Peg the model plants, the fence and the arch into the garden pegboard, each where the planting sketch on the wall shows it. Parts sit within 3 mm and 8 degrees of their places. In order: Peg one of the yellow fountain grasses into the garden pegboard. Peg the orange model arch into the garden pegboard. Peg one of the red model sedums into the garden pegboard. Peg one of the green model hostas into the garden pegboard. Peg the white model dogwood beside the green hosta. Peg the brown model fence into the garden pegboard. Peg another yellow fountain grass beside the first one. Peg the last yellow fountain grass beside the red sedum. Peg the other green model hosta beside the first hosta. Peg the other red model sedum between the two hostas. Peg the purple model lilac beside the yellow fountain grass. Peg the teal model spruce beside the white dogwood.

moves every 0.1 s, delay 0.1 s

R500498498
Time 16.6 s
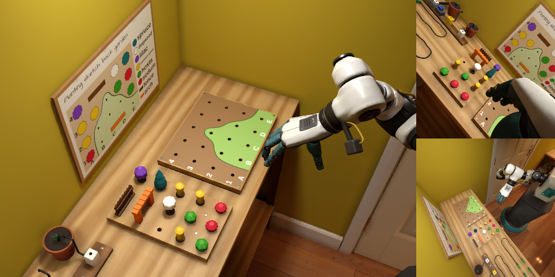C549 R548704410500600500401500512096t515488623i521606624m504606625r487607622l472604602e618705448

hold
Ri501500500r500489501l500498501
Ri502500500m501500500r500458494l502476507
Ri502500500m502500500r502437467l506446496
Rm502500500r503450448l507440468
Rl505463455
Rl501489465
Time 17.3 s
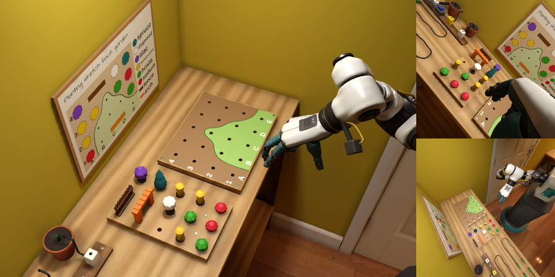C549 R548704410500600500401500512096t515488623i523605624m506606625r490540580l478541586e618705448

Rl500500486
Rr500501495l500501494
R501495498
R501487498r500500498e505489501
R501478498500500501500r500500499e505481499
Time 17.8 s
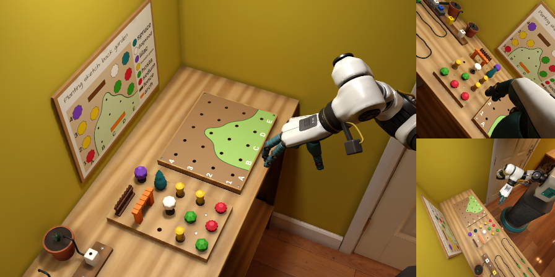C549 R548704410500600500401500512096t515488623i523606624m506606625r490540567l478539560e617704448

R501470498e503476497
R501468498e497479495
R500469498e495480495
R499473499e499479496
R500476498e502479497
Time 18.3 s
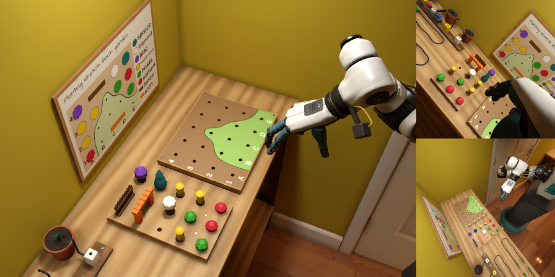C549 R548690410499600500401499512096t515488623i523606624m506606625r490540566l479539560e615694445

R500479499e504480498
R500484498e507482499
R500492498500500499500e509487500
hold
R500499499
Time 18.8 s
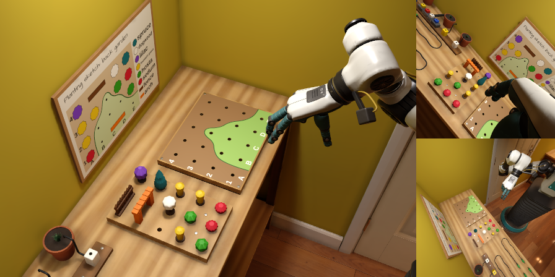C549 R548683410500600500401500512096t515488623i523606624m506606625r490540566l479539560e616688444

hold
hold
hold
B502502498
B507508492
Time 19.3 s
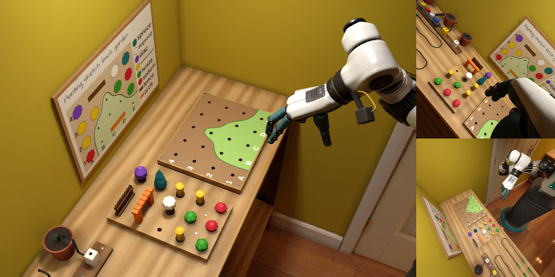C549 R548684410500600500401500512096t515488623i523606624m506606625r490540566l479539560e616688444

B514516483
B522525474
B529532467
B535538461
B541542455
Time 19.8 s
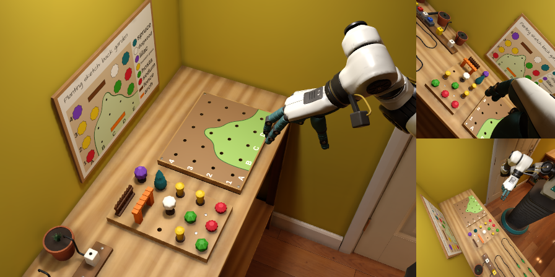C549 R544683407500600500402500520096t515488623i523606624m506606625r490540566l479539560e613688434

B545546450
B547549447
B548550446
B549550446
B547548448
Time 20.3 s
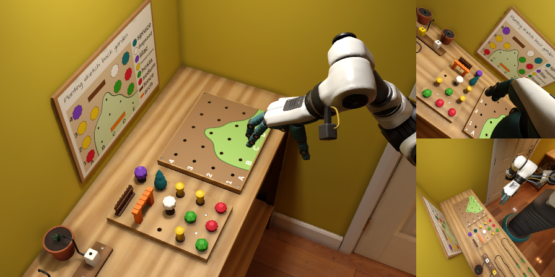C549 R534683403500600500407500538096t515488623i523606624m506606625r490540566l479539560e608688416

B545547449
B541543453
B535538460
B529532466
B523525474
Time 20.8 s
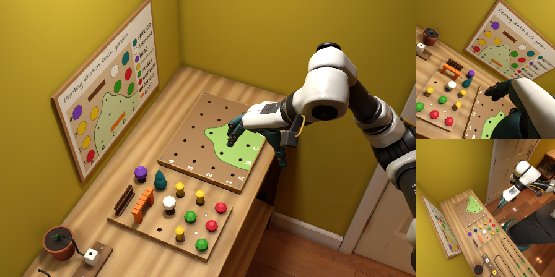C549 R523684401500600500415500553096t515488623i523606624m506606625r490540566l479539560e601687402

B516517482
B508509490
hold
hold
hold
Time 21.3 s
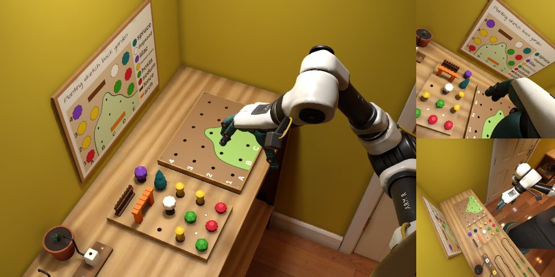C549 R521683401500600500418500557096t515488623i523606624m506606625r490540566l479539560e599687400

hold
hold
hold
hold
hold
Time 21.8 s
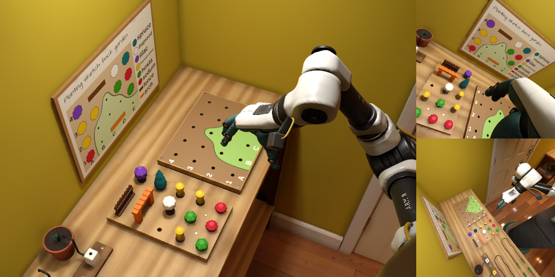C549 R521683401500600500417500556096t515488623i523606624m506606625r490540566l479539560e598688400

hold
hold
hold
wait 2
R499498498500501501500
R498498498499501501500
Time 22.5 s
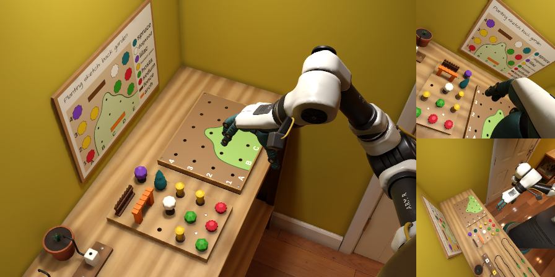C549 R521683401499600500418500557096t515488623i523606624m506606625r490540566l479539560e598688400

R496498498498502502500
R495498498498502503500
R494498497498503504500
R493498497497504505500
R492497497496505505500
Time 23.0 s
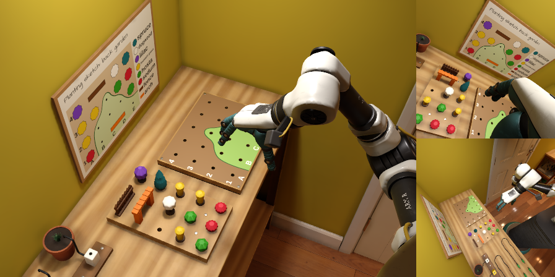C549 R519683400494600496420498560096t515488623i523606624m506606625r490540566l479539560e598688399

R491497497495505506500
R490497496495506507500
R489497496494506508500
R488496496494507508500
R487496496493507509500
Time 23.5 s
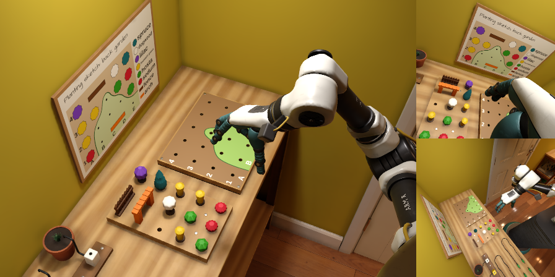C549 R514683399482598488427495568096t515488623i523606624m506606625r490540566l479539560e598690399

R486496496492508510500
R486496495490508511500
R486494495489509511500
R485494495489509511500
R484493495488509512500
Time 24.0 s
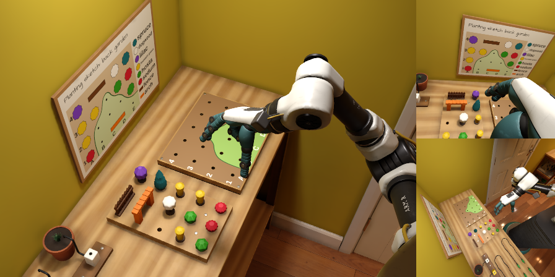C549 R507681397464590477438495578096t515488623i523606624m506606625r490540566l479539560e598691398

R483493495487510513500
R484492495486510513500
R484491495485510514500
R484490495483510514500
R484489496482511515500
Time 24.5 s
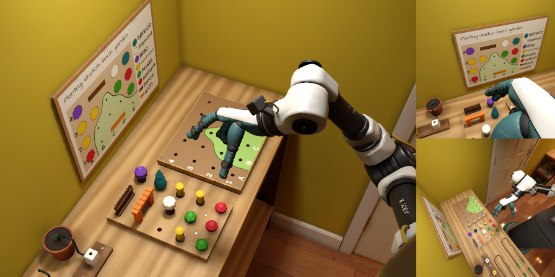C549 R498677395441573465452503588096t515488623i523606624m506606625r490540566l479539560e598693397

R484489496481511515500
R484488496480510515500
R485487496479510516500
R486486497477510516500
R488486497476509516500
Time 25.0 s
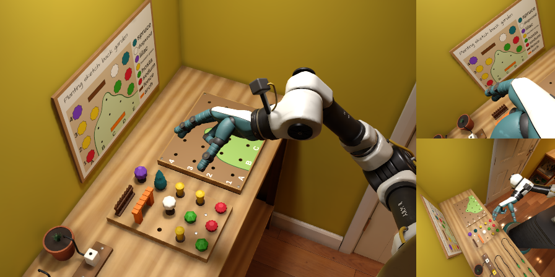C549 R490671394420541457464524590096t515488623i523606624m506606625r490540566l479539560e598696396

R489485498475509516500
R489485499474509517500
R490485499473508517500
R492485500471507517500
R493485501470506517500
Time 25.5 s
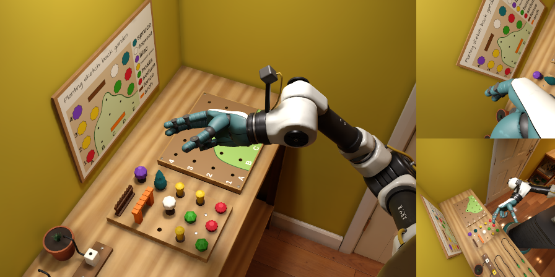C549 R485663394408499460465552578096t515488623i523606624m506606625r490540566l479539560e599699395

R495486501469506517500
R496486502468505517500
R498487502467504517500
R499487503467503518500
R500488504466502518500
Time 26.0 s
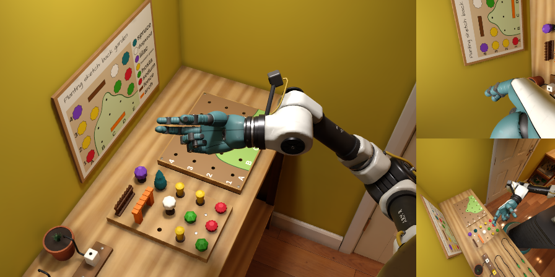C549 R483655397412457480452575547096t515488623i523606624m506606625r490540566l479539560e600703393

R501489505465500518500
R502490505464499518500
R503491505464498518500
R504492505464497518500
R505493506464495519500
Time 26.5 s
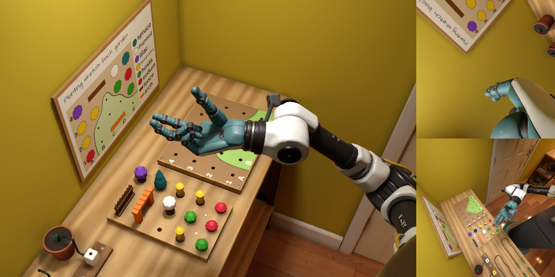C549 R485650401429430513430571501096t515488623i523606624m506606625r490540566l479539560e601706390

R506493506463494520500
R507493507463493521500
R507493507464492522500
R508493507465490523500e500511492
R509492508465489525500e498513491
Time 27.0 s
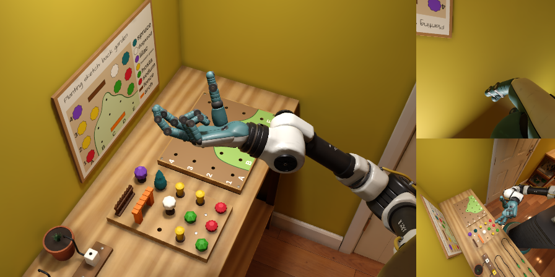C549 R489648407450429549414531459096t515488623i523606624m506606625r490540566l479539560e601711387

R510492509466488527500
R511491509468487529500
R512490509470486531500
R513489509473486533500
R514489509475485536500
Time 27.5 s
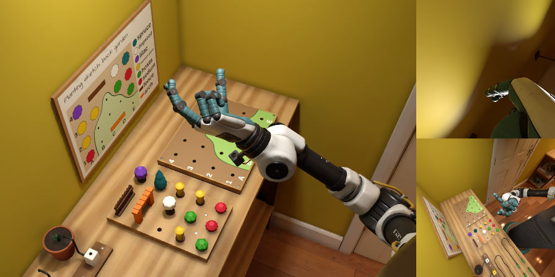C549 R495645414468443575428464441096t515488623i523606624m506606625r490540566l479539560e597718382

R516489508477483539500
R520489506479482543500
R525488503483483546500
R530489501486486546500
R536491500488491546500
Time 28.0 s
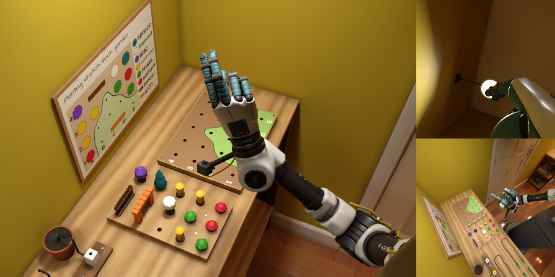C549 R506640417482452586489415449096t515488623i523606624m506606625r490540566l479539560e582728373

R545496502486497545500
R553504506480505542500
R556514512472511535500
R551525516465513526500
R539532517463511516500
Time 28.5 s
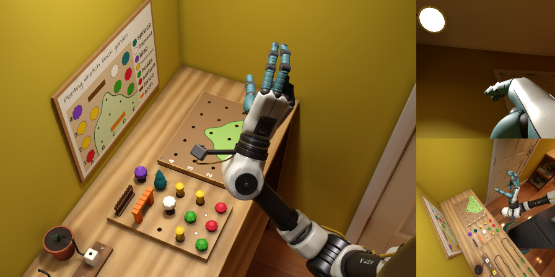C549 R531646423512483598543412480096t515488623i523606624m506606625r490540566l479539560e566733361

R526536515463507508500
R516538512463502502500
R508539508464498498500
R502539504465494495500
R496538501466490493500
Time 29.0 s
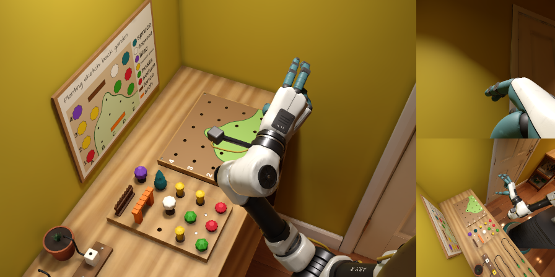C549 R539667428515541590546417530096t515488623i523606624m506606625r490540566l479539560e558734355

R490537497468487491500
R485536494470484489500
R481535490473481488500
R478532487475478488500
R475530485477475487500
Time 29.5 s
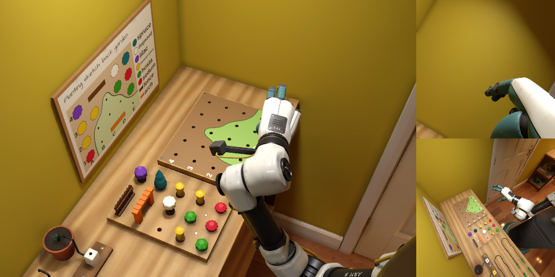C549 R531687425505577563517437576096t515488623i523606624m506606625r490540566l479539560e552734350

R472528483479473486500
R471525482482472487500
R470523481485471488500
R470520481487471489500
R470518481489472489500
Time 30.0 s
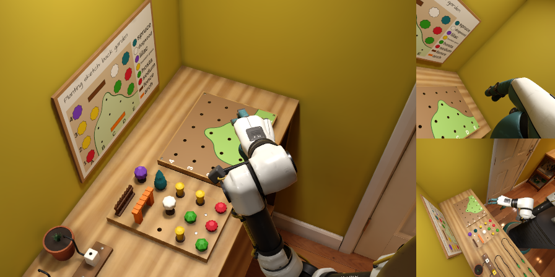C549 R517700416500592539467463587096t515488623i523606624m506606625r490540566l479539560e548733347

R471517482491473491500
R471516483492474492500
R473515484493475493500
R474514485493477494500
R475514486494479495500
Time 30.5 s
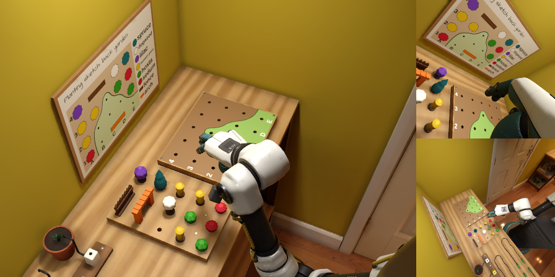C549 R503709408499596526430481568096t515488623i523606624m506606625r490540566l479539560e546732346

R476515487494480496500
R478514487494482497500
R481513488494484497500
R482512489494485498500
R484511489494486498500
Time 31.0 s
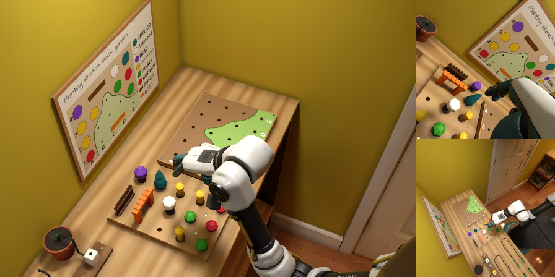C549 R493716402499599516412492546096t515488623i523606624m506606625r490540566l479539560e545731347

R485511490495487499500
R486510490495488499500
R488510490495489499500
R490508491495491499500
R491508492496492499500
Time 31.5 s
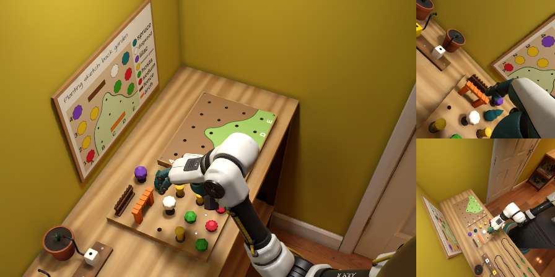C549 R487722398499600508404497529096t515488623i523606624m506606625r490540566l479539560e546731349

R492506492496493500500
R493506493496494500500
R495504494497495500500
R496504494498495499500
R496502495498496500500
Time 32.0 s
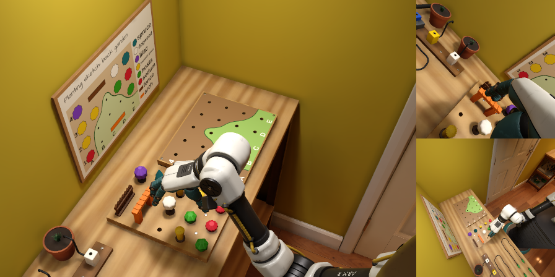C549 R483725395500600502402500519096t515488623i523606624m506606625r490540566l479539560e546731350

R497501495498497500500
R498500497
hold
hold
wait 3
R500498498
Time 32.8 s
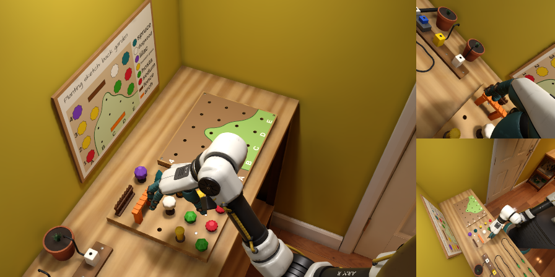C549 R482726394500600500401500516096t515488623i523606624m506606625r490540566l479539560e546731350

R500497497
hold
hold
hold
R501502499500499500500t500505501i500492501m500494500
R501505499t500512501i500485501m500488500
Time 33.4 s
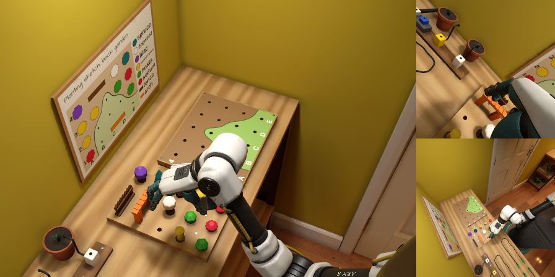C549 R482726394500600500401500516096t515489623i523603625m506605625r490540566l479539560e546731350

R501508498t500513501i500486501m500488500
R500508498t500513500i501489500m500488500
R500511498t500512500i501489500m500488500
R500514499t500513500i500490500m500488500
R501517498t500513500i500489500m500488500
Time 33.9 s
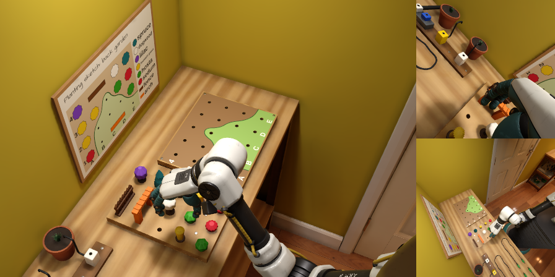C549 R482732394500600500401500515058t515510624i524582626m506584625r490540566l479539560e549733348

R501517499t500511500i500489500m500488500
R500518498t500509500i500494500m500495500
R500519499t500502500i500496500m500495500
R500520498t500503500m500496500
R501521498t500505499i499495499m500496499r500500499l500500499
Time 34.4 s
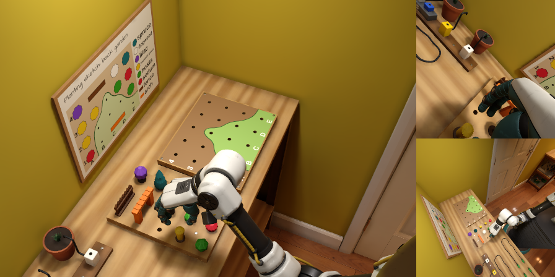C549 R483741394500600500401500515036t515521624i524571626m506572625r490540566l479539560e553736345

R500517499t500502500i500499500m500499500r500501500l501500500
R500513499i500501500r500501500
R500510499r500500501
R500510498
R500508498
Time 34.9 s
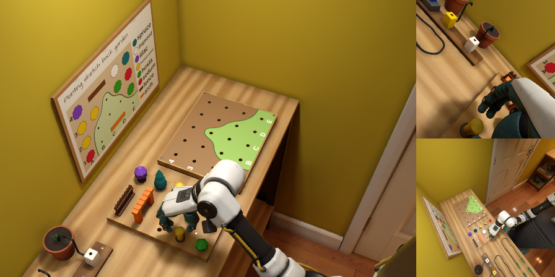C549 R483749394500600500401500515033t515523624i524571625m506571625r490540567l479539560e556738343

R500506499
R500504499r500500499
R501504499
R501503499
R500502499
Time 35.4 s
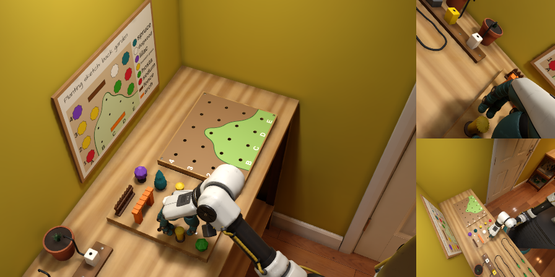C549 R483752394500600500401500515033t515523624i524571626m506571625r490540566l479539560e557738342

R500501499
R500501498
hold
hold
hold
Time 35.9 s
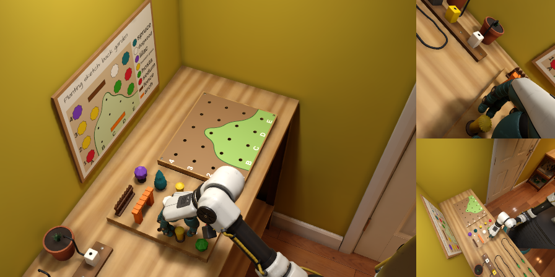C549 R483753394500600500401500515033t515523624i524571626m506571625r490540566l479539560e557738342

Rt500505500i500495500m500495500
hold
Rt500505500i500494500m500495500
Rt500505500i500494500m500495500
Rt500504500i500494500m500495500
R500499499t500499500i500496500m500495500
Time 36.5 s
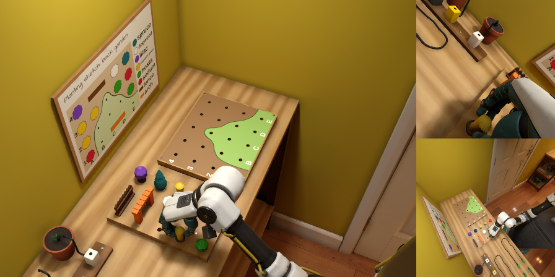C549 R483753394500600500401500515019t515529625i524563626m506564626r490540566l479539560e557738342

Rt500503499i500498499m500499499
Rt501509498i499497499m500498499r500500498l500500498
R500498499m500499499r500500497l500500497
R500495499t501509498i499496499m500497499
R500491499r500500497l500500497
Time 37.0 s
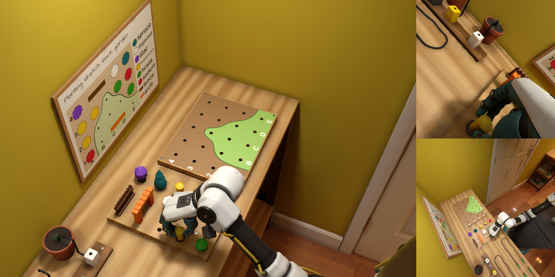C549 R483753394500600500401500515018t515530624i524563626m506563626r490540563l479539557e557738342

R501485499t500507498m500496498r500500497
R501479500r500500497l500501498
R501471507r500500497l501501498
R502465518
R505468535m500497499r499501498l500501498
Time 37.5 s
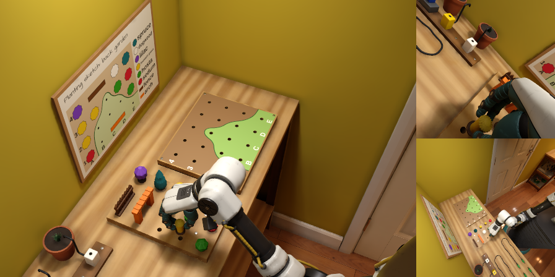C549 R483742397500600500401500515018t515530624i524562626m506563625r491540559l479540554e555736348

R507475550
R508483559
R508489561r500502499
R508494562
R508498561
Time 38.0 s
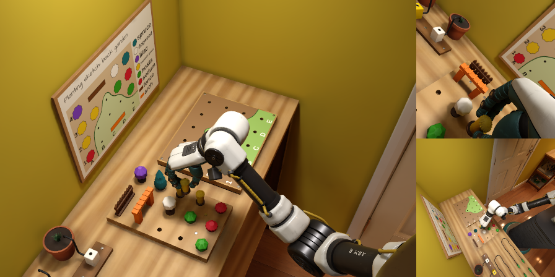C549 R486735424500600500401500515018t515530624i524562626m506563625r490542557l478541552e559723372

R508502562
R508506560
R507511555
R506516546
R504519530
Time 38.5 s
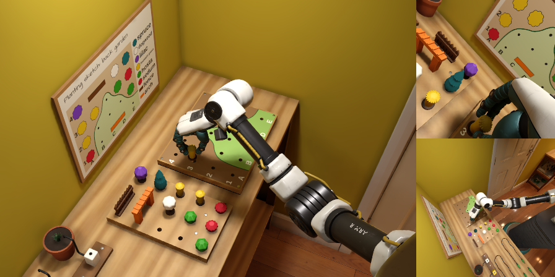C549 R489740452500600499401500515018t515530624i524562626m506563625r490542557l478541552e555708385

R502519515
R501516504
R500511500
R500505498
R500501498
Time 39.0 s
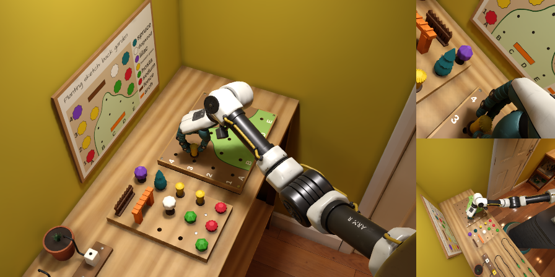C549 R490747456500600500401500515018t515530624i524562626m506563625r490542557l478541552e553705386

hold
hold
R500500497
R500502496
R500503497
R500503498
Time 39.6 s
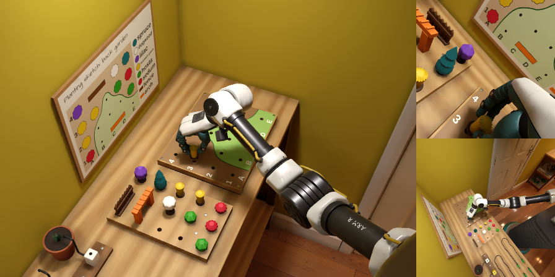C549 R490748456500600500401500515018t515530624i524562626m506563625r490542557l478541552e553706385

R500503498
R500504498
R500503498
hold
hold
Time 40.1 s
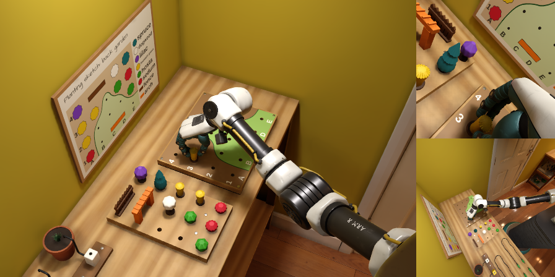C549 R490751456500600500401500515018t515530624i524562626m506563625r490542557l478541552e553706385

hold
Rt502508498
hold
R501501498
R501504498
R501506498
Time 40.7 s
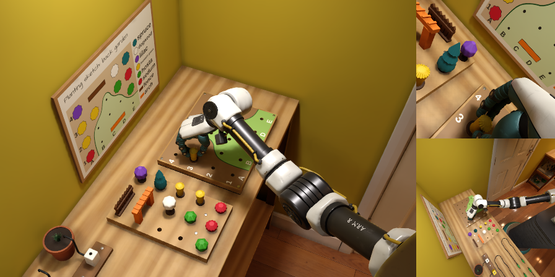C549 R490752456500600500401500515018t516530624i524562626m506563625r490542557l478541552e553706385

R500504499
R500501499
hold
hold
Rt500504499i500498499m500499499
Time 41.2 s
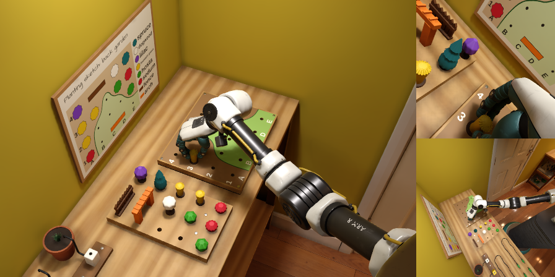C549 R490753456500600500401500515018t516530624i524562626m506563625r490542557l478541552e553706385

R500498498t501500500i500500501m500500501
R500497498t500498500i500502500m500502500
R501495498t500496500i500504500m500504500
R501489498t500493500i500509499m500507499r500500502l500500502
R501482498500501500500t500495500i500507500m500506500r500500503l500500503
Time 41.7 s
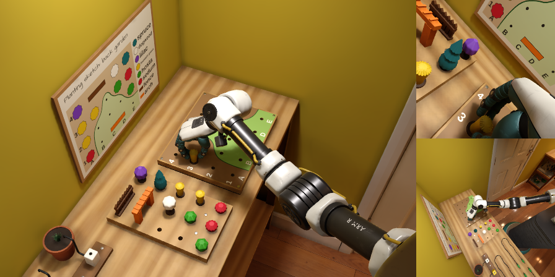C549 R490752456500600500401500515027t516525624i524567626m506567625r490542558l478541553e553706385

R497471494r500500504l500499503
R493463488500502500500t499500500r500500504l500500503
R483460476500504500500r500497504l500500502
R474466464500507500500r500498504l500500502
R467476454500508500500
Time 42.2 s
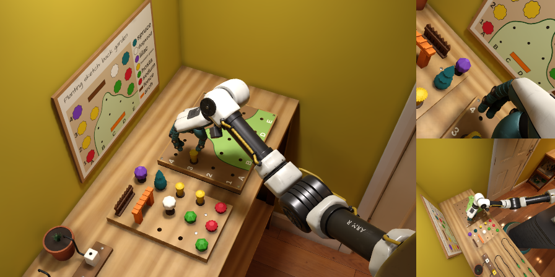C549 R484737448500600500402500521033t515523624i524571626m506571625r490540564l478541557e552709382

R464485449500509500500
R463493447500509500500r500500501l501499501
R462498448500509500500
R463503449499508500500
R465507451500508500500l500499501
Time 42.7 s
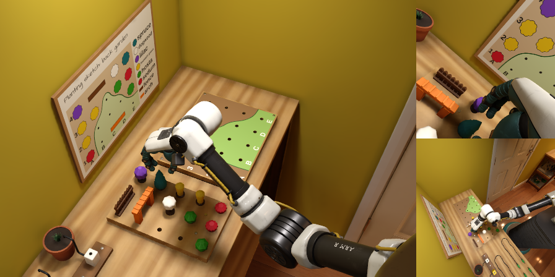C549 R466735424500600500406500535033t515523624i524571626m506571625r490540566l479540559e539718364

R473514461500506500500
R481520472500504500500
R490521486500502500500
R496519494
R500514499
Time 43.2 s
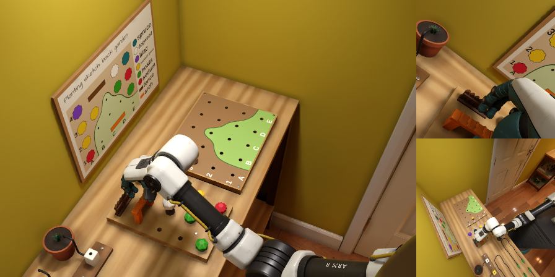C549 R458744413500600500409500541033t515523624i524571626m506571625r490540566l478539560e534721353

R501508499
R501503498
R500500498
hold
hold
hold
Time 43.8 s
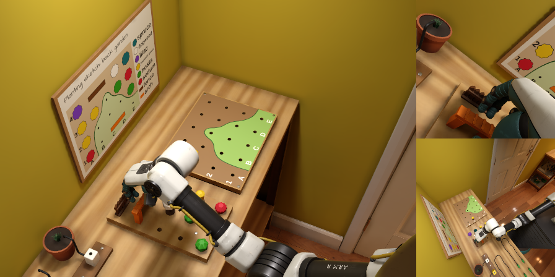C549 R458746413500600500409500541033t515523624i524571626m506571625r490540566l478539560e535722352

Rt500505500i500493500m500495500
hold
Rt500505500i500493499m500495500
Rt500505500i500493499m500495500
Rt500504500i500494500m500495500
Rt500504500m500495500
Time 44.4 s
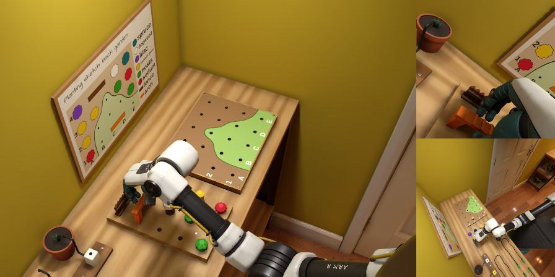C549 R458746413500600500409500541017t515530624i524561625m506564625r490540566l478539560e535722352

Rt500505500i500495500m500495500
Rt500499500i500500499m500495500
Rt500502499i499498499m500500499
Rt501508498i499496499m500499499r500500499l501501499
Rt501511497i499495499m500499499r500500497l501500497
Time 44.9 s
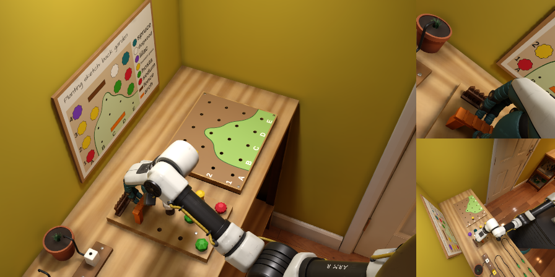C549 R458746413500600500409500541014t515530625i524559625m506560625r490540566l478539559e535722352

Rt501509498m500497499l501500497
R501497499r500500497
R501494499r500500497l500500498
R500489499r500500497l500500498
R500483499
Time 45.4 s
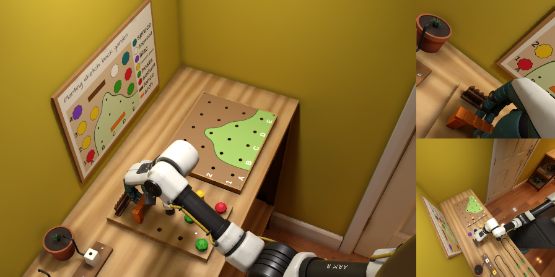C549 R458745413500600500409500541012t515532624i524559626m506560625r490540562l479539556e535722352

R501475499r500501497l500501498
R504465501
R511460508
R522460518r499501499l500501499
R533466528
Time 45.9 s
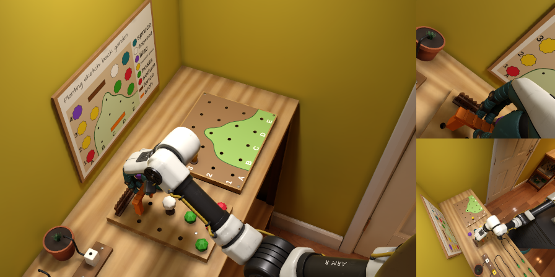C549 R461732415500600500409500541012t515532624i524559626m506560625r490541559l479540553e534718358

R541473534
R545480537i499494498r500501499
R546486539
R546491539
R547493539
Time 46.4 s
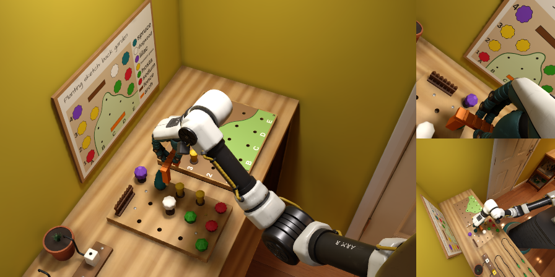C549 R480722432500600500409500541012t515532625i524559626m506560625r490542557l478541552e549715376

R547495539
R548497539
R548499539
R548500539
R548503540
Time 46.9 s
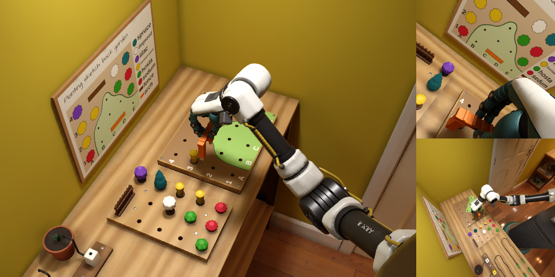C549 R503721452500600500409500541012t515532625i524559626m506560625r490542557l478541552e570709389

R547506539
R546510539
R545515537
R541520533
R533526526
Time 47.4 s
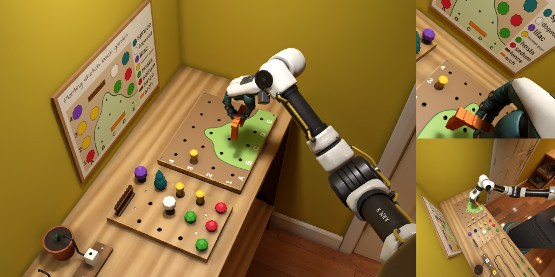C549 R524727471500600499409500541012t515532625i524559626m506560625r490542557l478541552e582701395

R522527517
R512525508
R505519502
R501513499
R500507498
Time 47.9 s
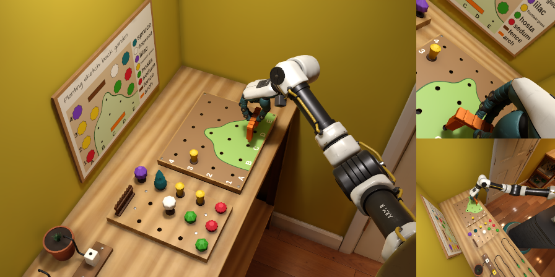C549 R532739478500600499409500541012t515532625i524559626m506560625r490542557l478541552e582700396

R500502498
hold
hold
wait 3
R500496498
hold
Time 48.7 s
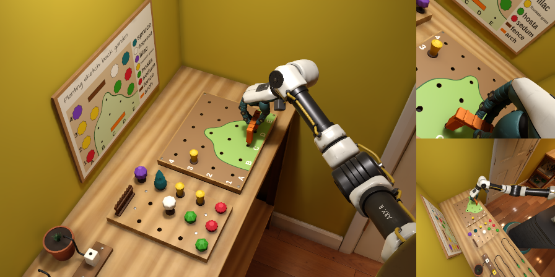C549 R532741478500600500409500541012t515532625i524559626m506560625r490542557l478541552e582701395

hold
hold
R501500498499502500500
R501501499498504500500
R500502499
R500502498
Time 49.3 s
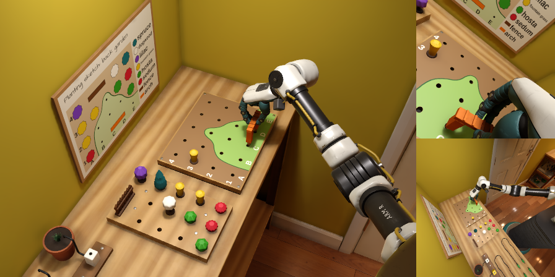C549 R532741478500600498410501544012t515532625i524559626m506560625r490542557l478541552e581700395

R500503498500501500500
R501504498
R500502498
hold
hold
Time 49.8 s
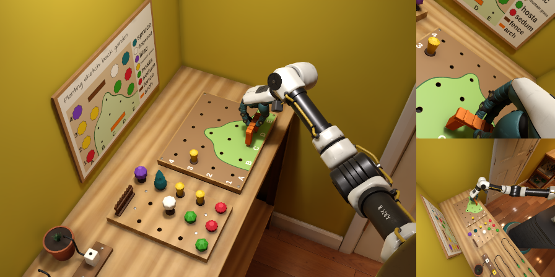C549 R532743478500600498411501545012t515532625i524559626m506560625r490542557l478541552e581701395

hold
R501501498
R501505498
R500507498
R500505498
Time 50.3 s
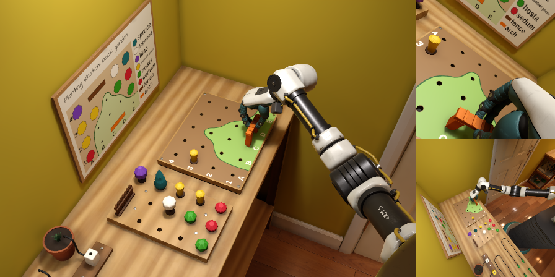C549 R532746478500600498411501545012t515532625i524559626m506560625r490542557l478541552e580702395

hold
hold
Rt501505499i499496499m500498500
R501497498t500502500i500499500m500499500
Rt500499500i500501500m500501500
R500495498t500497500i500503500m500503500
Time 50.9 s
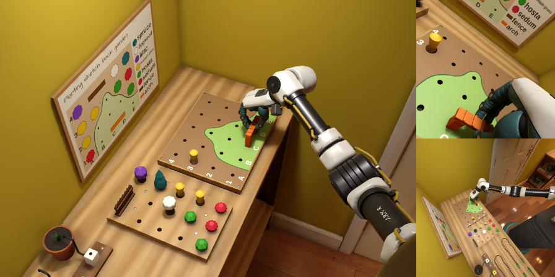C549 R532746478500600498411501545014t515531625i524559626m506560626r490542557l478541552e580702395

R500490498t500495500i500505500m500506500
R500484496t500486500i500516500m500514500r500499504l500499502
R497482489501498500500t500489500l501498503
R493483479500495500500i500509500l501499505
R487486465500491500500r500500502
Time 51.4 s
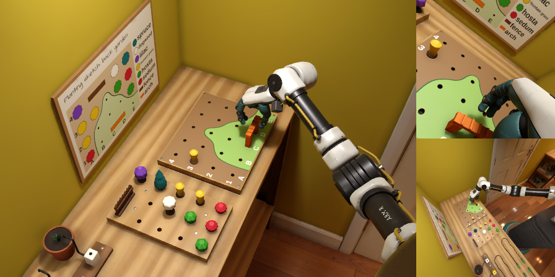C549 R531741475500600498409500542041t514518625i524575626m507575625r490541561l479539556e584703394

R483489454500487500500r500500502l500500503
R480493445500484500500t501500500r500500502
R479494444500483501500r500500502l500500502
R478496443500482501500r500500502
R478497442500482500500
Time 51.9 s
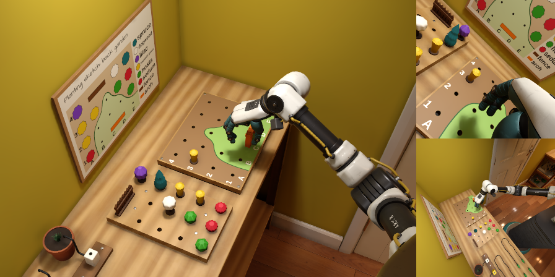C549 R522738451500600499402500519042t515518625i524575626m507575625r490541565l478539559e595709390

R478498443500482500500r500499501
R478499443499483500500r500499501
R478501443499483501500
R478503443500482500500
R478506444500482500500
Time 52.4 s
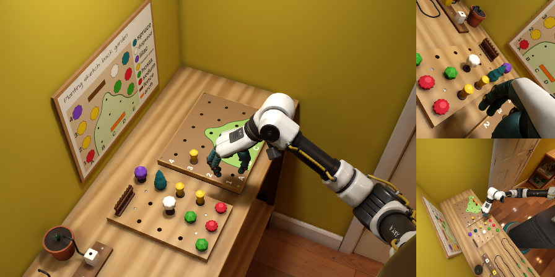C549 R512738425500600500400500490042t515518625i524575626m507575625r490540566l479539560e594717383

R478510445500482500500
R480518449500483500500
R483524455500485500500
R488528468500490500500
R493528481
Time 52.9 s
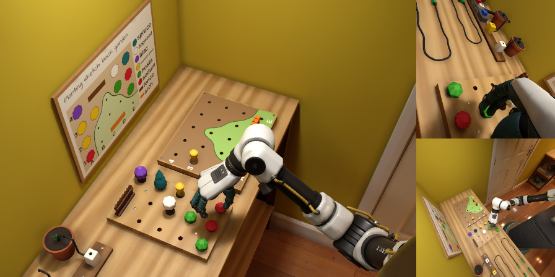C549 R503748403500600500406500465042t515518625i524575626m507575625r490540566l479539560e583730370

R498524492
R500518497
R500512499
R500508499
R500504499
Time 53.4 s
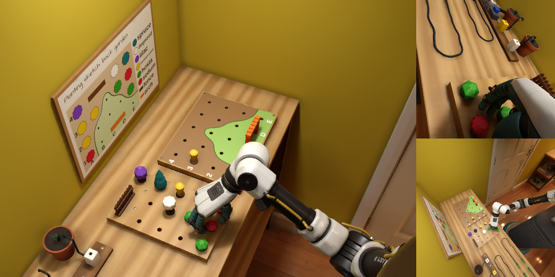C549 R502757401500600500407500465042t515518625i524575626m507575625r490540566l479539560e582733365

hold
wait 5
R500498500
hold
hold
hold
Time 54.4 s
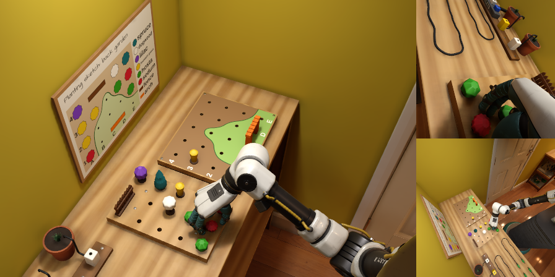C549 R502757401500600500406500465042t515518625i524575626m507575625r490540566l479539560e582733365

Rt500506500i500493500m500495500
hold
Rt500506500i500493500m500495500
Rt500506500i500493500m500495500
Rt500506500i500493500m500495500
Rt500500499i499498499m500495500
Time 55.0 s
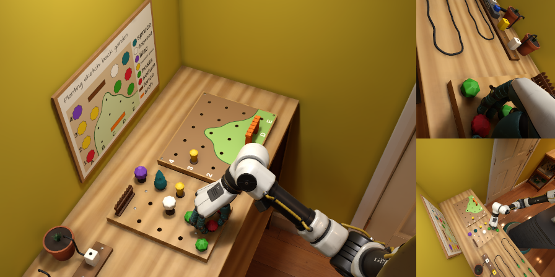C549 R502757401500600500406500465028t515524625i525567626m506568626r490540566l479539560e582733365

R500499498t500505498i499495498m500499499
Rt501510497i499493498m500497498r500501498l500500498
R500498499t501511498r500500497l501500497
R500495499i499494499r500500497
R500492499r500500497l501501497
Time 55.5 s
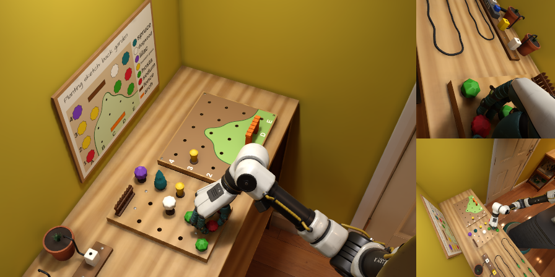C549 R502757401500600500406500465027t515525624i525566626m507567625r490540564l479539557e582733365

R500487499r500500497
R500481500r500500497l500500498
R502474504r500500497l500500498
R505470512
R510471527
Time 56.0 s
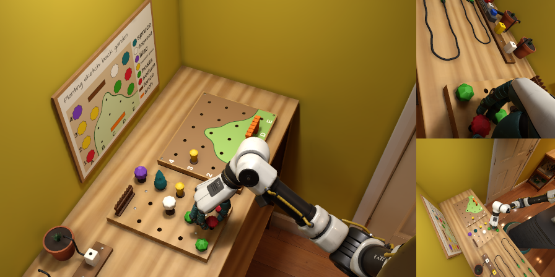C549 R503750402500600500406500465027t515525624i524566626m507567625r490540559l479540554e583730370

R516478540r500501499l500501499
R519485551
R520492554
R520498555r499501499l500500499
R520502553
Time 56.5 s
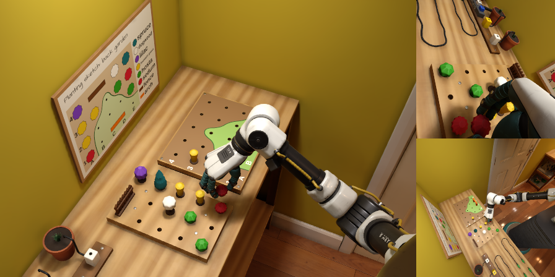C549 R510742424500600500407500465027t515525624i524566626m507567625r490541558l478541553e586717384

R518507547
R515511539
R510515525
R505515512
R502513504
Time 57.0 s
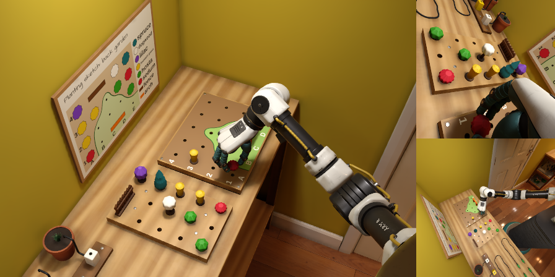C549 R517748443500600499407500465027t515525624i524566626m507567625r490542557l478541552e581711389

R501509500
R501504498
R500501498
hold
hold
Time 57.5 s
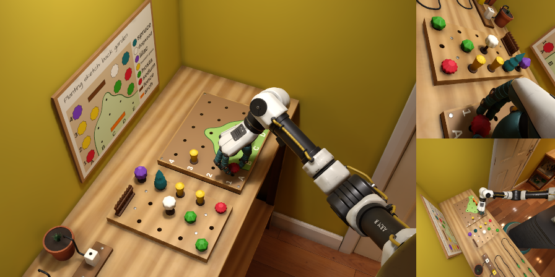C549 R517752444500600500407500465027t515525624i524566626m507567625r490542557l478541552e580712388

hold
R500500498
R500501497
R500502497
R500502498
R500504498
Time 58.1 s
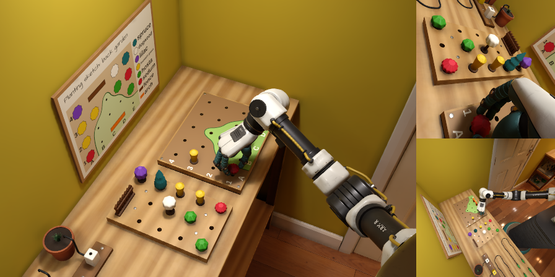C549 R517753444500600500406500465027t515525624i524566626m507567625r490542557l478541552e580712388

R500505498
hold
hold
hold
R500501499
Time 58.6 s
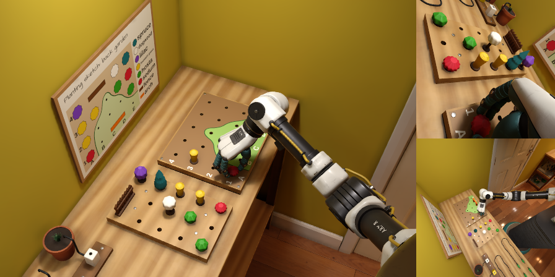C549 R517755443500600500406500465027t515525624i524566626m507567625r490542557l478541552e580713388

R500504499
R500506499
R500504499
hold
R500499498
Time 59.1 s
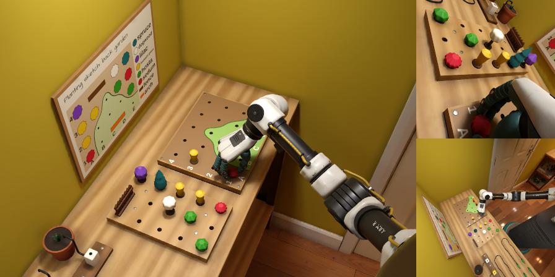C549 R517757444500600500406500465027t515525624i524566626m507567625r490542557l478541552e579713387

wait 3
Rt502509498i499493498m499497499r500501500
R501499498
hold
R501499498
hold
hold
Rt501505499i499497499m500499499
R501498498t500501500i500500501m500500501
R500497498t500498500i500502500m500502500
R500495499t500496500i500504500m500504500
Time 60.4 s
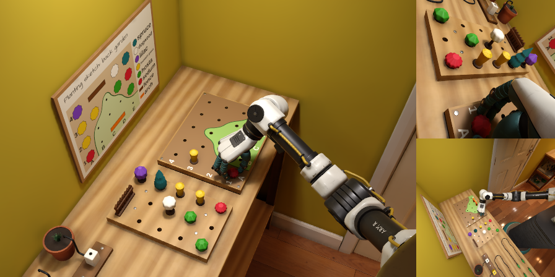C549 R517757443500600500407500465028t515524624i524567627m506568625r490542557l478541552e579713387

R500490499t500492500i500511499m500508500r500500502l500500502
R500484498t500495500i500509499m500506500r500500503
R498477492500501501500t500498500i499505499r500500504l501498505
R495474483500504500500i499500500r500498505
R489476469500508500500l500500503
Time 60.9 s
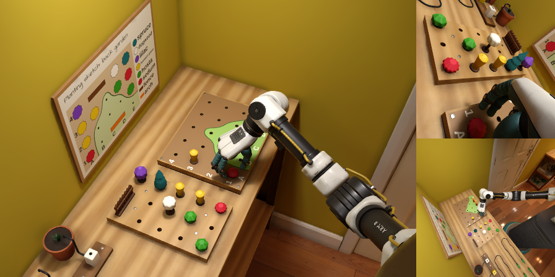C549 R516752442500600500406500465043t515518624i524576625m506575625r490542561l478540556e582713387

R484481456500512500500r500498503l500500502
R481487448500514500500r500500502
R480491444500514500500r500500502
R479495443500515500500l501500501
R479498444499515501500
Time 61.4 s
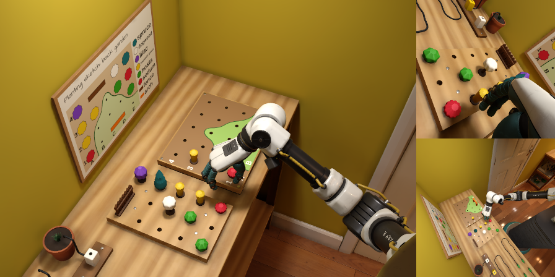C549 R509745421500600501401500485042t515518624i523576626m506575625r490540566l478539559e590724378

R478500444499515501500
R479502446500514500500
R480506447500514500500
R483511451500513499500
R487516463500510499500
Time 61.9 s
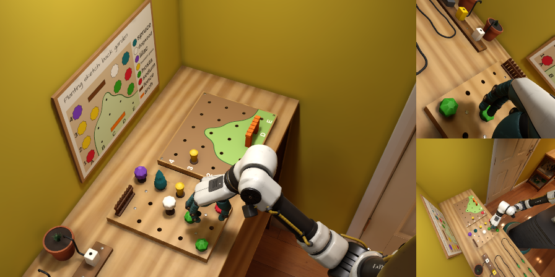C549 R499747395499600500400499509042t515518624i523576626m506575625r490540566l479539559e575740349

R492519477500505499500
R496519490
R500516497
R500512500
R500508499
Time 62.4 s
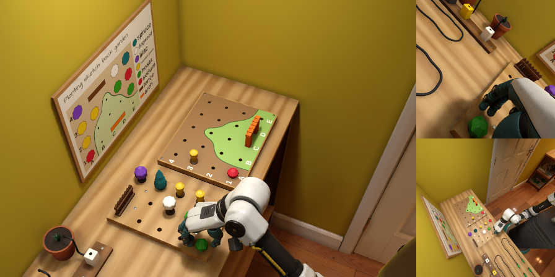C549 R496755387500600500401500516042t515518624i523576626m506575625r490540566l479539559e571743338

hold
hold
hold
Rt500505500i500495500m501496500
hold
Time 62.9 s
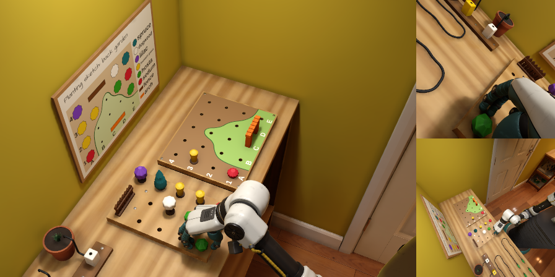C549 R496757387500600500401500516040t515519624i523574626m506574625r490540566l479539559e572743337

Rt500505500i500494500m500495500
Rt500505500i500494500m500495500
Rt500505500i500494500m500495500
Rt500501500i500494500m500495500
Rt501503499i500498499m500499499
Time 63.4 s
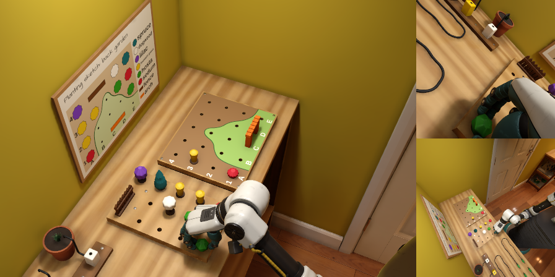C549 R496757387500600500401500516028t515524625i524567626m506568626r490540566l479539559e572743337

Rt501508498i500497499m500498499r500500497l500500498
Rt501509498
R500496499t501509498i499496499m500497499r500500497l501500497
R500492499r500500497
R500485499r500500497l501501498
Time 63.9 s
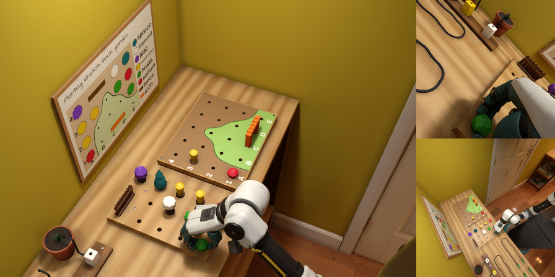C549 R496756387500600500401500516027t515525624i524567626m507568625r490540563l479539556e571743337

R500480499r500500497l500500498
R500470500
R501461503t500507499r500501498l500500498
R506456514500501500500
R512458527500502500500
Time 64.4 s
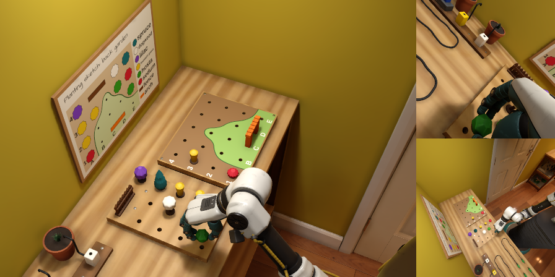C549 R497742389500600500401500516027t515525624i524567626m507568625r490541559l479540553e568741345

R518465541500503500500r500501498l500501499
R521474548500503500500
R523482553500504500500
R523487555500504500500
R524491556500504501500
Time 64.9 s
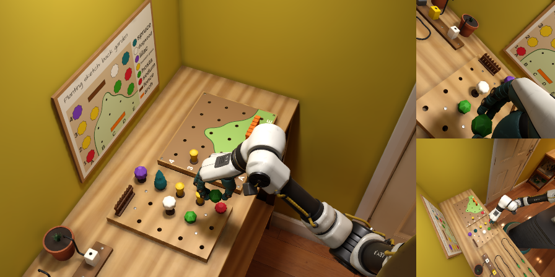C549 R506731412501600500402501521027t515525624i524567626m507568625r490542557l478541552e587726375

R524494556500503501500
R524496556500503500500
R523497556501504500500
R523497556501504500500
R524498557501504500500
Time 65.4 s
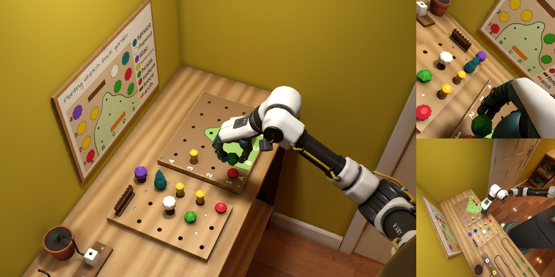C549 R518730440500600499404500527027t515525624i524567626m507568625r490542557l478541552e598711388

R524498556501503500500
R524499555501504500500
R522499550
R519498544501503500500
R514498533
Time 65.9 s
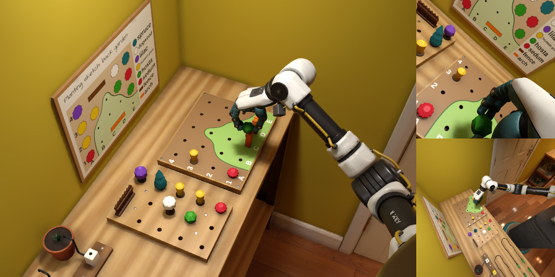C549 R528730466500600499405500532027t515525624i524567626m507568625r490542557l478541552e591703394

R510498522
R505498511
R502497503500501500500
hold
hold
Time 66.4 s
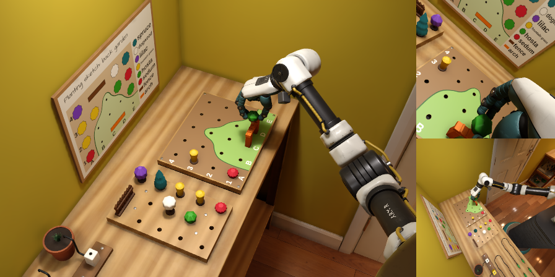C549 R531730472500600499406500533027t515525624i524567626m507568625r490542557l478541552e586700396

R500498498501500500500
hold
hold
B501497502
B503488509
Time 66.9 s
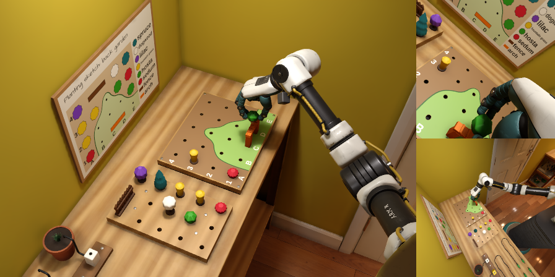C549 R530730472500600500406500533027t515525624i524567626m507568625r490542557l478541552e586700396

B505476518
Rt502508498r500501500 B508464527
B510456532
B511452535
B511452535
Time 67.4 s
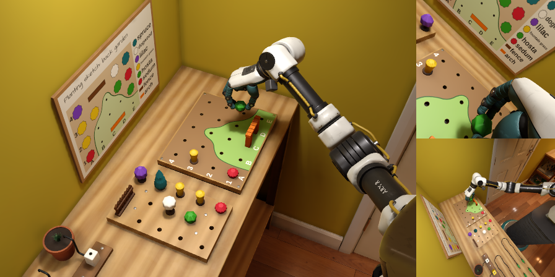C549 R519730487500600500403500524027t516525624i524567626m507568625r490542557l478541552e581700416

B510457532
B509465527
B506477518
B503489509
Rt500507499
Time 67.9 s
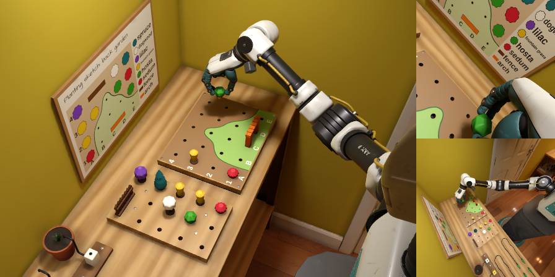C549 R507730498500600500401500516027t516525624i524567626m507568625r490542558l478541552e576700432

hold
hold
hold
hold
hold
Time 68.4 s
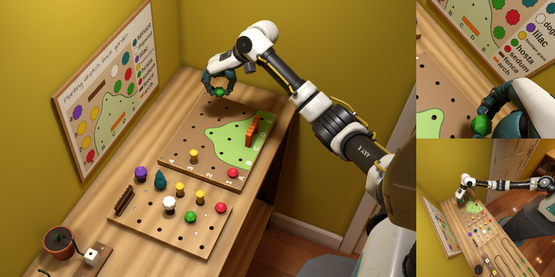C549 R508730497500600500401500516027t515525624i524567626m507568625r490542558l478541552e576700431

hold
hold
hold
hold
hold
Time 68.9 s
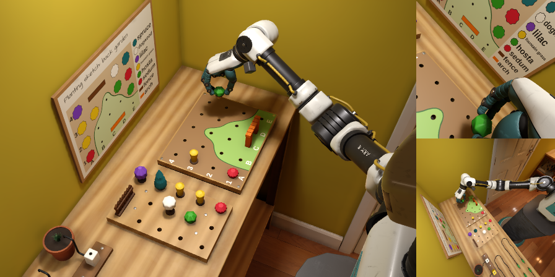C549 R508730497500600500401500516027t515525624i524567626m507568625r490542558l478541552e576700432

R501504498
R502512497
R502523497
R502530498
R501533498
R501531498
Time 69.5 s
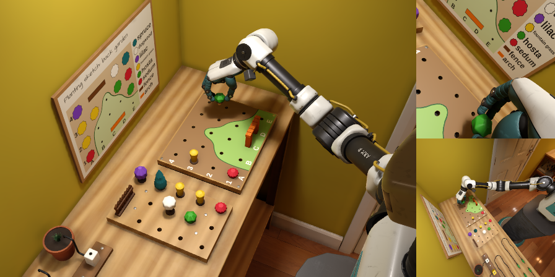C549 R508740497500600500401500516027t515525624i524567626m507568625r490542558l478541552e577704430

R501525498
R501519498
R500512499
R501507499
hold
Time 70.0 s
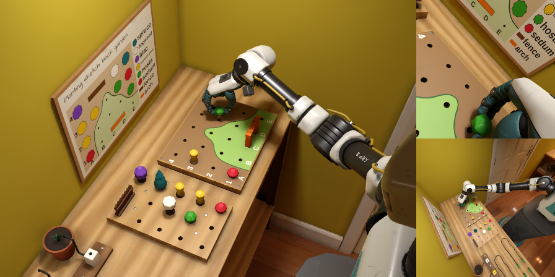C549 R508751497500600500401500516027t515525624i524567626m507568625r490542558l478541552e575706428

R501500498
hold
hold
R500500498
R500503498
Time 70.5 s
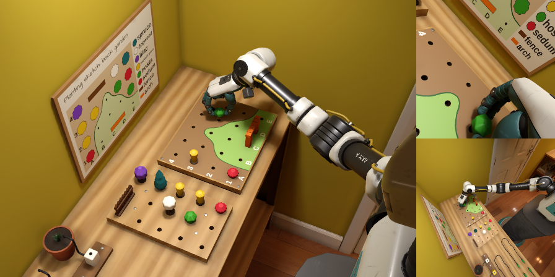C549 R508752497500600500401500516027t515525624i524567626m507568625r490542558l478541552e575706428

R500506498
R501506498
R501503498
Rt499507499
hold
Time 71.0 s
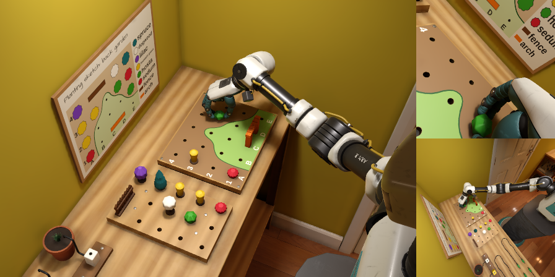C549 R508755497500600500401500516027t515525624i524567626m507568625r490542558l478541552e575707427

hold
hold
hold
R501497499
Rt501508498i500496499
hold
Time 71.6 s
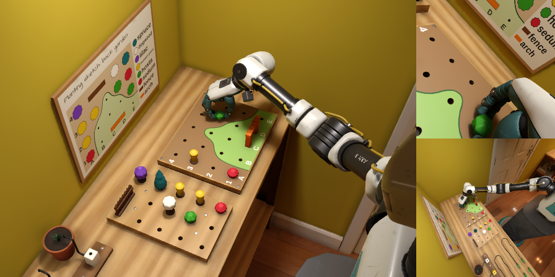C549 R508755497500600500401500516027t514525625i524567625m507568625r490542558l478541552e575707427

hold
R501501498
R501504498
R500506498
R500504498t502507499
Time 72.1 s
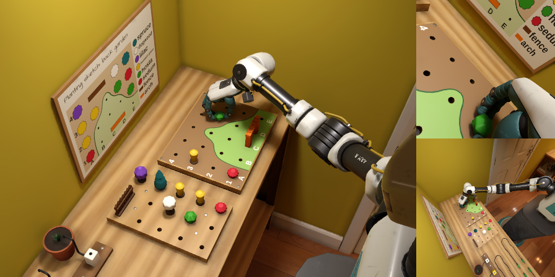C549 R508756497500600500401500516027t514525624i524567625m507568625r490542558l478541552e574707427

R500501498
hold
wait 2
Rt501504499i499498499m500498499
R501497499t499500500i500499500m500499500
R501496499t500498500i500502500m500502500
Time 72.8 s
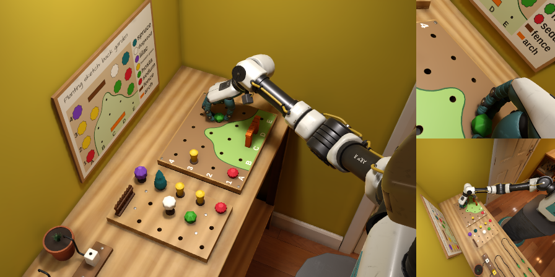C549 R508757497500600500401500516028t515524624i524567625m507568625r490542558l478541552e574707427

R501494498t500496500i500504500m500505500
R501489498t500493500i500510500m500509500r500500502l500500502
R501482497t500495500i500508500m500506500r500500503
R499470494r500500504l501497503
R496463488i500501500r499500503l501498503
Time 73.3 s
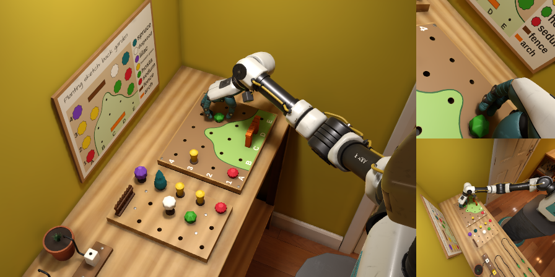C549 R508753497500600500401500516043t515518625i524576625m507576625r490542560l478541554e576707428

R491460474r500498504l501499503
R486464460r500498504l500500502
R480471448l500500502
R478479443
R476486440r500500501l500500502
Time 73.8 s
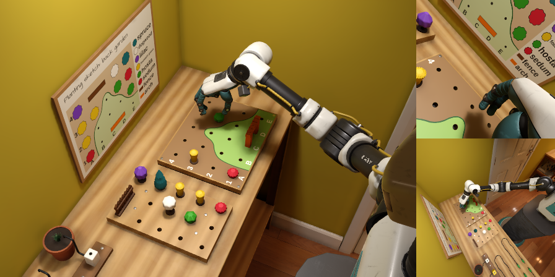C549 R502737481500600501401500516044t515517625i524576626m507576625r490540565l479539558e583711426

R476491439
R476494439
R477496440
R476498439
R476500440
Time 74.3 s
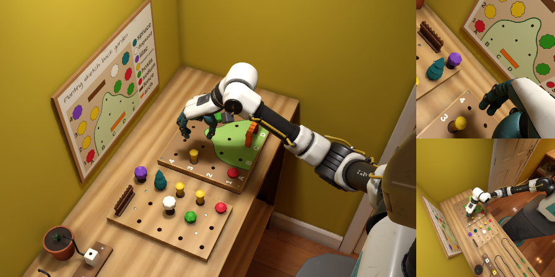C549 R491734453500600500401500516044t515517625i524576626m507576625r490540566l478539560e575724413

R476502439
R476504439
R476508440
R478511443
R483518454
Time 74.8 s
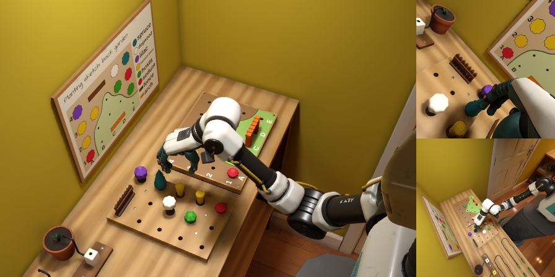C549 R479737425500600500401500516044t515517625i524576626m507576625r490540566l478539560e556735384

R488523467
R494523483
R498520493
R500514498
R500509499
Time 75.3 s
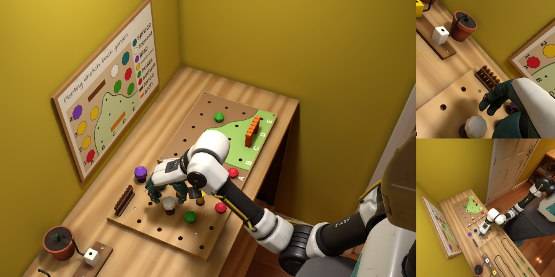C549 R475747413500600500401500516044t515517625i524576626m507576625r490540566l478539560e555738371

R500503499
hold
hold
hold
Rt500506500i500494500m500495500
hold
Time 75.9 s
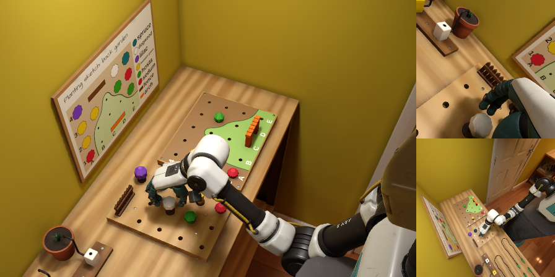C549 R475749413500600500401500516041t515518625i524575626m507575625r490540566l478539560e556738371

Rt500505500i500494500
Rt500505500i500494500m500495500
Rt500504500i500494500
Rt500500499i499499500m500495500
Rt501504499i499498499m499500500
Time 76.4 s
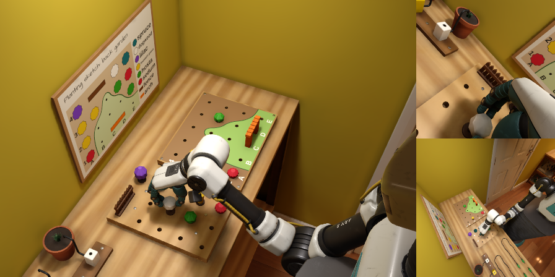C549 R475749413500600500401500516030t515523625i524568626m507568625r490540566l478539560e556738371

Rt501509498i499496499m500499499r500500498l501501498
R500497498r500500497
R500494498t500507499m500498499r500500497l501500497
R500489499r500500497l500500497
R501484499m500497499r500500497
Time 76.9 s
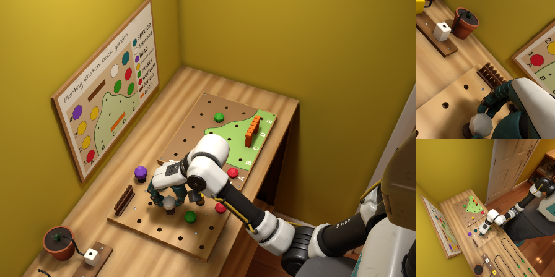C549 R475748413500600500401500516029t515524624i524568626m506569625r490540563l479539556e555738371

R501476501r500500497l500500498
R501468504l500501498
R503462514t501507499r500501498
R506461527500501500500l500501498
R509466541500502499500r500501498
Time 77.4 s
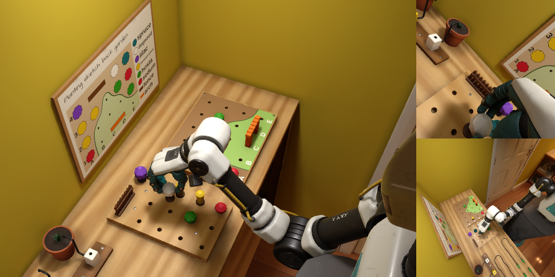C549 R476734418500600500401500516029t514524624i524568626m507569625r490541559l479540553e551734381

R511473551
R512481556500502500500
R513487557500502501500r499501499l500501500
R513491558500503501500
R513494557
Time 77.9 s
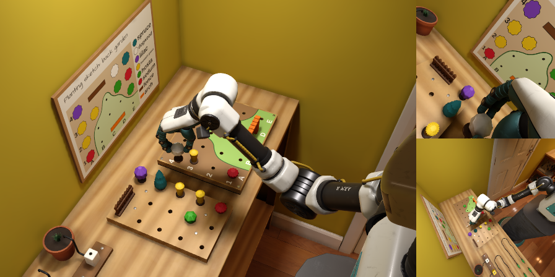C549 R481726445500600500402500520029t515524624i524568626m507569625r490542557l478541552e560723408

R512496558500502500500
R512498558501502500500
R513500559501503500500
R513502558501503500500
R513505558
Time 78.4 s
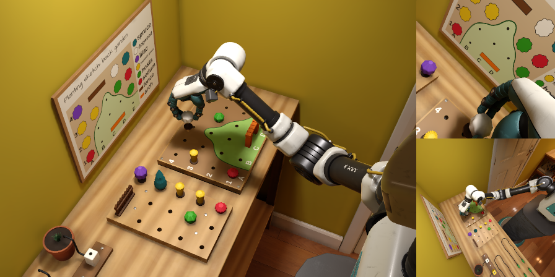C549 R487726474501600500403501523029t515524624i524568626m507569625r490542557l478542552e564711421

R512508557501502501500
R511513551501502501500
R510517544501502500500
R507520530
R504520517501501500500
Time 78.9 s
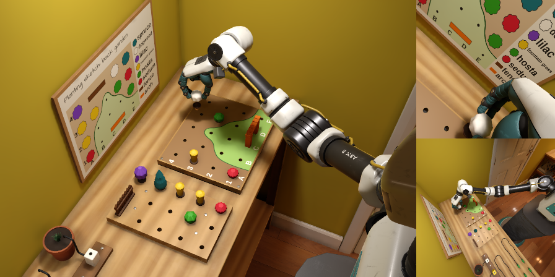C549 R492733497500600499404500526029t515524624i524568626m507569625r490542557l478542552e557699427

R501516505
R501507500
hold
R501498498
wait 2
B497496503
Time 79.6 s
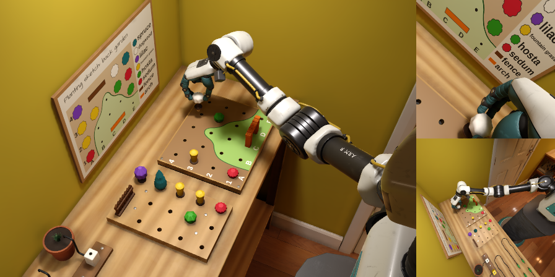C549 R492738499500600500404500527029t515524624i524568626m507569625r490542557l478542552e556698427

B491488509
B485480515
B481473519
B479470521
B478469523
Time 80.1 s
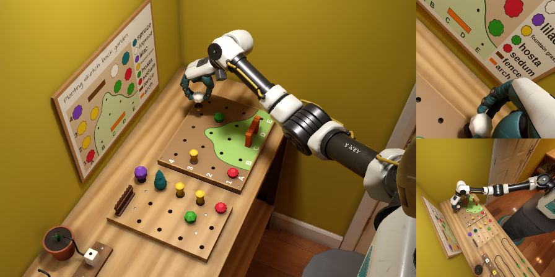C549 R493738501500600500403500522029t515524624i524568626m507569625r490542557l478542552e562698433

B479471522
B482475519
B487482513
B493490507
hold
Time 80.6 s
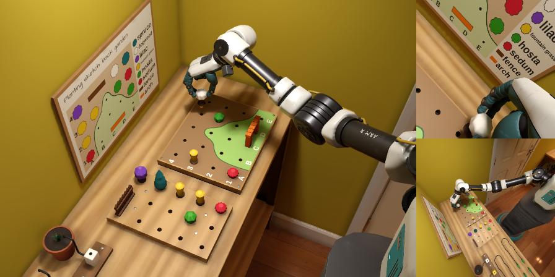C549 R495738504500600500401500516029t515524624i524568626m507569625r490542557l478542552e566698438

hold
hold
hold
hold
hold
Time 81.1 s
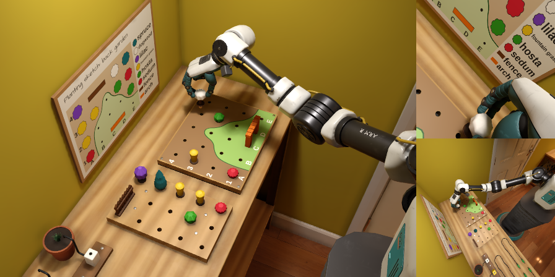C549 R494738503500600500401500516029t515524624i524568626m507569625r490542557l478542552e566698438

hold
hold
hold
R500502497
R500506496
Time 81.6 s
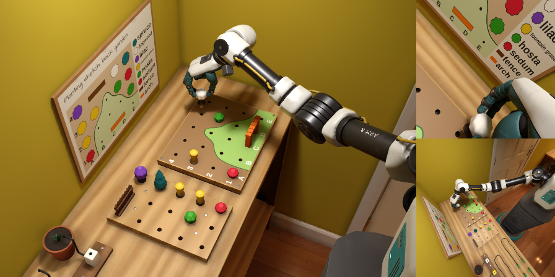C549 R494738503500600500401500516029t515524624i524568626m507569625r490542557l478542552e566698438

R501510496
R501509497
R501508498
R501505498
R501502498
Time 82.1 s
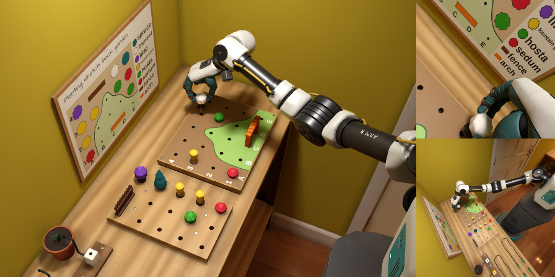C549 R494743503500600500401500516029t515524624i524568626m507569625r490542557l478542552e566700438

hold
hold
hold
R501501498
R501504498
R501506498
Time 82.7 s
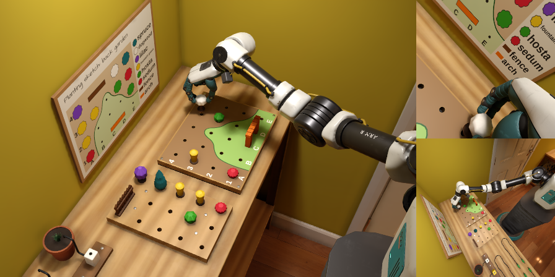C549 R494744503500600500401500516029t515524624i524568626m507569625r490542557l478542552e566700437

R501506498
R501503498
hold
hold
R501501498
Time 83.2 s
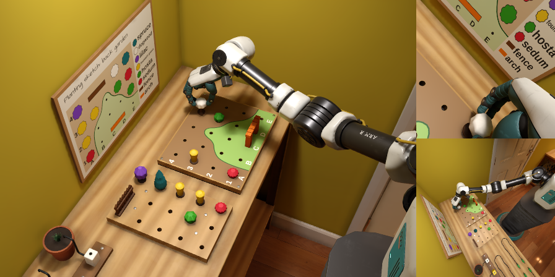C549 R494747503500600500401500516029t515524624i524568626m507569625r490542557l478542552e566700437

R501504498
R501506498
R501504498
hold
hold
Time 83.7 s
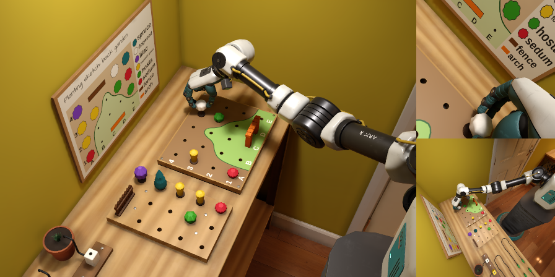C549 R494749503500600500401500516029t514524624i524568626m507569625r490542557l478542552e565700437

Rt500505499m500498500
R501498498t500502500i500499500m500499500
R501497498t500499500i500501500m500501500
R501495498t500497500i500504500m500503500
R501490498t500495500i500505500m500506500
R501484497t501494500i500507500m500507500r500499504l500500502
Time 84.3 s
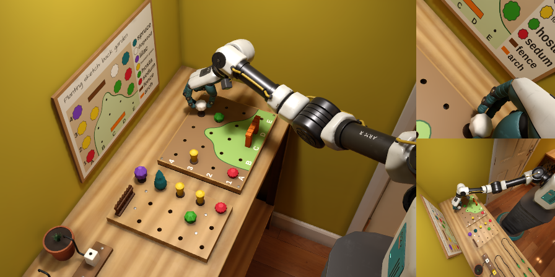C549 R494748503500600500401500516035t514521625i524571626m507572625r490542557l478542552e566700437

R497477491t501496500m500504500l501498505
R492475482500501500500l500499503
R483476468500502500500r500500502l500500503
R476481457500504500500r500500502l500500502
R472486450500504500500
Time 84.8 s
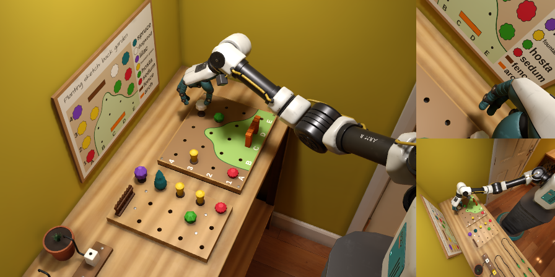C549 R488739493500600500402500519044t515517625i524576626m507576625r490541562l478540557e567706434

R470489448500505500500r500500502
R470492447500505500500r500500502l501500501
R470494447500505500500
R470496447500504500500r500500502l500499501
R471497449500504500500r500499501l500499501
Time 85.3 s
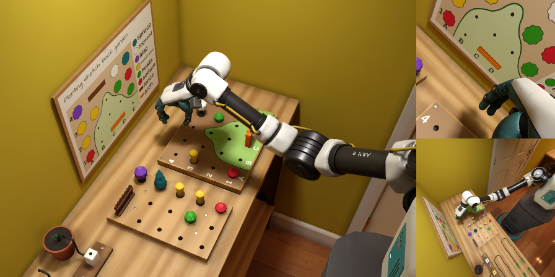C549 R474736468500600500404500526044t515517625i524576626m507576625r490541565l479540559e558714419

R470498447500504500500
R470499448500505500500
R470501448500505500500
R470502448500505500500
R470504448500504500500
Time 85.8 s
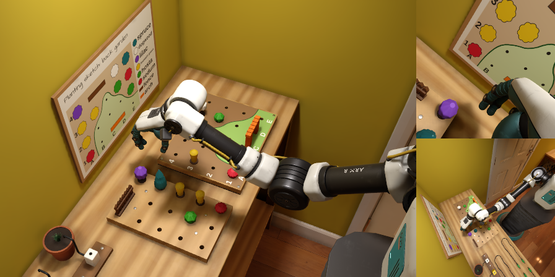C549 R459737444500600500406500534044t515517625i524576626m507576625r490540566l478539560e547716400

R470507448500504500500
R472512450500504500500
R474517454500504500500
R480522464500503500500
R486523475
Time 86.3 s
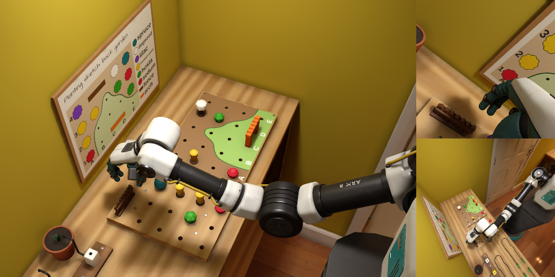C549 R446744422500600500408501540044t515517625i524576626m507576625r490540566l478539560e540714383

R494521487501501501500
R498516494
R501509497
R500503498500500500500
hold
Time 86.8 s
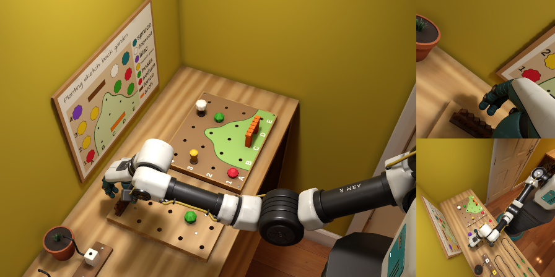C549 R445751419500600500409500541044t515517625i524576626m507576625r490540566l478539560e540715380

hold
hold
R501502500t500511500i500494500m500489500
R501506500
R501509499t500505500i500493500m500495500
R501507499t500503500i500493500m500498500
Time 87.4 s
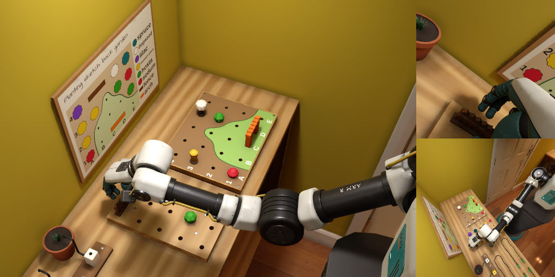C549 R444753419500600500409500541028t515526625i524571626m507567625r490540566l478539560e540715380

R501505499t500504499i499496499m500498499l501500499
R501504499t500502500i500497500m500498500l501500500
Ri500499500
R501500499
hold
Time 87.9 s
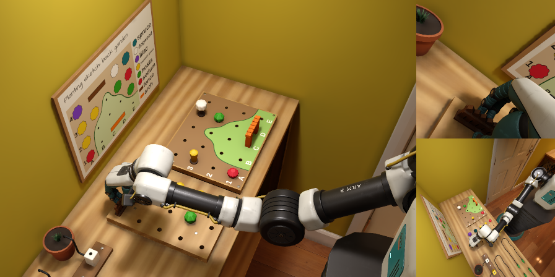C549 R444756419500600500409500541022t515528625i524565626m507565625r490540566l479539559e541715381

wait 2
Rt500506500i500494500m500495500
hold
Rt500506500i500494500m500495500
Rt500505500i500493500m500495500
Rt500505500i500494500m500495500
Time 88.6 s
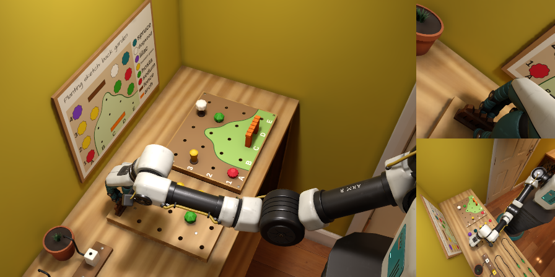C549 R444756419500600500409500541009t515535625i524558626m507559625r490540566l479539559e541715381

Rt500505500i500493500m500495500
Ri500498499m500495500
Rt500503499i499496498m500499499
Rt500507497i498493497m499498498l500500499
Rt501513495i499494497m499498498r500500497l500500497
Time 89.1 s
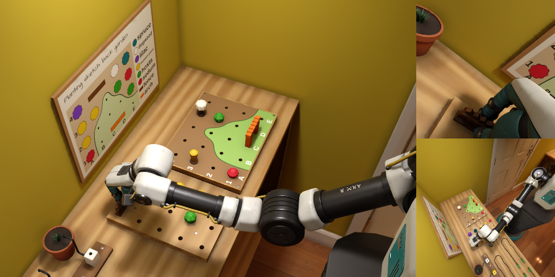C549 R444756419500600500409500541004t515535625i524553626m506554625r490540566l479539559e541715381

Rt502514496i499496498m500497499
R501495499t502512496i499496498r500500497
R501491499i499496498r500500497l501501498
R501485499500500500500
R501479499t501512497i499496498r500500497l501501498
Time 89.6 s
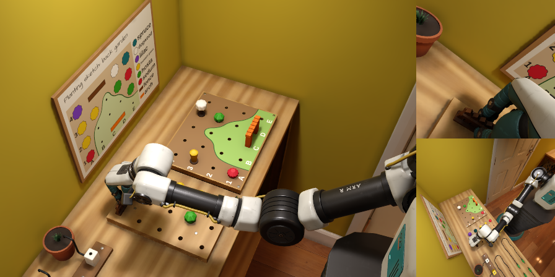C549 R444754419500600500409500541003t515535625i524553626m507554625r490540561l479540555e541715381

R502468501i499496498r500501497l500500498
R505459505
R512456517t503512496i499498498r500501497l500500498
R521460530
R528469542
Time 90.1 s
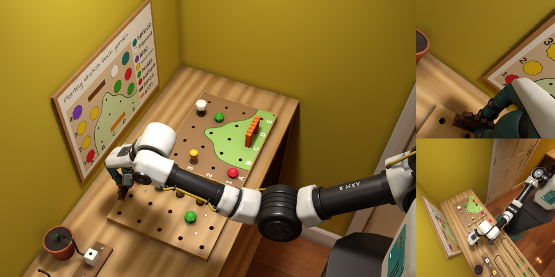C549 R448737425500600500409500541002t513536625i524552626m507554625r490541557l479540552e540713384

R532477548t504512497m499496498r500501499l500501499
R535485551
R535490551
R535495552r500502499l500501499
R535498552
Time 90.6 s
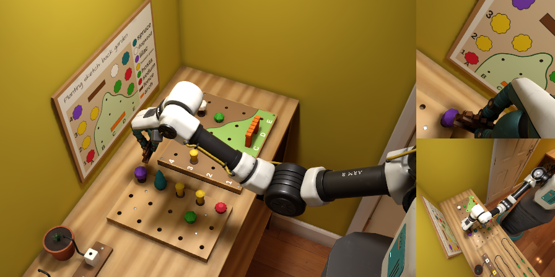C549 R464731449500600500409500541002t514535625i524552626m506554625r490542556l478541551e548716403

R535502552
R535505551
R534511551
R532518548
R527526539t505513496
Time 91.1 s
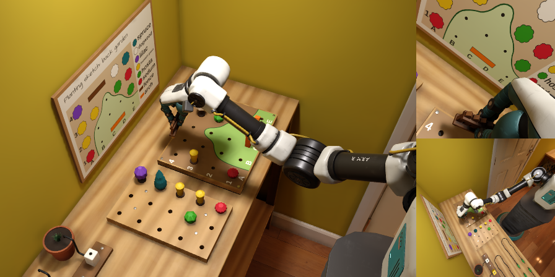C549 R480735474500600500409500541002t514535625i524552626m506554625r490543556l478542551e562716422

R521531529
R512529515
R506523507
R502516501
R501511499
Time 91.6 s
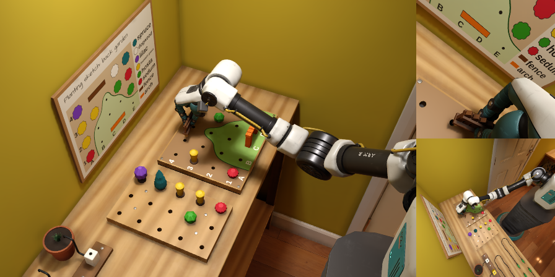C549 R485748483500600500409500541002t514536625i524552626m506554625r490543556l478542551e568717425

hold
hold
hold
R498499499500507498500
R496500500499512496500
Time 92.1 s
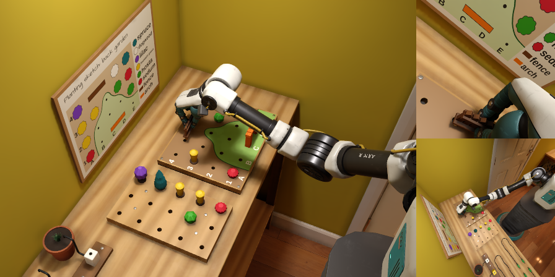C549 R485750483501600500410501543002t514536625i524552626m506554625r490543556l478542551e568718424

R496501499499510496500
R499501499
R501501499
R502502500
R502503499
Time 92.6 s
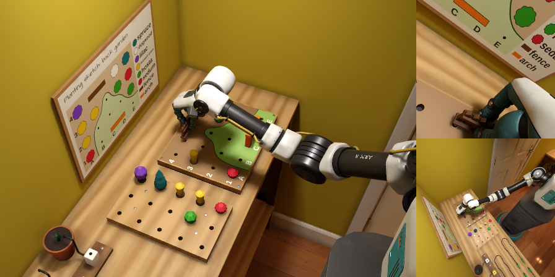C549 R484752483504600499414504551002t514536625i524552626m506554625r490543556l478542551e564717422

R501504499
hold
R500499499500501500500
hold
R501498498
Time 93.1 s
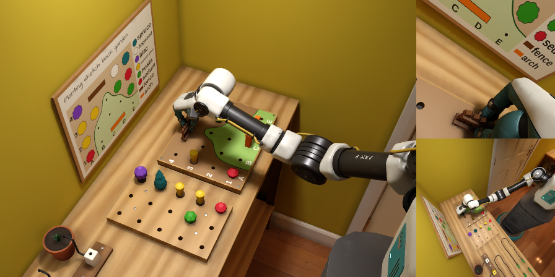C549 R484754483504600499414504551002t514536625i524552626m506554625r490543556l478542551e564717422

hold
hold
R500502499
R500505499
R501506499
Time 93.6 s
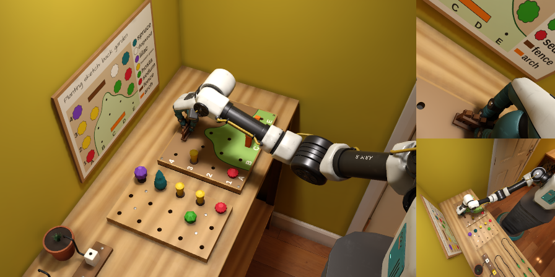C549 R484755483504600499414504551002t514536625i524552626m506554625r490543556l478542551e564717422

R501504499
R501502498
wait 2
Rt503506499i500499500m500498499
R500498499t500499500i500501500m500499500
Rt500498500i500502501m500502500
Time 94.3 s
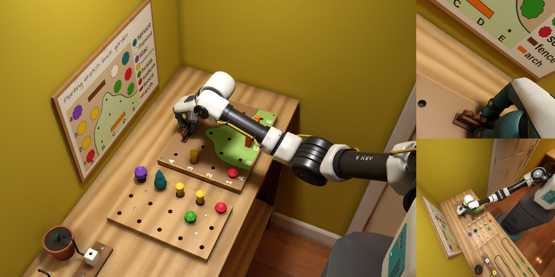C549 R484756483504600499414504551003t515535625i524552626m506554625r490543556l478542551e565718421

R501497499t500496500i500505501m500505500
R501496499t500492499i499515500m500511500r500499502l500499501
R501494499t501487499i500519499m500515500r500496504l501498505
R501489499t501492500i500514499m500511501r500499505l500499504
R501481498r500499503l501498504
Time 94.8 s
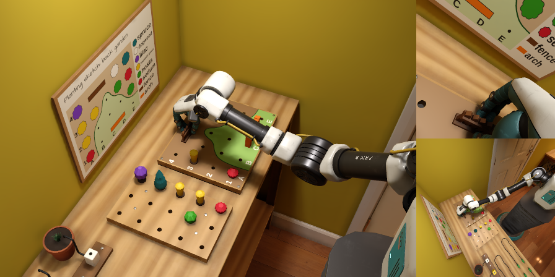C549 R484756483504600499414504551029t515524624i523568626m506567625r490541559l478540553e564717422

R500470496500499500500r499501504l501499504
R500461492500497500500m500501500l501499504
R500458482500491500500r500501503
R499461471500484501500r500500502l500500502
R498470460500480501500
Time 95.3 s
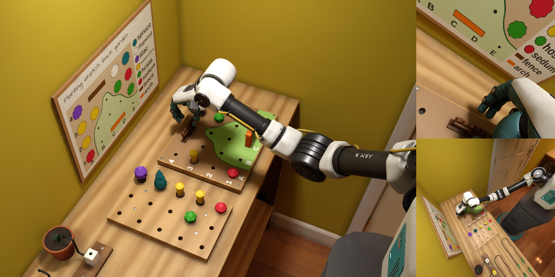C549 R484741479504600499411504545034t515522625i523571626m506571625r490542564l479539559e565716423

R498478453500478501500t500500499i500499499r500499501
R498487449499478501500r500499501
R497491449499478501500
R497497448499478501500
R497500448499478501500
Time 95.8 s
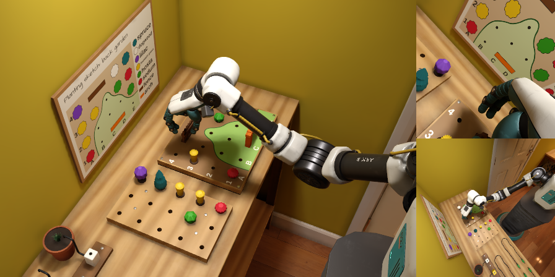C549 R483733457502600500401502511033t515522624i523570625m506571625r490540566l479539560e566721418

R497504449499478501500
R497507450499478501500
R497514452500478501500
R498522456500479501500
R499529468500485501500
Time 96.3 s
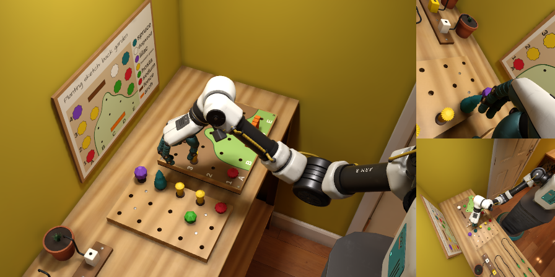C549 R481738434501600501403501475033t515522624i523570625m506571625r490540566l479539560e565727408

R500533480499491500500
R500529491
R500522496
R500513499
R501509499
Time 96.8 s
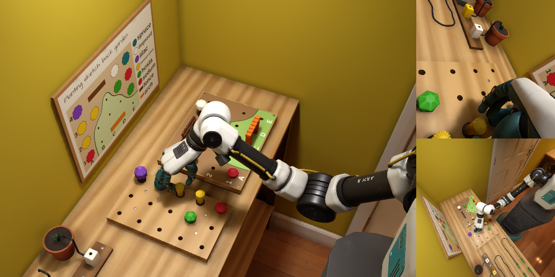C549 R481751427500600500407500465033t515522624i523570625m506571625r490540566l479539560e568731403

R501504499
hold
hold
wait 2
Rt500504500i500496500m500495500
hold
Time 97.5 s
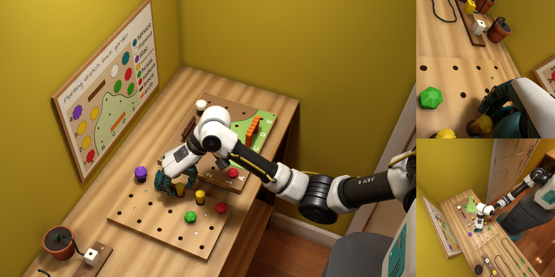C549 R481753427500600500406500465031t515523624i523570625m506570625r490540566l479539560e568731403

Ri500496500m500495500
Rt500503500i500496500m500495500
Rt500503500i500496500m500495500
Rt500503500i500496500m500495500
Rt500504500i500496500m500494499
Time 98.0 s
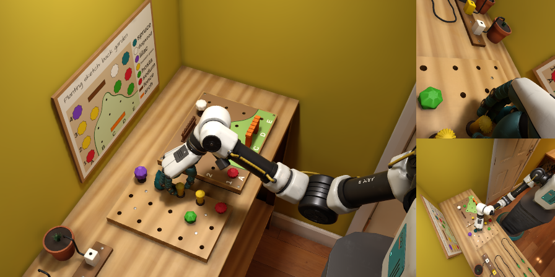C549 R481753427500600500406500465020t515527624i523563625m506562626r490540566l479539560e568731403

Rt500499500i500496500m500500499
Rt500501500i500501500m500498499
Rt500507499i500499500m500497499r500500499l500500499
Ri500500499r500500497l501500497
R501495499i500498499m500496499
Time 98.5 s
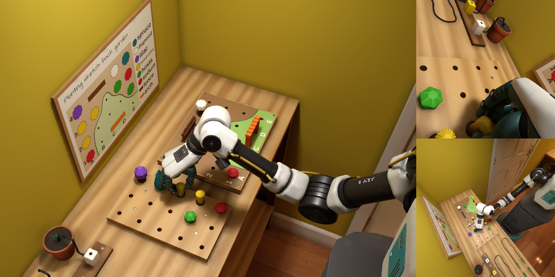C549 R481753427500600500406500465018t516528625i524562625m506561626r490540564l479539559e568731403

R500491499i499497499r500500497l501500497
R500484499r500500497
R501479499r500501498l500501498
R503469504t500506498r500501498
R505462511l500501499
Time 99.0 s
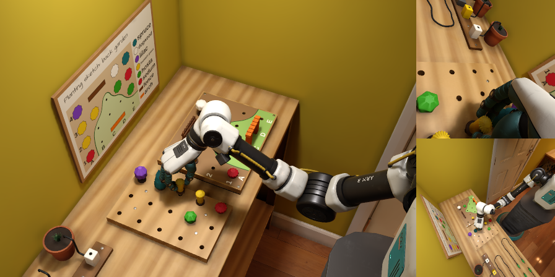C549 R481746428500600500406500465018t516528625i523562625m506561626r490541560l479540555e567730405

R510460527l500501499
R516468541
R520478553
R522489557
R522498558
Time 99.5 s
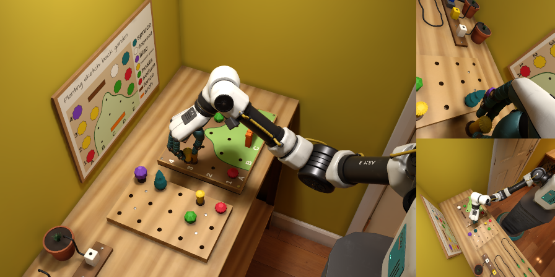C549 R488733447501600500406500465018t516528624i523562625m506561626r490541560l478541554e572720424

R521506556
R518516547t500507498m500495498r500501499l500500499
R515524537t500508498i500497499r500501498
R509526522
R505523511l501500499
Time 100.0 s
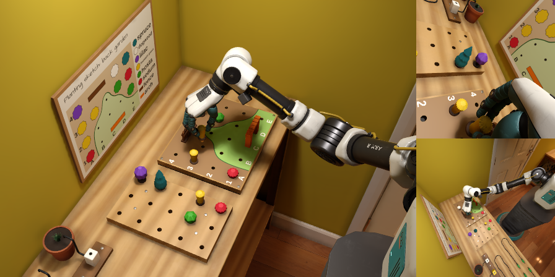C549 R496742469500600499406500465018t516528624i524561625m506561626r490542558l478541553e578714434

R502517502
R501511499
R501505498
hold
hold
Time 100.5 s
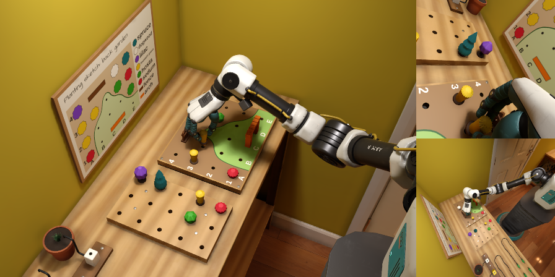C549 R496748470500600500406500465018t516528624i524561625m506561626r490542558l479541552e579715433

hold
R499499499
R498501500
R498502500
R499503499
R501504499
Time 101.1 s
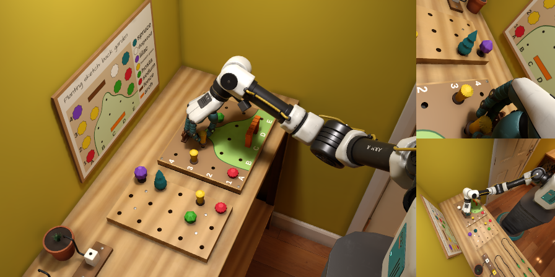C549 R495749470500600500406500465018t516528624i524561625m506561626r490542558l479541552e578715432

R501504499
R501502499
hold
hold
R501502498
R501505498
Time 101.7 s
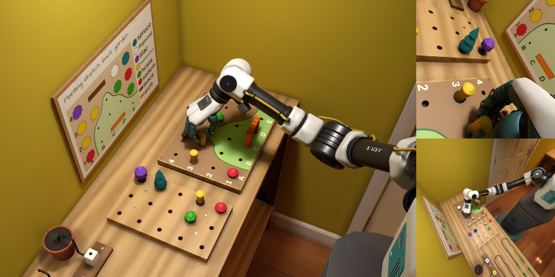C549 R495751470500600500406500465018t516528624i524561625m506561626r490542558l479541552e578715432

R501506499
R501504499
hold
hold
R500498499
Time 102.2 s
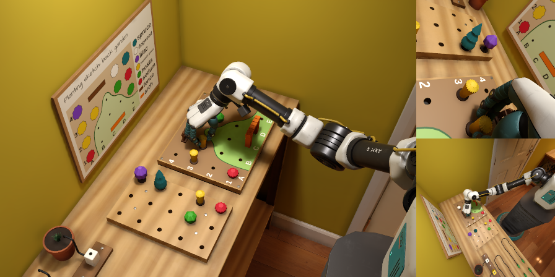C549 R495753470500600500406500465018t516528624i524561625m506561626r490542558l479541552e578716432

hold
hold
Rt500504499i500499500m500497499
Rt499500500i500500501m500499500
R501497499t500498500i500502500m500502500
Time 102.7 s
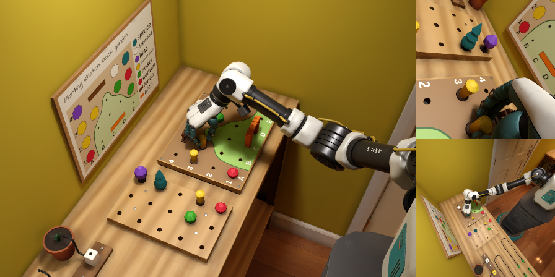C549 R495753470500600500406500465018t516528624i524562625m506561626r490542558l479541552e578716431

R501495499t500496500i500504500m500504500
R501490499t500494500i500508500m500511500r500500502l500500502
R501484497i500507500m500509500r500500503l500499504
R500477491t500499500r500499504
R500473483m500501500r500500503l500500503
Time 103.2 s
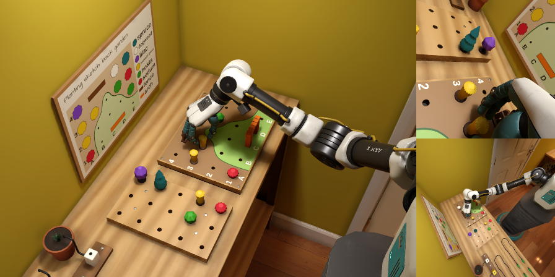C549 R495750470500600500406500465034t515522624i524570625m506571626r490542560l479540555e578715432

R500475468r500500502l500500502
R500480454r500500502
R500488444l500500501
R499492441r500500502l500500501
R499497440r500500502
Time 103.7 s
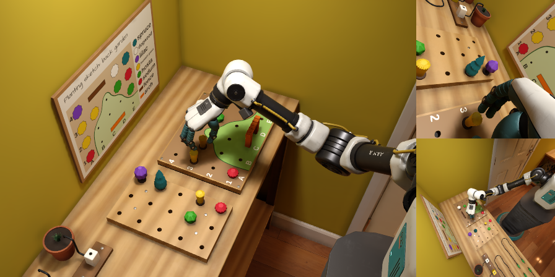C549 R495741451500600500406500465033t515523624i524570625m506571626r490541564l478540558e582723426

R499501440r500499501
R500506443500499500500r500499501l501499501
R500511447
R500516461
R500520475
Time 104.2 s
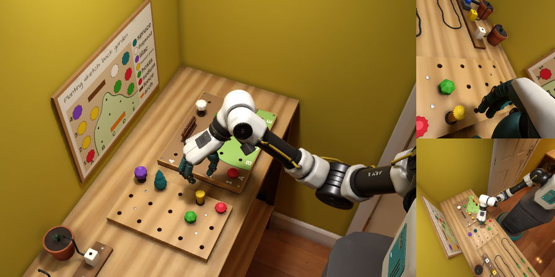C549 R495744425500600500407500464033t515523624i524570625m506571626r490540566l479539559e580735407

R500519489
R500517496
R500511499
R500507499
R501503499
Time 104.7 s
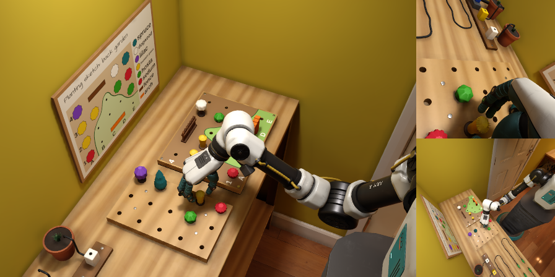C549 R495752421500600500407500464033t515523624i524570625m506571626r490540566l479539559e581737402

hold
R501499499
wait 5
R500499499
hold
hold
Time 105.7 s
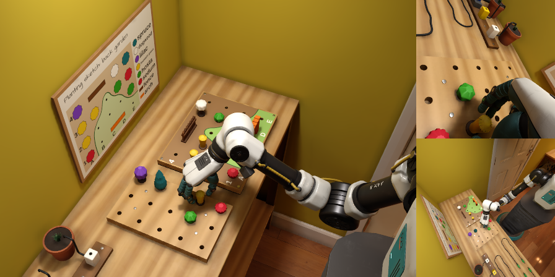C549 R494753421500600500407500464033t515523624i524570625m506571626r490540566l479539559e581737402

hold
Rt500504500i500495500m500494499
hold
Rt500504500i500495500m500494500
Rt500504500i500495500m500495500
Ri500495500m500495500
Rt499504500i500495500m500495500
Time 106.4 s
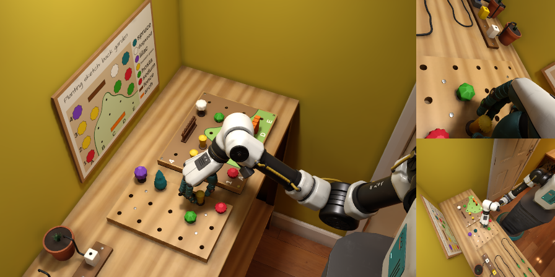C549 R494753421500600500407500464020t516528624i524564625m506563625r490540566l479539559e581737402

Rt499500500i500499500m500499500
Rt500505499i499498499m500499499r500500499l500500499
R500498499t501508498i499497499m500498498r500500497l500500497
R500495499i499497499
R500491498t501508498i499496499m500496499r500500497l501500497
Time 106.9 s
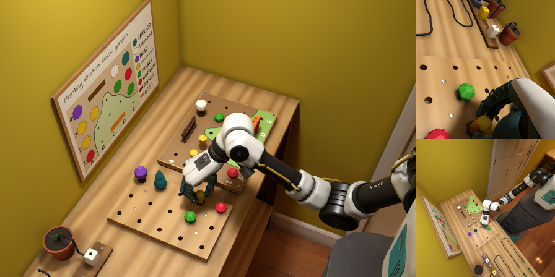C549 R494753421500600500407500464018t515529624i524562626m507562625r490540564l479539557e581737402

R501485498r500500497
R501480500l501501498
R504478509r500500497l500501498
R507479520
R512484537
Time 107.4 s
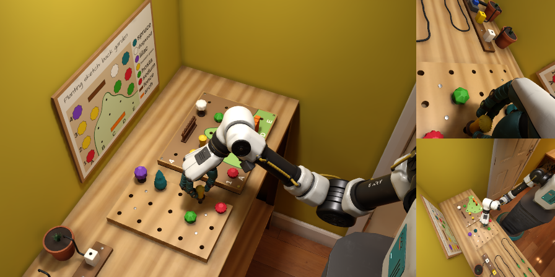C549 R495746423500600500407500464018t515529624i524562626m507562625r491540560l479540554e581734408

R516490549r499501498l500501499
R517497553
R516500548
R512504535
R508506523
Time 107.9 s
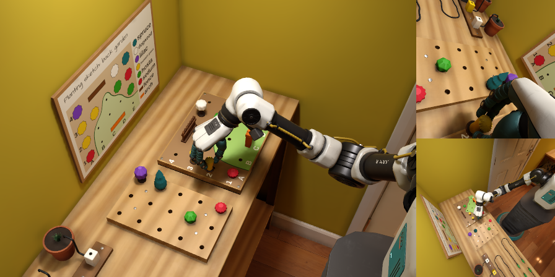C549 R502744445500600500407500464018t515529624i524562626m507562625r490541558l478541553e592723429

R504508511
R502508504
hold
hold
hold
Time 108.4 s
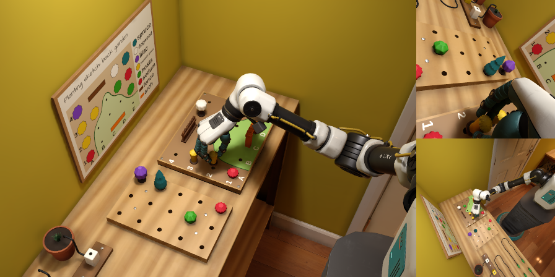C549 R503748450500600500407500464018t515529624i524562626m507562625r490541558l478541553e594723430

R500501498
R500504498
R500507498
R500507498
hold
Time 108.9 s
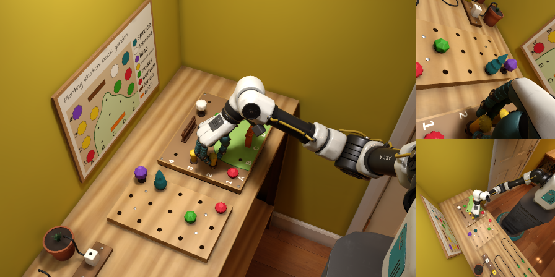C549 R503750450500600500407500464018t515529624i524562626m507562625r490541558l478541553e594724429

hold
hold
R501502499
R501505499
R501506499
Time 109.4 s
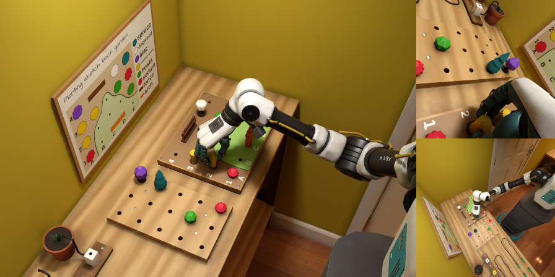C549 R503752450500600500407500464018t515529624i524562626m507562625r490541558l478541553e594724428

R500504499
R500502499
hold
hold
Rt501504499i500498499m500498499
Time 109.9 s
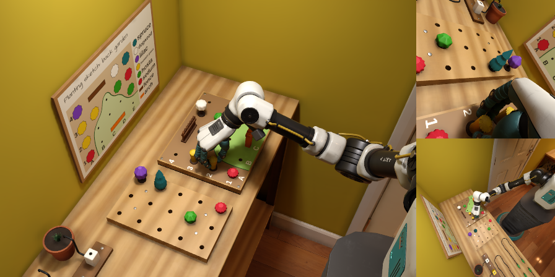C549 R503753450500600500407500464018t515529624i524562625m507561625r490541558l478541553e594725428

R500498499t500501500i500499500m500499500
R500497499t500498500i500502500m500502500
R500495499t500496500i500505500m500505500
R501490499t500490500i500512500m500513500r500500502l500500502
R501484498t500490500i500512500m500513500
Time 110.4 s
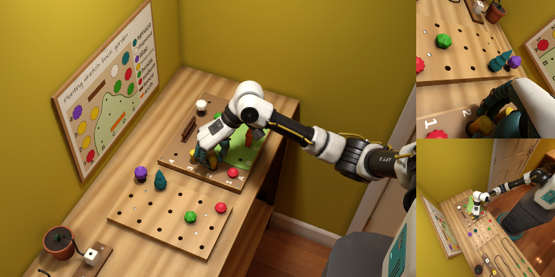C549 R503752450500600500407500464029t515524624i524568625m507567625r490541558l478541553e594724428

R499476493500501500500t500494500i500508500m500508500r500499506l501497503
R495472485500503500500t500499500l501498503
R490473471500505500500r500500504l500499504
R486478458500507500500r500500502
R483485448500509500500r500500502l500500502
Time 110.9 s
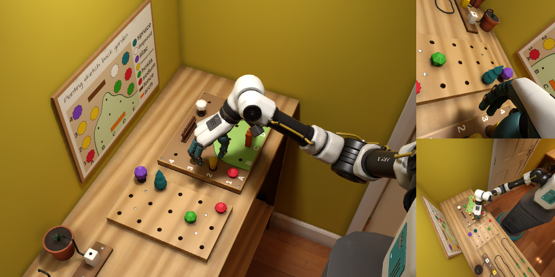C549 R500742441500600500405500469042t515518624i524576625m507575625r490540565l478539558e589727424

R482492444500510500500
R481499443500510500500
R481504445500509500500
R483513450500508500500
R486522457501508500500
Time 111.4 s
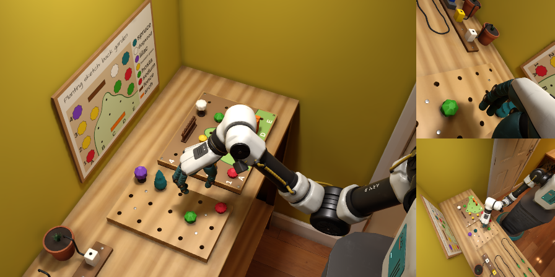C549 R491742415500600499401500485042t515519624i524576625m507575625r490540566l478539559e573737391

R492528470
R496528483501503500500
R499524494
R500518498
R500512499
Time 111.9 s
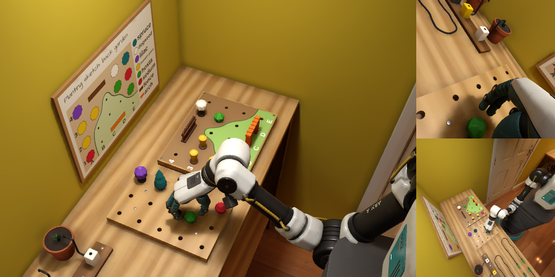C549 R488755407500600500401500490042t515519624i524576625m507575625r490540566l478539559e574740377

R500507499
R500503499
hold
R501499499
hold
hold
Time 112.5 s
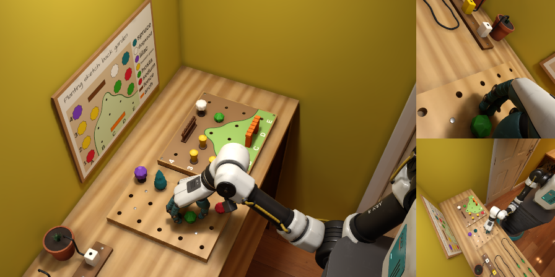C549 R488757407500600500401500490042t515519624i524576625m507575625r490540566l478539559e575740376

Rt500505500i500495500m500495500
hold
Rt500505500i500495500m500495500
Rt500504500i500495500m500495500
Rt500504500i500495500m500495500
Rt500501500i500495500m500495500
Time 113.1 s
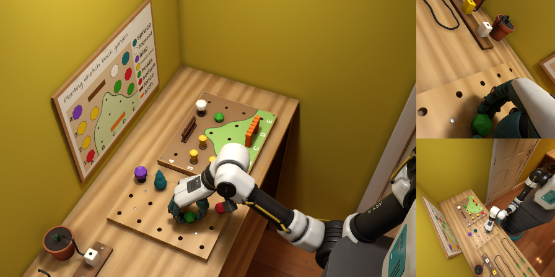C549 R488757407500600500401500490029t515524625i524568626m507568626r490540566l478539559e575740376

Rt500502499i500499499m499499499
Rt500508498i499498499m499498498r500500498l501500499
R501497499t501510498r500500497l501501497
R501494499t501508498i499497499m500497499
R500489499t501507499r500500497l501500497
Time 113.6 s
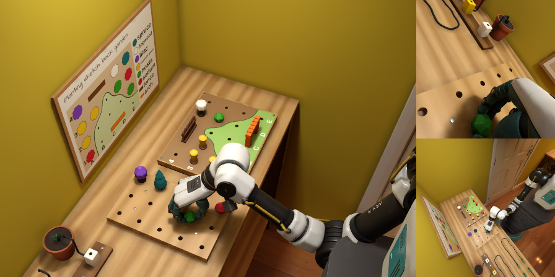C549 R488757407500600500401500490027t515525624i523568625m506568625r490540563l479540557e575740377

R500483499t500506499r500500497l500500498
R502477502m500496499l500500498
R504469508r500500497l500501498
R509466520
R515468535
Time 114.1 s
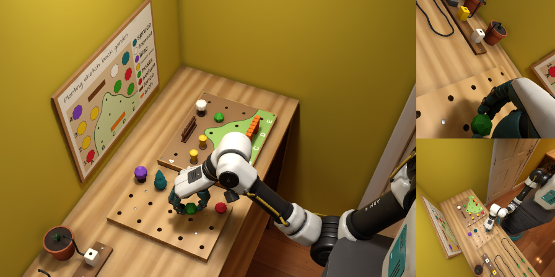C549 R490746411500600500401500490027t515525624i523568625m506568625r490540559l479540553e572738382

R520475547r500501499l500501499
R523481553
R524487555
R524490556r500501499
R524493555
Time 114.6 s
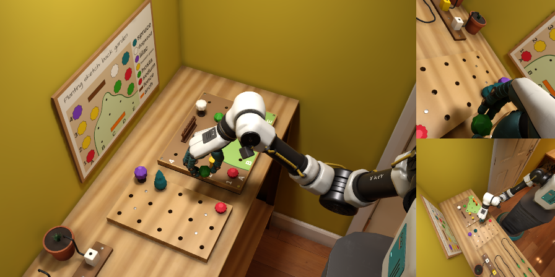C549 R500738436500600500401500490027t515525624i523568625m506568625r490541558l478541553e587731417

R524495555
R524497556
R524498557
R524498557
R524500556
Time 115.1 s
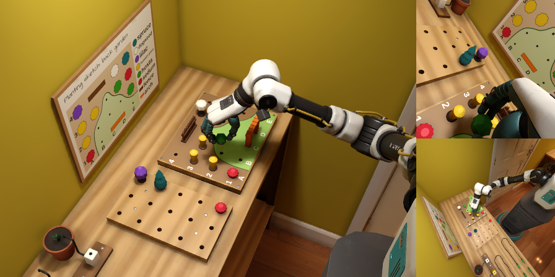C549 R511737463500600500401500490027t515525624i523568625m506568625r490542558l478541552e607711441

R524501556
R524503556
R524505556
R523508554
R521512550
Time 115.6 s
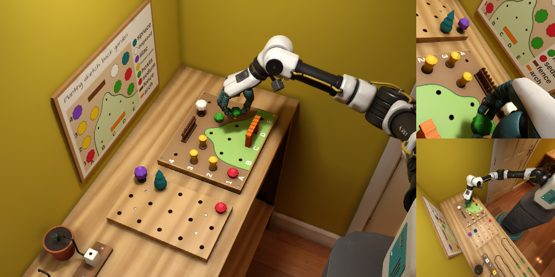C549 R522740491500600500401500490027t515525624i523568625m506568625r490542558l478541552e610699448

R518517543
R513520530
R508520517
R504517506
R502513501t499507499i500497500r499501499
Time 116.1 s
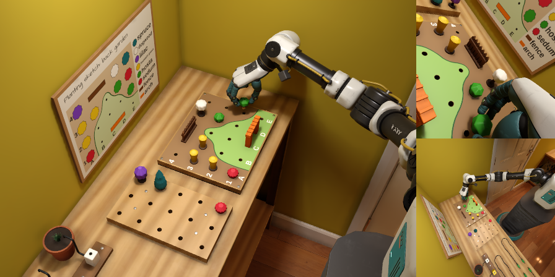C549 R527749504500600500401500490027t515525624i523568625m506568625r490542558l478541552e602701447

R502507499
R501502499
hold
hold
hold
hold
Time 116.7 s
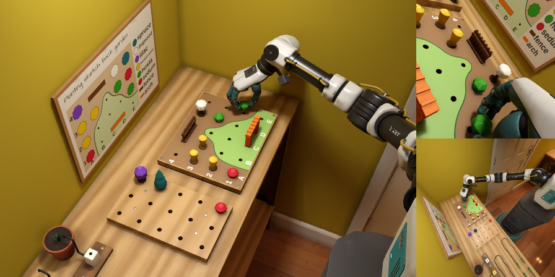C549 R527752505500600500401500490027t514525624i524567625m506568625r489542557l478541552e601702447

hold
hold
R501497497
hold
hold
R501498499
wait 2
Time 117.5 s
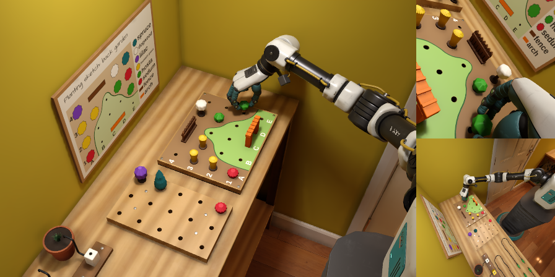C549 R528752505500600500401500490027t514525624i524567625m506568625r489542557l478541552e601702447

R501501498t501507498m500497499
R502504498
R502506498
R501506498
hold
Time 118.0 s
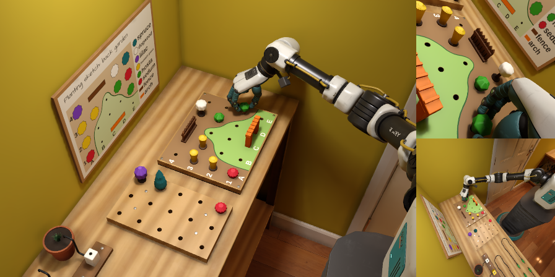C549 R528754505500600500401500490027t514525624i524568625m506568625r489542557l478541552e601703446

R501500498
R501498499500500500500
hold
hold
hold
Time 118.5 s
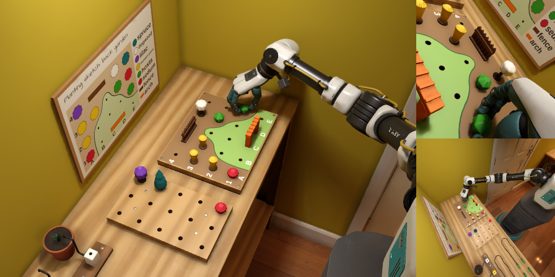C549 R528755505500600500401500490027t514525624i524568625m506568625r489542557l478541552e600703446

R501501498
R501504498
R501506498
R501504498
hold
hold
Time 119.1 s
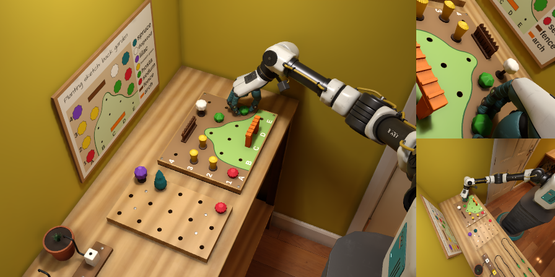C549 R528757504500600500401500490027t514525624i524568625m506568625r489542557l478541552e600704446

R501499499
Rt502506499i499496499
hold
hold
R501498498t500503500i500498500m500498500
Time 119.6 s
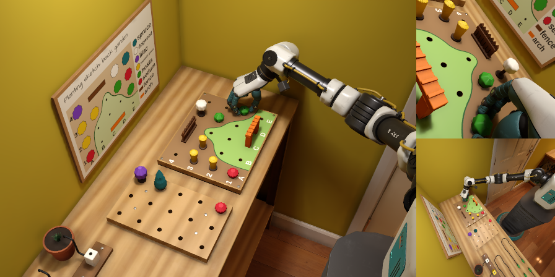C549 R528757505500600500401500490028t515525624i523567625m506568625r489542557l478541552e599704446

Rt499500500i501500500m500500501
R501497498t500498500i500502500m500502500
R500495498t500496500i500505500m500505500
R500489498t500494500i500508500m500507500r500500502l500500502
R500482498t500496500i500506500r501498503
R499472495i500503500r501497504l501497503
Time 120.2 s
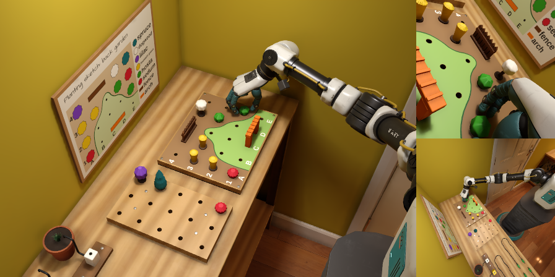C549 R528755504500600500401500490041t515519624i524575626m506575626r490542559l478541554e601703446

R497464489r500498504l501498503
R491461477500502500500r500499503l500500503
R486464465500504500500r500500502l500500503
R480471452500505500500r500500502
R478479445500505500500r500500502
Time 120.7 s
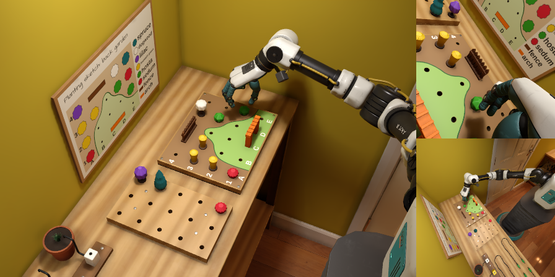C549 R523739493500600501400500494042t515519624i524576626m506576626r490540564l478539558e610698449

R478486441499505500500l501500501
R480490441499505501500r500501502
R482494439499505500500l500500501
R483496438500505500500
R485498438500505500500
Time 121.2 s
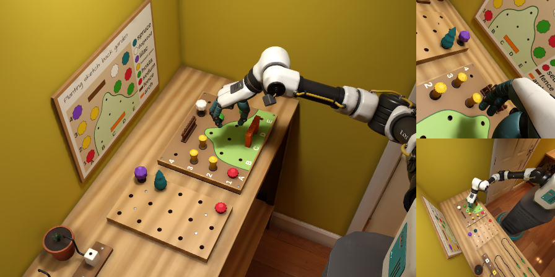C549 R513735465500600500400500502042t515519624i524576626m506576626r490540566l479539560e612707444

R488500438500505500500
R491503438500504500500
R493504438500504500500
R495507440500505500500
R496511442500505500500
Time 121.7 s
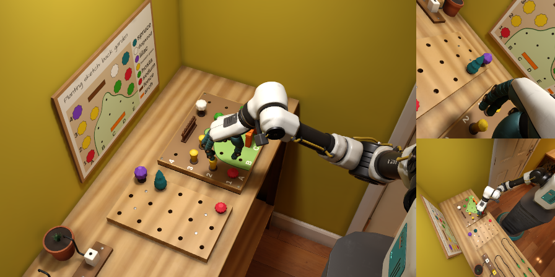C549 R509737436500600500400499510042t515519624i524576626m506576626r490540566l478539560e599731420

R497519445500505500500
R498525450500504499500
R500531462
R500533475500501499500
R501529489
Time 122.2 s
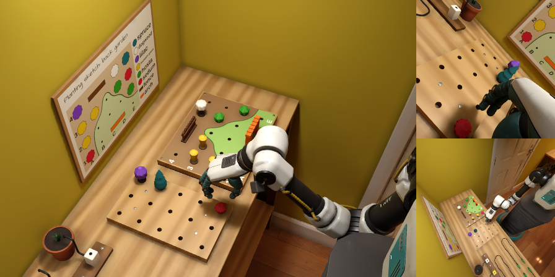C549 R509749416500600500401500516042t515519624i524576626m506576626r490540566l478539560e591744383

R500523496
R500515499
R500510498
R500504498
hold
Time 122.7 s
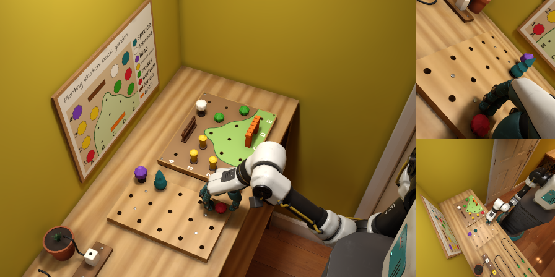C549 R509757415500600500401500516042t515519624i524576626m506576626r490540566l478539560e594745379

hold
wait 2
R500499500
R499499500
hold
hold
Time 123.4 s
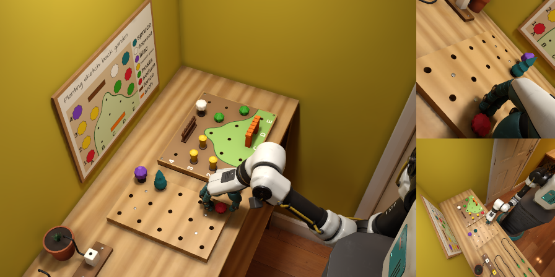C549 R508757415500600500401500516042t515519624i524576626m506576626r490540566l478539560e594745380

hold
Rt500505500i500494500m500494500
hold
Ri500494500m500494500
Rt500504500i500494500m500494500
Ri500494500m500494500
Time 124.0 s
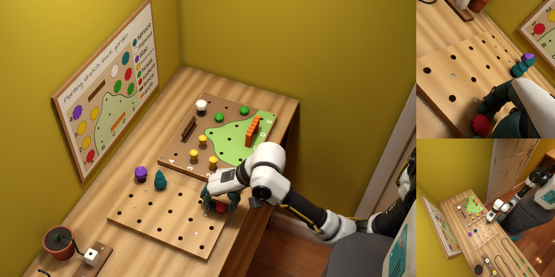C549 R508757415500600500401500516030t515523624i524568626m506568626r490540566l478539560e594745380

Rt500499500i500497500m500494500
Rt500503499m500498499r500500499
Rt501509498i499497499m500497498r500500497l501500497
R501498499t501507499i499498499m500499498
R501495499t501507499i499497499m500497499r500500497
R500490499i500496499r500500497l500500498
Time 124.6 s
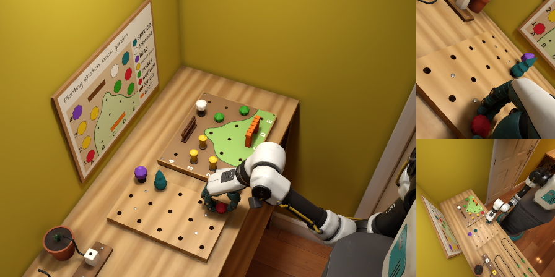C549 R508757415500600500401500516028t515524624i524567626m506567625r490540564l479539557e594745380

R500484499t500506499m500496499l500500498
R500479502r500501498l500501498
R501472510r500501498
R502470522l500501499
R503472539t500507499i499496499l500501499
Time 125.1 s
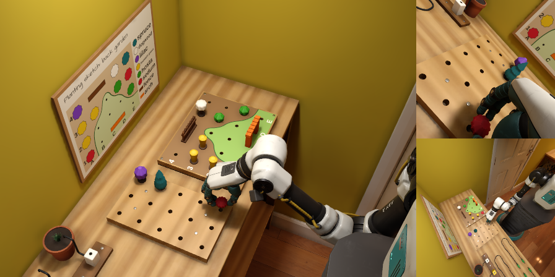C549 R509749417500600500401500516027t515524624i524566626m506566626r491541560l479540555e591743388

R504478552r499501499
R504484559l500500499
R504489560t501508498r500501499
R504492560m500496498l500500499
R504494560r500500499
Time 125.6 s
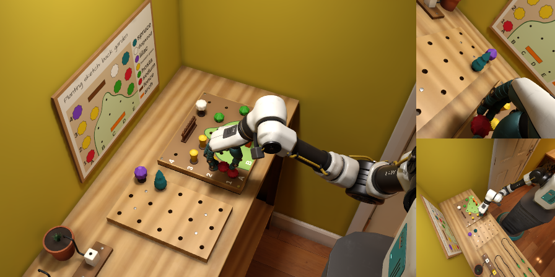C549 R510741443501600500401501516027t515524624i524566626m506566626r490542559l478541553e604727427

R505496560t501508499
R505497561
R505498562
R504499562
R504501561
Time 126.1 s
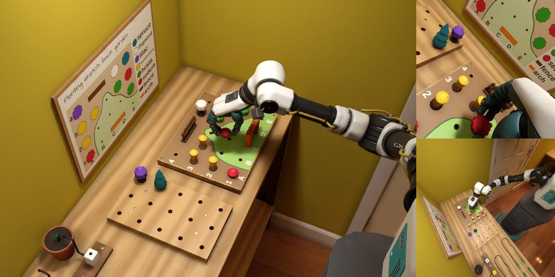C549 R512740472501600500401501516027t515524624i524566626m506566625r490542558l478541553e607711441

R504503561
R504505560
R504508557
R504512551
R503516538
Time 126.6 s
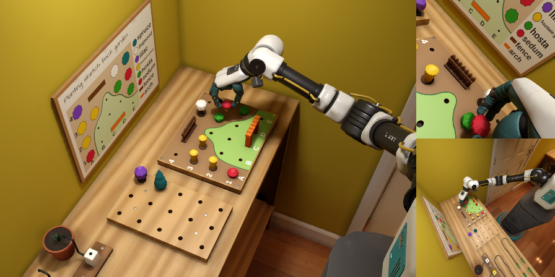C549 R514743502500600499401500516027t515524625i524566626m506566625r490542558l478541553e591705444

R502517523
R501516511501500500500
R501513503
R501508499
hold
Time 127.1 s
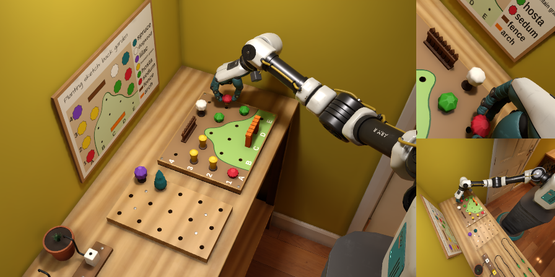C549 R514751511500600499401500516027t515524625i524566626m506566625r490542558l478541553e583703443

hold
R501498498
hold
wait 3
R502497497
hold
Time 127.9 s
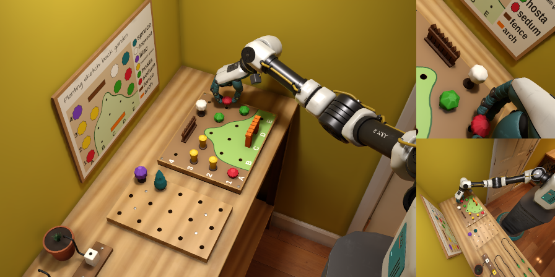C549 R514752511500600500401500516027t515524625i524566626m506566625r490542558l478541553e583703443

hold
hold
R500500498
R500503498i499495499m500497500r500501499
R500506498
R500505498
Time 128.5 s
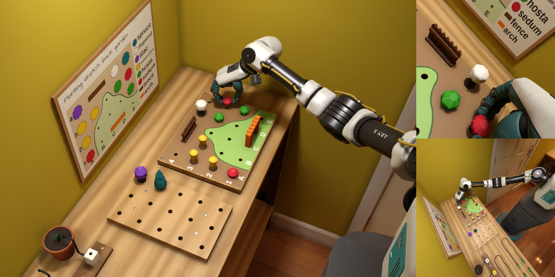C549 R514753511500600500401500516027t515524624i524566626m506566626r490542558l478541553e583703443

R501503498
hold
hold
hold
R501501498
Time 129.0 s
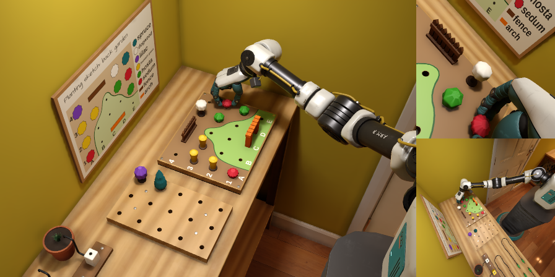C549 R514755511500600500401500516027t515524625i524566626m506566626r490543557l478541553e582704442

R501504498
R500506497
R501504498
R501501498
hold
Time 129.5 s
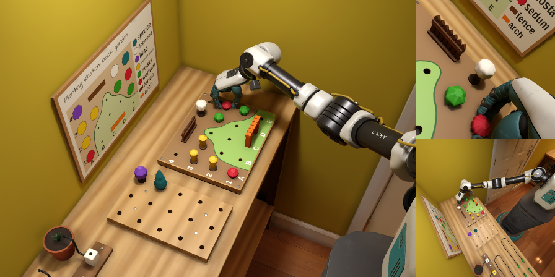C549 R514757511500600500401500516027t515524624i524566626m506566626r490543557l478541553e581704442

hold
Rt500504499i500498499m500498499
R501498498t501500500i500500501m500499500
R501497498t500498500i500502500m500502500
R501495498t500496500i500504500m500505500
R501490498t500492500i500510499m500511499r500500502l500500502
R501482498t500494500m500509500r500498504
R499472496t500498500i500505500m500504500r500499504l501498503
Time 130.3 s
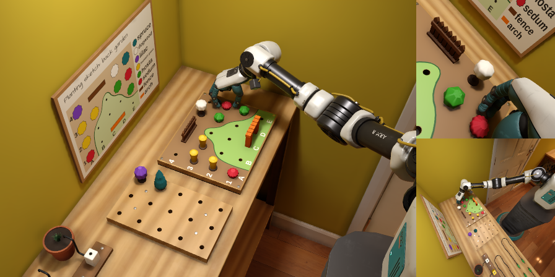C549 R514755511500600500401500516044t515517625i524575625m506576626r490542559l478541554e582704442

R496465491500501500500r500498505l501498503
R487461481500505500500i500499500r500499505l501499504
R478462471500510500500r500499503
R468469461500513500500r500500502l500500502
R464477456500514500500
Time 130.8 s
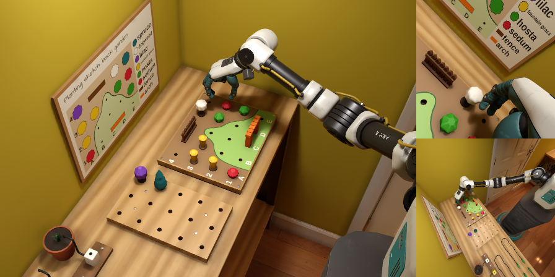C549 R506739501500600500403500526043t515517625i524576625m506576626r490540565l479539559e585707441

R461485453500515500500
R461489453500515500500
R461492452500515500500
R462494453500514500500
R462497452500514500500
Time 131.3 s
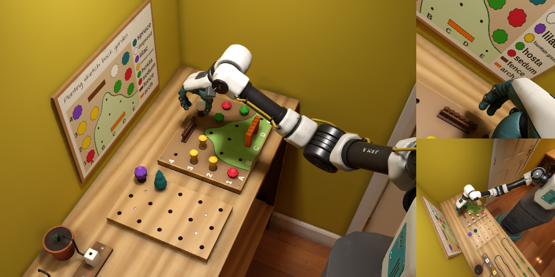C549 R488735479500600500413500549043t515517625i524576625m506576626r490540566l479539559e569717426

R461498452500515500500
R460500452500515500500
R460501453500515500500
R461504453501514500500
R462507453501514500500
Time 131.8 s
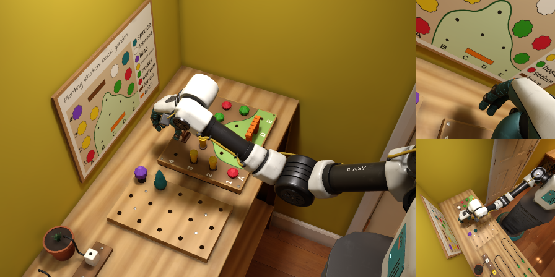C549 R469736457500600499427500569043t515517625i524576625m506576626r490540566l479539559e550718403

R463512454501514500500
R466517458500514500500
R475523468500510500500
R484526479
R493524491501502500500
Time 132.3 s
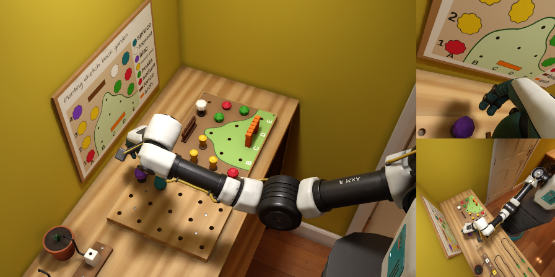C549 R454745440500600500441500581043t515518625i524576625m506576626r490540566l479539559e541713388

R498519496
R501512499
R501508499
R501503499
hold
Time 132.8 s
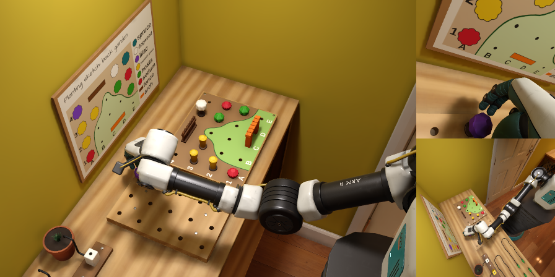C549 R454752439500600500442500581043t515518625i524576625m506576626r490540566l479539559e541714387

R501499499
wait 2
Rt500505500i500495500m500494500
hold
Rt500505500i500495500m500494500
Rt500505500i500495500m500494500
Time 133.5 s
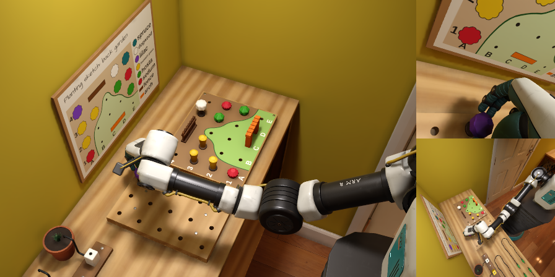C549 R454752439500600500441500581033t515522625i524571625m506570626r490540566l479539559e541714387

Rt500504500i500495500m500494500
Rt499500500i500495500m500499499
Rt500504499i499499500m500497499
Rt500509498i499498499m500496498r500500498l500500499
R501497499t501510498m500495499r500500497l501500497
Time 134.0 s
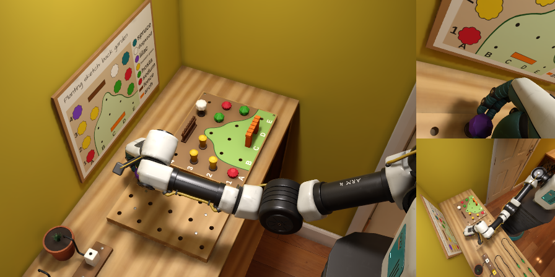C549 R454752439500600500442500581030t515523625i524568626m506568626r490540566l478539559e541714387

R501494499i500496499
R501489499r500500497l501501497
R501485499r500500497
R502479500m500495498r500500497l500500498
R506474504r500500497l500500498
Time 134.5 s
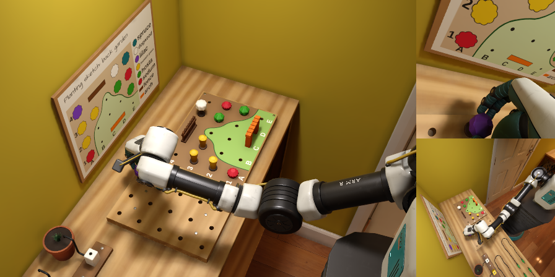C549 R454748439500600500442500581029t515524624i524568625m506568626r490540561l479540555e541714387

R514473512
R525478523
R534486532r500501499l500501499
R540493538
R538499537
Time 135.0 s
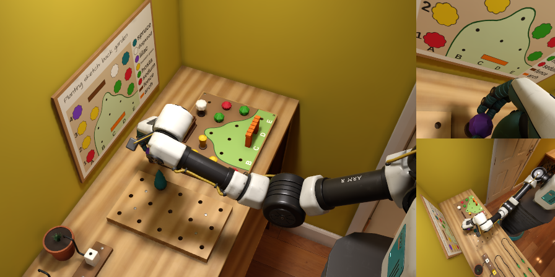C549 R465739451500600500441500581029t515524624i524568625m506568626r490541558l479541553e546718395

R534504532r499501499
R525508522
R515511513
R507512506
R503510501
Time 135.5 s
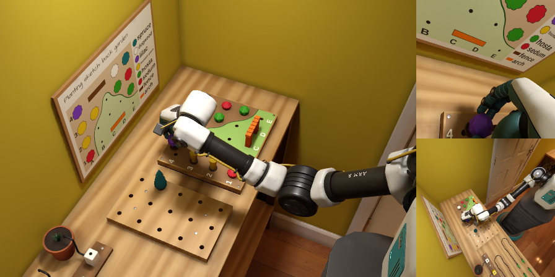C549 R476744462500600500441500581029t515524624i524568625m506568626r490542558l478541553e555723403

R501506499
hold
R501500499
hold
hold
hold
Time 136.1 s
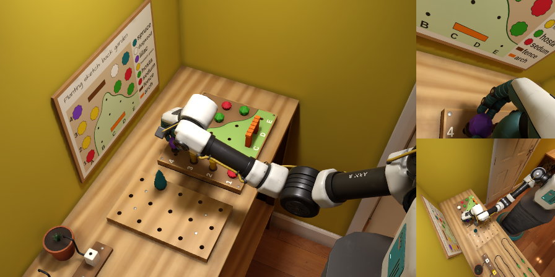C549 R476746462500600500441500581029t515524624i524568625m506568626r490542558l478541553e556723403

hold
hold
R500498499
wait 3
R501501499
R501504500
R501507500
R500506500
hold
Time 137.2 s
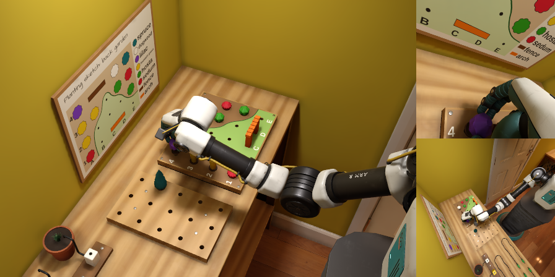C549 R476749462500600500441500581029t515524624i524568625m506568626r490542558l478541553e556724403

hold
hold
R501502499
R501505499
R501506499
R500503499
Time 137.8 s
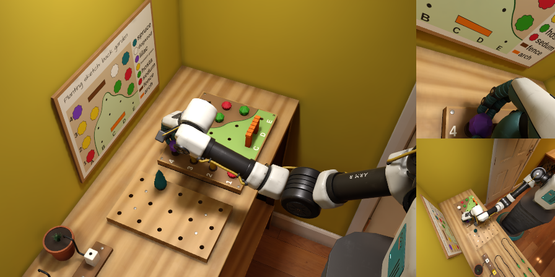C549 R476751463500600500442500581029t516524624i524568625m506568626r490542558l478541553e557724403

R500501498
hold
hold
R501499499
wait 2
R501498499t500506499i499497499m500497499
Rt500502500i500499500m500499500
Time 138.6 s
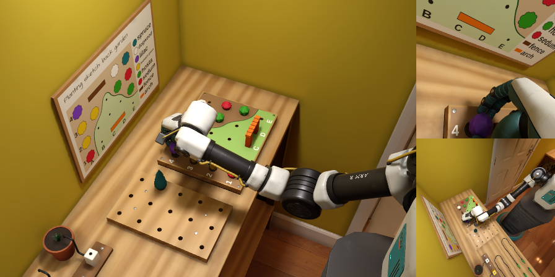C549 R476752462500600500441500581029t516524624i524567625m506567626r490542558l478541553e557724402

R501497499t500499500i500501500m500501500
R501495499t500497500i500503500m500503500
R501490499t500495500i500505500m500505500
R500484498t500494500i500507500m500508500r500500502l500500502
R498477493t500497500m500506500
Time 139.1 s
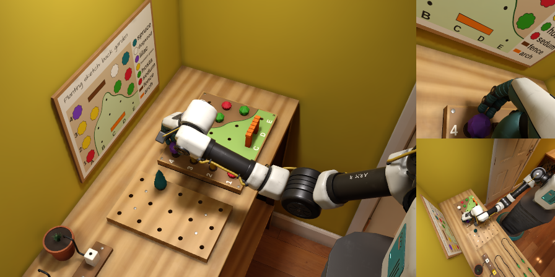C549 R476750462500600500441500581040t515518625i524573625m507573626r490542558l478541553e557724403

R496473486r500499506l500498505
R492477472
R488483459m500499500r500499505l501499504
R485492448r500500502
R484498446r500500502
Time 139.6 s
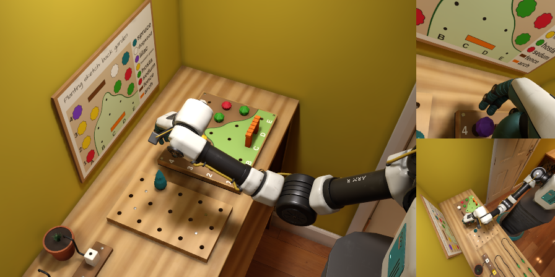C549 R472741449500600500441500581044t515517625i524576625m507576626r490540565l479539559e551723393

R487510452
R490519463
R495527478499500500500
R498527489
R500523497
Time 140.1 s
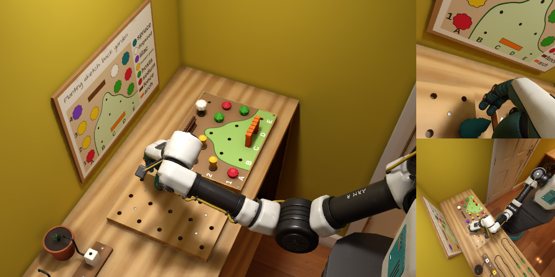C549 R467750433500600500442500581044t515517625i524576625m507576626r490540566l479539559e551726381

R501517498
R500511499
R501507499
hold
R501500499
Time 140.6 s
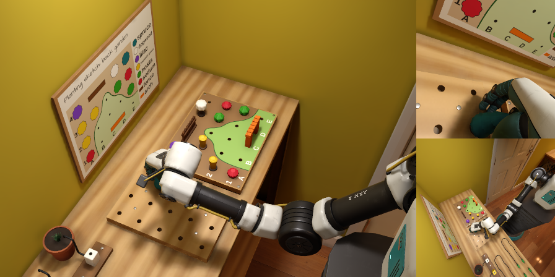C549 R467757433500600500442500581044t515517625i524576625m507576626r490540566l479539559e553727381

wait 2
Rt500506500i499495500m500494500
hold
Ri500495500m500494500
Rt500505500i500495500m500494500
Rt500502500i500495500m500497500
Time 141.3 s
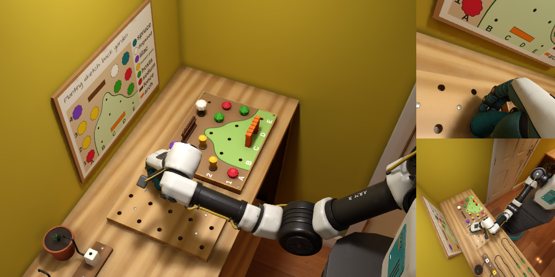C549 R467757433500600500442500581033t516522625i524570625m507570626r490540566l479539559e553727381

Rt499500500i500495500m500499499
Rt500505499i500499500m500497499
Rt500510498i500498499m500494498r500500497l500500498
R501497499t500508498m500496499
R501494499r500500497l501500497
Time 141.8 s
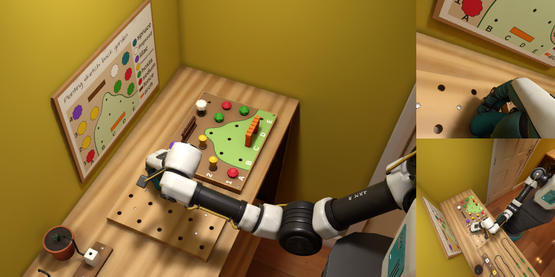C549 R467757433500600500442500581030t515523625i524568626m507568626r490540565l479539558e553727381

R500488499r500500497
R500483499t501507499m499495499l501501498
R500475499r500501498l500501498
R501466500r500501498
R503458506m500496498
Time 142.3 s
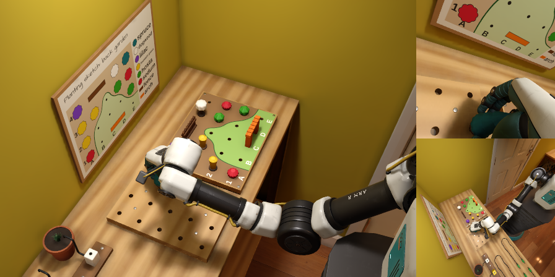C549 R467750433500600500442500581030t516523624i524568625m506568626r490541561l479540555e550725381

R508457516r500501498l500500499
R513461530
R518469542t500508499l500501499
R521476550
R523483554i499497500
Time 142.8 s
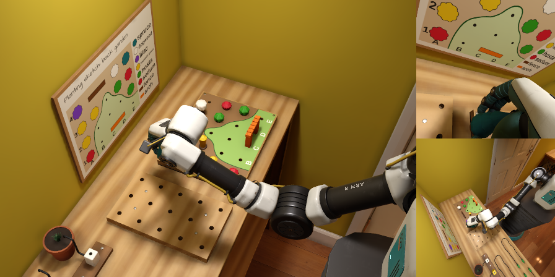C549 R472733446500600500442500581030t516523625i524568625m506568626r490542559l478541553e550721395

R524487555
R524491555i499496499m500495499r500500499
R524494556
R524497556t499508498l500500499
R524499556
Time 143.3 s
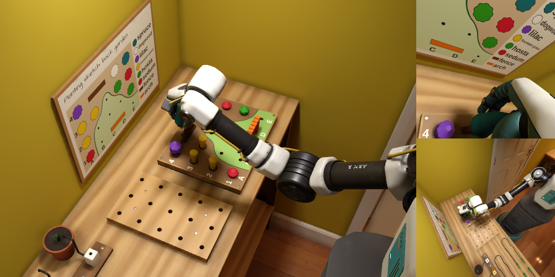C549 R483729473500600499441501581030t516523625i524568625m506568626r490542558l478541553e558717416

R524500555
R524503555
R524506555
R523513554
R522518551
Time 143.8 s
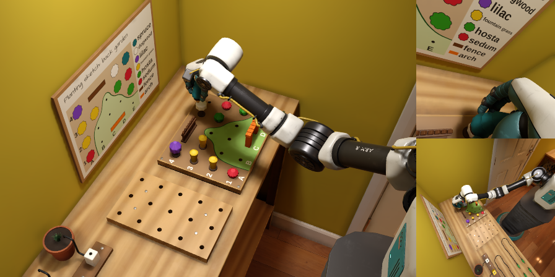C549 R494732500500600499441501581030t515523624i524568625m506568626r490542558l478541552e565708431

R519526542
R514531530
R508532516
R503527506
R501519500
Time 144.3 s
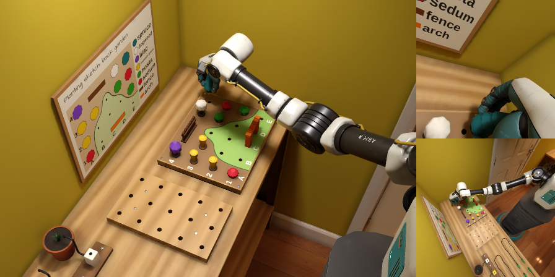C549 R501745517500600499441501581030t515523624i524568625m506568626r490542558l478541552e565703434

R501513498
R501507498501500500500
hold
hold
hold
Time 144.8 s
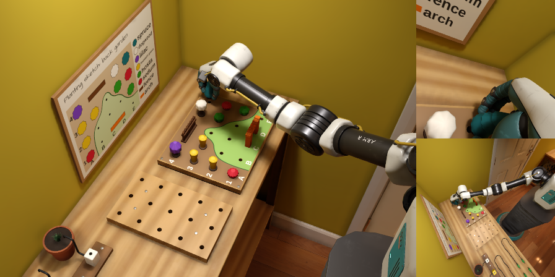C549 R500751517500600500441500581030t515523624i524568625m506568626r490542558l478541552e564704434

hold
hold
R501498497
hold
hold
Rt501509498
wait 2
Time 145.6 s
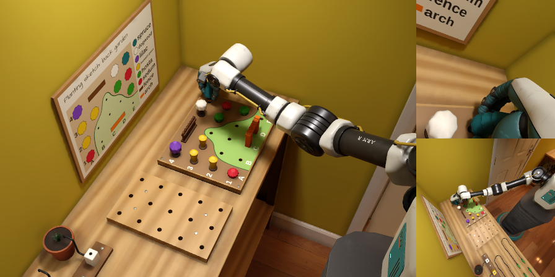C549 R500751517500600500441500581030t515523624i524568625m506568626r490542558l478541552e564704434

R501500498
R500503498
R500506498
R501506498
hold
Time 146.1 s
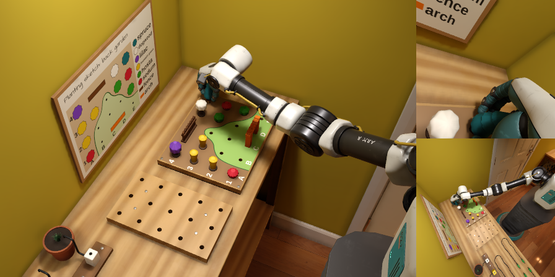C549 R500753517500600500441500581030t515523624i524568625m506568626r490542558l478541552e564704433

hold
hold
R501501498
R501504498
R501506498
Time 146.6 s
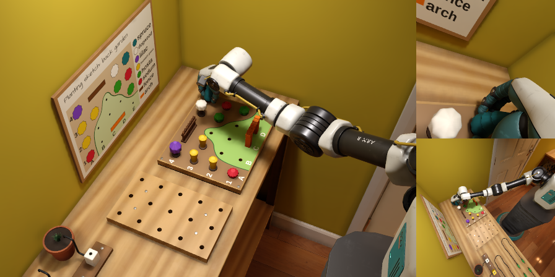C549 R500755517500600500441500581030t515523624i524568625m506568626r490542558l478541552e563704433

R501504498
hold
hold
hold
Rt500504499i500498499m500497499
R501497498t500499500i500499500m500499500
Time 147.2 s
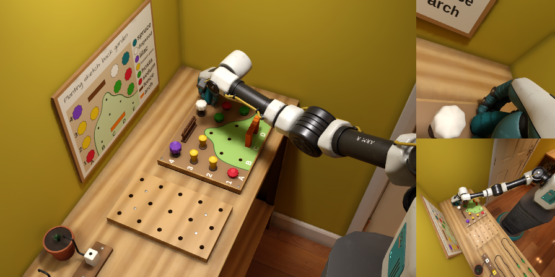C549 R500757517500600500441500581030t515523624i524568625m506568626r490542558l478541552e563704433

R501496498t500498500i500502500m500502500
R501494498t500496500i500505500m500505500
R501489498t500494500i500508500m500509499r500500502l500500502
R502483498t500496500i500506500m500507499r500499504l500500503
R502473498t500499500i500503500m500503500l500500503
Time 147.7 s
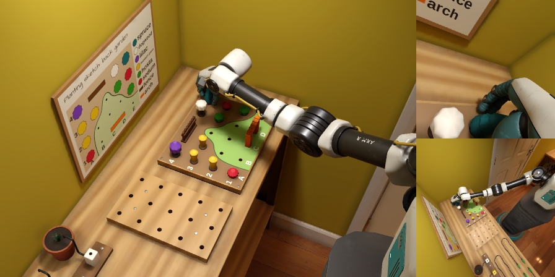C549 R500754517500600500441500581044t515517624i524575625m506576625r490541560l478541554e564704433

R502464498r500500504l501498503
R501452498r500501503l501498503
R501444497r500500502l501499503
R503440493r500500502
R507443487l500500502
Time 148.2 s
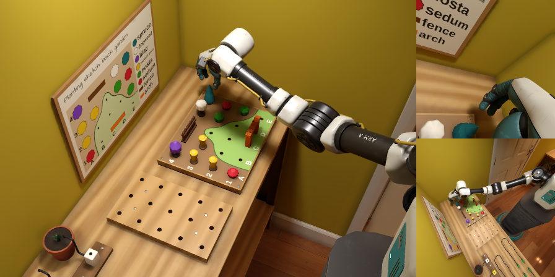C549 R501733516500600500442500581044t515517624i524576625m506576626r490541564l479539558e566702436

R513451476r500499501
R519463466r500499501
R524478455
R526489451
R525496451
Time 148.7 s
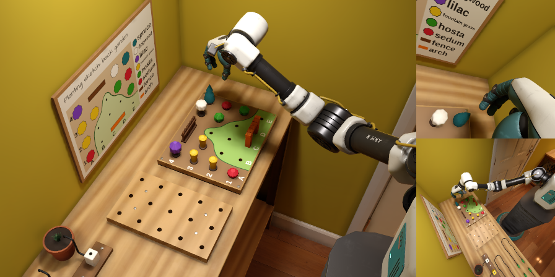C549 R509717500500600501442499581044t515517624i524576625m506576626r490540566l479539560e580709439

R522499457
R517499467
R513500476
R507499485
R503499493
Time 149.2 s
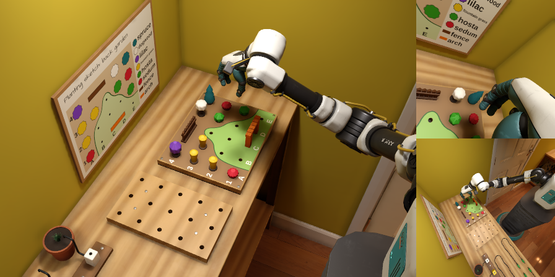C549 R517717486500600501442500581044t515517624i524576625m506576626r490540566l479539560e596711441

hold
hold
hold
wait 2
R500498500
hold
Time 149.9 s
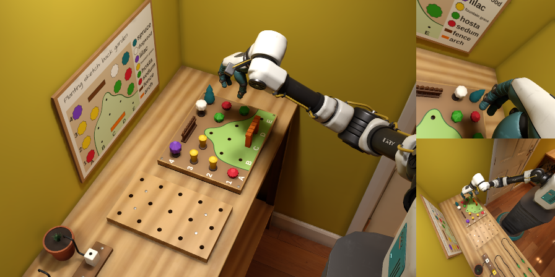C549 R517717486500600500441500581044t515517624i524576625m506576626r490540566l479539560e596711441

hold
hold
hold
hold
hold
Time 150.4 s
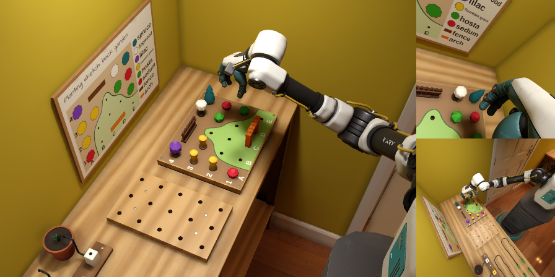C549 R517717486500600500441500581044t515517624i524576625m506576626r490540566l479539560e595711441

hold
hold
hold
hold
hold
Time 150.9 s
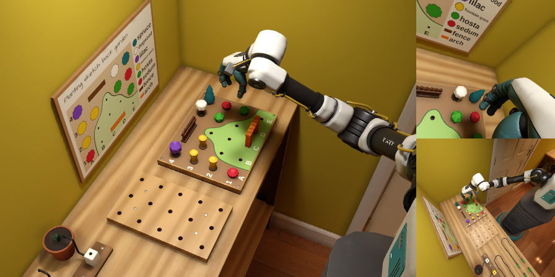C549 R517717486500600500441500581044t515517624i524576625m506576626r490540566l479539560e595711441

done
